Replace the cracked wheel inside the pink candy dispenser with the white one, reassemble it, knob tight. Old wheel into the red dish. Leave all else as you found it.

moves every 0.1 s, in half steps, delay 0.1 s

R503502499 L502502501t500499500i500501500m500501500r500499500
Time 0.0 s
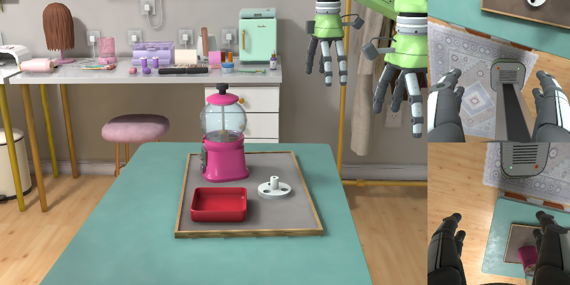C520 R568569562500600500513500401126t518426647i518574647m482574647r482426647e640533556 L583569467500600500487500599126t518574647i518426647m482426647r482574647e658525458

R493496493500508500500t500506500i500494500m500494500r500506500 L493502507504486505500t500497501i500504502m500504502r500496502
R480488484500520500500t500512500i500489500m500489500r500511500 L476502518508462510500t500491503i500513504m500513504r500487504
R463478472500534500500t500511500i500489500m500489500r500511500e462474499 L462502527512440515500t500497501i500505502m500505502r500495502
R449470465500546500500t500509499i500489499m500489499r500511499e451462498 L452502535515428520500t500493502i500512503m500512503r500488503e490524500
R440464457500554500500t500506500i500489500m500489500r500511500e441460494 L448500537517422521500t500504499i500494498m500494498r500506498
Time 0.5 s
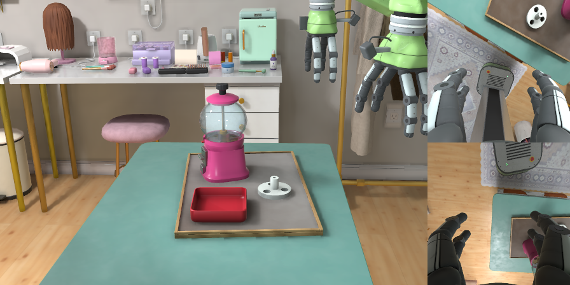C520 R562565557501600500494500400109t518438647i518562647m482562647r482438647e635531556 L577569471491599505457492590118t518568649i518434649m482434649r482566649e656529458

R438464456499556502500t500505500i500489500m500489500r500511500 L447500539519420522500t500504498i500493497m500493497r500507497
R437466455499556502500t500506500i500488500m500488500r500512500e436460488 L446502541521422522500
R433466452499556502500t500507500i500489500m500489500r500511500 L444500544525424520500
R433470449499556502500t500508500i500489500m500489500r500511500 L441502544531426519500
R428474449501556503500t500508500i500488500m500488500r500512500e431454480 L435502545538426519500
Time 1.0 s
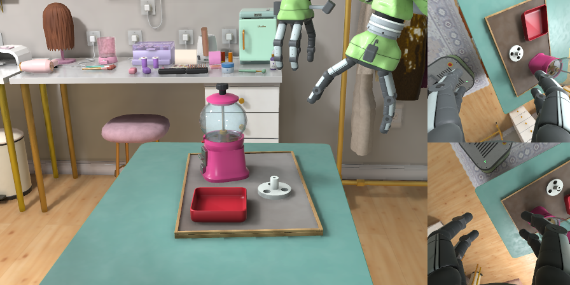C520 R544555545501600500445500417082t518448647i518546647m482546647r482454647e618521553 L560568482467594508413467536126t518572647i518428647m482428647r482572647e651538459

R427478448501556503500t500508500i500488500m500488500r500512500 L433500549541426518500
R426482445499554502500t500509500i500488500m500488500r500512500 L433500549541428518500
R428490446499554502500t500509500i500488500m500488500r500512500e429464473 L436502548544430518500
R427496448499556502500t500511500i500489500m500489500r500511500e431464473 L437502547546432517500e487508508
R430502450499556504500t500512500i500494500m500494500r500506500 L441502544550436515500
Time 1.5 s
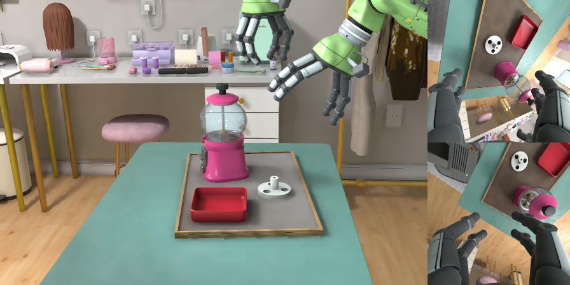C520 R524551530502600501411502455052t518461647i518529647m482529647r482471647e598511546 L541568495446583513420454461126t518572647i518428647m482428647r482572647e644543462

R433506452499556504500t500512500i500496500m500496500r500504500 L443502541556438514500
R435512453498556503500t500502499i500497499m500497499r500503499 L443502541560440514500
R437516455498556503500t500509497i500484495m500484495r500516495 L443502541562442516500
R445518460501550503500t500503500i500499500m500499500r500501500 L450504538556448514500
R455516470501538503500 L459504532548456511500
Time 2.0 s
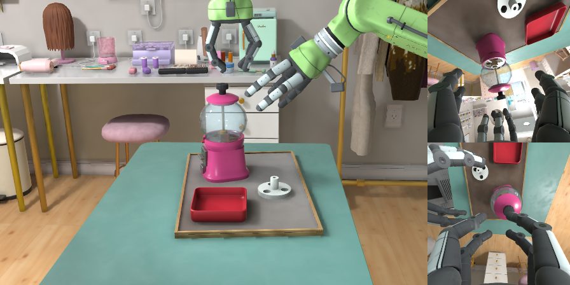C520 R506553517501600500400501506026t518474645i518517645m482517645r482483645e580507538 L524568507427567516463483409126t518572647i518428647m482428647r482572647e639545466

R473510479498524503500t500499501i500504501m500504501r500496501 L474502521533470508500
R491506492498510503500t500502501i500504501m500504501r500496501 L490500508514486505500
Rt500502500
hold
L503502499500500500500
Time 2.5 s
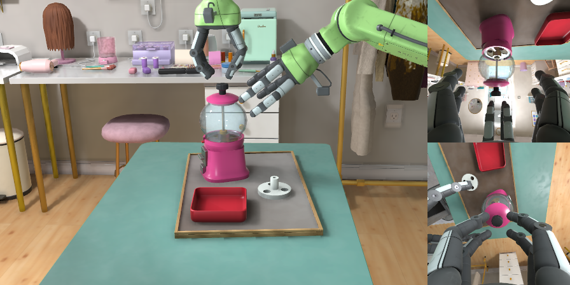C520 R501555514501600500402501521029t518477647i518522647m482522647r482478647e574504535 L519568511422560515481500402126t518572647i518428647m482428647r482572647e636546468

hold
hold
hold
hold
hold
hold
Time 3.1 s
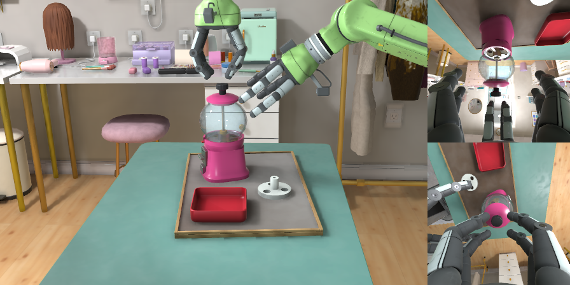C520 R501555514500600500402500521029t518477646i518523647m482523647r482477647e574505536 L519568511422561515481500402126t518572647i518428647m482428647r482572647e636546468

hold
R504502501 L503502499
Le500506500
L504502501
hold
hold
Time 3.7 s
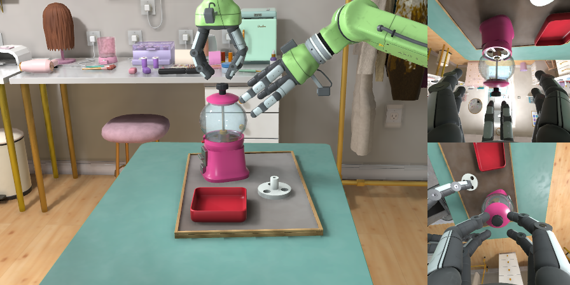C520 R501555514500600500402500521029t518477646i518523647m482523647r482477647e575505536 L519568511422561515481500402126t518572647i518428647m482428647r482572647e636546468

R504502501i500499500m500499500r500501500 L500502500
R508514503 L491510503502500501500
R508526506t500505499i500492498m500492498r500508498 L478520507
R507528507t500502500i500498500m500498500r500502500 L469530510
R504524505t500504500i500495500m500496500r500504500 L463534511
R504522501i500500501m500500501r500500501 L465530512
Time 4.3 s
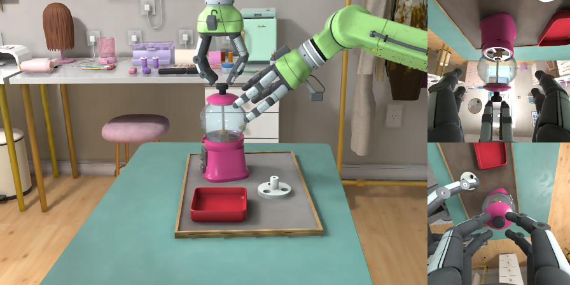C520 R502558515500600500402500521024t518479646i518519646m482519646r482481646e576508536 L516571512421560515481500402126t518572647i518428647m482428647r482572647e633546470

R503520499t500507497i500489496m500489496r500511496 L470526509
R503512499t500501500i500499500m500498500r500502500 L477522506
Rt500502500i500495499m500495499r500505499 L481520504t500496500i500503500m500503500r500497500
Rt500507499i500490497m500490497r500510497 L481516504t500491500i500508500m500508500r500492500
Rt500502501i500498501m500498501r500502501 L483514503t500488500i500512500m500512500r500488500
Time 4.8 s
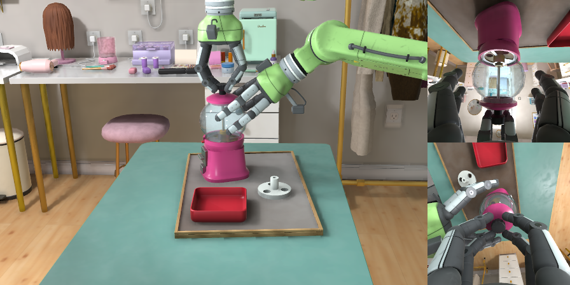C520 R502563515500600500402500521013t518484645i518513645m482513645r482487645e576509536 L507578514421560515481500402126t518572647i518428647m482428647r482572647e626544472

Rt500502501i500499502m500499502r500501502 L491510503t500490500i500511500m500511500r500489500
Rt500501502i500501503m500501503r500499503 Lt500493500i500511500m500511500r500489500
Rt500504501i500497501m500497501r500503501 Lt500496500i500511500m500511500r500489500
Rt500505500i500495500m500495500r500505500 Lt500496500i500504500m500504500r500496500
Rt500506500i500494500m500495500r500506500 Lt500500501i500501500m500501500r500499500
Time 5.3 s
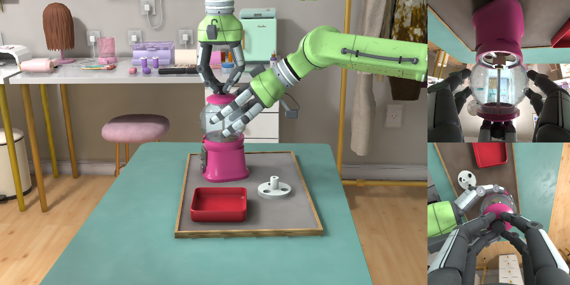C520 R502563515500600500402500521005t518489647i518510647m482510647r482490647e576510537 L503581515422560515481500402097t518557647i518444647m482445647r482556647e623543473

Ri500497499m500498499r500503499 Lt500497502i500513501m500512501r500487501
R503500499502494501500t500509496i500487494m500487494r500513494 Lt500488502i500526500m500526500r500474500
R503500499502456501500t500520489i500472483m500472483r500528483 Lt500481500i500535497m500534497r500465497
R503500499500416500500t500528481i500460471m500460471r500540471
R503500499500398500500t500530480i500458467m500459468r500542467 Lt500482500r500465497
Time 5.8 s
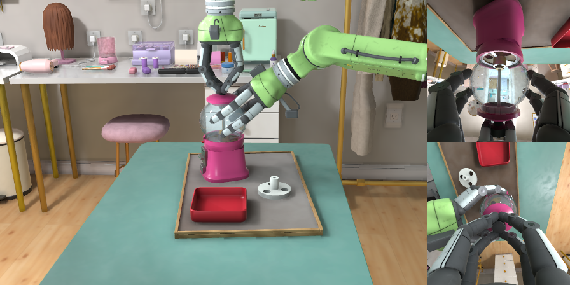C520 R502563515500600501400500507000t519495646i518506646m482505646r482494646e576509536 L504581515422560515481500402093t519556648i518447647m482447647r482554647e623543473

R504498501500394500500t499531478i500457464m500458465r500544464 Li500532497
R504498501500394500500 Lm500531497
R503498499500394500500t499530479
R503498499500392500500
R503498499500392500500e497474501 Le498498499
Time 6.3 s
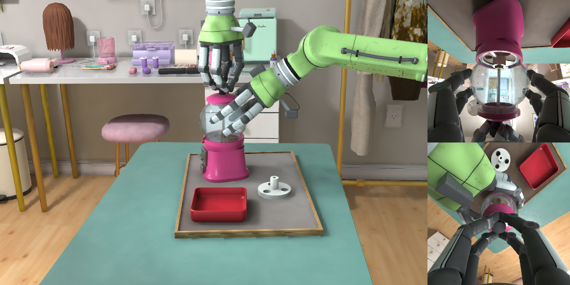C520 R502563515500600500438500422000t519496645i518505646m482504646r482495646e577507537 L503581515422560515481500402093t519556648i518447647m482448647r482554647e623543473

R503498499500394500500
R503498499500394500500
R503498499500394500500
R504498501500394500500
R503498499500392500500
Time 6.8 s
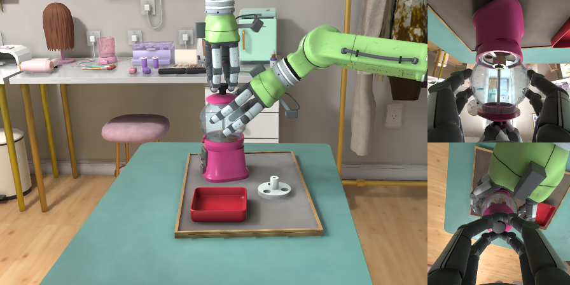C520 R502563515500600500522500403000t519496645i518505646m482504646r482495646e577503537 L503581515422560515481500402093t519556648i518447647m482448647r482554647e623543473

R503498499500392500500
R503498499500394500500
R503498499499394502500e497496501
R503498499499392502500
R504498501500392500500e496496499 Le497498501
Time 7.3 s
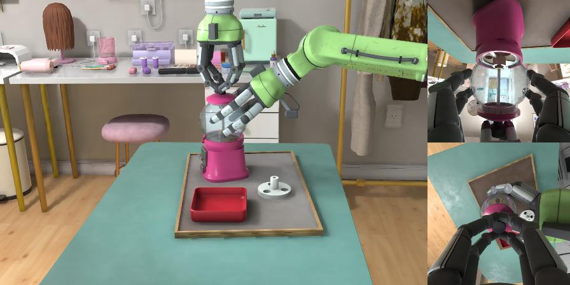C520 R502563515501600500597499475000t519496645i518505646m482504646r482495646e577500537 L503581515422560515481500402093t519556648i518447647m482448647r482554647e623543473

R503498499502394501500e498496499
R503500499502394501500e498496499
R504498501500392500500e496500499 Le497496501
R504498501500394500500
R503500499500394500500e498494499
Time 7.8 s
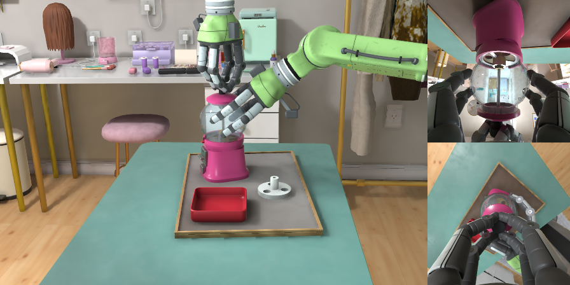C520 R502563515501600500573499568000t519496645i518505646m482504646r482495646e577500537 L504581515422560515481500402093t519556648i518447647m482448647r482554647e623543473

R503500499500392500500
R503498499500392500500e496496499 Le497498501
R503498499500394500500
R503500499500394500500
R503498499500392500500t500529479i500457465m500459466r500543465e497498501 Le497496501
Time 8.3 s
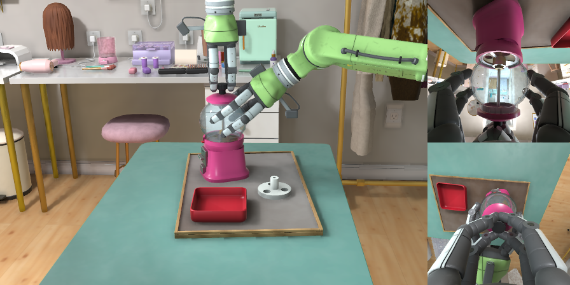C520 R502563515500600500493500600000t519496645i518505646m482504646r482495646e577500536 L503581515422560515481500402093t519556648i518447647m482448647r482554647e623543473

R504498501499394502500t500521486i500467477m500468478r500533477
R504498501500400500500t500503496i500491493m500492494r500509493
R504500498500438500500t499489501i500509500m500510501r500491500e494478498
R504500498500478500500t499488502i500511501m500512501r500489501 Le497500501
Rt500490502
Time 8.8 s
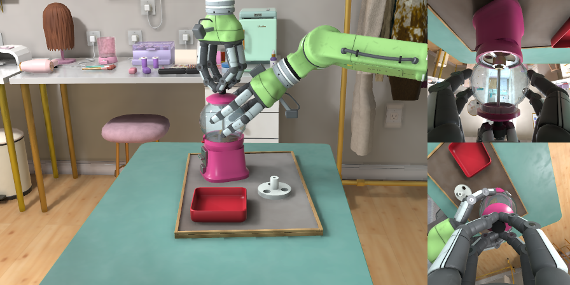C520 R502563515500600500414500552000t519493645i518506645m482506645r482493645e577498537 L503581515422560515481500402093t519556648i518447647m482448647r482554647e623542473

R504500501500500500500i500507501m500507501
Rt500499500
R503502499500508500500r500499500
R503502499500546500500
R503500499500586500500e496518499 Le497496501
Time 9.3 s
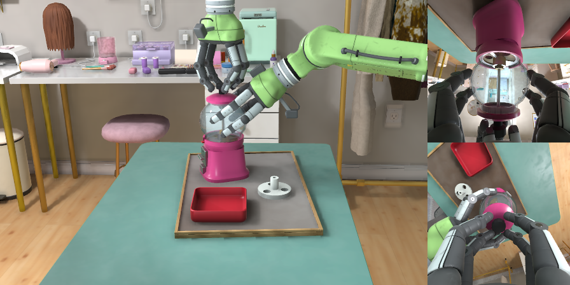C520 R502562515500600500415500552017t518483647i518517646m482517647r482484647e577498537 L503581515422560515481500402093t519556648i518447647m482448647r482554647e623543473

R504500501500606500500
R504502501500610500500
R503502499500610500500
R503500499500610500500
R503500499500610500500
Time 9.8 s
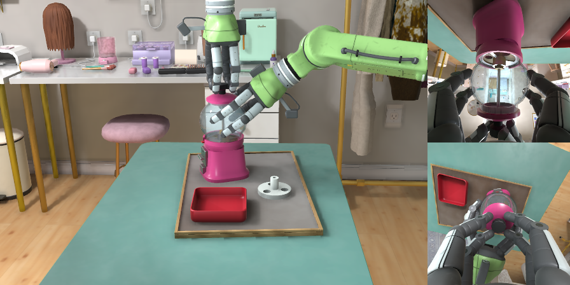C520 R502563515500600500490500600017t518483647i518517646m482517647r482483647e577504537 L503581515422560515481500402093t519556648i518447647m482448647r482554647e623543473

R503500499500612500500
R503500499502610501500
R503500499502610501500
R504500498500610500500
R503500499500610500500
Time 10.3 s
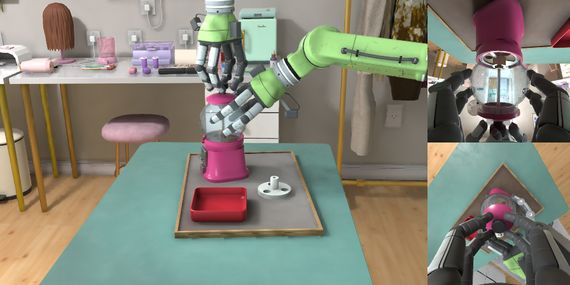C520 R502562515500600500580500560017t518483647i518517646m482517647r482483647e576507536 L503581515422560515481500402093t519556648i518447647m482448647r482554647e623543473

R504500501500610500500
R504502501500610500500
R503502499500610500500
R503500499500612500500e496494499
R503500499500610500500e496488499 Le497502501
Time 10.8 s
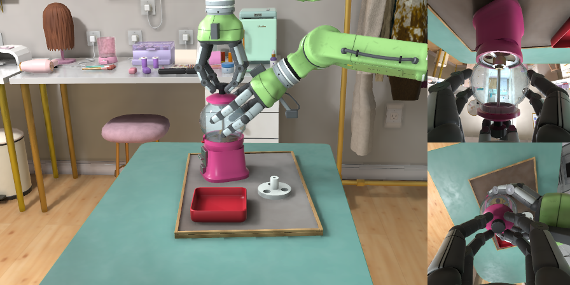C520 R502562515500600500596500472017t518483647i518517646m482517647r482483647e576511536 L503581515422560515481500402093t519556648i518447647m482448647r482554647e623543473

R503500499500610500500
R504502501500610500500 Lt499483500i501532497m501531497r501465497
R503498499500610500500 Li501532497m501531497r501464497
R503500499500610500500 Li501532497m501531497r501464497
R503500499500610500500 Li501532497m501531497r501465497
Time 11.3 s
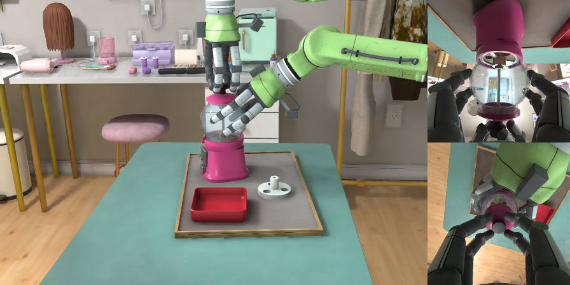C520 R502562515500600500515500401017t518483647i518517646m482517647r482483647e576511537 L503581515422560515481500402093t518556648i518447647m482448647r482554647e623543473

R503502499500610500500 Li501532497m501531497r501465497
R503500499500612500500 Li501532497m501531497r501465497
R503500499500612500500 Li501532497m501531497r501464497
R504500501500610500500 Li501532497m501531497r501464497
R503500499500610500500 Li501532497m501531497r501464497
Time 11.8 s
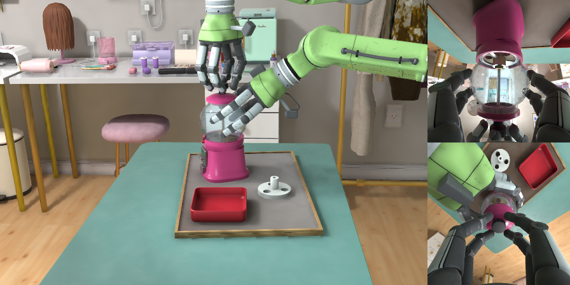C520 R502562515500600500423500436017t518483647i518517646m482517647r482483647e576513536 L503581515422560515481500402093t518556648i518447647m482448647r482554647e623543473

R503500499502610501500t500503500i500498500m500497500r500504500 Li501532497m501531497r501464497
R503500499502610501500t500505500i500496500m500495500r500506500 Li501532497m501531497r501464497
R504502501500602500500t500505500i500496500m500495500 Li501532497m501531497r501464497
R503500499499564502500t500505500i500495500m500495500r500506500 Li501532497m501531497r501464497
R503500499499524502500t500505500i500495500m500495500r500506500 Li501532497m501531497r501464497
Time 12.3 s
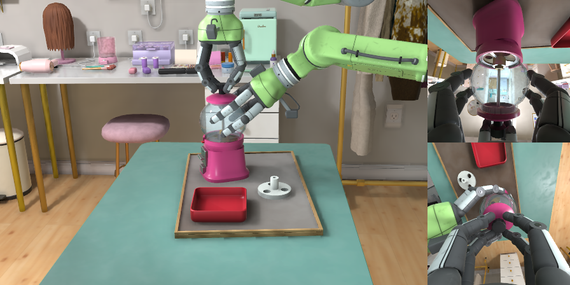C520 R502562515500600501403500522012t518487647i518515646m482514647r482487647e576514536 L503581515422560515481500402093t518556648i518447647m482448647r482554647e623543473

Rt500505500i500495500m500495500r500506500 Li501532497m501531497r501464497
R503500499500500500500t500505500i500495500m500495500r500505500 Li501532497m501531497r501464497
Rt500501500i500495500m500495500 Li501532497m501531497r501464497
R503500499500492500500i500495500r500503499 Li501532497m501531497r501464497
R503500499500454500500t500514493i500482491m500481490r500520489 Li501532497m501531497r501464497
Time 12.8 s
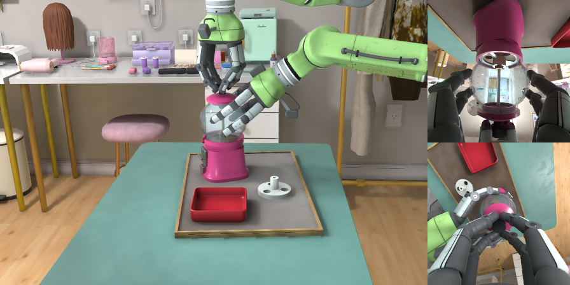C520 R502562515500600500409500541000t518493647i518509647m482508647r482493648e576514536 L504581515422560515481500402093t518556648i518447647m482448647r482554647e623543473

R504502501500412500500t500526485i500468478m500466477r500535476 Li501532497m501531497r501464497
R504500501500394500500t500527483i500466475m500464474r500538473 Li501532497m501531497r501464497
R503500499500390500500t500528482i500463472m500462471r500540470 Li501532497m501531497r501464497
R503500499500390500500t500529479i500460468m500459467r500543465 Li501532497m501531497r501464497
R503498499500390500500t500531478i500459466m500458465r500544463 Li501532497m501531497r501464497
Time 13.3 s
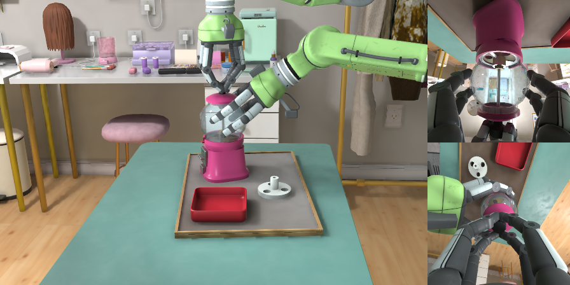C520 R502563515500600500405500469000t519496646i518506646m482505646r482495646e576514536 L503581515422560515481500402093t518556648i518447647m482448647r482554647e623543473

R503498499500390500500 Li501532497m501531497r501464497
R503498499499388502500 Li501532497m501531497r501464497
R503498499499388502500 Li501532497m501531497r501464497
R504498501502390501500 Li501532497m501531497r501464497
R504500501502390501500 Li501532497m501531497r501464497
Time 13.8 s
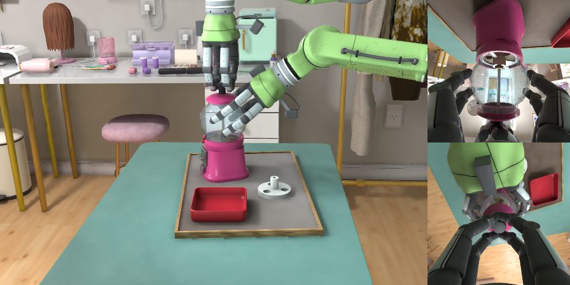C520 R502562515500600499478499402000t519497645i518506646m482505646r482496646e576512537 L503581515422560515481500402093t518556648i518447647m482448647r482554647e623543473

R504500498500390500500 Li501532497m501531497r501464497
R504498498500390500500 Li501532497m501531497r501464497
R503498499500388500500 Li501532497m501531497r501464497
R504500501500388500500 Li501532497m501531497r501464497
R504500501500390500500 Li501532497m501531497r501464497
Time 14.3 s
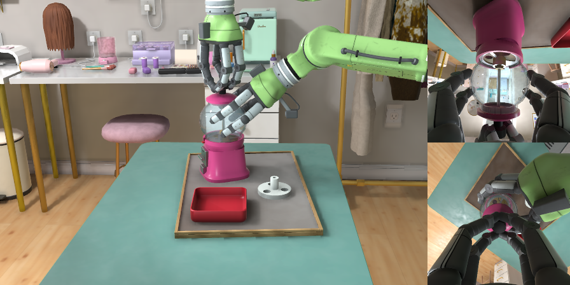C520 R502562515500600500565499424000t519497645i518506646m482505646r482496646e576510537 L503581515422560515481500402093t518556648i518447647m482448647r482554647e623543473

R503498499500390500500 Li501532497m501531497r501464497
R503498499500390500500 Li501532497m501532497r501464497
R504498501499390502500 Li501532497m501531497r501464497
R504498501499388502500 Li501532497m501531497r501464497
R504498501502388501500 Li501533497m501532497r501464497
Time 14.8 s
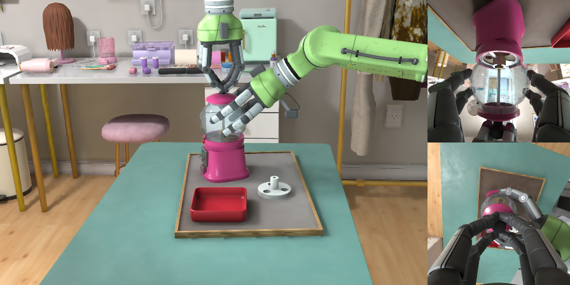C520 R502562515501600500597499526000t519497645i518506646m482505646r482496646e576507537 L503581515422560515481500402093t518556648i518447647m482448647r482554647e623543473

R503500499502390501500 Li501533497m501532497r501464497
R503500499500390500500 Li501533497m501532497r501464497
R503498502500390500500 Li501532497m501531497r501464497
R503498502500390500500 Li501532497m501531497r501464497
R503498499500390500500 Li501533497m501532497r501464497
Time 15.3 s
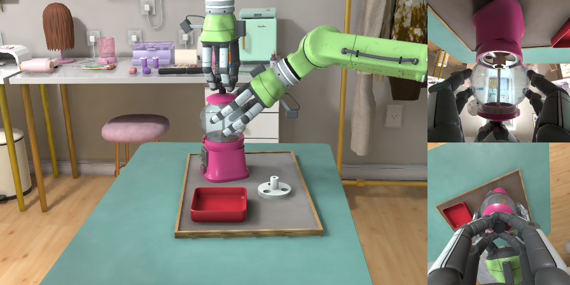C520 R502562515501600501537499593000t519497645i518506646m482505646r482496646e577503536 L504581515422560515481500402093t518556648i518447647m482448647r482554647e623543473

R503498499500388500500 Li501533497m501532497r501464497
R503500499499388502500t499529479i500459467m500459466r500543464e497486501 Li501533497m501532497r501464497
R503500499500390500500t499521486i500469478m500468477r500533476 Li501533497m501531497r501464497
R502498501500398500500t499502496i500491493m500491493r500509493 Li501532497m501531497r501464497
R503500499500436500500t500489501i500508500m500509500r500490500 Li501532497m501531497r501464497
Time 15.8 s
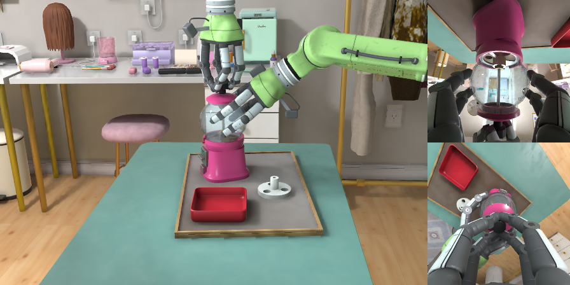C520 R502562515500600501431499573000t519497645i518506646m482505646r482496646e577499536 L504581515422560515481500402093t518556647i518447647m482448647r482554647e623543473

R503498499500476500500t500488501i500511501m500512501r500489500 Li501533497m501532497r501464497
Ri500510502r500490501 Li501533497m501531497r501464497
Rt500495501 Li501533497m501531497r501464497
R504502501500508500500 Li501532497m501531497r501464497
R503502499500546500500m500501500e496512499 Li501532497m501531497r501464497e497496501
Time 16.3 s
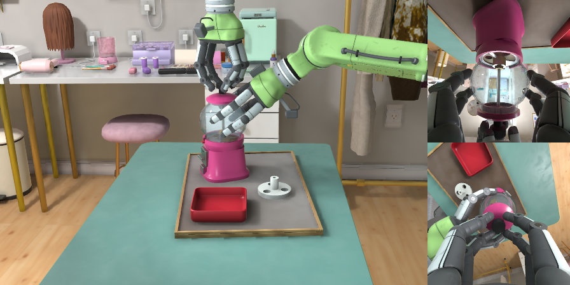C520 R502562515500600501413500550015t519484646i518515646m482516646r482484646e577498536 L503581515422560515481500402093t518556647i518447647m482448647r482554647e623543473

R503502499500586500500 Li501533497m501532497r501464497
R503500499500606500500 Li501533497m501531497r501464497
R504500501500610500500 Lt499484500i501533497m501531497r501464497
R504500501500612500500 Li501533497m501531497r501464497
R503502499500610500500 Li501532497m501531497r501464497
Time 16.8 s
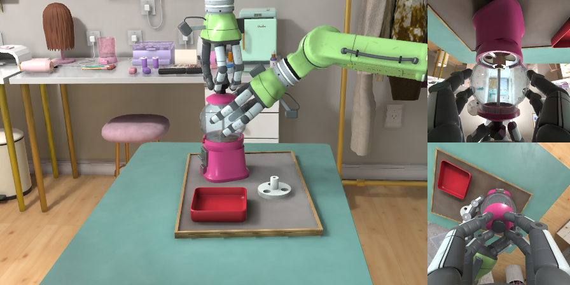C520 R502562515500600500470500595016t519484647i518516646m482517647r482484646e577502537 L503581515422560515481500402093t518556647i518447647m482448647r482554647e623543473

R504500498500610500500 Li501532497m501531497r501464497
R504500498502610501500 Li501532497m501531497r501464497
R503502499502610501500 Li501532497m501531497r501464497
R503500499500610500500 Li501532497m501531497r501464497
R504500501500612500500 Li501532497m501531497r501464497
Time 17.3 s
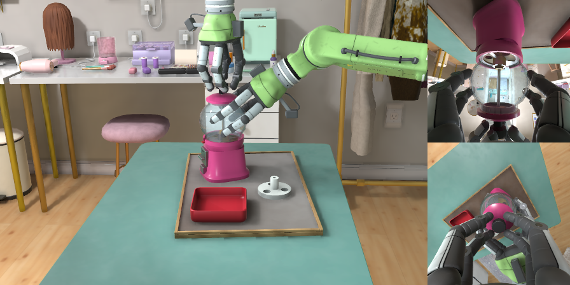C520 R502562515500600500566499575016t519484647i518516646m482517647r482484646e576506536 L503581515422560515481500402093t518556647i518447647m482448647r482554647e623543473

R503500499500612500500 Li501532497m501531497r501464497
R503500499500610500500 Li501532497m501531497r501464497
R503500499500610500500 Li501532497m501531497r501464497
R504502501500610500500
R503500499500610500500
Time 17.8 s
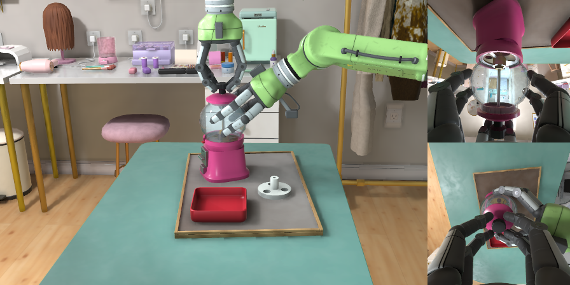C520 R502562515501600500598499482016t519484647i518516646m482517647r482484646e576510537 L503581515422560515481500402093t518556647i518447647m482448647r482554647e623543473

R503500499500610500500
R503500499500610500500
R503502499500610500500
R503500499500610500500
R503500499500610500500
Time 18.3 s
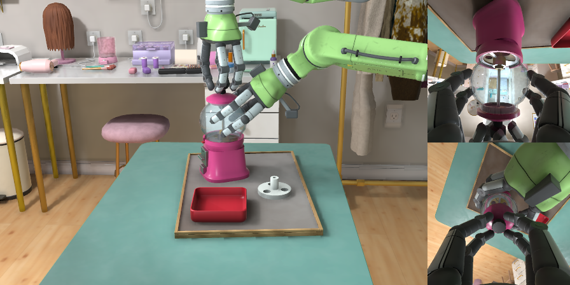C520 R502562515500600499545499410016t519484647i518516646m482517647r482484646e576512537 L503581515422560515481500402093t518556647i518447647m482448647r482554647e623543473

R503500499500610500500
R506500499500610500500
R506500499500612500500
R503500499500612500500
R503500499500610500500
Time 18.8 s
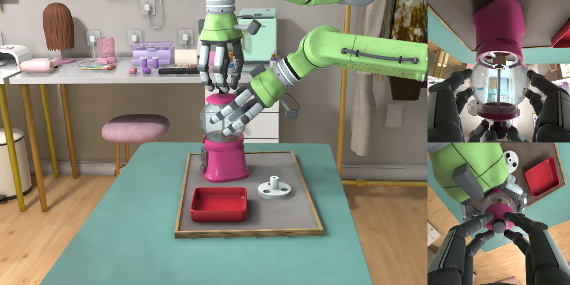C520 R502562515500600500438500422016t519484647i518516646m482517647r482484646e576514536 L503581515422560515481500402093t518556647i518447647m482448647r482554647e623543473

R503500499500610500500
R503500499500610500500t500503500i500498500m500497500r500503500
R503500499500610500500t500505500i500495500m500495500r500505500
R503500499500602500500
R503502499500564500500t500505500i500495500m500495500r500505500
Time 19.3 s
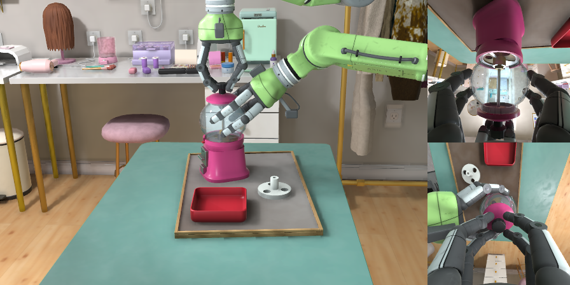C520 R502562515500600500401500513012t519486647i518515647m482515647r482486647e576514536 L503581515422560515481500402093t518556647i518447647m482448647r482554647e623543473

R503500499500524500500t500505500i500495500m500495500r500505500
Rt500505500i500495500m500495500r500505500
Rt500505500i500495500m500495500r500505500
R504500501501492503500t500502500i500497500m500497500r500503500
R504500501499454502500t500510495i500485493m500485493r500515493
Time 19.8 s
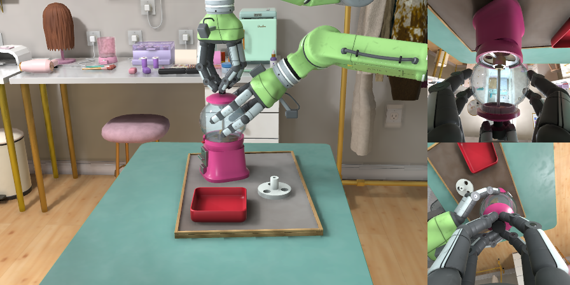C520 R502562515500600500409500541000t519493647i518508647m482508647r482492647e575514536 L503581515422560515481500402093t518556647i518447647m482448647r482554647e623543473

R503502499500412500500t500520489i500472484m500473484r500528484
R503502499500394500500t499526484i500464475m500465475r500536475
R503500499500390500500t499527482i500461471m500463472r500538471
R503500499500390500500t499529480i500458467m500460468r500541467
R503500499502390501500t500530479i500457465m500459467r500542466
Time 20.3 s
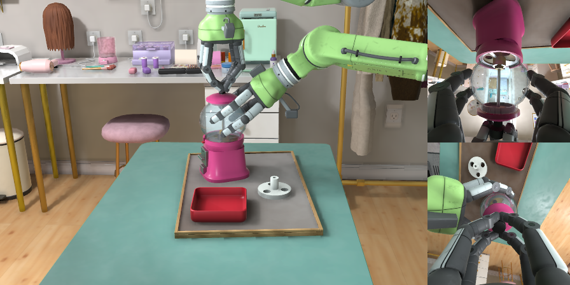C520 R502562515500600500402500479000t519497645i518506646m482505645r482495646e576514536 L503581515422560515481500402093t518556647i518447647m482448647r482554647e623543473

R503498499502388501500
R504498501500388500500
R503500499500390500500t499529479
R503500499500390500500
R504498501500390500500
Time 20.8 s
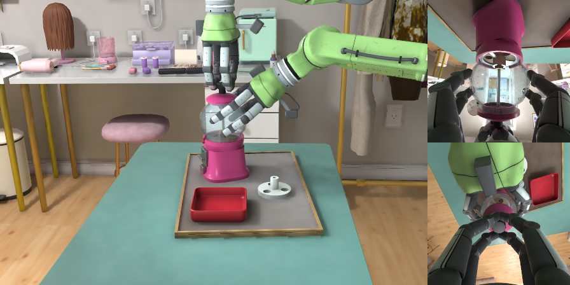C520 R502562515500600500478500402000t519497645i518506646m482504645r482495646e576513536 L503581515422560515481500402093t518556647i518447647m482448647r482554647e623543473

R504500501500390500500
R503500499500388500500
R503498499502388501500
R504500501502390501500
R503500499500390500500
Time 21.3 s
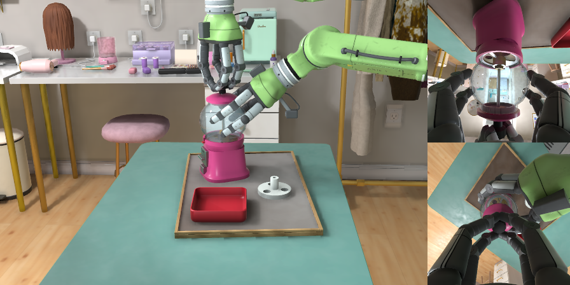C520 R502562515500600500572500431000t519497645i518506646m482504645r482495646e576511536 L503581515422560515481500402093t518556647i518447647m482448647r482554647e623543473

R503498499500388500500
R504498501500388500500
R504500501500390500500
R503500499500390500500
R503500499500390500500
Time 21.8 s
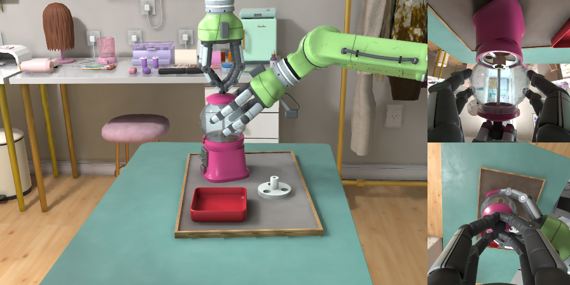C520 R502562515501600500596499526000t519497645i518506646m482504645r482495646e576508536 L503581515422560515481500402093t518556647i518447647m482448647r482554647e623543473

R503498499499390502500
R503498499499390502500
R503500499500388500500
R503500499500388500500
R503498499500390500500
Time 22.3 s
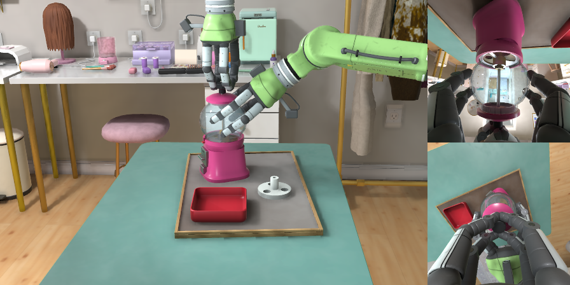C520 R502562515500600500537500593000t519497645i518506646m482504645r482495646e577505536 L503581515422560515481500402093t518556647i518447647m482448647r482554647e623543473

R504498501500390500500
R503500499500390500500t499528479r500541466e497472501 Le497496501
R503500499499390502500t499520487i500467477m500470479r500532478
R503498499499396502500t500501497i500490493m500492494r500509494e497470501 Le497498501
R504500501500434500500t500488501i500508500m500510501r500491500
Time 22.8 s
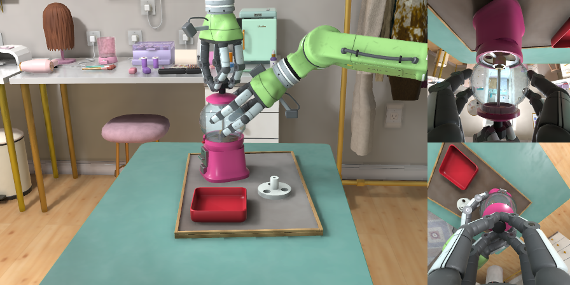C520 R502562515500600500432500573000t519497645i518506646m482504645r482495646e577500537 L503581515422560515481500402093t518556647i518447647m482448647r482554647e623542473

R504500501500476500500t500487502i500510501m500512502r500489501
Rm500511502
Ri500507501
R503502499500508500500t500499500i500503500
R503502499500546500500e494514498 Le496496502
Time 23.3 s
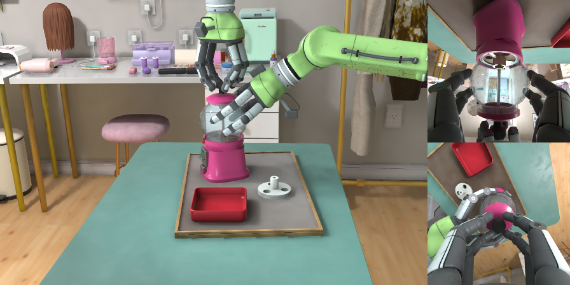C520 R502562515500600500413500550016t519484647i518515647m482516647r482485647e577497537 L504581515422560515481500402093t518556647i518447647m482448647r482554647e623542473

R503500499500588500500
R503500499500606500500
R503500499500610500500
R504500498500610500500
R503500499500610500500
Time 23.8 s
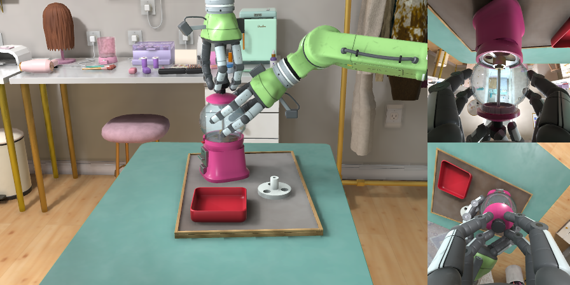C520 R502562515500600500470500595017t519484647i518517646m482517647r482484647e577502537 L503581515422560515481500402093t518556647i518447647m482448647r482554647e623542473

R503500499500610500500
R504500501500612500500
R504500501500610500500
R503500499500610500500
R503500499500610500500
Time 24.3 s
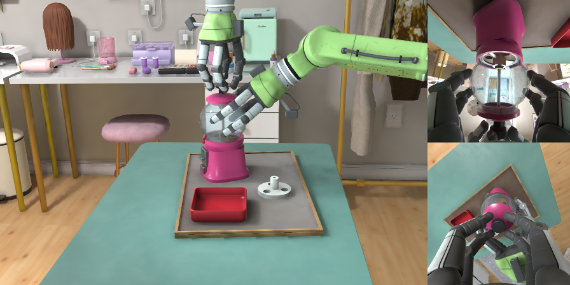C520 R502562515500600500558500581017t519484647i518517646m482517647r482484647e577506537 L503581515422560515481500402093t518556647i518447647m482448647r482554647e623542473

R503502499500610500500
R503502499500610500500
R503500499500610500500
R503500499500610500500
R503500499500610500500
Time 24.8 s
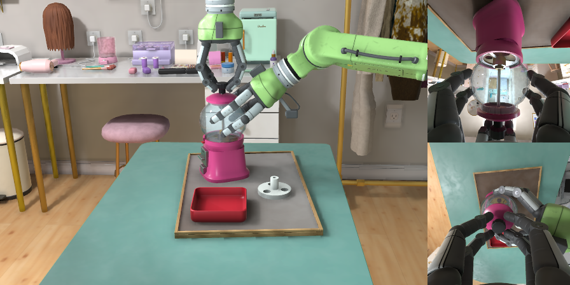C520 R502562515500600499600500492017t519484647i518517646m482517647r482484647e576509537 L503581515422560515481500402093t518556647i518447647m482448647r482554647e623542473

R504500501501610498500
R503500499500612500500
R504500498500612500500
R506502499500610500500
R503500499500610500500
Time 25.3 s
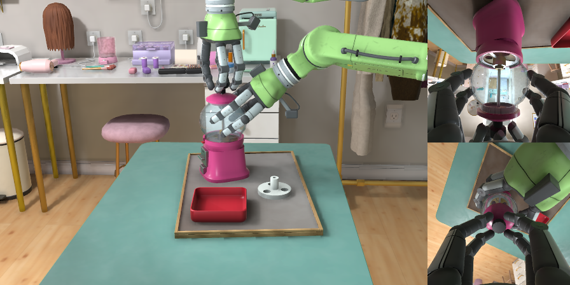C520 R502562515500600500535500406017t519484647i518517646m482517647r482484647e576512536 L503581515422560515481500402093t518556647i518447647m482448647r482554647e623542473

R503500499500610500500
R503500499500610500500
R503500499500610500500
R503500499499610502500
R503500499499612502500
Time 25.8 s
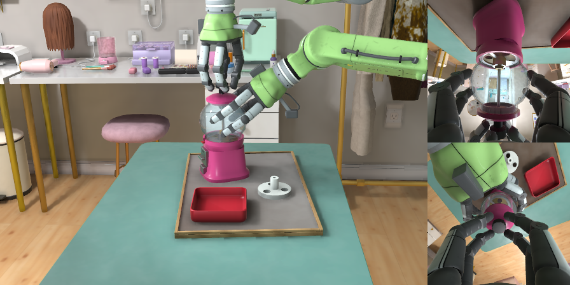C520 R502562515500600500446500416017t519484647i518517646m482517647r482484647e576513536 L503581515422560515481500402093t518556647i518447647m482448647r482554647e623542473

R504502501500610500500
R503500499500610500500t500503500i500498500m500497500r500503500
R503500499500610500500t500505500i500495500m500495500r500505500
R503498499500602500500t500505500m500495500r500505500
R504500501500566500500t500505500i500495500m500494500r500506500
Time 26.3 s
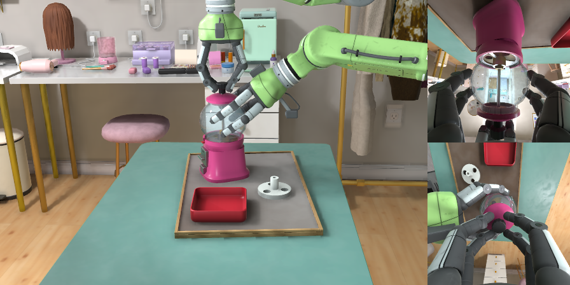C520 R502562515500600500400500503015t519485647i518516646m482516647r482485647e576514536 L503581515422560515481500402093t518556647i518447647m482448647r482554647e623542473

Rt500505500i500495500m500494500r500506500
Rt500505500i500495500m500494500r500506500
Rt500505500i500495500m500494500r500505500
R503502499500492500500t500501499i500499499m500498499r500502499
R503502499500454500500t500511495i500484493m500484492r500517492
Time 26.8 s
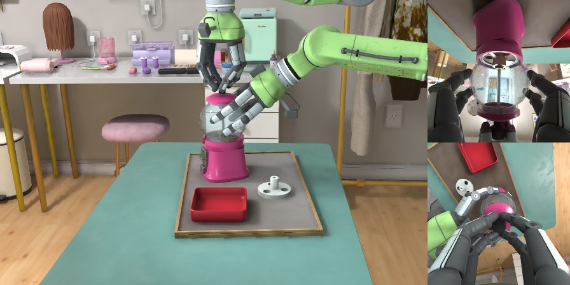C520 R502562515500600500409500541000t519493647i518509647m482507647r482493647e576514536 L503581515422560515481500402093t518556647i518447647m482448647r482554647e623542473

R503500499500414500500t499519490i500474485m500473484r500527484
R503500499500394500500t499524486i500466478m500466477r500535476
R503500499500390500500t499525484i500464475m500463474r500538473
R503498499500390500500t500527481i500460470m500461469r500541468
R503498499500390500500t500530478i500458466m500458465r500544464
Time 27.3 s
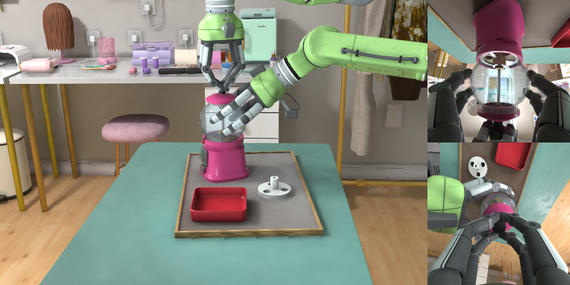C520 R502562515500600500405500469000t519497645i518506646m482504646r482495646e576513536 L503581515422560515481500402093t518556647i518447647m482448647r482554647e623542473

R503498499499390502500
R503498499500388500500t499529479r500543464
R503498499500388500500
R503498499500390500500 Lt501484500m499531497r499463497
R504498501500390500500
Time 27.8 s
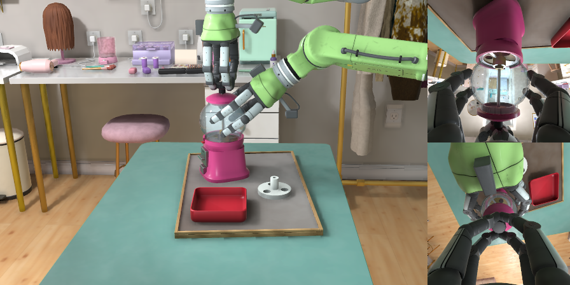C520 R502562515500600500478500402000t519497645i518506646m482504646r482495646e576512536 L503581515422560515481500402093t518556647i518447647m482448647r482554647e623542473

R506498499500390500500
R503498499500390500500
R503498499499390502500
R506498499499390502500
R504498501502390501500
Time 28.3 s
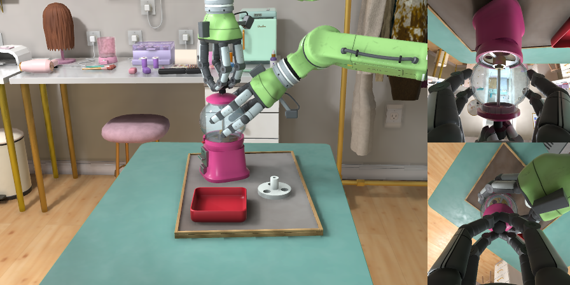C520 R502562515501600499572499430000t519497645i518506646m482504646r482495646e576510537 L503581515422560515481500402093t519556647i518447647m482448647r482554647e623542473

R503498499502390501500
R503498499500390500500
R504498501500388500500
R504498501500390500500
R504498501500390500500
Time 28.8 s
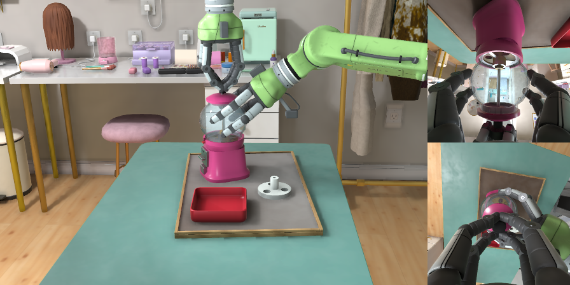C520 R502562515501600500599499515000t519497645i518506646m482504646r482495646e576508536 L503581515422560515481500402093t519556647i518447647m482448647r482554647e623542473

R503498499499388502500
R503498499499388502500
R503496502500390500500
R503496502502390501500
R503496499502388501500
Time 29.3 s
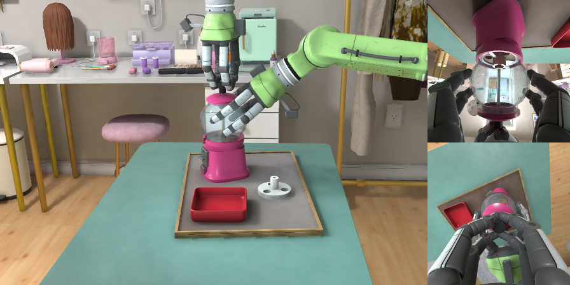C520 R502562515501600500528500596000t519497645i518506646m482504646r482495646e577504537 L503581515421560515481500402093t519556647i518447647m482448647r482554647e623542473

R503496499500388500500
R503494499500388500500
R502494501499390502500
R503494499499396502500e497462501 Le497500501
R504496501500434500500
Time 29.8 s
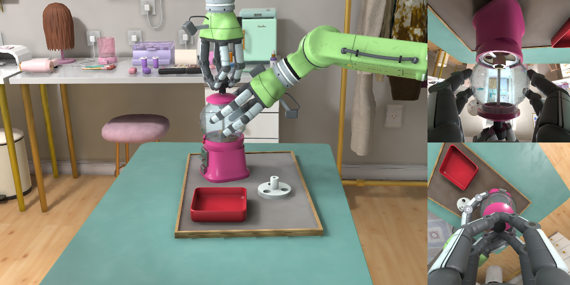C520 R502561515500600500432499573000t519497645i518506646m482504646r482495646e577500537 L503581515421560515481500402093t519556647i518447647m482448647r482554647e623542473

hold
hold
hold
Rt499526482i500461471m500462470r500540469
Rt500511492i500478486m500479486r500522485
Rt500493500i500501499m500503499r500498498
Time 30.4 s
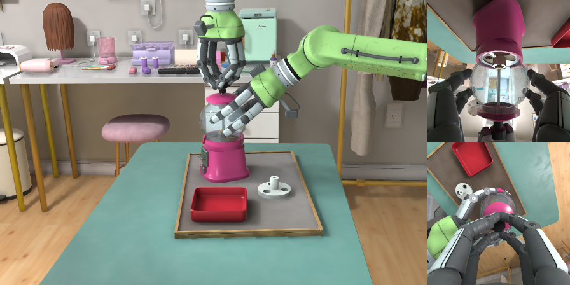C520 R502561515500600500414500550000t519497645i518506646m482504646r482495646e577496537 L503581515422560515481500402093t519556647i518447647m482448647r482554647e623542473

Rt500487502i500510501m500512501r500489501
Rr500489501
hold
Lt499484500i501533497m501531497
hold
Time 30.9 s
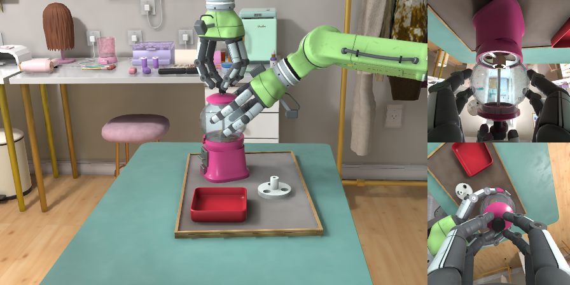C520 R502561515500600500414500550014t519485647i518515646m482515647r482485647e577496537 L504581515421560515481500402093t519556647i518447647m482448647r482554647e623542473

hold
hold
R503500499500524500500e494508498 Le498498499
R503500499500568500500
R503502499500600500500
R503502499500610500500
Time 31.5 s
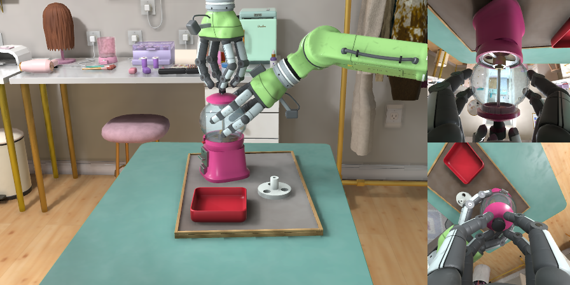C520 R502561515500600500435500576016t519484647i518516647m482516647r482483647e577498537 L504581515422560515481500402093t519556647i518447647m482448647r482554647e623543473

R504502498500612500500
R503502499500612500500
R503502499500612500500
R503502499500610500500
R503502499502610501500
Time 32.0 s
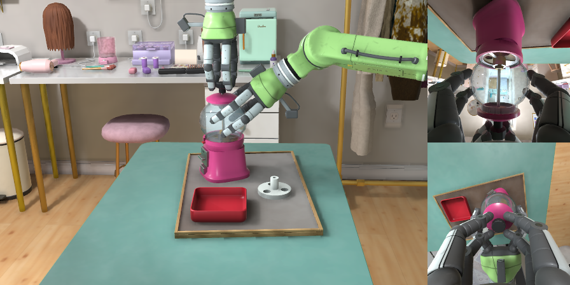C520 R502561515501600500532500595016t519484647i518516647m482516647r482483647e576503537 L503581515422560515481500402093t519556647i518447647m482448647r482554647e623542473

R504502501502612501500
R504502498500612500500t500506500i500495500m500495500r500505500
R503502499500612500500
R503500499500586500500t500506500i500495500m500495500r500505500
R503500499500542500500t499506500i500495500m500494500r500505500
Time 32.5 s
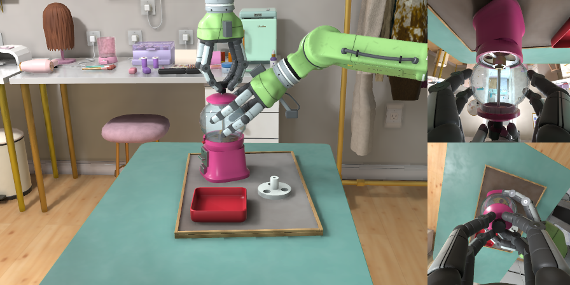C520 R502562515500600500597499522007t519489647i518513647m482513647r482487647e576507536 L503581515422560515481500402093t519556647i518447647m482448647r482554647e623542473

R504500501500512500500t499506500i500495500m500495500r500505500
R503500499i500495500m500494500r500505500
Ri500495500m500497500r500506500
Rt500505497i500494497m500493497r500507497
R506500499500474500500t500513494i500483492m500482491r500517492
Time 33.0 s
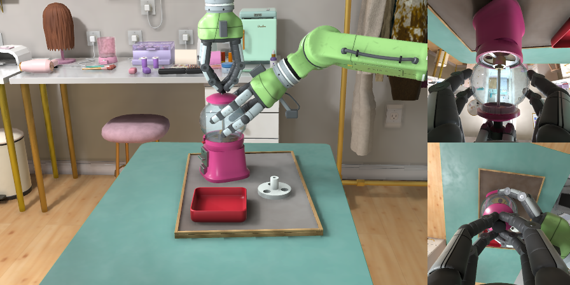C520 R502561515501600500599499512000t518494648i518508647m482508648r482492647e576508536 L503581515422560515481500402093t519556647i518447647m482448647r482554647e623542473

R503500499500430500500t500518490i500476486m500475486r500523486 Li501533497m501531497r501462497
R503500499500400500500t500519489i500474485m500473484r500525485
R503500499500392500500m500475485
R504500501499390502500
R504498501499388502500 Li501533497m501531497r501462497
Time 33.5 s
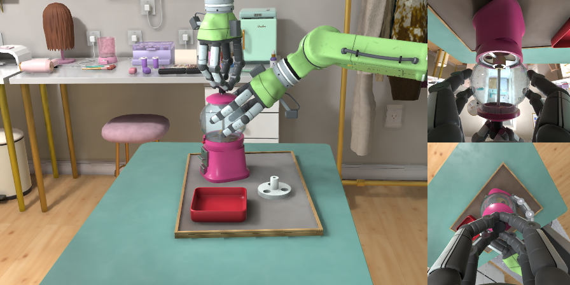C520 R502562515501600500573499569000t519497646i518507646m482505646r482495646e576506536 L503581515422560515481500402093t519556647i518447647m482448647r482554647e623542473

R503498499500388500500 Li501533497m501531497r501462497
R503498499500390500500 Li501533497m501531497r501462497
R503496499500390500500 Li501533497m501531497r501462497
R504498501500390500500 Li501533497m501531497r501462497
R503498499499390502500 Li501533497m501531497r501462497
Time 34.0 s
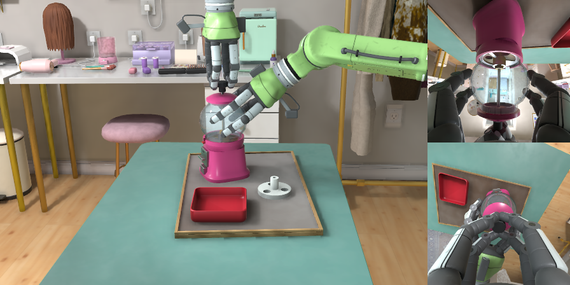C520 R502561515501600500469500595000t519497646i518507646m482505646r482495646e577502536 L503581515422560515481500402093t519556647i518447647m482448647r482554647e623542473

R503498499500390500500 Li501533497m501531497r501462497
R503498499500414500500 Li501533497m501531497r501462497
R503498499500458500500 Li501533497m501531497r501462497
R504500501 Li501533497m501531497r501462497
Rt500515492i500478488m500479488r500521489 Li501533497m501531497r501462497
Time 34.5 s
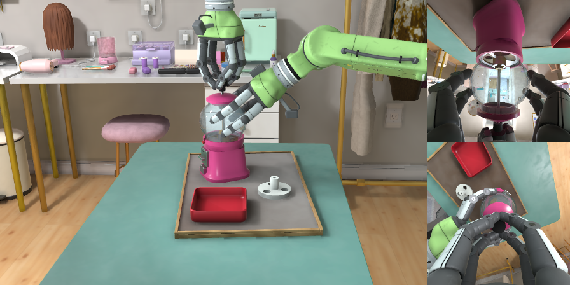C520 R502561515500600500415500553000t519497646i518507646m482505646r482495646e577498537 L503581515422560515481500402093t519556647i518447647m482448647r482554647e623542473

Rt500512494i500481491m500482491r500517491 Li501533497m501531497r501462497
R503496499500504500500 Li501533497m501531497r501462497
R503488499500510500500 Li501533497m501531497r501462497
R500480507501516503500i500481490 Li501533497m501531497r501462497
R496472519501522503500 Li501533497m501531497r501462497
R490476544500526500500 Li501533497m501531497r501462497
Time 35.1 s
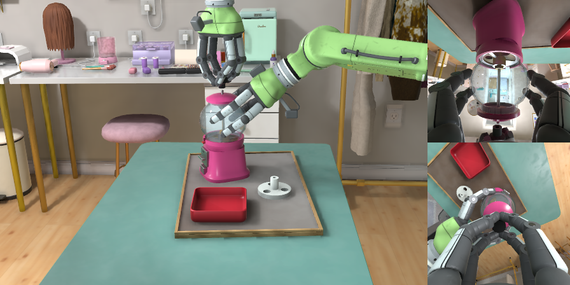C520 R502559515500600500417500556000t519496646i518507647m482505646r482494646e577497537 L503581515422560515481500402093t519556647i518447647m482448647r482554647e623542473

R478488575501528498500 Li501533497m501531497r501462497
R471498596500528500500 Li501533497m501531497r501462497
R469502602500528500500 Li501533497m501531497r501462497
R469500602500528500500 Li501533497m501531497r501462497
R469498600500528500500e466486547 Li501533497m501531497r501462497e497496501
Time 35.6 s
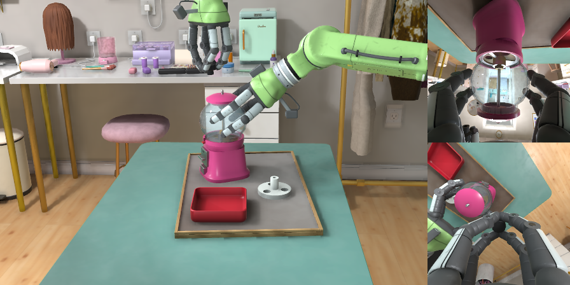C520 R495555536500600500436500577000t519496646i518507646m482505646r482494646e572494546 L503581515422560515481500402093t519556647i518447647m482448647r482554647e623542473

R473500586500526500500t499514493i500480490m500481490r500519490 Li501533497m501531497r501462497
R482500565502520501500 Li501533497m501531497r501462497
R492498540502512501500t499515492i500477488m500478488r500521489 Li501533497m501531497r501462497
R499498516t500514493i500480490m500481490r500519491 Li501533497m501531497r501462497
Rt500513493i500481490m500482490r500517491 Li501533497m501531497r501462497
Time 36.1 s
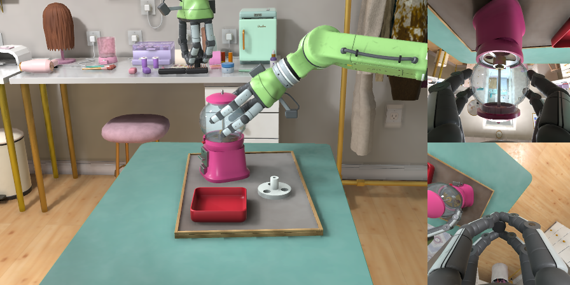C520 R488555556501600500452500588000t519496646i518507646m482505646r482495646e565490556 L503581515422560515481500402093t519556647i518447647m482448647r482554647e623542473

Li502533497m502531497r502462497
R505502496501500503500 Li502533497m502531497r502462497
Li502533497m502531497r502462497
Li502533497m502531497r502462497
Li502533497m502531497r502462497
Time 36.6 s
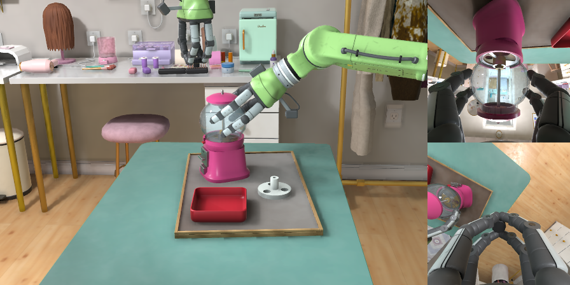C520 R488555557500600500453500588000t519496646i518507646m482505646r482494646e566491556 L503581515422560515481500402093t519556647i518447647m482448647r482554647e623542473

Li502533497m502531497r502462497
Li502533497m502531497r502462497
Li502533497m502531497r502462497
Li502533497m502531497r502462497
Li502533497m502531497r502462497
R507498497 Li502533497m502531497r502462497
Li502533497m502531497r502462497
Li502533497m502531497r502462497
Li502533497m502531497r502462497
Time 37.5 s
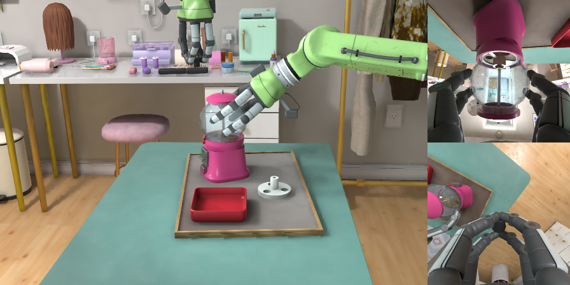C520 R488555557500600500453500588000t519496646i518507646m482505646r482494646e566491556 L503581515422560515481500402093t519556647i518447647m482448647r482554647e623542473

Li502533497m502531497r502462497
L502498497i502533497m502531497r502462497
L502488497i502533497m502531497r502462497
L503474499i502533497m502531497r502462497
L503458499i502533497m502531497r502462497
L503446499i502533497m502531497r502462497
L501428498i502533497m502531497r502462497
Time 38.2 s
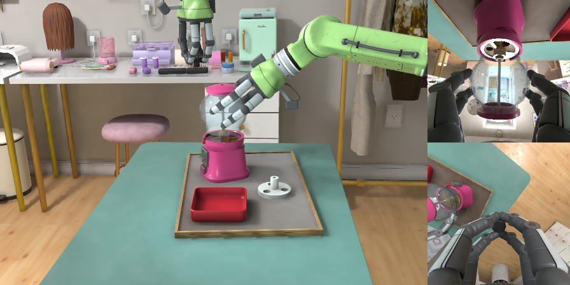C520 R488555557500600500453500588000t519496646i518507646m482505646r482494646e566491556 L504574515422560515481500402093t519556647i518447647m482448647r482554647e623542473

L501414498i502533497m502531497r502462497
L501406498i502533497m502531497r502462497
L504410493i502533497m502531497r502462497
L510428471500494500500i502533497m502531497r502462497
L515454442500490500500i502533497m502531497r502462497
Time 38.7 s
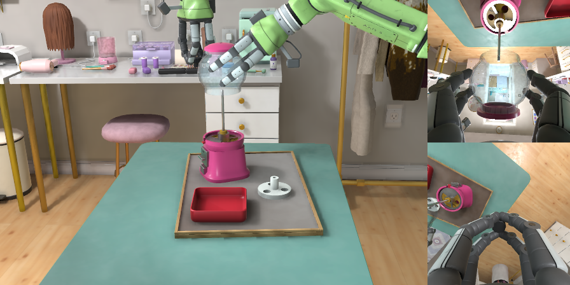C520 R488555557500600500453500588000t519496646i518507646m482505646r482494646e566491556 L504551514421560515482500402093t519556647i518447647m482448647r482554647e621538474

L518492420500486500500i502533497m502531497r502462497
L521524408500484500500i502533497m502531497r502462497
L525540403499484502500i502533497m502531497r502462497
L525540403501484503500i502533497m502531497r502462497
L524540405500482500500i502533497m502531497r502462497
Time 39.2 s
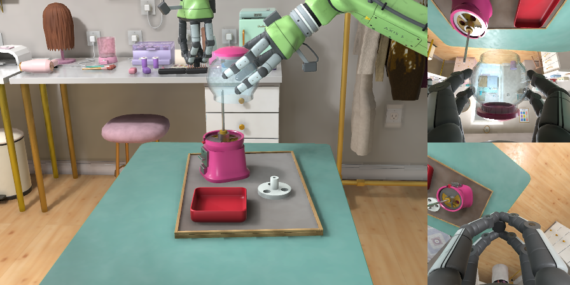C520 R488555556500600500453500588000t519496646i518507646m482505646r482494646e566491556 L509553491420560504495500400093t519556647i518447647m482448647r482554647e628541468

L524542405500482500500i502533497m502531497r502462497
L524542405500482500500i502533497m502531497r502462497
L525540406500482500500i502533497m502531497r502462497
L524538405499484502500i502533497m502531497r502462497
L524540405499484502500i502533497m502531497r502462497
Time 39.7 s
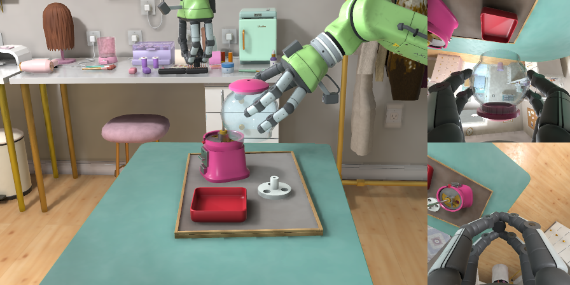C520 R488555556500600500453500588000t519496646i518507646m482505646r482494646e566491556 L515564466420560492511501401093t519556647i518447647m482448647r482554647e639546461

L525540403500482500500i502533497m502531497r502462497
L525540406500482500500t499484500i502533497m502531497r502462497
L524544408498482499500i502533497m502531497r502462497
L521550413497482501500i502533497m502531497r502462497
L520562424499484502500i502533497m502531497r502463497
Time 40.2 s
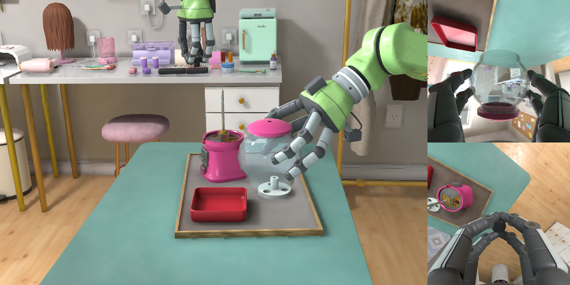C520 R488555556500600500453500588000t519496646i518507646m482505646r482494646e566491556 L521575440423560480526501403093t518556647i518447647m482448647r482554647e646548458

L517572439500488500500i502533497m502531497r502463497
L511578459500492500500i502533497m502531497r502463497
L507580476i502533497m502531497r502462497
L507572490i502533497m502531497r502462497
L504558498i502533497m502531497r502463497
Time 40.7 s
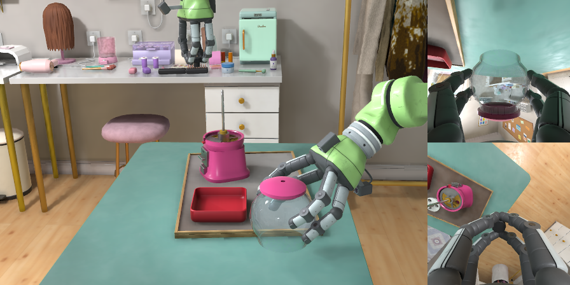C520 R488555556500600500453500588000t519496646i518507646m482505646r482494646e566491556 L524595427424560474533501406093t518556647i518447647m482448647r482554647e648550457

L503540502i502533497m502531497r502463497
L502524501t499488501i502525499m502524499r501472499
L502514501t500496501i501508501m501508501r500490501
Lt500501500i500499500m500499500r500501500
L503500499t500501500i500499500m500499500r500501500
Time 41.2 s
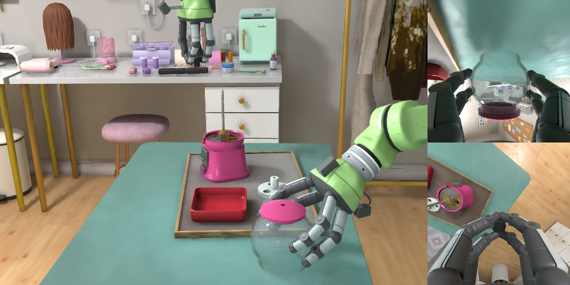C520 R488555556500600500453500588000t519496646i518507646m482505646r482494646e566491556 L524603427424560474533501406094t518557647i518446647m482447647r482555647e647551456

Lt500502500i500498500m500498500r500501500
Lt500502500i500498500m500498500r500502500
Lt500505499i500495500m500494500r500505500
Li500493500m500493500r500507500
Lt500503500i500495500r500504500
Lt500501500
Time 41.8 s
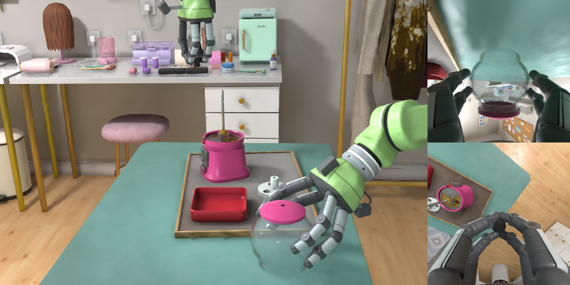C520 R488555556500600500453500588000t519496646i518507646m482505646r482494646e566491556 L524603427424560474533501406103t518561647i518442647m482442647r482560647e647551456

hold
hold
Lm500499499
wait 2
L515488506t500503500i500496500m500497500r500503500
L532472510m500497500
L551454518t500502500
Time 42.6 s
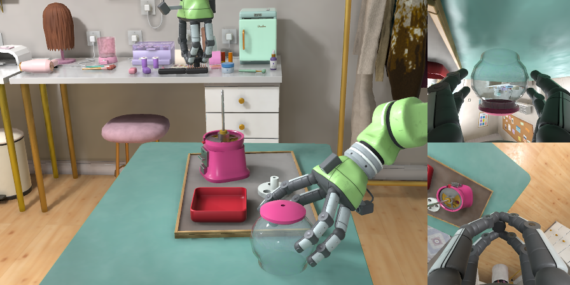C520 R488555556500600500453500588000t519496646i518507646m482505646r482494646e566491556 L526601428424560474533501406112t518565646i518436647m482436646r482564647e648551457

L562442526500502500500t500495500i500502500m500504500r500497500
L553442543499506497500t500489500i500509500m500510500r500491500
L532448563501508496500t500487500i500511500m500512500r500489500
L504464580500514493500i500510500m500512500r500489500e499502497
L483478590500518490500t500495500i500511500m500512500r500489500
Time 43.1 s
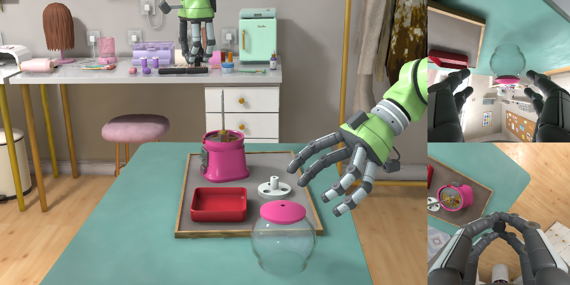C520 R488554556500600500453500588000t519496646i518507646m482505646r482494646e566491556 L538587439425562477529500404095t518554646i518443647m482445646r482556647e662550459

R501502498 L472484595501518488500t500497500i500511500m500512500r500489500
L471486596502520489500t500496500i500511500m500512500r500489500
L473486597502520489500t500494500i500511500m500512500r500489500
L474484596501520491500t500492500i500511500m500512500r500488500
L472482595501520491500t500491500i500512500m500511500r500488500
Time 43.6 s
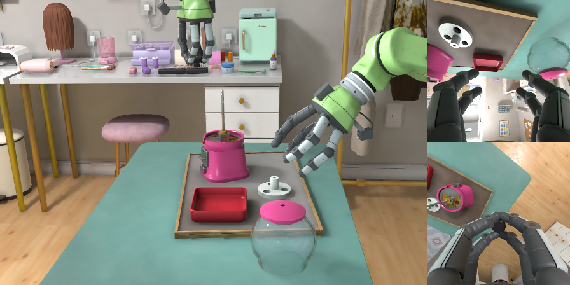C520 R488555556500600500453500588000t519496646i518507646m482505646r482494646e566492556 L530583465428569490512498401072t518547646i518459647m482462646r482540647e653550459

L472484595502520489500t500491500i500511500m500505500r500495500
L472484595502520489500t500490500i500506500m500504500r500495500
L472486595501520488500t500496500i500502499m500501500r500498499
L473486593501520488500t500495499i500509498m500511498r500488498
L473484593502518489500t500498500i500501500m500501500r500498500
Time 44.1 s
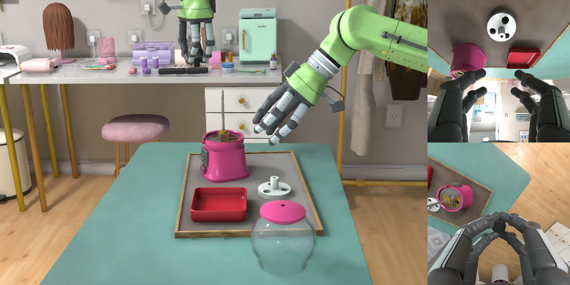C520 R488555556500600500453500588000t519496646i518507646m482505646r482494646e566492556 L522579492435576502494498400049t518535647i518470647m482470647r482531646e637547465

L470488591502518489500t500495500
L464494585502518489500r500503501
L453506562502514494500t500495499i500508498m500507498r500492498
L445518538t500498500i500499500m500499500r500501500
L449524518i500499500
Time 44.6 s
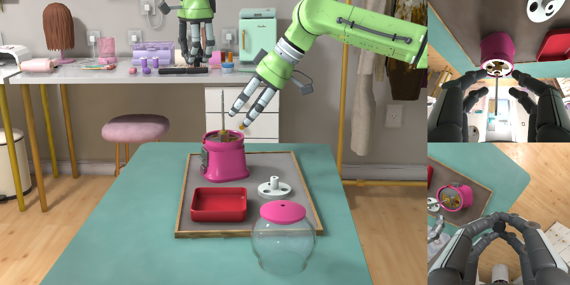C520 R488555556500600500453500588000t519496646i518507646m482505646r482494646e566492556 L513577512442581512480500402041t518530646i518472647m482473646r482527646e620539474

L461522507
L480514501
hold
L502500497
L502500497500500500500
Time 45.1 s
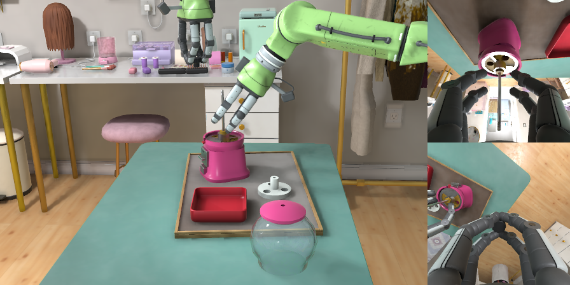C520 R488555556500600500453500588000t519496646i518507646m482505646r482494646e566492556 L504581515442581512480500402041t518529646i518472647m482471646r482529647e612535477

hold
hold
hold
hold
hold
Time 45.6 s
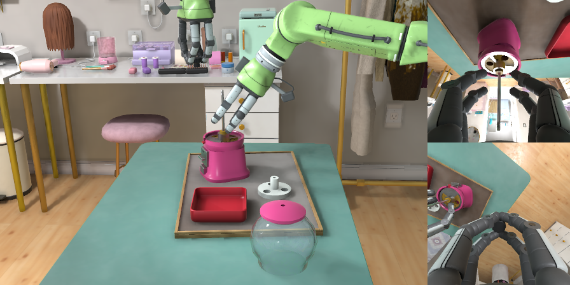C520 R488555556500600500453500588000t519496646i518507646m482505646r482494646e566492556 L504581515442581512480500402041t518529646i518472647m482471646r482529647e612535477

hold
hold
hold
L502500497
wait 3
L497508501t500499500i500501500m500501500r500499500
L492514502t500497499i500506499m500505499r500494499
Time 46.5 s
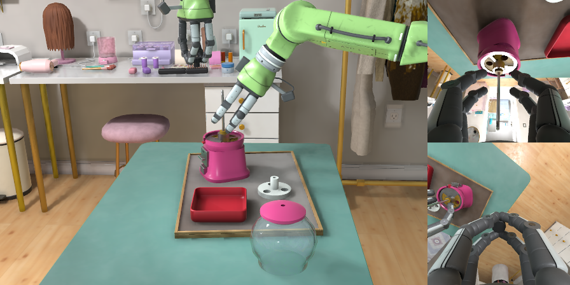C520 R488555556500600500453500588000t519496646i518507646m482505646r482494646e566492556 L504581515442581512480500402041t518529646i518472647m482471646r482529647e612535477

L487516501t500499500i500502500m500502500r500498500
L487518501t500499500i500502500m500502500r500498500
L487516501t500496500i500506499m500506499r500494499
L490516500t500496500i500504500m500504500r500496500
Lt500492500i500504500m500504500r500496500
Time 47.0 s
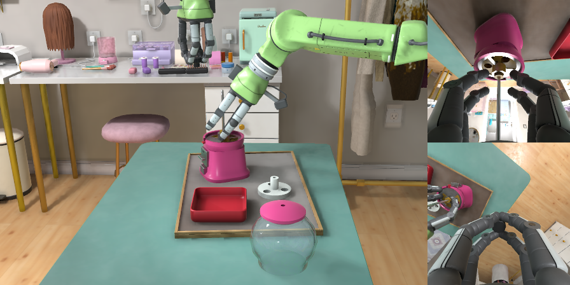C520 R488555556500600500453500588000t519496646i518507646m482505646r482494646e566492556 L500586516442581512480500402035t518526646i518475646m482475646r482525646e608533478

L501502498t500497501i500503501m500503501r500497501
L501500498t500497501i500504501m500503501r500496501
Lt500497500m500504500r500496500
Lt500496499i500505499m500504499r500496499
Lt500493498i500509497m500508497r500492497
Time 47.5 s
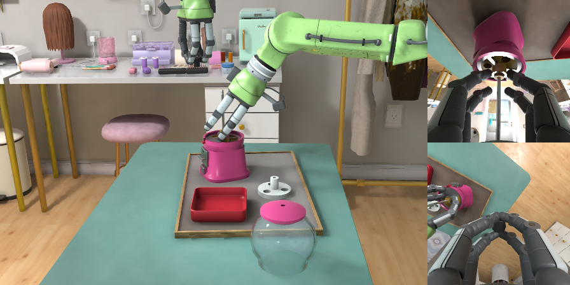C520 R488555556500600500453500588000t519496646i518507646m482505646r482494646e566492556 L499587516442581512480500402023t518520647i518481647m482481647r482519647e607533479

Li500510496m500508497r500492497
Lt500492498i500511496m500508498r500492498
L504498498
L504486498
L501472498t500494498i500508497m500499500r500501500
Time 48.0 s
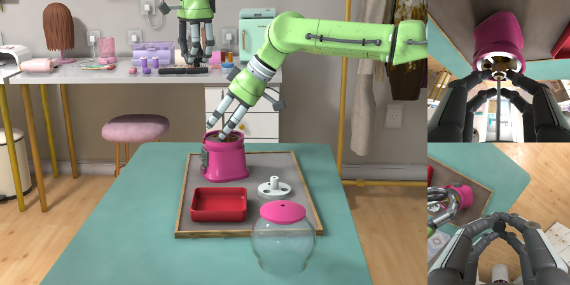C520 R488555556500600500453500588000t519496646i518507646m482505646r482494646e566492556 L499586516442581512480500402021t518519647i518482646m482491644r482509644e607533479

L501456498t500495498i500506498m500496501r500504501
L503446499t500496499i500505499m500495502r500505502
L503428499t500497499i500504499m500495502r500505502
L501414498i500504499m500496501r500504501
L501406498t500498499i500503499m500497501
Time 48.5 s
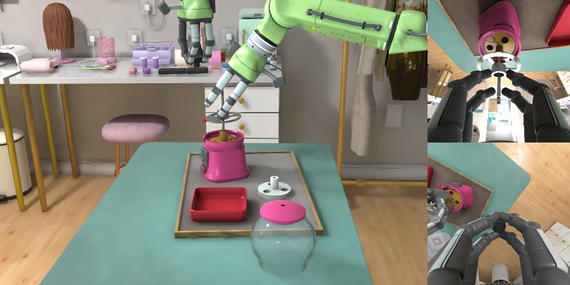C520 R488555556500600500453500588000t519496646i518507646m482505646r482494646e566492556 L499571516442580512479500402022t518519647i518481647m482486645r482514646e607531479

L504408493m500497500r500503500
L514424473500494500500t500497499i500504499m500499500r500501500
L525448449500490500500t500494498i500509497m500504499r500496499
L537484428499488497500t500492498i500511497m500507498r500493498
L544516414499486497500t500492497i500512496m500507498r500493498
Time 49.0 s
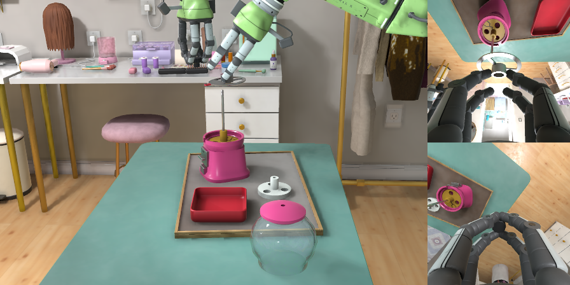C520 R488555557500600500453500588000t519496646i518507646m482505646r482494646e566492556 L502552509441580510484500401021t518519647i518481647m482485645r482515645e607528478

L546532408500484500500i500511497
L545534409500484500500t500494498i500508497m500499500r500501500
L545532409500484500500t500496499i500506498m500497501r500503501
L545534409498482499500t500497499i500505498m500495501r500505501
L544536411498482499500i500504499m500496502r500504502
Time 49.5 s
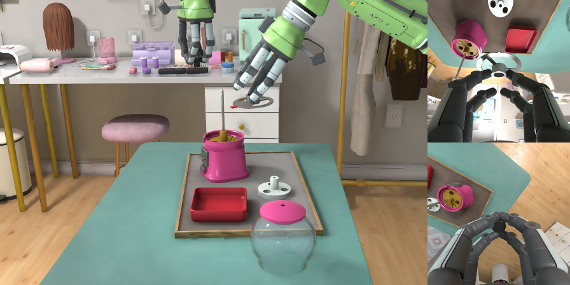C520 R488555556500600500453500588000t519496646i518507646m482505646r482494646e566492556 L514559485441581502498501400021t518518647i518481647m482488644r482511644e620537468

L544540414500484500500t500497499m500496501r500504501
L541552422500484500500t500496498i500506498m500499500r500501500
L535562434498486499500t500496499m500501500r500499500
L524572454497490501500t500495498i500508497m500502499r500497499
L516580470t500493498i500511497m500505499r500495499
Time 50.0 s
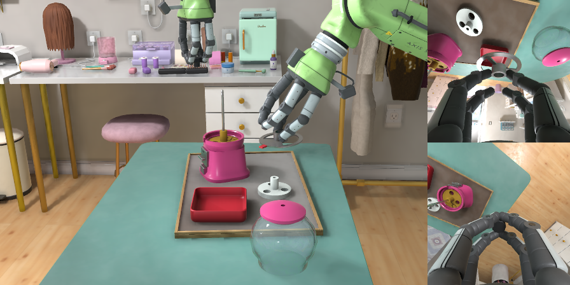C520 R488555556500600500453500588000t519496646i518507646m482505646r482494646e566492556 L524570466442581494511501401022t518519647i518481647m482485645r482515645e634544461

L508586484m500505498r500495498
L504586493
L504586498t500494498i500508497m500501500r500500499
L503584499t500495498i500506498m500497501r500503501
L502570501t500496499i500505499m500495502r500505502
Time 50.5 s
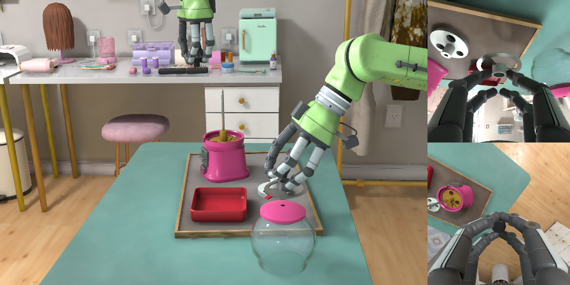C520 R488555556500600500453500588000t519496646i518507646m482505646r482494646e566492556 L526595461442581492513500401021t518519647i518482647m482490644r482510643e639548460

L502554501t500497499i500504499
L504538501
L503522499i500504499
L503510499t500499500i500501500m500501500r500499500
L503504499t500501500i500499500
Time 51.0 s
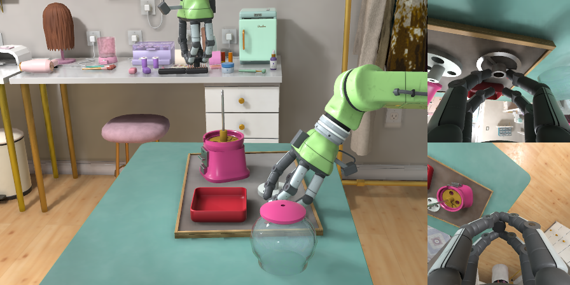C520 R488555556500600500453500588000t519496646i518507646m482505646r482494646e566492556 L526606461442581492513500401022t518519647i518481647m482486645r482514645e640550460

Li500499500m500500499r500501500
Lt500502500i500498500m500498500r500502500
Lt500503500i500497500m500497500r500503500
Lt500506500i500495500m500492501r500507500
Lt500504500m500491501r500508501
Li500497499m500492501r500508501
hold
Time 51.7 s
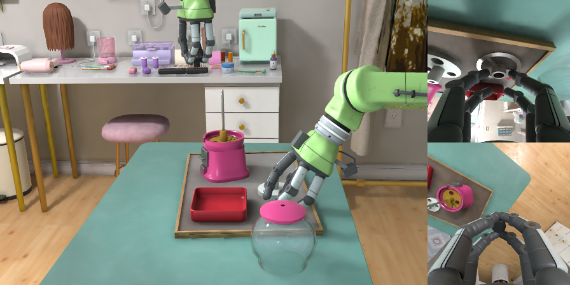C520 R488555556500600500453500588000t519496646i518507646m482505646r482494646e566492556 L526607461442581492513500401033t518525647i518476647m482480646r482519645e640550460

Lr500503501
hold
Lm500499500r500501500
Lr500501500
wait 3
L500502500
hold
L502502501
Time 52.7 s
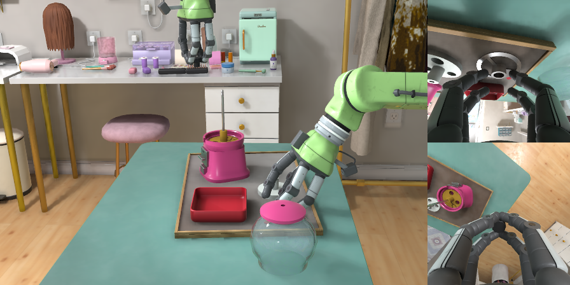C520 R488555556500600500453500588000t519496646i518507646m482505646r482494646e566492556 L526607461442581492513500401035t518525647i518474646m482475646r482525647e639550460

hold
hold
hold
L506480502t500503499i500497500m500497500r500503500
L510458507t500500499i500501500m500500501r500499500
L507442529500506500500r500499500
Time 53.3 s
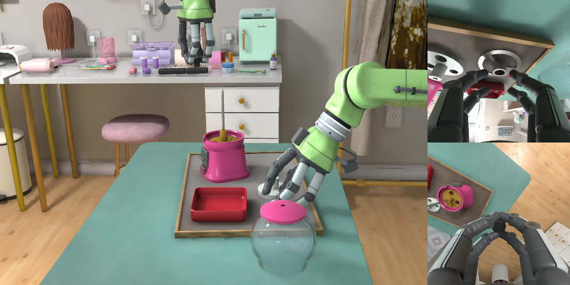C520 R488555556500600500453500588000t519496646i518507646m482505646r482494646e566492556 L526604462441581492513500401037t518526647i518473646m482474646r482526647e640550460

L499436555500512500500t500498500m500501500
L489442577500516500500
L481454589500516500500
L479460592501518498500
L480462593501518498500
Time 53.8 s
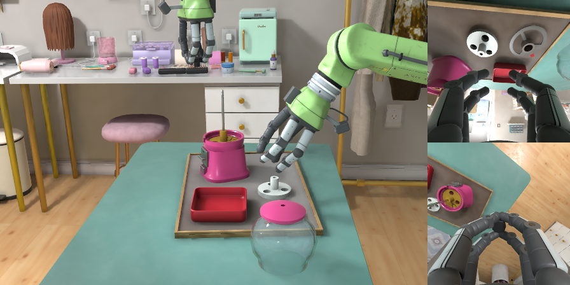C520 R488555556500600500453500588000t519496646i518507646m482505646r482494646e566492556 L524590478441581498503499400034t518525646i518475646m482475646r482525647e637547462

L479462595502518501500
L480462593502518501500
L477462591500520500500
L470468586500518500500
L458490566503512499500
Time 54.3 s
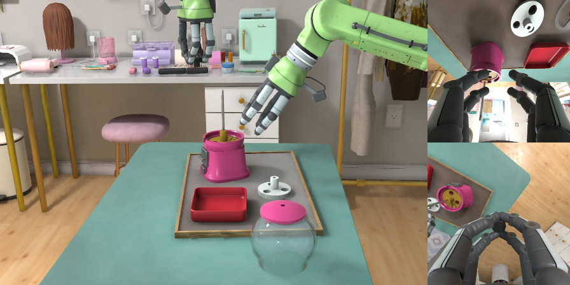C520 R488555556500600500453500588000t519496646i518507646m482505646r482494646e566492556 L518579503442581508486499401034t518525646i518475646m482475646r482525647e626542470

L446512543503506499500
L447520522
L457520510
L477514501
hold
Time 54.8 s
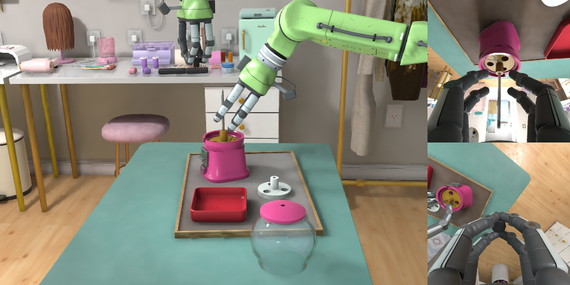C520 R488555556500600500453500588000t519496646i518507646m482505646r482494646e566492556 L504581515443581512480500402034t518525646i518475646m482475646r482525647e612535477

hold
hold
L501502498
hold
hold
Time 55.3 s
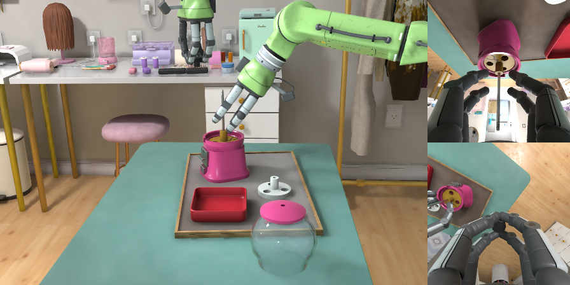C520 R488555556500600500453500588000t519496646i518507646m482505646r482494646e566492556 L504582515442581512480500402034t518525646i518475646m482475646r482525647e611535477

hold
hold
hold
hold
L494510501t500498500i500502500m500502500r500497500
L486520503499502502500t500499500
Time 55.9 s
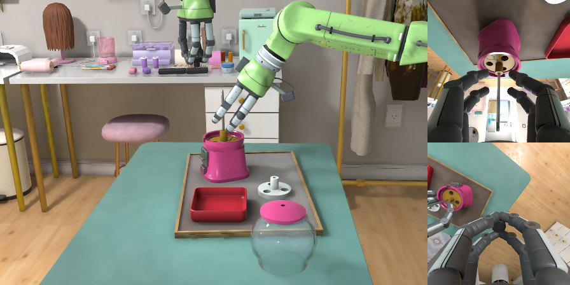C520 R488555556500600500453500588000t519496646i518507646m482505646r482494646e566492556 L504582515442581512480500402033t518525646i518475646m482475646r482525647e611535477

L482522502t500496500i500506499m500506499r500494499
L483520500i500504500m500504500r500496500
L490512500t500491500i500508500m500508500r500495500
L500506500t500496501i500504501m500504501
Lt500496500i500504500m500504500r500496500
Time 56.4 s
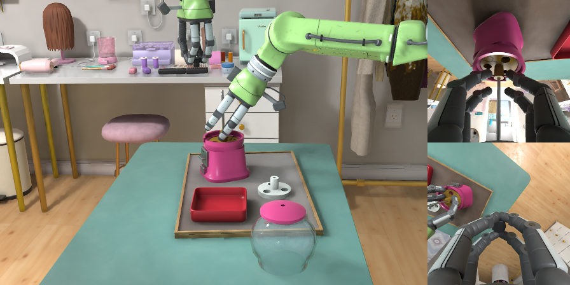C520 R488555556500600500453500588000t519496646i518507646m482505646r482494646e566492556 L499587516442581512479500402020t518518646i518482646m482481646r482518646e607533479

Lt500497500i500504500m500504500r500495500
Lt500496498i500505498m500505498r500495498
Lt500498500i500502500m500502500r500499500
Lt500498499i500503499m500502499r500498499
Lt500496499i500506498m500504499r500496499
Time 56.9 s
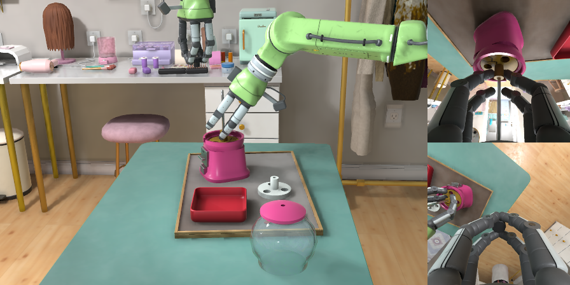C520 R488555556500600500453500588000t519496646i518507646m482505646r482494646e566492556 L499587516442581512479500402014t518515646i518485646m482486646r482513646e608533479

L504498498
L504486498
L501470498
L501452498
L504438498
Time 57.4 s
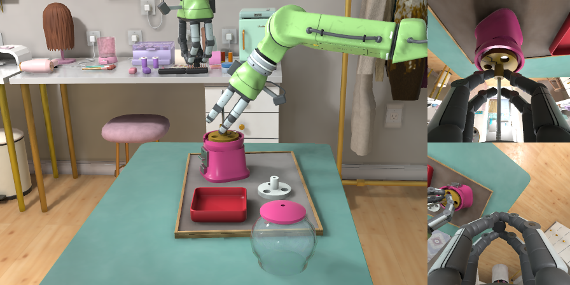C520 R488555556500600500453500588000t519496646i518507646m482505646r482494646e566492556 L499582516442581512479500402013t518514646i518486646m482490645r482509645e608533479

L504418498
L501406498
L501400498
L502404494
L501418474500494500500
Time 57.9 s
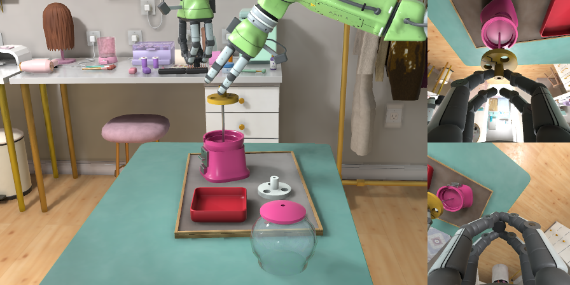C520 R488555556500600500453500588000t519496646i518507646m482505646r482494646e566492556 L499558516442580512479500402013t518514646i518486646m482490645r482509645e606529479

L499442448498488499500
L497478423498484499500
L495508407500482500500
L494520402500480500500
L496522403500478500500
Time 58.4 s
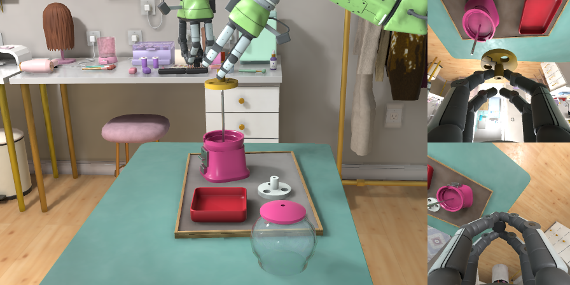C520 R488555556500600500453500588000t519496646i518507646m482505646r482494646e566492556 L499549501441581506490500401013t518514646i518486646m482490645r482509645e605527475

L496526406500478500500
L497534408500478500500
L496546417500480500500
L498558431500484500500
L501570452500490500500
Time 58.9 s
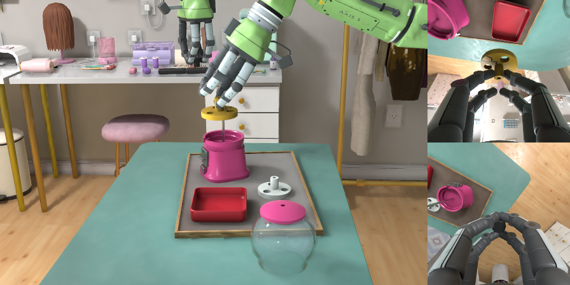C520 R488555556500600500453500588000t519496646i518507646m482505646r482494646e566492556 L497558476441581494509500400013t518514646i518486646m482490645r482509645e607531467

L501578470
L501582484
L502582494499500502500
L503582499
L504578501
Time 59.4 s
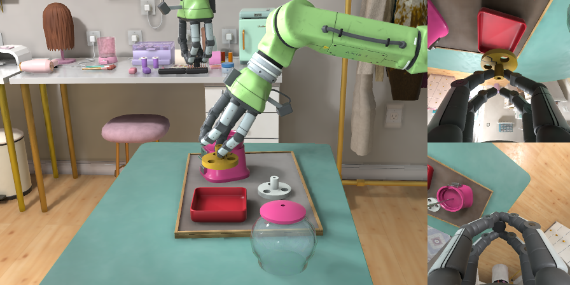C520 R488555556500600500453500588000t519496646i518507646m482505646r482494646e566492556 L496578468442581492514500401013t518514646i518486646m482490645r482509645e610536464

L503566499
L503550499
L503528499
hold
hold
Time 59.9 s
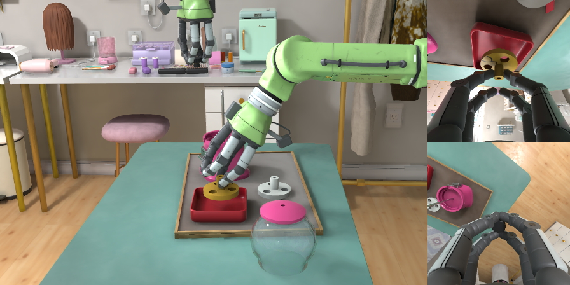C520 R488555556500600500453500588000t519496646i518507646m482505646r482494646e566492556 L496594468442581492514500401013t518514646i518486646m482490645r482509645e610538464

hold
L503516499
L503532499
L503536499
L503530499
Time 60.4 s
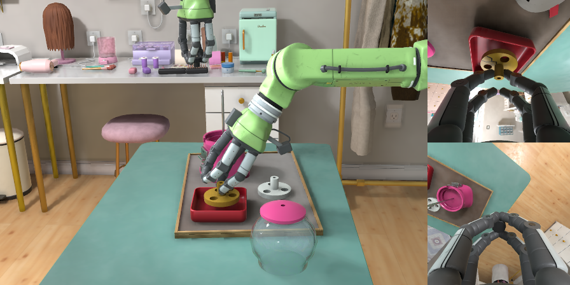C520 R488555556500600500453500588000t519496646i518507646m482505646r482494646e566492556 L497597468442581492514500401013t518514646i518486646m482490645r482509645e610538464

L503524499
L503518499t500497499i500504499
L503510499t500499500i500501500
Lt500501500i500499500m500499500r500501500
Lt500502500i500499500m500498500r500502500
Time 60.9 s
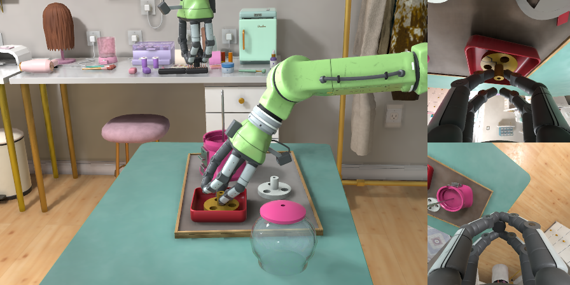C520 R488555556500600500453500588000t519496646i518507646m482505646r482494646e566492556 L496603468441581492514500401013t518514647i518485647m482490645r482509645e609538464

Lt500502500i500498500m500497500r500503500
Lt500503500i500497500m500497500r500503500
Lt500504500i500495500m500494501r500506501
Lt500504500m500493501r500507501
Lm500493501r500507501
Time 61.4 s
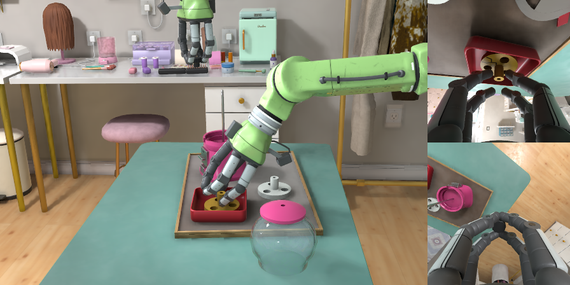C520 R488555556500600500453500588000t519496646i518507646m482505646r482494646e566492556 L497603468442581492514500401022t518519647i518481647m482486645r482514645e609538464

Lm500495501r500505501
Lr500503501
Lr500502501
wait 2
L507484500t500503500i500497500m500496500r500504500
L515464503m500497500r500503500
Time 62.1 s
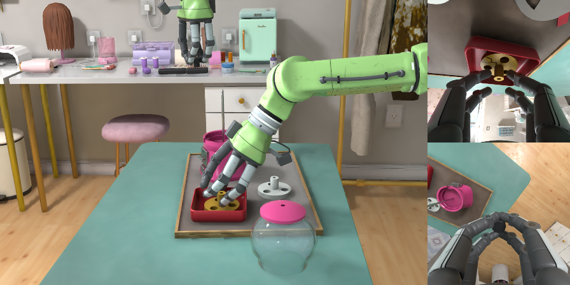C520 R488555556500600500453500588000t519496646i518507646m482505646r482494646e566492556 L497603468442581492514500401025t518521647i518479647m482480646r482520646e609538464

L534452514500502500500t500504500i500496500m500496500r500504500
L555452525500506500500
L572466537500510500500
L581484545500512500500
L583494549500512500500
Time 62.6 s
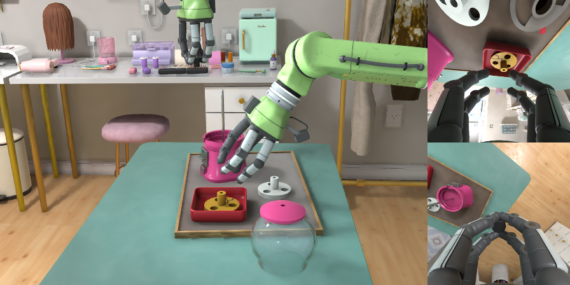C520 R488555556500600500453500588000t519496646i518507646m482505646r482494646e566492556 L507592474441581494510500400034t518525647i518475647m482475646r482525647e621543464

L581498548500510500500
L571512546500510500500
L556528538501510498500
L529538525
L506540509500502500500
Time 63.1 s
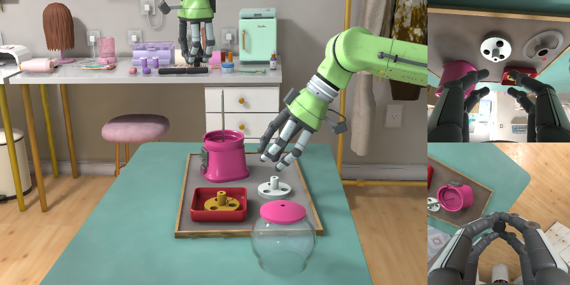C520 R488555556500600500453500588000t519496646i518507646m482505646r482494646e566492556 L526593486441581500500500400034t518525647i518475647m482475646r482525647e637548464

L499526502
L500510500
hold
L503502499
hold
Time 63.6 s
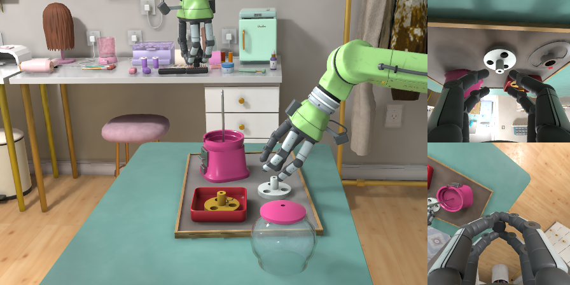C520 R488555556500600500453500588000t519496646i518507646m482505646r482494646e566492556 L527599488441581500499500400034t518525647i518475647m482475646r482525647e638549464

hold
hold
L497510498t500498500i500501500m500501500r500499500
L492520497t500496499i500506499m500505499r500494499
L489522498502502501500t500498500i500502500m500502500r500498500
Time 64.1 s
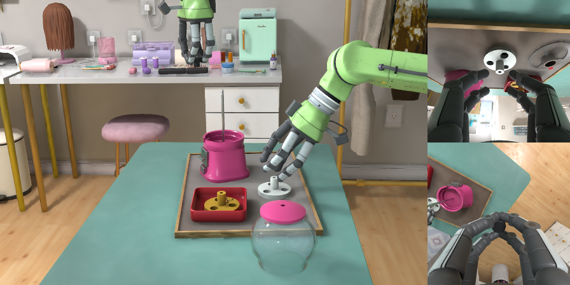C520 R488555556500600500453500588000t519496646i518507646m482505646r482494646e566492556 L527600487441581500499500400034t518525647i518475647m482475646r482525647e638549464

L489522498t500494500i500507500m500506500r500493500
L495514497t500491500i500504500m500509500r500496500
L501504498500500500500t500496500i500505500m500504500r500495500
Lt500495500i500505500m500504500r500495500
Lm500503500
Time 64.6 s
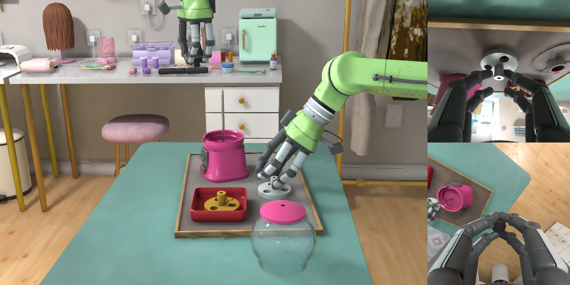C520 R488555556500600500453500588000t519496646i518507646m482505646r482494646e566492556 L524604487441581501498500400018t518516646i518482646m482484646r482518646e636549464

L501502498t500498499i500502499r500498499
Lt500496498i500505498m500506498r500495498
Lt500497499
Lt500496499i500505498r500496499
L503496499
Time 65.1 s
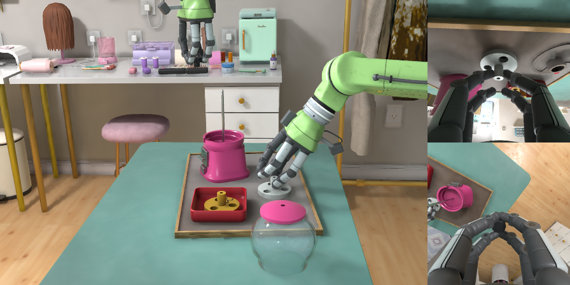C520 R488555556500600500453500588000t519496646i518507646m482505646r482494646e566492556 L524604487441581501498500400013t518514646i518485646m482489645r482512645e636549464

L503480499m500501500
L500458500i500505499
L500430500
L500408500
L499400502500504500500
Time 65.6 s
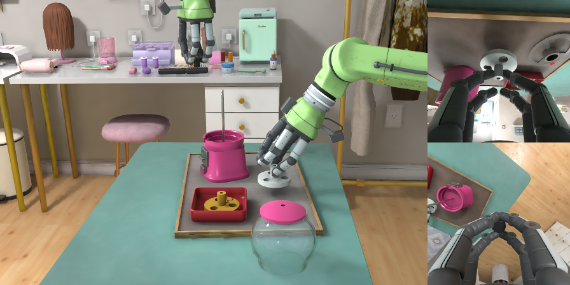C520 R488555556500600500453500588000t519496646i518507646m482505646r482494646e566492556 L524597487441581501498500400012t518513646i518485646m482490644r482510645e636548464

L498396503500508500500
L498396503500508500500
L497396505500508500500
L496398507498510499500
L489400512498510499500
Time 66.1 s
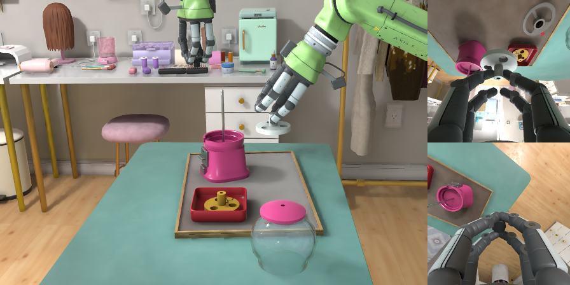C520 R488555556500600500453500588000t519496646i518507646m482505646r482494646e566492556 L523567488441580505493500400012t518513646i518485646m482491644r482510645e631543465

L475408529500510500500
L461424546501508498500
L448450562501508498500
L440474570500508500500
L437490575
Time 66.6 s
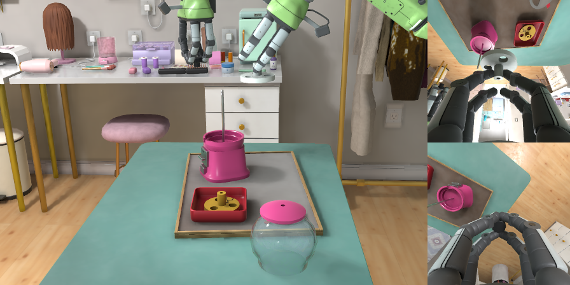C520 R488555556500600500453500588000t519496646i518507646m482505646r482494646e566492556 L515545498442581510484500401012t518513646i518485646m482491644r482510645e615533471

L441500573502504501500
L453518558502506501500
L469532539
L486540517
L498540503
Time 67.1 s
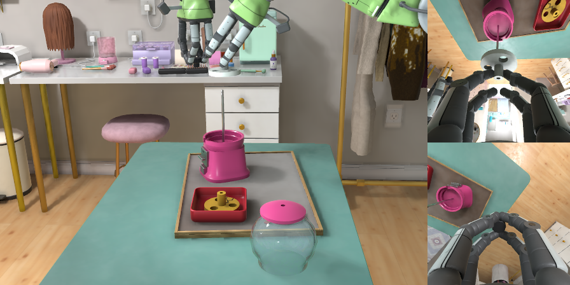C520 R488555557500600500453500588000t519496646i518507646m482505646r482494646e566492556 L500547515443582512480500402012t518513646i518485646m482491644r482510645e603524480

L503528499
hold
hold
hold
hold
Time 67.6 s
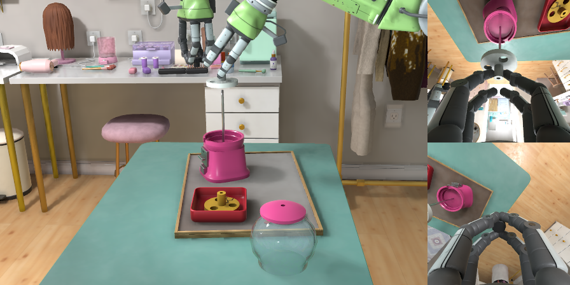C520 R488555556500600500453500588000t519496646i518507646m482505646r482494646e566492556 L499552516443581512479501402012t518513646i518485646m482491644r482510645e604526480

hold
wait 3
L503500495
hold
hold
hold
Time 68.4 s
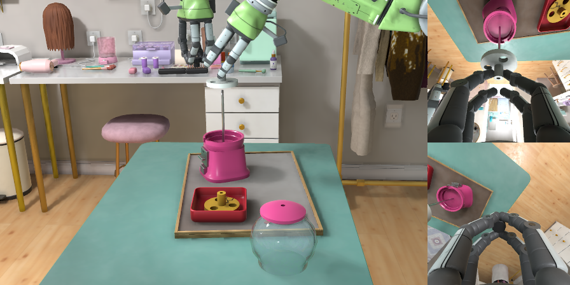C520 R488555556500600500453500588000t519496646i518507646m482505646r482494646e566492556 L499552516443581512479501402012t518513646i518485646m482491644r482510645e604526480

L504508498
L504516498
L504520498
L503520499
L503522499
L503526499
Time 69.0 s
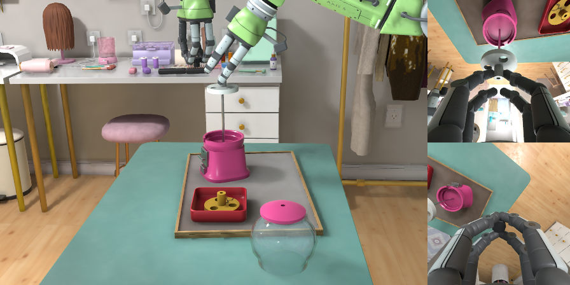C520 R488555556500600500453500588000t519496646i518507646m482505646r482494646e566492556 L500556516443581512480501402012t518513646i518485646m482491644r482510645e605527480

L504542498
L504560498
L502570497
L504574498
L503572499
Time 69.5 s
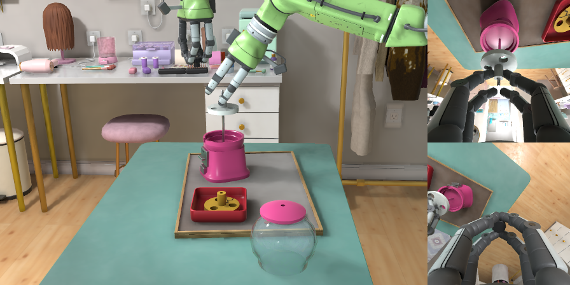C520 R488555556500600500453500588000t519496646i518507646m482505646r482494646e566492556 L499569516443581512479500402012t518513646i518485646m482491644r482510645e606530479

L504568498
L504550498
L504532498
L503522499
L503520499t500498499
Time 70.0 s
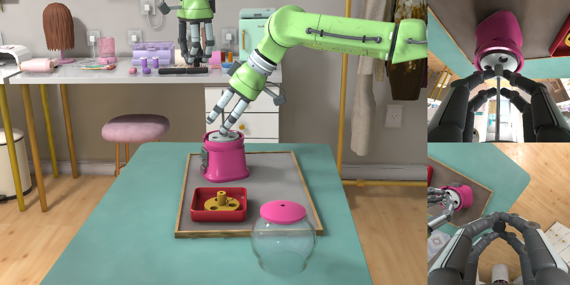C520 R488555556500600500453500588000t519496646i518507646m482505646r482494646e566492556 L500584516443581512479500402012t518513646i518485646m482491644r482510645e608533478

Lt500499500i500501500
L502504497t500501500i500499500m500499500r500501500
Lt500501500i500498500m500498500r500502500
Lt500502500i500498500m500497500r500503500
Lt500503500i500497500m500497500r500503500
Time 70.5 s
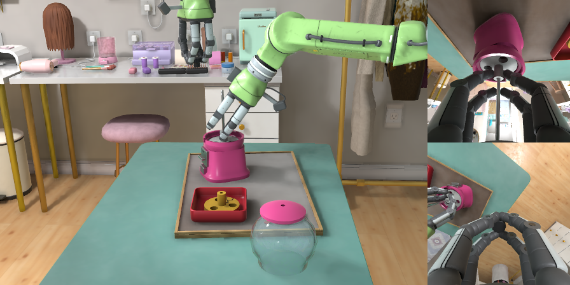C520 R488555556500600500453500588000t519496646i518507646m482505646r482494646e566492556 L500587516443581512479501402015t518515646i518484647m482490644r482511645e607533478

Lt500505500i500495500m500494501r500506501
Li500496500m500493501r500507501
Lt500503500m500493501r500506501
Lm500495501r500504501
Lm500497501r500503501
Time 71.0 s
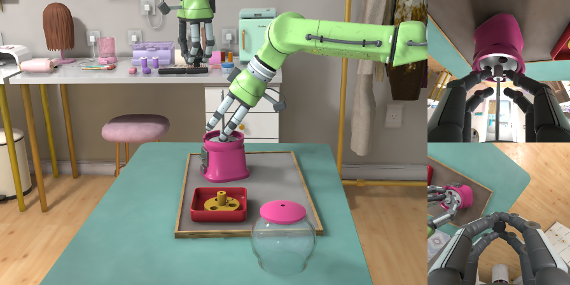C520 R488555556500600500453500588000t519496646i518507646m482505646r482494646e566492556 L500587516443581512479501402024t518520646i518480647m482484645r482517645e607533478

Lm500498501
hold
hold
L521490495t500504500i500497500m500496500r500503500
L543478490
L567468480m500497500r500503500
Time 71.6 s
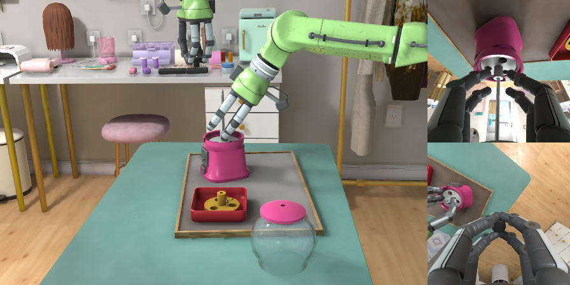C520 R488555556500600500453500588000t519496646i518507646m482505646r482494646e566492556 L502585515443581512479500402028t518522646i518478647m482478647r482522646e609534478

L579466469t500502500i500497500m500497500r500503500
L571484445500492500500t500505500i500494500m500495500r500506500
L555506419500484500500i500495500
L540522406500482500500
L530528402500480500500
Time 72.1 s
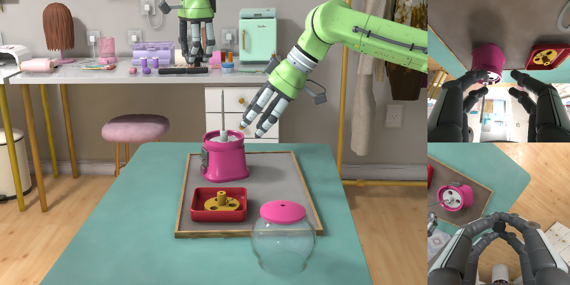C520 R488555556500600500453500588000t519496646i518507646m482505646r482494646e566492556 L519581501442581509486501401041t518528646i518472647m482472647r482528646e626543470

L529530401498480499500
L529530401497480501500
L530530402499480502500
L531532405500482500500
L523540416498484499500
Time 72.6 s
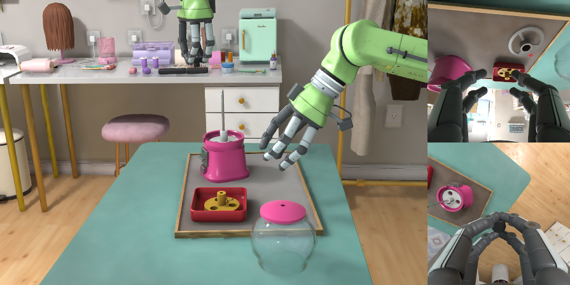C520 R488555556500600500453500588000t519496646i518507646m482505646r482494646e566492556 L527589475441581498504500400042t518529646i518471647m482471647r482529646e638548462

L513550431497486501500
L503554456499490502500
L494546481
L493528496
L500510500
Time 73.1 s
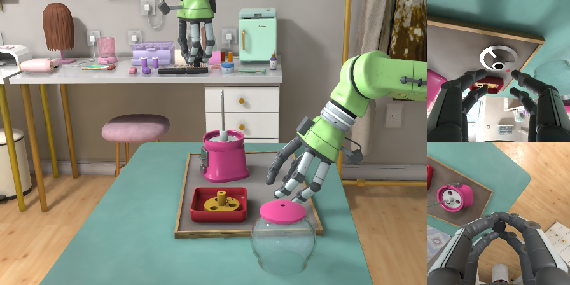C520 R488555556500600500453500588000t519496646i518507646m482505646r482494646e566492556 L528601462441581493513500401042t518529646i518471647m482471647r482529646e642550459

hold
hold
hold
hold
hold
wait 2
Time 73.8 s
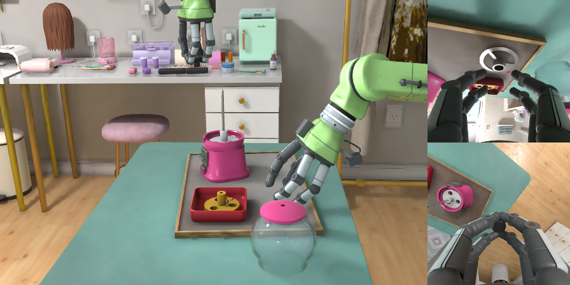C520 R488555556500600500453500588000t519496646i518507646m482505646r482494646e566492556 L528601462441580492513500401042t518529646i518471647m482471647r482529646e642550459

L502502501
hold
hold
hold
L496510499t500496500i500504500m500504500r500496500
L493520500t500497500i500506499m500505499r500495499
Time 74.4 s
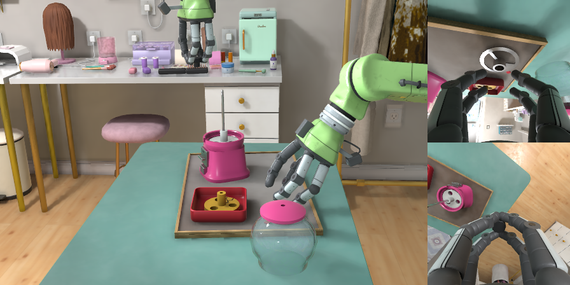C520 R488555556500600500453500588000t519496646i518507646m482505646r482494646e566492556 L528602462441580492513500401042t518529646i518471647m482471647r482529646e642550459

L491526499501500498500t500499500i500502500m500502500r500498500
L491524499t500496500i500505500m500505500r500496500
L497514498t500496500i500504500
Lt500496500i500505500m500504500r500496500
Lt500496500i500505500m500505500r500496500
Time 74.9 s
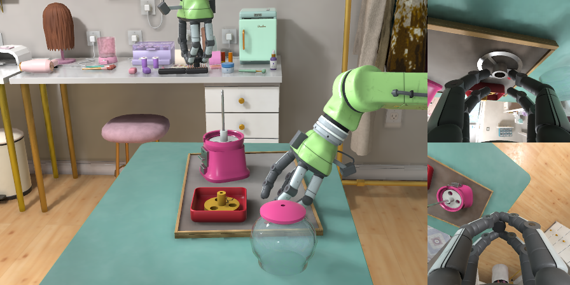C520 R488555556500600500453500588000t519496646i518507646m482505646r482494646e566492556 L525607462442581493513500401029t518523646i518478646m482478646r482523646e639550460

Lt500496500i500504500r500496500
L502502501t500496500r500496500
Lt500498499i500503499m500503499
Lt500496498i500509497m500507498r500494498
Lt500495498i500511496m500508497r500493497
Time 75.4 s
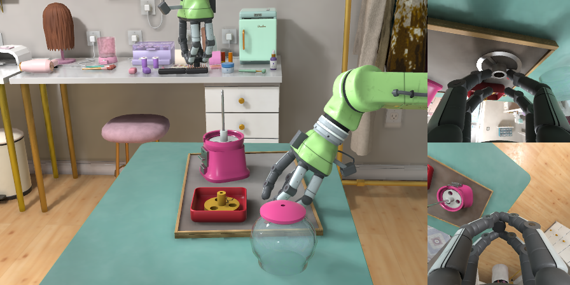C520 R488555556500600500453500588000t519496646i518507646m482505646r482494646e566492556 L525607462442581493513500401023t518520646i518481647m482482646r482518646e639550460

L501498498t500493498m500508497r500492497
L501480498
L502458501i500509497
L499432504m500501500r500499500
L496412509500502500500
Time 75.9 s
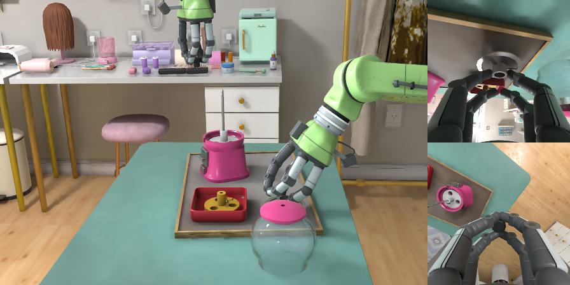C520 R488555556500600500453500588000t519496646i518507646m482505646r482494646e566492556 L525600462442581493513500401021t518519646i518483646m482491643r482510643e639550460

L490404522500506500500
L485408533500510500500
L482410541500514500500
L480410544500514500500
L480410544500514500500
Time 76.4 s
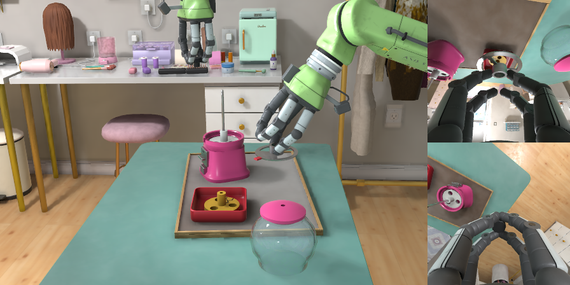C520 R488555556500600500453500588000t519496646i518507646m482505646r482494646e566492556 L521575470441581498504500400021t518519646i518483646m482491643r482510643e634546461

L480412544500514500500
L479416549500514500500
L475422555500514500500
L469436566500514500500
L465450576501512498500
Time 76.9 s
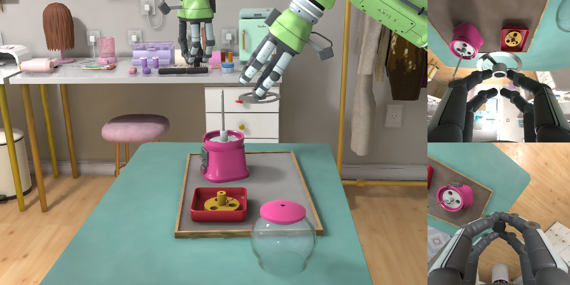C520 R488555556500600500453500588000t519496646i518507646m482505646r482494646e566492556 L515555482441581504493500400021t518519646i518483646m482491643r482510643e621538466

L463468583500512500500
L459482588500512500500
L461494590502510501500
L463502586502510501500
L472520566502508501500
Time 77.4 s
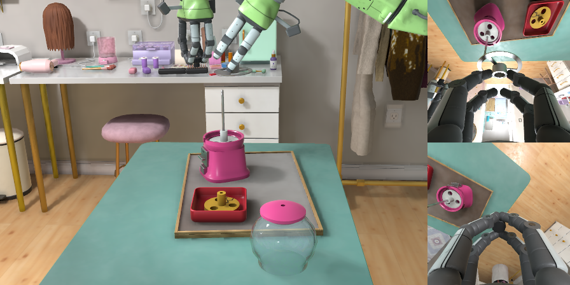C520 R488555556500600500453500588000t519496646i518507646m482505646r482494646e566492556 L504546505443581510482500402021t518519646i518483646m482491643r482510643e607528475

L484532542
L494540520502502501500
L499540504
L502526497
hold
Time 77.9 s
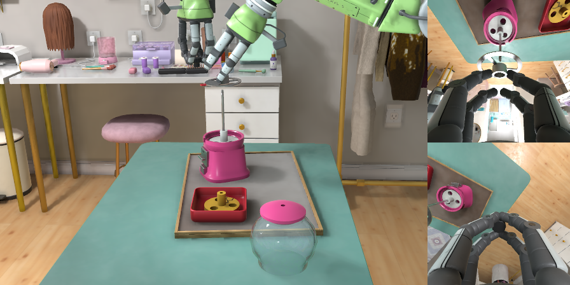C520 R488555556500600500453500588000t519496646i518507646m482505646r482494646e566492556 L499555516443581513478500402021t518519646i518483646m482491643r482510643e604526480

hold
hold
L503502499
hold
hold
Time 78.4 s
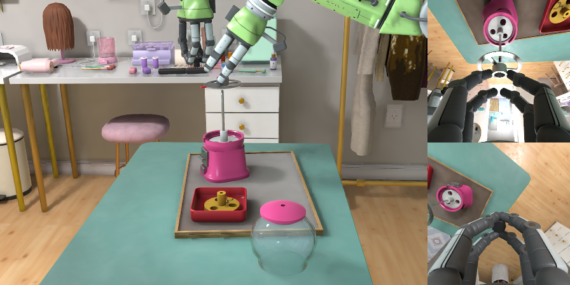C520 R488555557500600500453500588000t519496646i518507646m482505646r482494646e566492556 L499555516443581513478500402021t518519646i518483646m482491643r482510643e604527480

hold
hold
hold
L503500495
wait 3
L503518499
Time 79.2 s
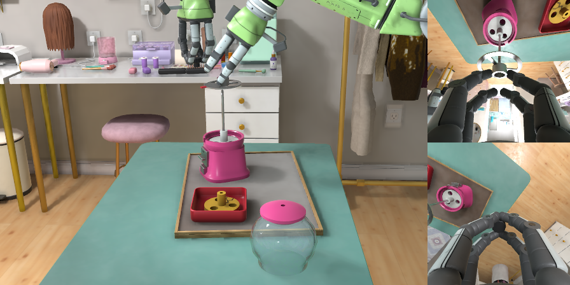C520 R488555556500600500453500588000t519496646i518507646m482505646r482494646e566492556 L499555516443581513478500402021t518519646i518483646m482491643r482510643e604527480

L503538499500498500500
L501552498500496500500
L501558498499496502500
L503570499
L503576499500498500500
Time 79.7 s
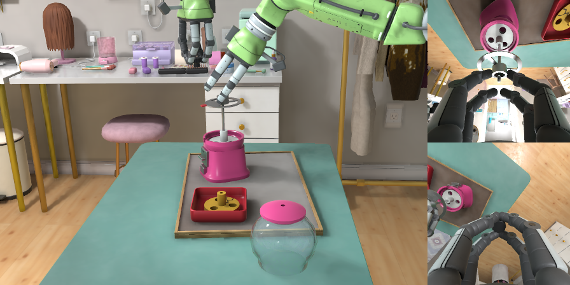C520 R488555556500600500453500588000t519496646i518507646m482505646r482494646e566492556 L499567516442581511480500402021t518519646i518483646m482491643r482510643e606529479

L502564497
L504548498
L504534498
L503526499
L503520499
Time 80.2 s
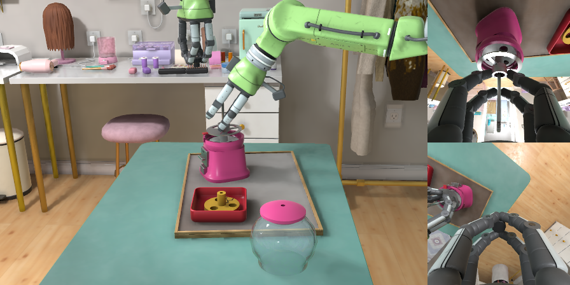C520 R488555556500600500453500588000t519496646i518507646m482505646r482494646e566492556 L499582516443581511481500402021t518519646i518483646m482491643r482510643e607532479

L504520498
L504520498
L501518498t500494498i500506498
L501512498t500498499i500502499
Lt500501500i500499500m500499500r500501500
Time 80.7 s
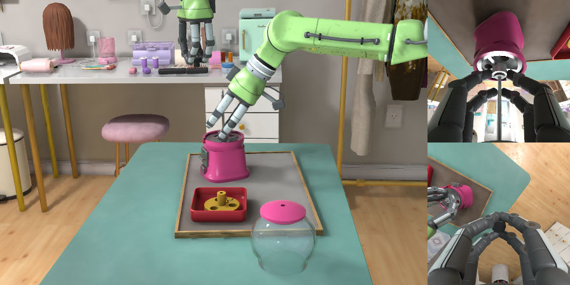C520 R488555556500600500453500588000t519496646i518507646m482505646r482494646e566492556 L499587516443581511481500402021t518519646i518482646m482491643r482510643e607533479

Lt500502500i500499500m500498500r500502500
Lt500502500i500499500m500497500r500503500
Lt500503500i500498500m500497500r500503500
Lt500505500i500495500m500492501r500508501
Lt500503500m500489502r500510502
Li500496500m500489502r500509502
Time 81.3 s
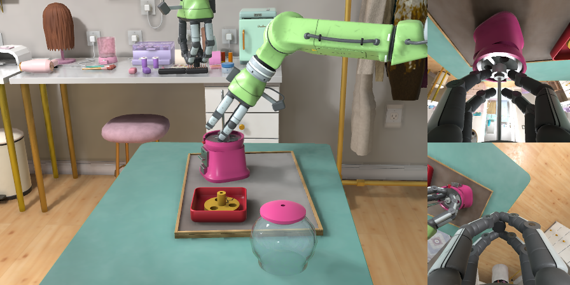C520 R488555556500600500453500588000t519496646i518507646m482505646r482494646e566492556 L499587516443581511481500402029t518523646i518479646m482487643r482514643e607533479

Lm500492502r500507502
Lm500495502
Lr500503501
hold
hold
L523490494t500503500i500497500m500497500r500504500
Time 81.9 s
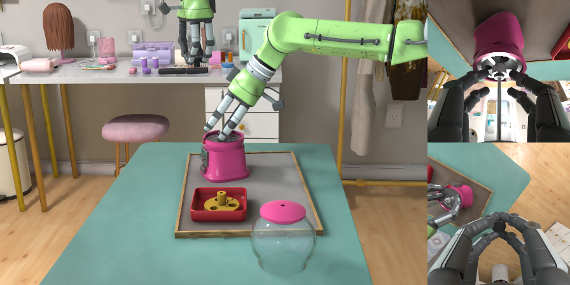C520 R488555556500600500453500588000t519496646i518507646m482505646r482494646e566492556 L499587516443581511481500402034t518525646i518475646m482475647r482525646e607533479

L545478487
L568466478m500497500
L581462466t500503500i500497500m500497500r500503500
L575476440501492506500t500508500i500492500m500492500r500507500
L557496413500482510500t500513500i500487500m500487500r500513500
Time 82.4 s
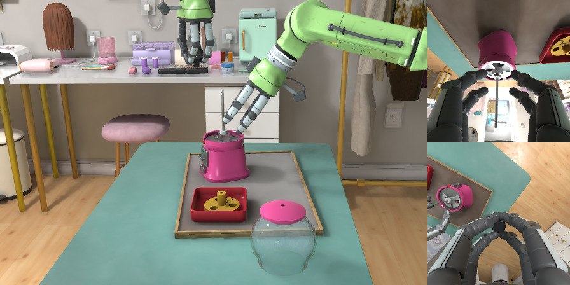C520 R488555556500600500453500588000t519496646i518507646m482505646r482494646e566492556 L512580512442581511481500402040t518528646i518472646m482472647r482529646e619540474

L544508399499480512500t500516500i500483500m500483500r500517500
L538514395498480511500t500518500i500481500m500481500r500519500
L535514395498480511500t500518500i500481500m500481500r500519500
L536514397499478512500t500518500i500481500m500481500r500519500
L536514397499478512500t500518500i500481500m500481500r500518500
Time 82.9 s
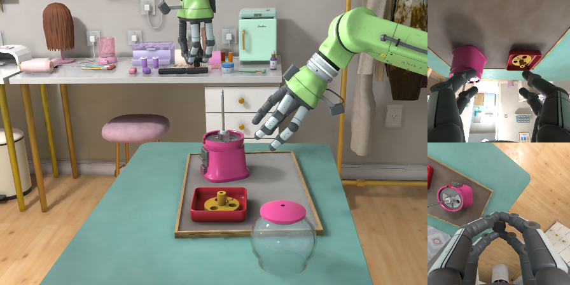C520 R488555556500600500453500588000t519496646i518507646m482505646r482494646e566492556 L524581486434575500498498400086t518551646i518450647m482449647r482551647e638548464

L536514397497480512500t500513501i500484500m500484500r500515500
L535514398497480512500t500509500m500490499
L535516398499480512500t500505500
L535516398499480512500r500501500
L533514399497480512500t500501500
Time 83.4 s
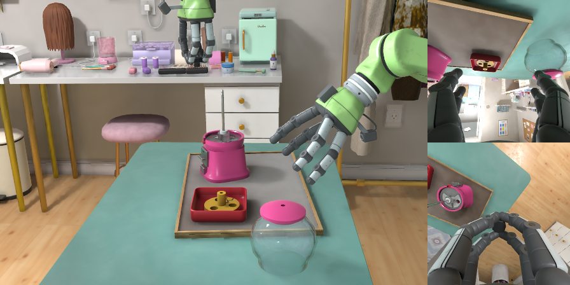C520 R488555556500600500453500588000t519496646i518507646m482505646r482494646e566492556 L533584458427568487516499401126t518572647i518428647m482428647r482572647e655551458

L530518399497478512500t500499500
L524524408499480512500
L506532434500486507500
L490536462498494503500
L490524483
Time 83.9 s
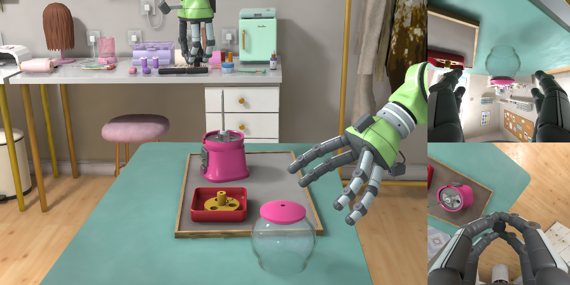C520 R488555556500600500453500588000t519496646i518507646m482505646r482494646e566492556 L539589434425560474532500405126t518572647i518428647m482428646r482572647e663551459

hold
L502502501
hold
hold
hold
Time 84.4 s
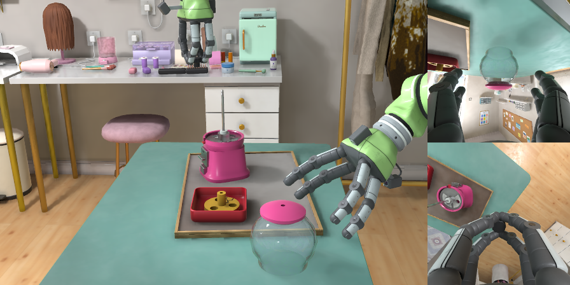C520 R488555556500600500453500588000t519496646i518507646m482505646r482494646e566492556 L538592431425560473533499406126t518572647i518428647m482428646r482572647e662552459

L500502500
hold
hold
hold
hold
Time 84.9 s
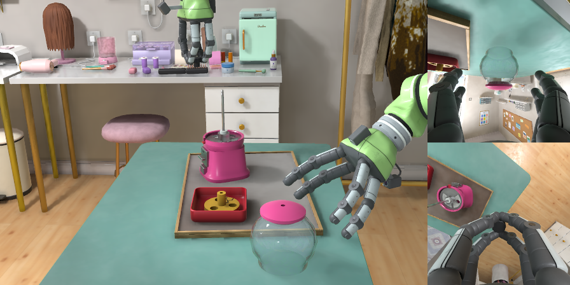C520 R488555556500600500453500588000t519496646i518507646m482505646r482494646e566492556 L537592432425560473533499406126t518572647i518428647m482428646r482572647e661552459

hold
L502502501
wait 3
L489512495
L475522490
L467528488503500499500
L466530486
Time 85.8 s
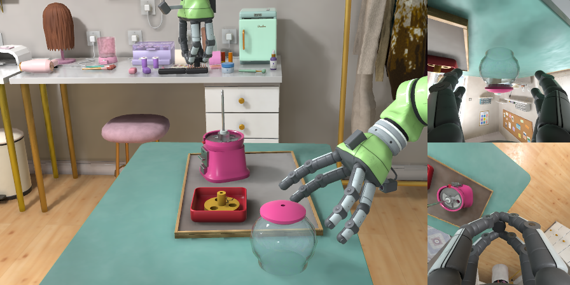C520 R488555556500600500453500588000t519496646i518507646m482505646r482494646e566492556 L536594431425560473533499406126t518572647i518428647m482428646r482572647e658552458

L469526486
L473524489t500497500i500502500m500503500r500497500
L477522491t500492500i500508500m500509500r500492500
L478518493t500488500i500511500m500512500r500488500
L488512497t500490500i500511500m500512500r500489500
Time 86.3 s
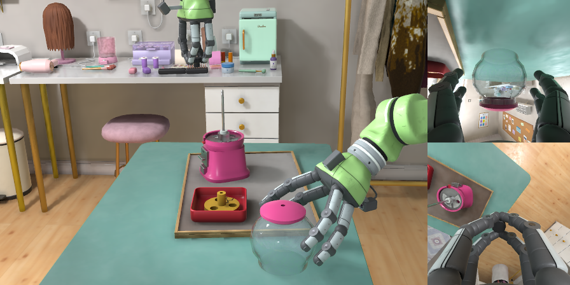C520 R488555556500600500453500588000t519496646i518507646m482505646r482494646e566492556 L527601428425560474533500406125t518570647i518429647m482430647r482570647e649552457

Lt500493500i500510500m500512500r500489500
L503502499t500495500i500511500m500512500r500489500
Lt500495500i500511500m500505500r500490500
Li500499500m500499500r500501500
Lt500499501i500509501m500511501r500489501
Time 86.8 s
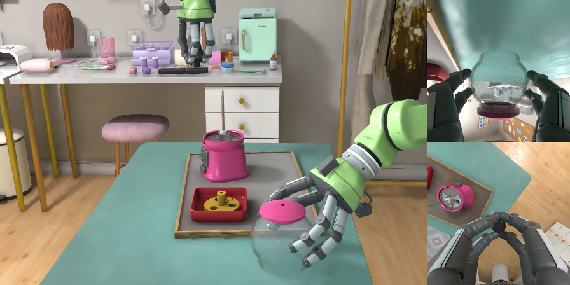C520 R488555556500600500453500588000t519496646i518507646m482505646r482494646e566492556 L524603427425560474533500406096t518557647i518445647m482446646r482555647e647552456

Lt500491502i500521501m500524500r500478500
Lt500484501i500532498m500533497r500469498
L502496501i500529499m500530498
L502478501r500468498
L502454501
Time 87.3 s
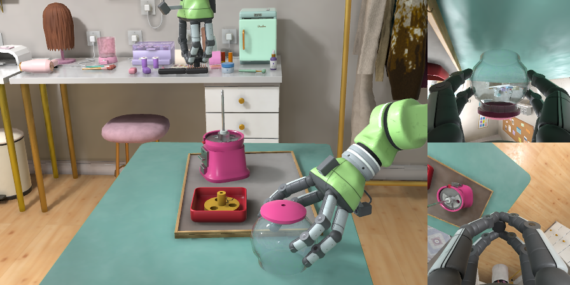C520 R488555556500600500453500588000t519496646i518507646m482505646r482494646e566492556 L524603427425561474533500406093t519556648i518447647m482449647r482555647e647552456

L500428507500502500500
L496408519499504502500
L493406539499510502500
L489412555500514500500
L485416565500518500500
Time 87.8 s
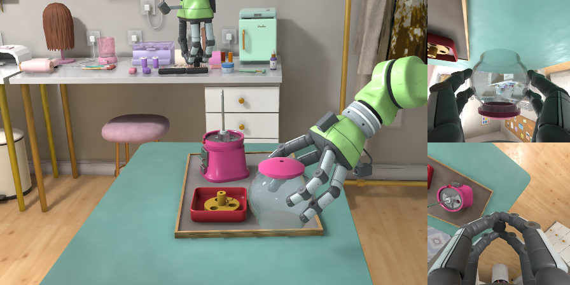C520 R488555556500600500453500588000t519496646i518507646m482505646r482494646e566492556 L523584431424560476530500404093t519556648i518447647m482449647r482554647e648551457

L486418568500518500500
L486420568500518500500
L486418568500518500500
L486418568502518501500
L486422570502518501500
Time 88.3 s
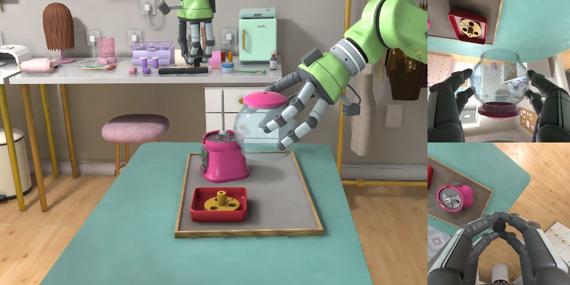C520 R488555556500600500453500588000t519496646i518507646m482505646r482494646e566492556 L519561450421560489514500401093t519556648i518447647m482449647r482554647e642548458

L485428575500518500500
L483438582500520500500
L480454590500518500500
L481470596500514500500
L480482600502512501500
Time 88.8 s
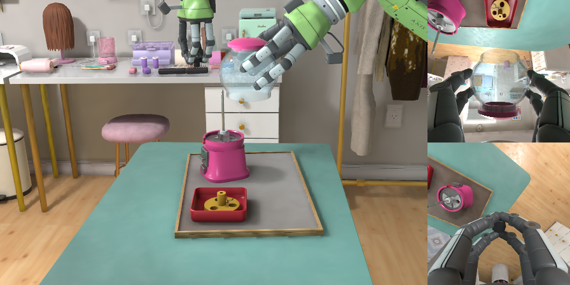C520 R488555556500600500453500588000t519496646i518507646m482505646r482494646e566492556 L514544469420560501499500400093t519556648i518447647m482449647r482554647e631543461

L479492602502512501500
L478498604502512501500
L481500603500512500500
L482504601500512500500
L482512594502510501500
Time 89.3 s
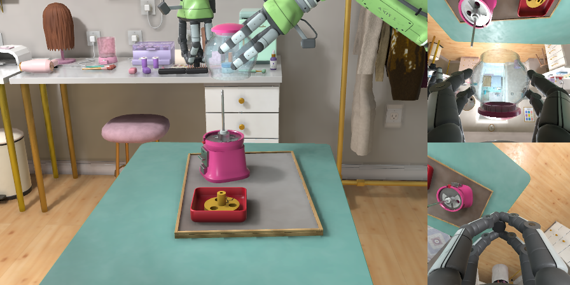C520 R488555556500600500453500588000t519496646i518507646m482505646r482494646e566492556 L508541497421560510488500401093t519556648i518447647m482449647r482554647e622539470

L487542566502508501500
L495568535
L500582510
L503584499
L503584495
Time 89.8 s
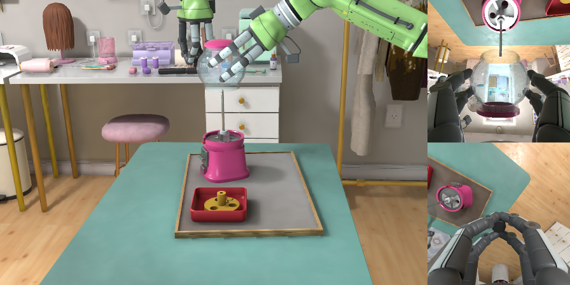C520 R488555557500600500453500588000t519496646i518507646m482505646r482494646e566492556 L503554516422560515482500402093t519556648i518447647m482449647r482554647e620539475

L505580496
L504566498
L504548498
L502524497
L502508497
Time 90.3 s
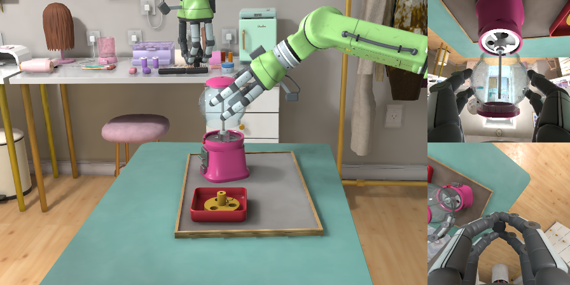C520 R488555556500600500453500588000t519496646i518507646m482505646r482494646e566492556 L504572515421560515482500402093t519556648i518447647m482449647r482554647e623543474

hold
L503500499
hold
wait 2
L504502498
L505506496
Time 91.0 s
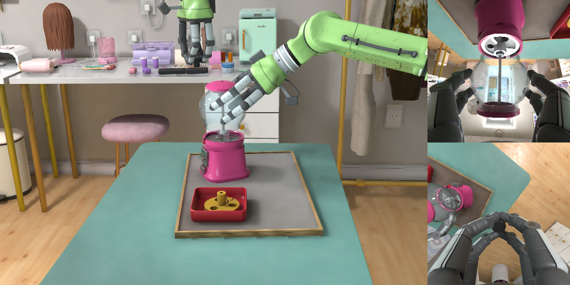C520 R488555556500600500453500588000t519496646i518507646m482505646r482494646e566492556 L503574515421560515481500402093t519556648i518447647m482449647r482554647e623543474

L503508495i501527498m501528498r501468498
L502508497
L507506497
L508504498
L504502501
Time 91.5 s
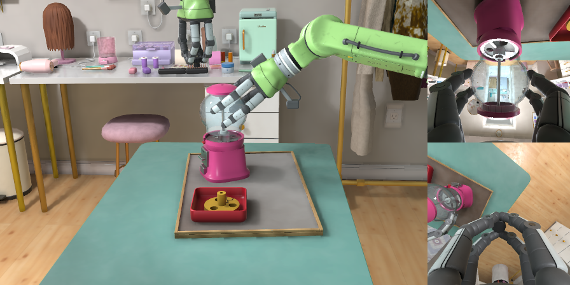C520 R488555556500600500453500588000t519496646i518507646m482505646r482494646e566492556 L504575515421560515481500402093t519556648i518447647m482449647r482554647e624543473

L501502503
L499502502
L498502496
L500502493
L504502491
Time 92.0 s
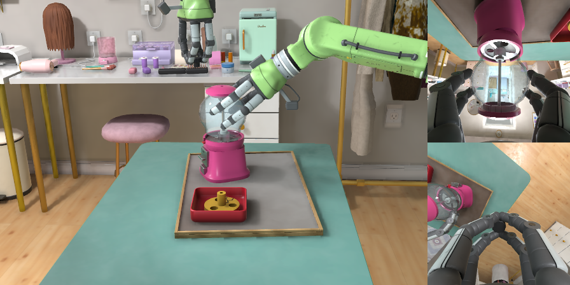C520 R488555556500600500453500588000t519496646i518507646m482505646r482494646e566492556 L503576515422560515482500402093t519556648i518447647m482449647r482554647e623543474

L505504496
L504508501
L504512501
L504514501
L503514499
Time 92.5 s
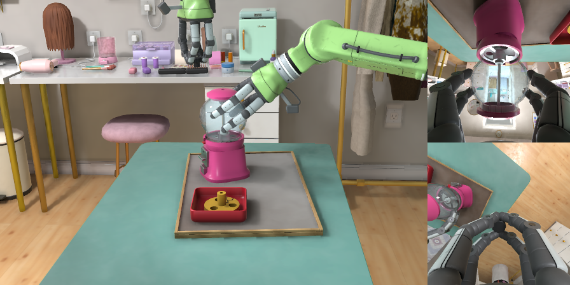C520 R488555556500600500453500588000t519496646i518507646m482505646r482494646e566492556 L504578515421560515482500402093t519556647i518447647m482449647r482554647e624544473

L503512499
L504508498
Li501527499m501529498r501468498
Li501527499m501529498r501468498
L501502498i501527499m501529498r501468498
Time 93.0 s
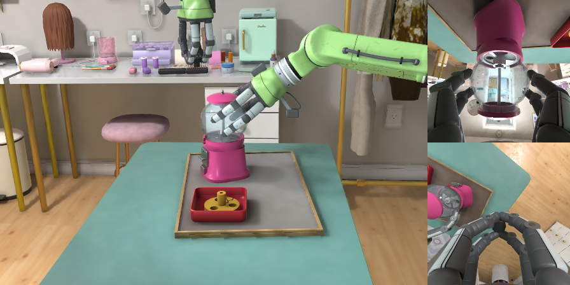C520 R488555556500600500453500588000t519496646i518507646m482505646r482494646e566492556 L504580515421560515481500402093t519556647i518447647m482449647r482554647e624544473

Li501527499m501529498r501468498
Li501527499m501529498r501468498
Li501527499m501529498r501468498
Li501527499m501529498r501468498
Li501527499m501529498r501468498
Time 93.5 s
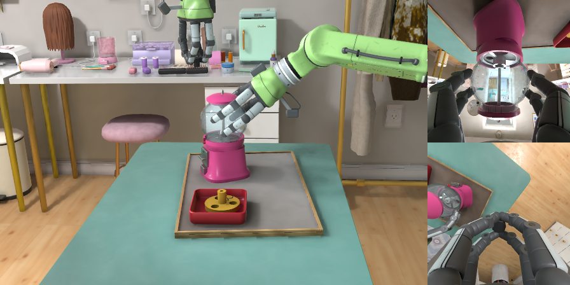C520 R488555556500600500453500588000t519496646i518507646m482505646r482494646e566492556 L504580515422560515481500402093t519556647i518447647m482449647r482554647e624544473

Li501527499m501529498r501468498
R505500496 Li501527499m501529498r501468498
R511500481500496500500 Li501527499m501529498r501468498
R517502461500490500500 Li501527499m501529498r501468498
R527502436500482500500 L504502498i501527499m501528498r501468498
R533502416500478500500 Li501527499m501529498r501468498
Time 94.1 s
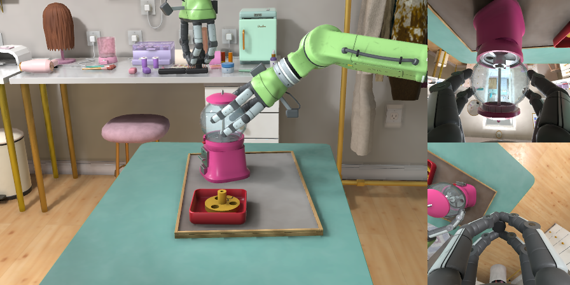C520 R490555551500600500449500586000t519496646i518507646m482505646r482494646e567493554 L504580515422560515481500402093t519556647i518447647m482449647r482554647e624544473

R535502405501476498500 Li501527499m501529498r501468498
R535504405501476498500 Li502527498m501529498r501468498
R535504405500474500500 Lt499484501i502527498m501529498r502468498
R535504410500476500500 Li502527499m502529498r502468498
R530506421500478500500 Li502527499m502529498r502468498
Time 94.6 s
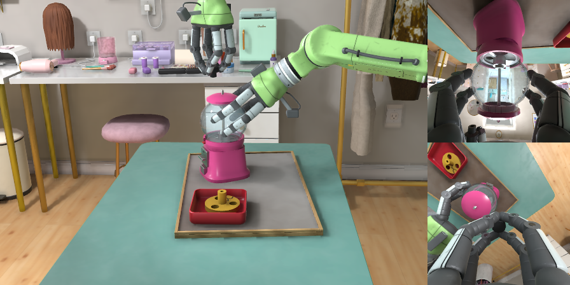C520 R499556526500600501430499571000t519496646i518507646m482505646r482494646e574498543 L504580515422560515482500402093t518556648i518447647m482448647r482554647e624544473

R525508435498482499500 Li502527499m502529498r502468498
R516514462498490499500 Li502527499m502529498r502468498
R507522486 Li502527499m502529498r502468498
R504522498 Li502527498m502529497r502468498
R503516499 Li502527498m502529497r502468498
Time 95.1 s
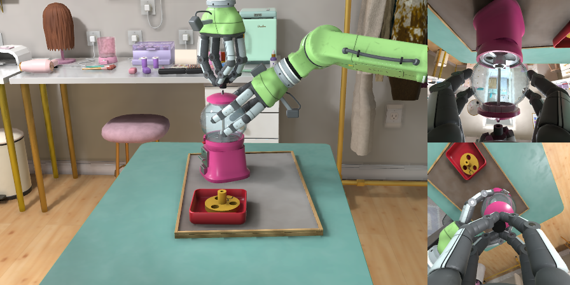C520 R503559515500600501423500564000t519496646i518507646m482505646r482494646e577501536 L504580515421560515482500402093t518556648i518447647m482448647r482554647e624544473

R503514499 Li502527498m502529497r502468498
R503512499 Li502527498m502529497r502468498
Li502527498m502528497r502468498
Rt500514492i500479489m500480489r500520489 Li502527498m502528498r502468498
Rt500516491i500476487m500477487r500522487 Li502527498m502528498r502468498
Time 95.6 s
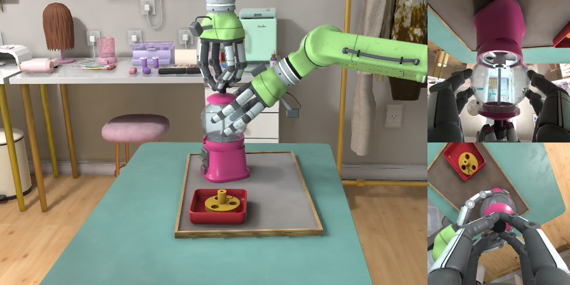C520 R503561515500600500423500564000t519496646i518507646m482505646r482495646e577502536 L504580515422560515481500402093t518556648i518447647m482449647r482554647e624544473

Rt500518490i500474485m500475485r500524486 Li502527498m502528498r502468498
R503504499500506500500t499521488i500469481m500470481r500529482 Li502527498m502528497r502468498
R503504499500544500500t499530479i500458468m500459468r500540469 Li502527498m502528497r502468498
R503504499500586500500t499531477i500457465m500458465r500541466 Li502527498m501528498r502468498
R503504499500606500500t500531477 Li502527498m501528498r502468498
R503504499500610500500 Li502527498m501528498r501468498
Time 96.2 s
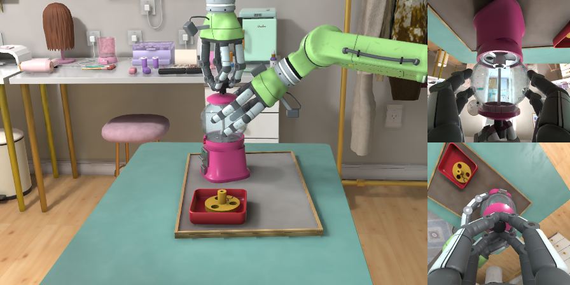C520 R502562515500600500439500579000t519497646i518506646m482505646r482496646e577503536 L504580515422560515481500402093t518556648i518447647m482449647r482554647e624544473

R504502501500610500500 Li502527498m501528498r501468498
R504502501500610500500 Li502527498m501528498r501468498
R503504499500610500500 Li502527498m501528498r501468498
R503502499500610500500 Li501527498m501528498r501468498
R503502499500608500500 Li501527498m501528498r501468498
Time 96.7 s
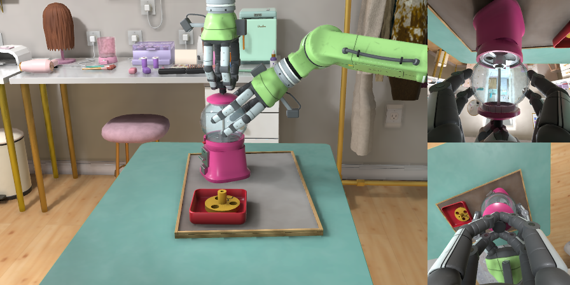C520 R502562515500600500544500590000t519497646i518506646m482505646r482496645e577507536 L504580515422560515481500402093t518556648i518447647m482449647r482554647e624544473

R504502498500608500500 Li501527498m501528498r501468498
R503502499500608500500 Li501527498m501528498r501468498
R503502499500610500500 Li501527498m501528497r501468498
R506502499500610500500 Li501527498m501528497r501468498
R504502498500608500500 Li501527498m501528498r501468498
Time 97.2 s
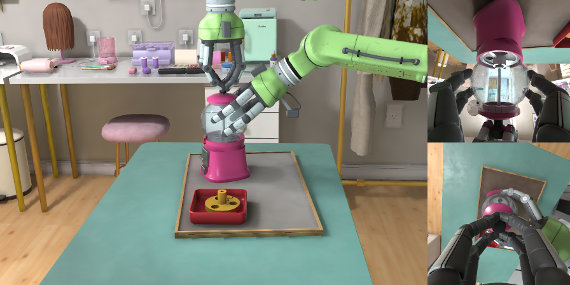C520 R502562515500600500599500510000t519497646i518506646m482505646r482496645e576510536 L504580515422560515481500402093t518556648i518447647m482449647r482554647e624544473

R503502499498608499500 Li501527498m501528498r501468498
R503502499498608499500 Li501527498m501528498r501468498
R503502499500608500500 Li501527498m501528498r501468498
R503502499500610500500 Li501527498m501528497r501468498
R504502498500610500500 Li501527498m501528497r501468498
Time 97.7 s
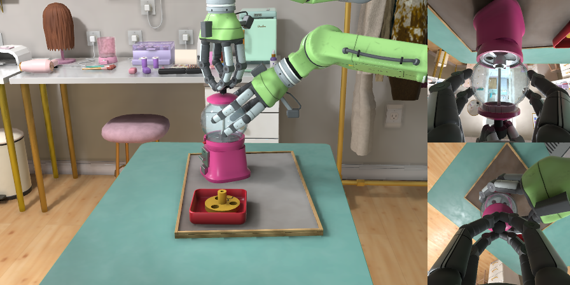C520 R503562515500600499569499428000t519497646i518506646m482505646r482496645e576513536 L504580515422560515481500402093t518556648i518447647m482449647r482554647e624544473

R503502499500608500500 Li501527498m501528498r501468498
R503500499500608500500 Li501527498m501528498r501468498
R503500499500610500500 Li501527498m501528498r501468498
R504502498500610500500 Li501527498m501528497r501468498
R504500498500608500500 Li501527498m501528497r501468498
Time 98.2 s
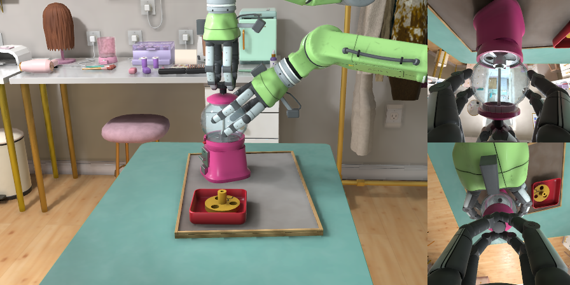C520 R503562515500600500466500406000t519497646i518506646m482505646r482496645e576514536 L504580515422560515481500402093t518556648i518447647m482449647r482554647e624544473

R503500499500608500500 Li501527498m501528498r501468498
R503500499500608500500 Li501527498m501528498r501468498
R503500499499608502500 Li501527498m501528498r501468498
R503500499499610502500t499530478i500458466m500458466r500540467 Li501527498m501528497r501468498
R503500499500610500500t499521485i500467477m500468477r500530478 Li501527498m501528497r501468498
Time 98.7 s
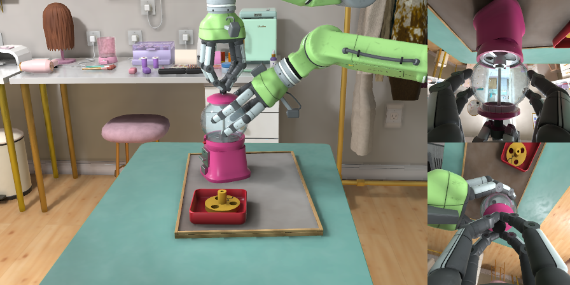C520 R503562515500600500402500479000t519497646i518506646m482505646r482496645e576515536 L504580515422560515481500402093t518556648i518447647m482449647r482554647e624544473

R503500499500602500500t499502496i500490493m500491493r500508494 Li501527498m501528498r501468498
R503500499500564500500t500488501i500508500m500509500r500490501 Li501527498m501528498r501468498
Rt500488501i500511501m500511501r500488501 Li501527498m501528498r501468498
Rr500489502 Li501527498m501528497r501468498
Li501527498m501528497r501468498
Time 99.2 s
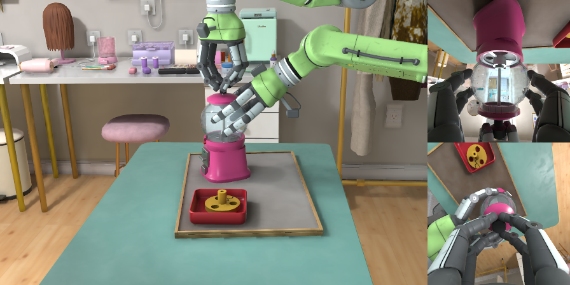C520 R503562515500600500411500546001t519491645i518507645m482508645r482493645e576515536 L504580515422560515481500402093t518556648i518447647m482449647r482554647e624544473

Li501527498m501528498r501468498
Li501527498m501528498r501468498
R500502500 Li501527498m501528498r501468498
Li501527498m501528497r501468498
R502502501 Li501527498m501528497r501468498
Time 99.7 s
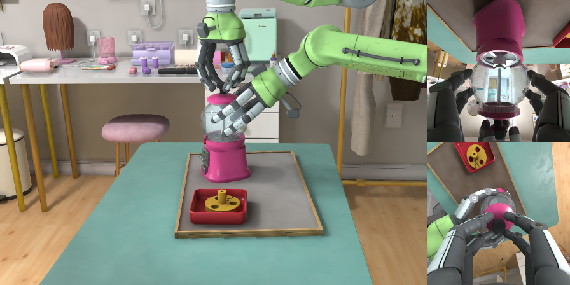C520 R503562515500600500411500546016t519484646i518516647m482516647r482484646e576515536 L504580515422560515481500402093t518556648i518447647m482449647r482554647e624544473

Lt499485500i501527498m501528498r501468498
Li501527498m501528498r501468498
Li501527498m501528498r501468498
R503500499500476500500 Li501527499m501528498r501468498
R503500499500432500500 Li501527499m501528498r501468498
R503502499500402500500 Li501527499m501528498r501468498
R503500499500392500500 Li501527499m501528498r501468498
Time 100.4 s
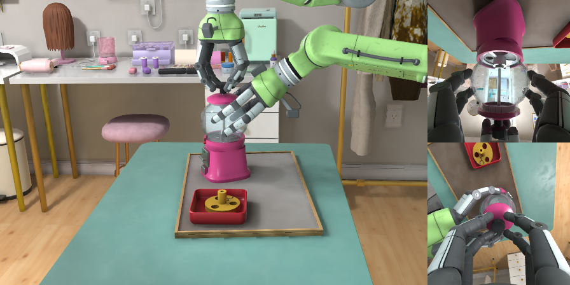C520 R502562515500600500403500525016t519484646i518516647m482516647r482484646e576515536 L504581515422560515481500402093t518556647i518447647m482449647r482554647e624544473

R503500499500390500500 Li501527499m501528498r501468498
R503500499500388500500 Li501527499m501528498r501468498
R503502499500388500500 Li501527499m501528498r501468498
R501500498500390500500 Li501527499m501528498r501468498
R502500501500390500500 Li501527499m501528498r501468498
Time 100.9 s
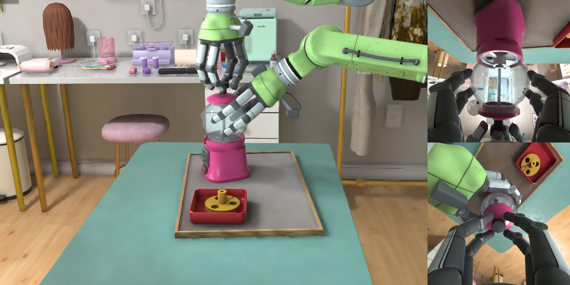C520 R502562515500600500422500438016t519484646i518516647m482516647r482484646e576514536 L504580515422560515481500402093t518556647i518447647m482449647r482554647e624544473

R503502499500390500500 Li501527499m501528498r501468498
R503502499500390500500 Li501527499m501528498r501468498
R503500499500390500500
R503500499500390500500
R503500499500390500500
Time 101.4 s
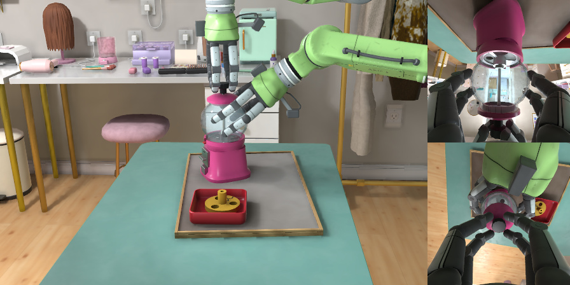C520 R502562515500600500523500403016t519484646i518516647m482516647r482484646e576512536 L504580515422560515481500402093t518556647i518447647m482449647r482554647e624544473

R503500499500390500500
R503500499500388500500
R503502499500388500500
R503502499499390502500
R503500499499390502500
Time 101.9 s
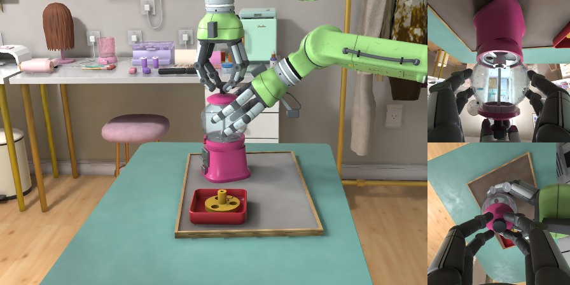C520 R502562515501600500595499470016t519484646i518516647m482516647r482484646e576510536 L504580515422560515481500402093t518556647i518447647m482449647r482554647e624544473

R502500501500390500500
R503502499500390500500
R503500499500390500500
R503500499502390501500
R503500499501390503500
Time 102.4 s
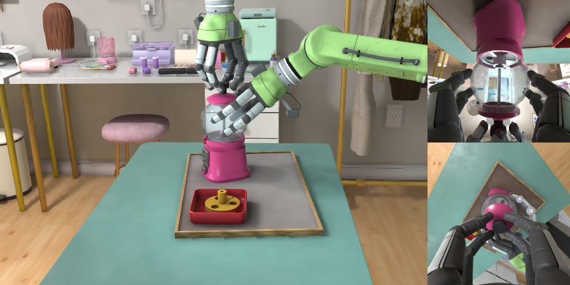C520 R502562515501600500575499566016t519484646i518516647m482516647r482484646e576507536 L504580515422560515481500402093t518556647i518447647m482449647r482554647e624544473

R503500499500388500500
R503500499500390500500
R503500499500390500500
R504502501500390500500
R502500501500390500500t500505500i500495500m500495500r500504500
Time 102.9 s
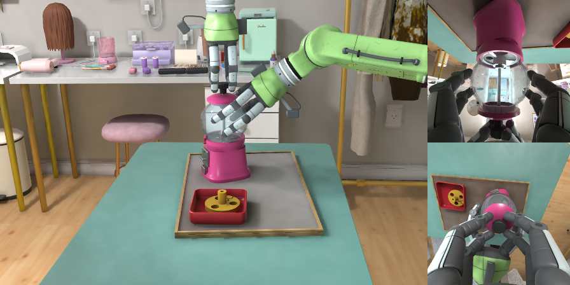C520 R502562515500600501482499598016t519484646i518516647m482516647r482484646e577504536 L504580515422560515481500402093t518556647i518447647m482449647r482554647e624544473

R502500501500390500500
R503500499500414500500i500495500m500495500r500505500
R503502499500458500500t500505500i500495500m500495500r500505500e497498501 Le497496501
Ri500495500m500495500r500505500
Rt500504500i500495500m500495500r500505500
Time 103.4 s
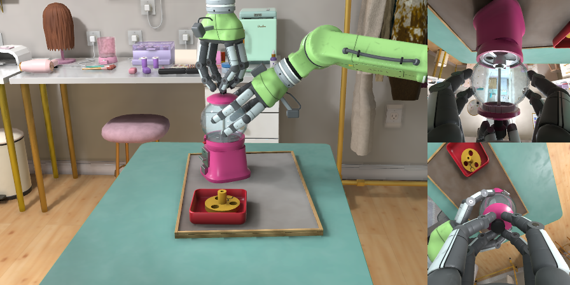C520 R502562515500600500417500556006t519489646i518511647m482511647r482488646e577501536 L504580515422560515481500402093t518556647i518447647m482449647r482554647e624544473

R503500499500500500500t500505500i500495500m500495500r500505500
Ri500496500m500499500r500506500
Rt500509496i500486493m500486493r500514493
R502502501500526500500t500517490i500474484m500474484r500526484
R502502501500568500500t500525484i500464475m500463475r500536475
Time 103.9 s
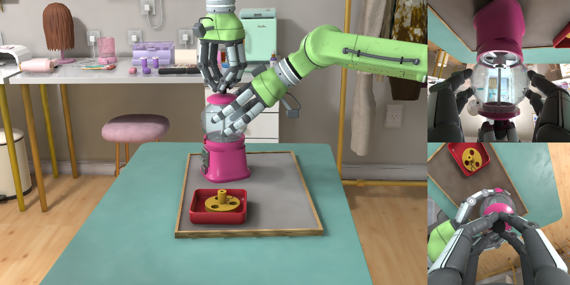C520 R502562515500600500417500555000t519494647i518506647m482507647r482493647e577502536 L504580515422560515482500402093t518556647i518447647m482449647r482554647e624544473

R503500499500598500500t500525484i500464475m500464476
R501498498500610500500i500465476
R501498498500612500500t499528482i500462472m500462472r500538472
R503500499501610503500t499530479i500459467m500459467r500541468
R503500499502610501500t499531478i500457465m500457465r500543466
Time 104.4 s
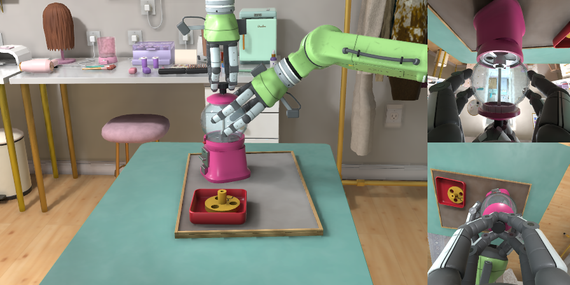C520 R502562515501600500486500599000t519495646i518505646m482504646r482495646e576505536 L504580515422560515481500402093t518556647i518447647m482449647r482554647e624544473

R501500498500610500500
R500500500500612500500
R502498501500612500500
R502498501500610500500
R500500500500610500500
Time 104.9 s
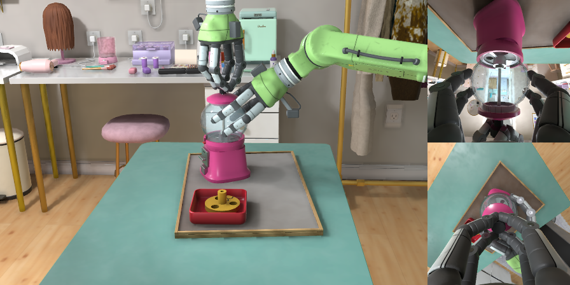C520 R503562515501600500584499555000t519496646i518505646m482504646r482495646e576509536 L504580515422560515481500402093t518556647i518447647m482449647r482554647e624544473

R503500499502610501500
R503500499502610501500
R502500501500612500500
R502500501500612500500
R502500501500610500500
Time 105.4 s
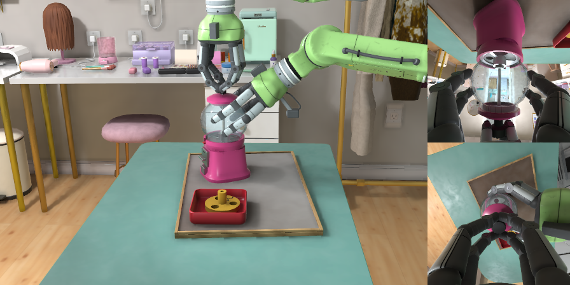C520 R503562515500600500594499466000t519496646i518505646m482504646r482495646e576511536 L504580515422560515481500402093t518556647i518447647m482449647r482554647e624544473

R502500501500610500500
R502500501500610500500
R502500501500610500500
R502500501500612500500
R502500501500612500500
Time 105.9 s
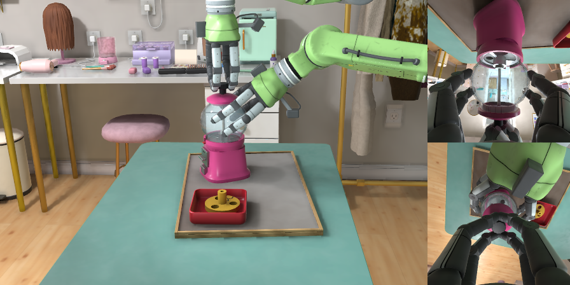C520 R502562515500600499509499400000t519496646i518505646m482504646r482495646e576513536 L504580515422560515481500402093t518556647i518447647m482449647r482554647e624544473

R502500501500610500500
R502500501500610500500
R502500501500610500500
R502500501500610500500
R502500501500612500500
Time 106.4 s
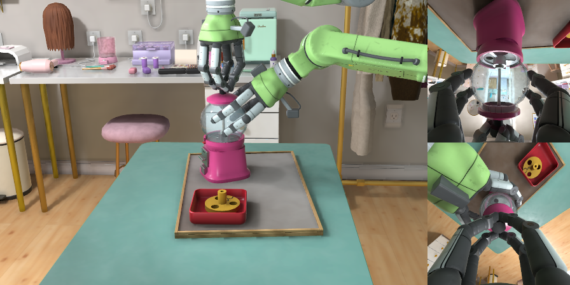C520 R502562515500600500420500441000t519496646i518505646m482504646r482495646e576514536 L504580515422560515481500402093t518556647i518447647m482449647r482554647e624544473

R503500499500612500500
R503500499500610500500t500528481i500461470m500461470r500539470
R503500499500610500500t500513491i500478486m500479486r500521486
R503500499500586500500t500495499i500502498m500503498r500498498
R503500499500542500500t500488501i500512501m500512501r500489501 Lt500484501
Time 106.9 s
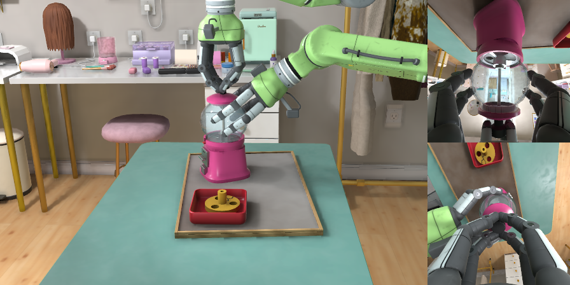C520 R502562515500600500404500529000t519495646i518505646m482504646r482495646e576515536 L504580515422560515481500402093t518556647i518447647m482449647r482554647e624544473

hold
Ri500511502r500490502
R504502501500500500500i500505501
R504502501500476500500r500498500
R503500499500432500500
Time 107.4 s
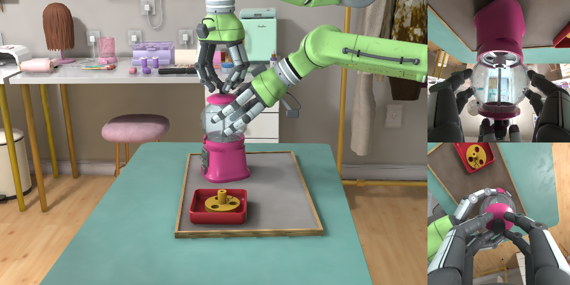C520 R502562515500600500411500546017t519484647i518516647m482516647r482484647e576515536 L504580515422560515481500402093t518556647i518447647m482449647r482554647e624544473

R503500499500400500500
R503500499500390500500
R503502499500390500500
R503502499499390502500
R503502499500390500500
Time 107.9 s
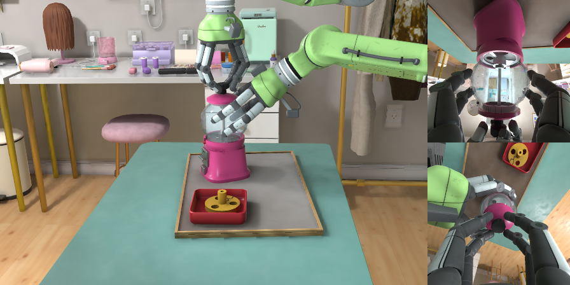C520 R502562515500600500406500465017t519483647i518517647m482516647r482483647e576514536 L504580515422560515481500402093t518556647i518447647m482449647r482554647e624544473

R502500501502390501500
R503500499500390500500
R504502501500388500500
R503498499500388500500
R503500499500390500500
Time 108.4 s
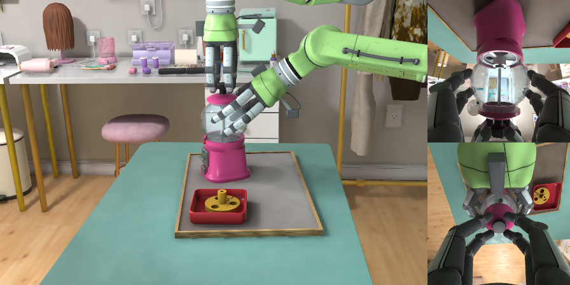C520 R502562515500600500493500400017t519483647i518517647m482516647r482483647e576513536 L504580515422560515481500402093t518556647i518447647m482449647r482554647e624544473

R503500499500390500500
R503502499500390500500
R503500499500390500500
R503500499502390501500
R503500499499390502500
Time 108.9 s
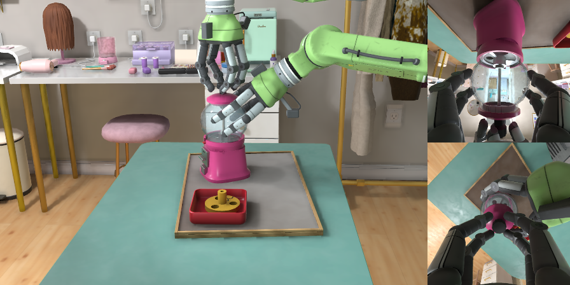C520 R502562515501600500581499442017t519483647i518517647m482516647r482483647e576511536 L504580515422560515481500402093t518556647i518447647m482449647r482554647e624544473

R503502499500390500500
R502500501500390500500
R503500499500388500500
R503500499500388500500
R503502499500390500500
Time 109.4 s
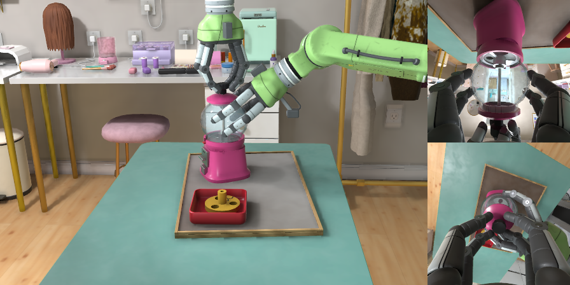C520 R502562515501600500592499540017t519483647i518517647m482516647r482483647e576509536 L504580515422560515481500402093t518556647i518447647m482449647r482554647e624544473

R503500499499390502500
R503500499499390502500
R503500499500390500500e500490500
R503502499500390500500
R503502499500390500500
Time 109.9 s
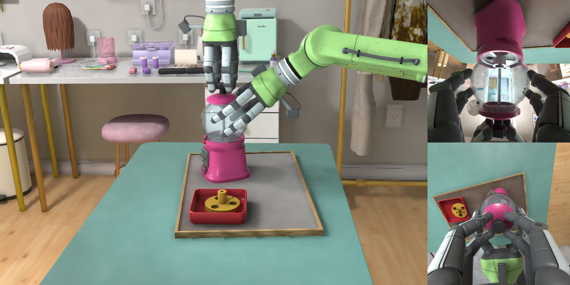C520 R502562515500600500513500599017t519483647i518517647m482516647r482483647e576506536 L504580515422560515481500402093t518556647i518447647m482449647r482554647e624544473

R503500499500390500500
R503500499500390500500t500505500i500495500m500495500r500505500
R503500499499388502500
R503500499499414502500t500505500i500494500m500495500r500505500
R504500501500458500500t500505500i500494500m500495500r500505500
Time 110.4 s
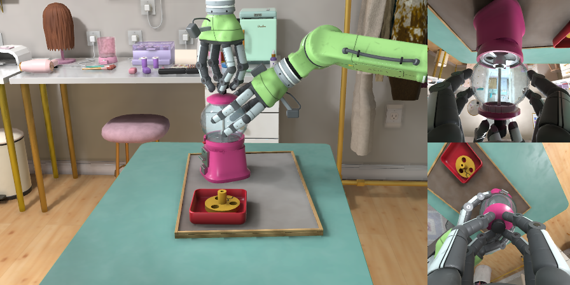C520 R502562515500600500423500563009t519487647i518513647m482512647r482487647e577503536 L504580515422560515481500402093t518556647i518447647m482449647r482554647e624544473

Rt500505500i500494500m500495500r500505500
Rt500505500i500494500m500495500r500505500
Rt500505500i500495500m500495500r500505500
R502500501500524500500t500506497i500491496m500492496r500508496
R502502501500568500500t499515492i500477487m500478488r500522488
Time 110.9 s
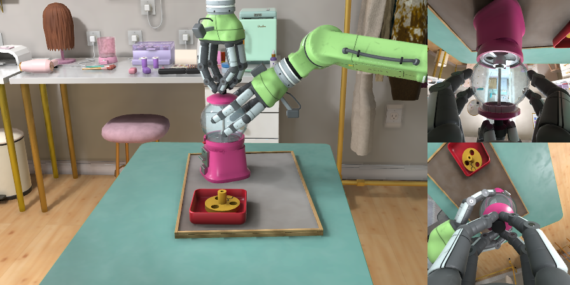C520 R502562515500600500418500557000t519493647i518507648m482507647r482492647e577502536 L504580515422560515481500402093t518556647i518447647m482449647r482554647e624544473

R503502499500598500500t499523486i500466478m500467479r500533479
R503500499502608501500t499526484i500464475m500465476r500535476
R503500499502608501500t500528482i500461471m500462472r500538472
R503500499500608500500t500531479i500459467m500459467r500540468
R503500499500608500500t500532478i500457465m500457465r500542466
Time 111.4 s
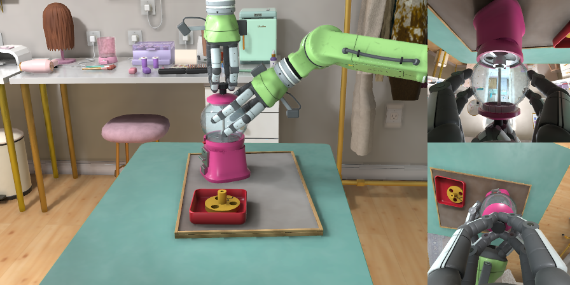C520 R502562515500600501494499600000t519495646i518504646m482505646r482495645e577505536 L504580515422560515481500402093t518556647i518447647m482449647r482554647e624544473

R501500498500608500500
R501498498500610500500
R502498501500610500500
R502500501502608501500
R502500501502608501500
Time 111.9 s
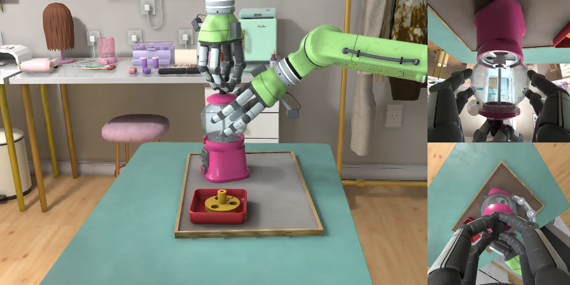C520 R503563515501600500582499557000t519496646i518505646m482505646r482496645e576509536 L504580515422560515481500402093t518556647i518447647m482449647r482554647e624544473

R502500501500608500500
R502500501500610500500
R502500501500610500500
R502500501500608500500
R502500501500608500500i500457464
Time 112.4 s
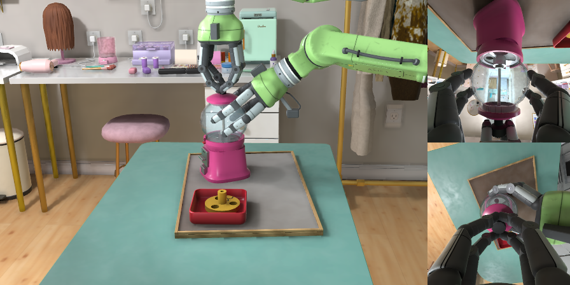C520 R502563515501600500596499470000t519496646i518505646m482505646r482496645e576511536 L504580515422560515482500402093t518556647i518447647m482449647r482554647e624544473

R502500501500610500500
R502500501502610501500
R502500501502608501500
R503500499500608500500
R502500501500608500500
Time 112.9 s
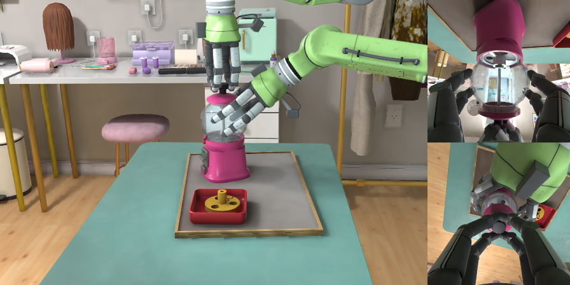C520 R502563515500600500516500401000t519496646i518505646m482505646r482496645e576513536 L504580515422560515481500402093t518556647i518447647m482449647r482554647e624544473

R502500501500608500500
R503500499499610502500
R503500499499610502500
R502500501500608500500
R502500501500608500500
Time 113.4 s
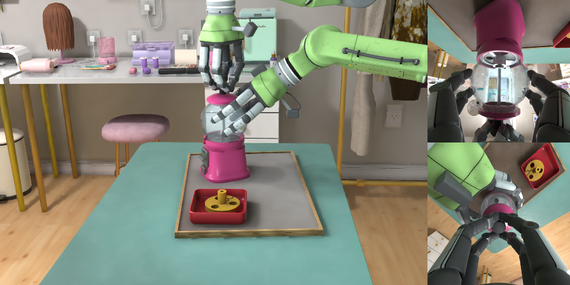C520 R502563515500600500425499434000t519496646i518505646m482505646r482496645e576515536 L504580515422560515481500402093t518556647i518447647m482449647r482554647e624544473

R503500499500608500500
R503500499500608500500t499527481i500461469m500461470r500538471
R503500499500610500500t499513491i500478486m500479486r500521487
R503500499500586500500t499495499i500502498m500502498r500497499
R503500499500542500500t500488501i500512501m500512501r500488501
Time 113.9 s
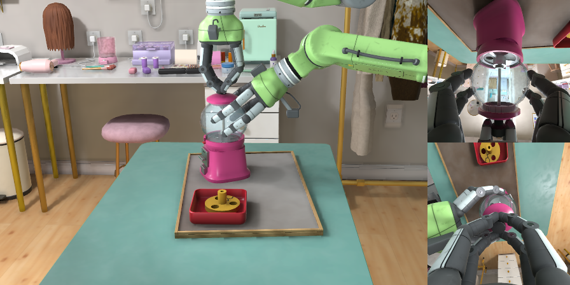C520 R502563515500600500404500527000t519495645i518504646m482505646r482495645e576515536 L504580515422560515481500402093t518556647i518447647m482449647r482554647e624544473

Ri500512501
Ri500511502r500489502
Ri500505501r500495501
hold
R503500499500492500500
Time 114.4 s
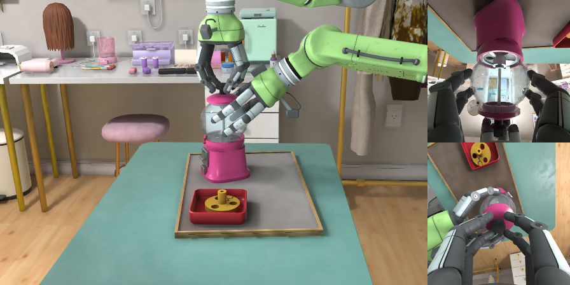C520 R502563515500600500407500537017t519484647i518517647m482516647r482483646e575515536 L504580515422560515481500402093t518556647i518447647m482449647r482554647e624544473

R502500501500454500500
R502500501500414500500
R503500499499396502500
R504502501500392500500
R504502501500392500500
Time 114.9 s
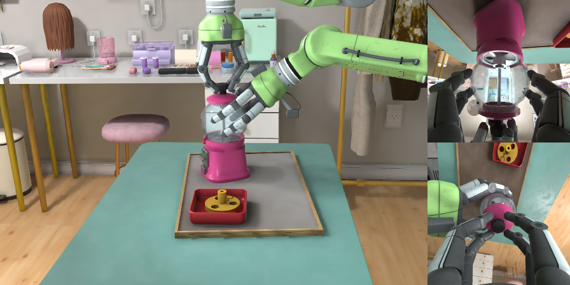C520 R502562515500600500403500475017t519483647i518517647m482517647r482483647e576515536 L504580515422560515481500402093t518556647i518447647m482449647r482554647e624544473

R503500499500392500500
R503500499500392500500
R503500499500392500500
R503502499500392500500
R503500499500392500500
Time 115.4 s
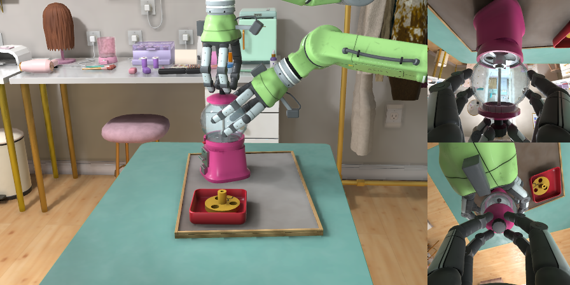C520 R502562515500600500460500408017t519483647i518517647m482517647r482483647e576514536 L504580515422560515481500402093t518556647i518447647m482449647r482554647e624544473

R503500499500390500500
R503500499499390502500
R503502499500392500500
R503500499502392501500
R503500499502392501500
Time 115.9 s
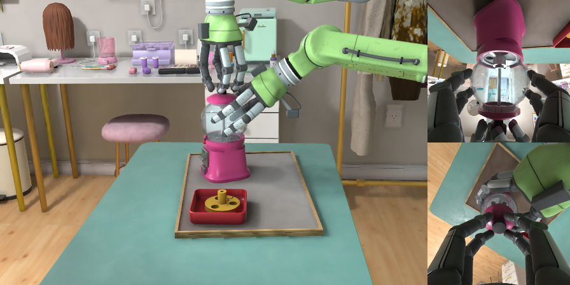C520 R502563515501600500564499424017t519483647i518517647m482517647r482483647e576512536 L504580515422560515481500402093t518556647i518447647m482449647r482554647e624544473

R503502499500392500500
R503500499500390500500
R503500499500390500500
R503500499500392500500
R503500499500392500500
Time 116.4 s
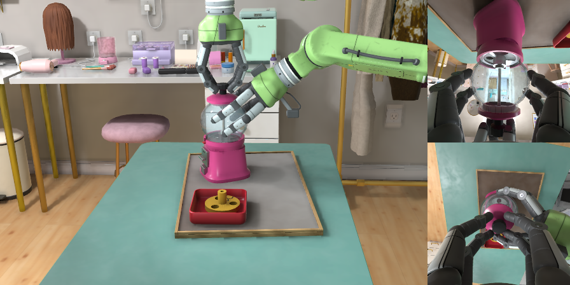C520 R502563515501600500600499505017t519483647i518517647m482517647r482483647e576510536 L504580515422560515481500402093t518556647i518447647m482449647r482554647e624544473

R503500499499392502500
R503502499499392502500
R503502499500392500500
R503500499500392500500e497490498 Le497496501
R503500499500392500500
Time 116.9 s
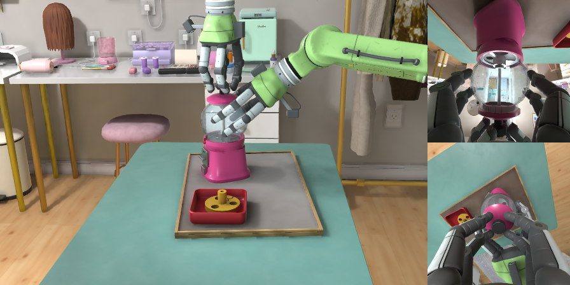C520 R502563515501600500540500591017t519483647i518517647m482517647r482483647e576507536 L504580515422560515481500402093t518556647i518447647m482449647r482554647e624544473

R503500499500392500500
R503500499500390500500
R503500499500390500500t500503500i500496500m500497500r500503500
R504502501500392500500t500505500i500494500m500495500r500505500
R503502499499400502500m500495500
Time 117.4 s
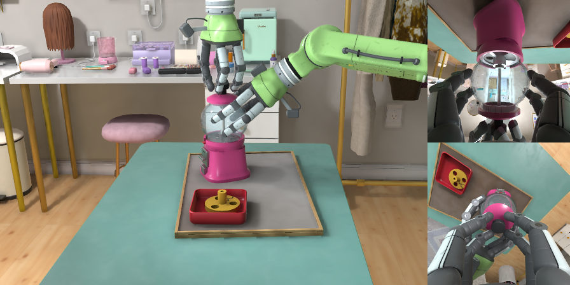C520 R502562515500600500443500582015t519485647i518516647m482516647r482484647e577504536 L504580515422560515481500402093t518556647i518447647m482449647r482554647e624544473

R503500499499436502500t500505500i500494500m500495500r500505500
Rt500505500i500494500m500495500r500505500
Rt500505500i500494500m500495500r500505500
Rt500505500i500494499m500495500r500505500
R503502499500508500500t500504500m500495500r500505500
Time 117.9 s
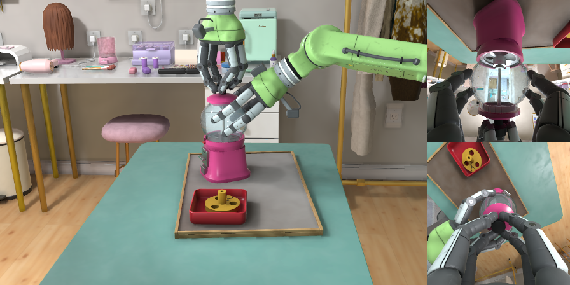C520 R502562515500600500417500555000t519492647i518508647m482509647r482491647e577503537 L504580515422560515481500402093t518556647i518447647m482449647r482554647e624544473

R503502499500544500500t500513494i500480490m500482491r500519491
R502500501500584500500t500525485i500464476m500465477r500535477
R502500501500604500500t500533476i500455462m500456463r500544463
R503500499500610500500i500456463r500542465
R503500499500610500500t499532477m500458465
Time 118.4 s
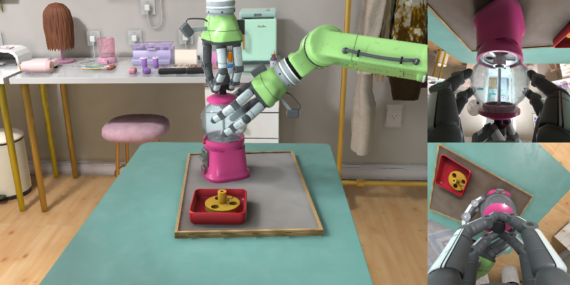C520 R502563515500600500455500589000t519495646i518504646m482505646r482495646e577505536 L504580515422560515481500402093t518556647i518447647m482449647r482554647e624544473

R503500499500608500500
R503500499500608500500t499531478
R501500498500608500500
R502500501500610500500
R502498501500610500500
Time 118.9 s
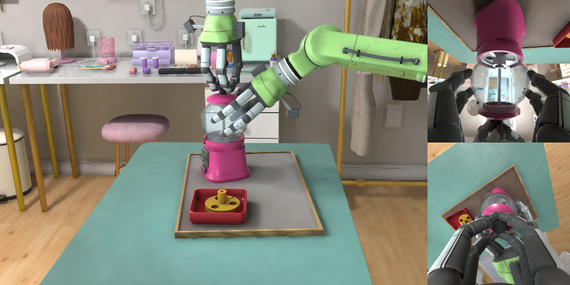C520 R502563515500600500561500580000t519496646i518504646m482505646r482495646e577508536 L504580515422560515481500402093t518556647i518447647m482449647r482554647e624544473

R502500501500608500500 Lr500467499
R500500500500608500500
R503500499500610500500
R503500499500610500500
R502500501500608500500
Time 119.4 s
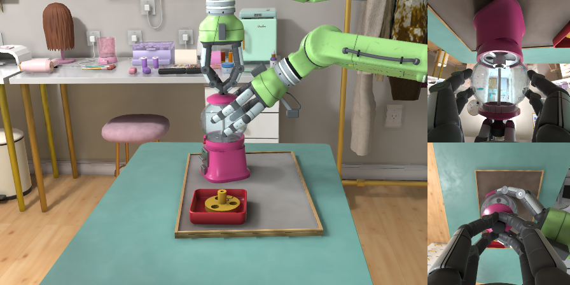C520 R503563515500600500600500490000t519496646i518504646m482505646r482495646e576511536 L504580515421560515481500402093t518556647i518447647m482449647r482554647e624544473

R502500501500608500500
R502500501500608500500
R502500501500608500500
R502500501500610500500
R502500501500610500500
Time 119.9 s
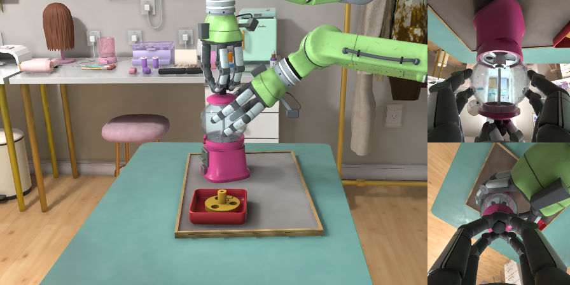C520 R502563515500600500545500411000t519496646i518505646m482505646r482495646e576513536 L504580515421560515481500402093t518556647i518447647m482449647r482554647e624544473

R503500499500608500500
R503500499500608500500
R502500501500608500500
R502500501500610500500
R502500501500610500500
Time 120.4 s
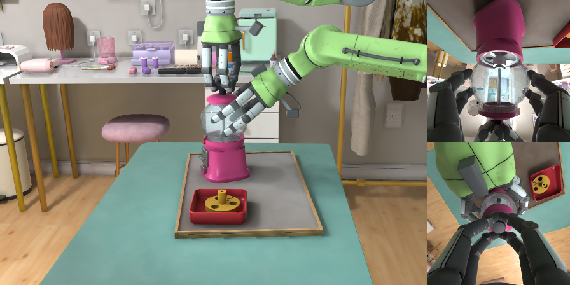C520 R502563515500600500448500414000t519496646i518504646m482505646r482495646e576514536 L504580515421560515481500402093t518556647i518447647m482449647r482554647e624544473

R503500499499608502500
R502500501499608502500
R502500501500610500500i500457464m500459466r500541466
R503500499500610500500t500522485i500467476m500468477r500531477
R503500499500600500500t500504496i500491493m500491494r500509494
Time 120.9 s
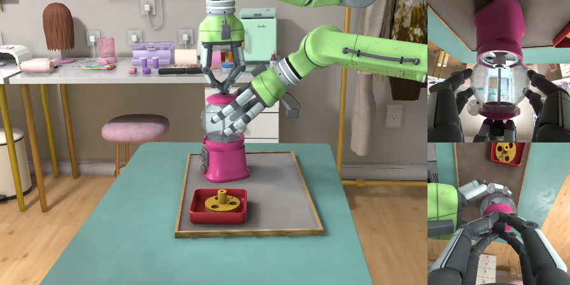C520 R502563515500600500401500489000t519495646i518504646m482504646r482495646e576515536 L504580515421560515481500402093t518556647i518447647m482449647r482554647e624544473

R503498499500564500500t500490500i500510499m500510500r500491500
Rt499489501i500512501m500512501r500489501
R503500499
Ri500507501m500506501r500492501
R503502499500492500500i500503500r500497500
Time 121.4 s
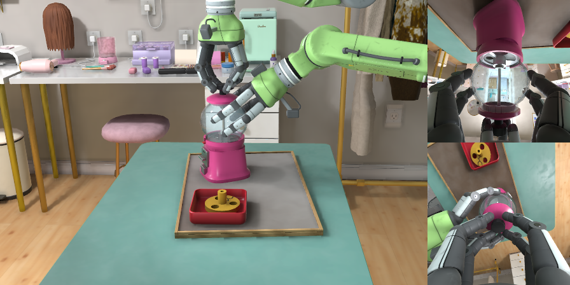C520 R502563515500600500407500537014t518484646i518515647m482515646r482486646e576515536 L504580515421560515481500402093t518556647i518447647m482449647r482554647e624544473

R503500499500454500500i500501500r500499500
R503500499500412500500
R504500501500394500500
R504502501500390500500
R503502499500388500500
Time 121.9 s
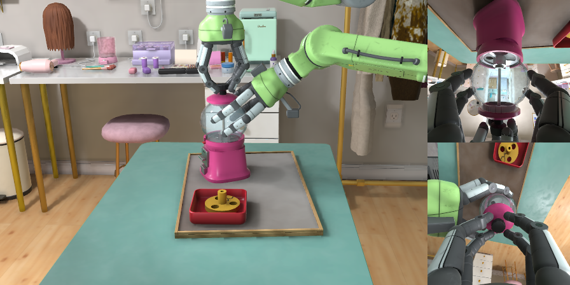C520 R502563515500600500403500474017t518483647i518516647m482516646r482484646e576515536 L504580515421560515481500402093t518556647i518447647m482449647r482554647e624544473

R503500499500388500500
R503500499500388500500
R503502499500388500500
R502500501500388500500
R502500501500390500500
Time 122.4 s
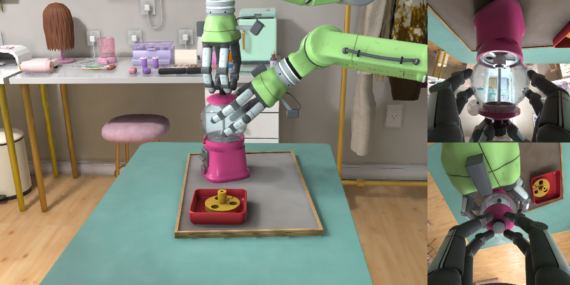C520 R502563515500600500474500403017t518483647i518516647m482516646r482484646e576514536 L504580515421560515481500402093t518556647i518447647m482449647r482554647e624544473

R503500499500390500500
R503500499500388500500
R503502499500388500500
R503502499499388502500
R503500499499388502500
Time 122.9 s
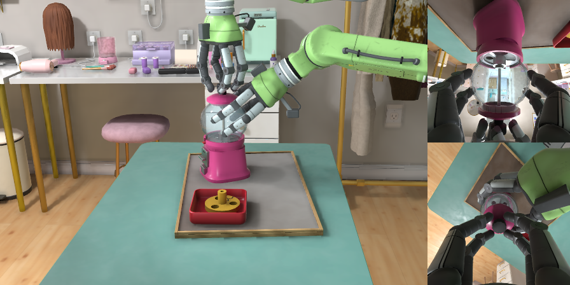C520 R502563515501600500570499428017t518483647i518516647m482516646r482484646e576512536 L504580515421560515481500402093t518556647i518447647m482449647r482554647e624544473

R503500499502388501500
R503500499502390501500
R503500499500390500500t500503500i500497500m500498500r500502500
R503500499500388500500t500505500i500495500m500495500r500504500
R503502499500396500500t500505500r500504500
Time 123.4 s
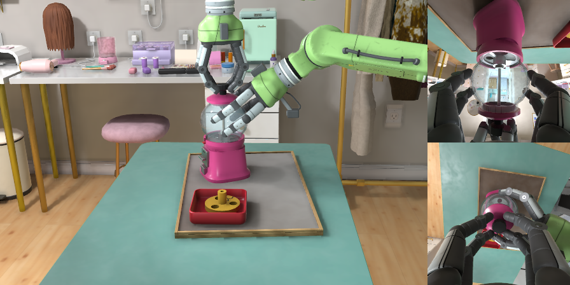C520 R502563515501600500597499524014t518485647i518515647m482516646r482484646e576509536 L504580515421560515481500402093t518556647i518447647m482449647r482554647e624544473

R503502499500434500500t500505500i500495500m500495500r500504500
Rt500505500i500495500m500495500r500504500
Rt500505500i500495500m500495500r500504500
Rt500505500i500495500m500495500r500504500
R503500499500508500500t500504500i500495500m500500499r500504500
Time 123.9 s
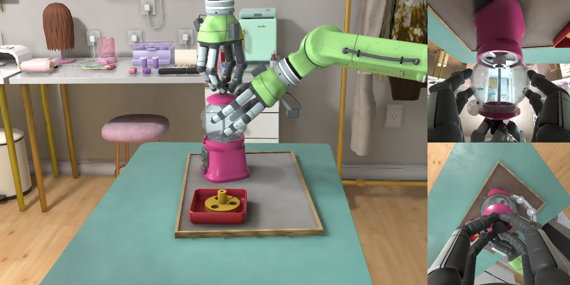C520 R502563515501600500580499559001t518492647i518509647m482510647r482490646e576508536 L504580515421560515481500402093t518556647i518447647m482449647r482554647e624544473

R503500499500546500500r500505500
R503500499499588502500t500507496i500490495m500489495r500509496
R503500499500608500500t500520489i500473484m500471485r500526485
R504502501500612500500t500531479i500460468m500458470r500538471
R503500499500612500500t500533477i500457464m500457466r500540467
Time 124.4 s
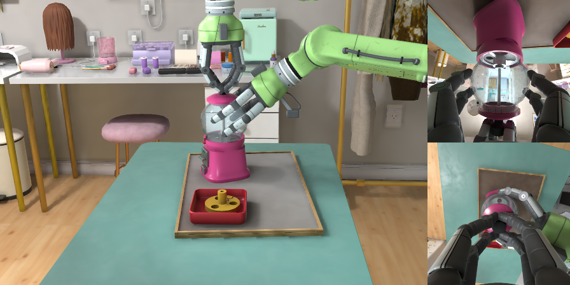C520 R502563515501600500600499499000t518495647i518505646m482506645r482495646e576510536 L504580515421560515481500402093t518556647i518447647m482449647r482554647e624544473

R503498499500610500500
R503498499500610500500i500458465m500459467
R503498499500612500500
R503498499500612500500
R503498499500612500500t500530480i500460469m500461471r500537471
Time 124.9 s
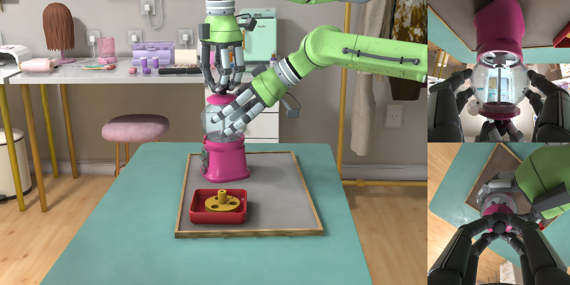C520 R502563515500600500550499414000t518496646i518505646m482504645r482495645e576512536 L504580515421560515481500402093t518556647i518447647m482449647r482554647e624544473

R503498499500612500500t500524485i500467477m500468479r500531479
R503498499500612500500i500468478m500469480r500529480
R503500499500612500500
R501500498500612500500
R502502501500612500500
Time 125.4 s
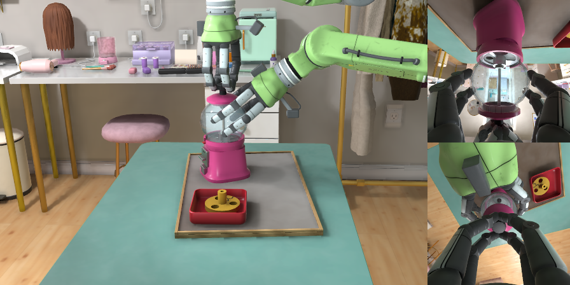C520 R502563515500600500451500413000t519495646i518505646m482505645r482495645e576514536 L504580515421560515481500402093t518556647i518447647m482449647r482554647e624544473

R502502501500612500500
R502502501500612500500
R503502499500612500500t500527483i500464474m500465475r500533476
R503502499500612500500t500525484i500466476m500467477r500531478
R503502499500606500500t500524485i500468478m500468479r500529480
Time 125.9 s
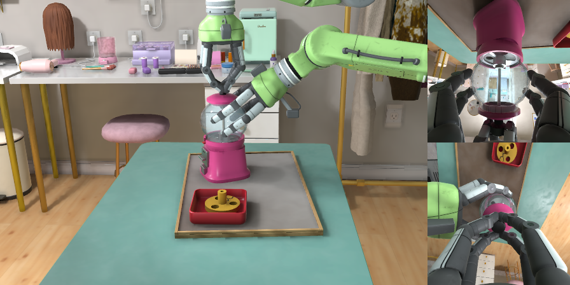C520 R502563515500600500401500487000t519495646i518505646m482505645r482495645e576514536 L504580515422560515481500402093t518556647i518447647m482449647r482554647e624544473

R503502499500566500500
R503500499500524500500
Rt500525484i500466476m500467477r500531478
Rt500528481i500462472m500463473r500535474
Rt500529481i500461471m500462472r500536473
Rt499520487i500471480m500472481r500527482
Rt499503496i500493494m500493495r500506495
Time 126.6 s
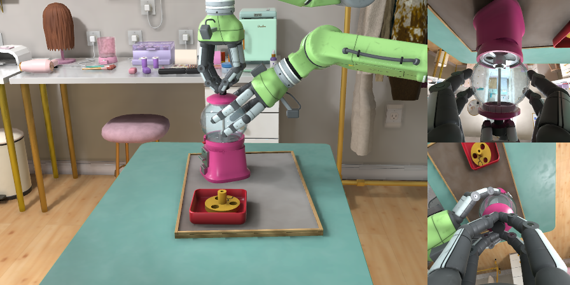C520 R502563515500600500407500536000t519495646i518505646m482505645r482496645e575515536 L504580515422560515481500402093t518556647i518447647m482449647r482554647e624544473

Rt500490500i500510500m500509501r500490501
Rt500489501i500512501m500511502r500488502
Rm500510502
Rr500492502
Rr500497500
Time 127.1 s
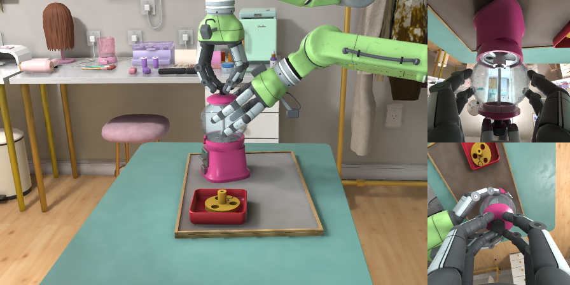C520 R502563515500600500407500537013t519485647i518514646m482514646r482486646e575515536 L504580515421560515481500402093t518556647i518447647m482449647r482554647e624544473

Rr500499500
hold
R504502501502494501500
R504502501502456501500
R503500499500414500500
R503500499500392500500
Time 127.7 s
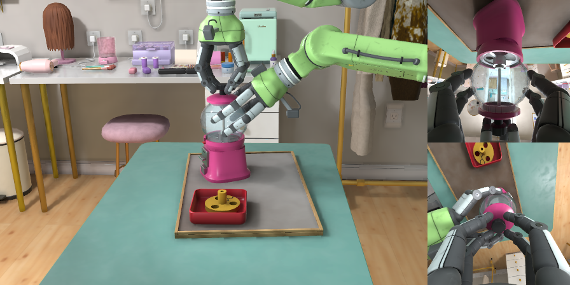C520 R502563515500600501405500531016t519483647i518516646m482516647r482483647e576515536 L504580515421560515481500402093t518556647i518447647m482449647r482554647e624544473

R503502499500390500500
R503502499500390500500
R502500501500390500500
R502502501500390500500
R503500499500390500500
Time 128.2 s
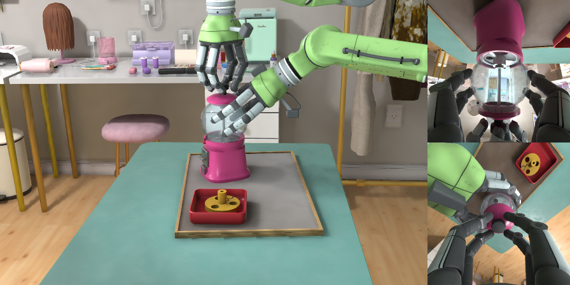C520 R502563515500600500429500430017t519483647i518516646m482516647r482483647e576514536 L504580515421560515481500402093t518556647i518447647m482449647r482554647e624544473

R503500499500390500500
R503500499500390500500
R503500499500390500500
R503500499502388501500t500504500i500498500m500497500r500503500
R503500499502388501500t500506500i500495500m500495500r500505500
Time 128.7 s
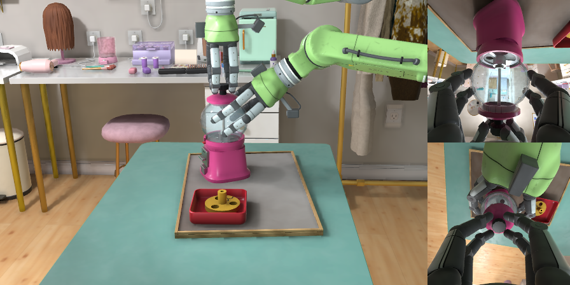C520 R502563515500600499523499403017t519483647i518516646m482516647r482483647e576512536 L504580515421560515481500402093t518556647i518447647m482449647r482554647e624544473

R503502499500398500500t500506500m500495500r500505500
R503502499500436500500t500506500i500495500m500495500r500505500
R504502501500476500500t500506500i500495500m500495500r500505500
R503500499t500506500i500495500m500495500r500505500
Ri500495500m500494500r500505500
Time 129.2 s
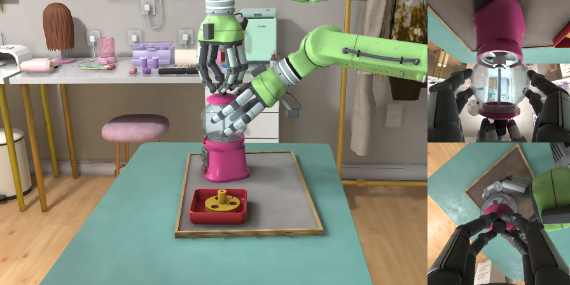C520 R502563515500600500580500441002t519492647i518510647m482510647r482489647e576511536 L504580515421560515481500402093t518556647i518447647m482449647r482554647e624544473

R503500499500508500500i500497500m500497500
R503500499500546500500t500512494i500484493m500484492r500515493
R503500499500588500500t500520489i500473485m500473484r500526485
R503500499500606500500t500525484i500466477m500466477r500532478
R503500499500610500500t500525484i500466477m500465477r500532478
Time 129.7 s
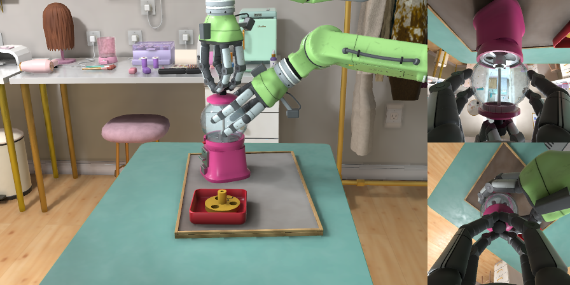C520 R502563515500600500565500424000t519495647i518507647m482506647r482495646e576512536 L504580515421560515481500402093t518556647i518447647m482449647r482554647e624544473

R502500501500612500500i500468479m500466478r500530480
R502500501500612500500t499524485
R503500499500610500500t499525484i500466477m500465476r500532478
R501500498500610500500t499528481i500463472m500461471r500535474
R501502498500610500500t500528482i500464474m500462473r500534475
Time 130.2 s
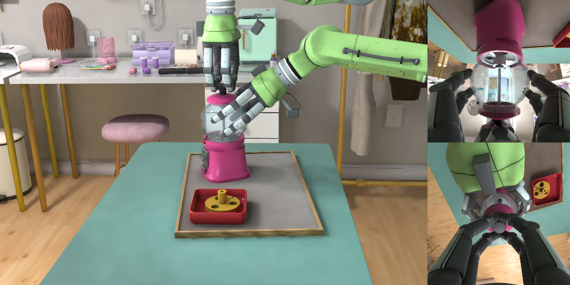C520 R503563515500600500459500409000t519496647i518505646m482506646r482497645e576514536 L504580515421560515481500402093t518556647i518447647m482449647r482554647e624544473

R503502499502612501500t500524485i500468479m500466478r500529480
R503502499500612500500
R502500501500610500500
R503500502500610500500
R504502501500604500500
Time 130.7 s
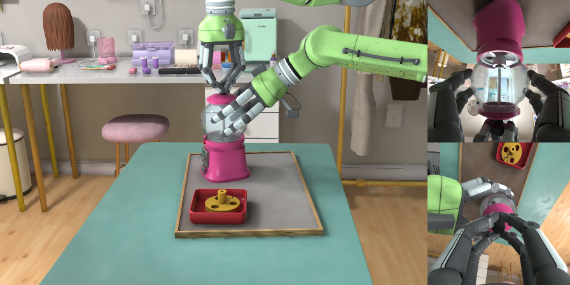C520 R502563515500600500401500488000t519496647i518505646m482506646r482497645e576514536 L504580515421560515481500402093t518556647i518447647m482449647r482554647e624544473

R503502499500566500500
R503502499500524500500
Rt499526484i500466477m500465476r500531478
Rt499528481i500463472m500461471r500535474
Rt499529480i500462471m500460470r500536473 Lt500488501i500520500m500521499r500476499
Rt499519487i500472481m500471480r500525482 Lt500496501i500507501m500507501r500492501
Rt500499496i500496495m500494494r500502496 Lt500501500i500499500m500499500r500501500
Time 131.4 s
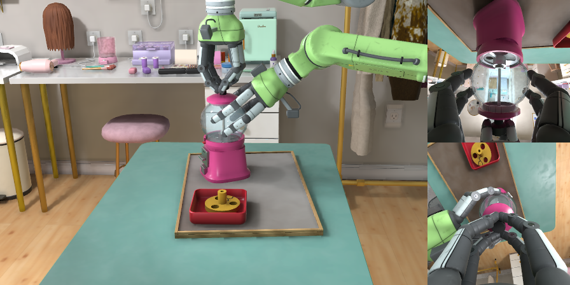C520 R502563515500600500407500536000t519496646i518505646m482506646r482497645e576515536 L504580515421560515481500402093t518556647i518447647m482449647r482554647e624544473

Rt500485500i500514500m500512500r500484501 Lt500501500i500499500m500499500r500501500
R503500499t500484501i500516501m500514501r500482502 L500502500t500502500i500498500m500498500r500501500
Ri500516503m500513502r500484503 Lt500502500i500498500m500498500r500502500
Lt500505499i500494500m500493500r500506500
Ri500503501 Lt500509500i500489500m500487500r500513500
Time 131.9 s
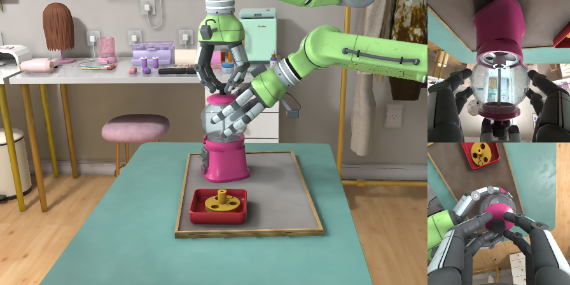C520 R502563515500600500407500536021t519480646i518518646m482518646r482482646e576515536 L504581515422560515481500402099t519559647i518444647m482446647r482557647e624544473

Rr500499500 Lt500510500i500485500m500484500r500515500
Lt500509500
Li500494499r500503499
hold
hold
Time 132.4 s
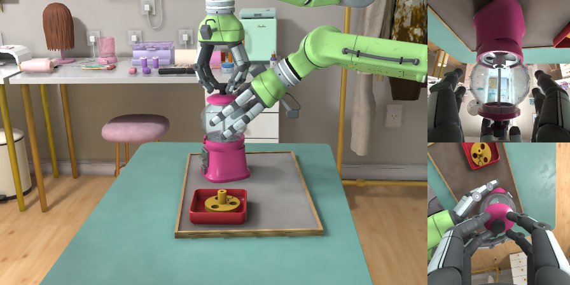C520 R502563515500600500407500536026t519479647i518521647m482521647r482479646e576515536 L504581515421560515481500402126t519571647i518429647m482429647r482573647e624544473

hold
hold
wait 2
R503492499500494500500
R502482501500488500500 L506498499
R499468512501486503500 L519488496
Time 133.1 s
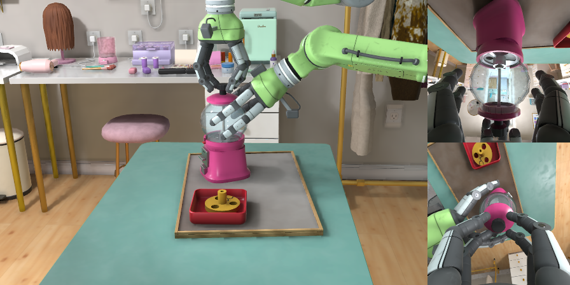C520 R502562515500600500406500535026t519479647i518521647m482521647r482479646e575514536 L504581515421560515481500402126t519573647i518428646m482428647r482572646e624544473

R495458525502486501500 L536476493
R485470558500494500500 L554462488
R474488589500504500500 L565452486
R469500602500510500500 L569450487
R467500601500510500500 L568452488
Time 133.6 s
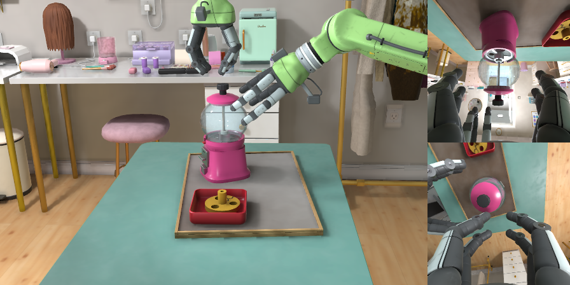C520 R497555529500600500404500529026t519479647i518521647m482521647r482479646e572511542 L516571512421560515481500402126t519573647i518428646m482428647r482572646e633546470

R474502584500508500500 L557460491
R482502558 L543468490
R493500529502502501500 L524482492
hold
hold
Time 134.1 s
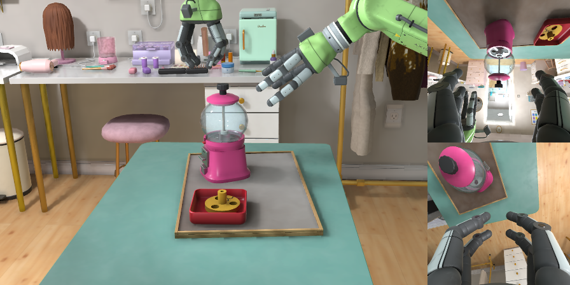C520 R492555546500600500406500534026t519479647i518521647m482521647r482479646e568506551 L527562511421560515481500402126t519573647i518428646m482428647r482572646e642547466

hold
hold
hold
hold
hold
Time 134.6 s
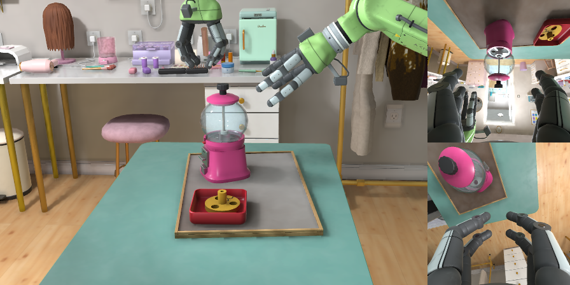C520 R492555546500600500406500534026t519479647i518521647m482521647r482479646e568506551 L527563510421560515481500402126t519573647i518428646m482428647r482572646e642547466

hold
R504500498
hold
hold
hold
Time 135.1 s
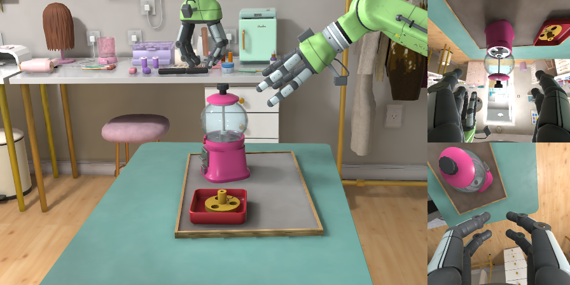C520 R492555545500600500406500534026t519479647i518521647m482521647r482479646e568506551 L527563510421560515481500402126t519573647i518428646m482428647r482572646e642547466

done
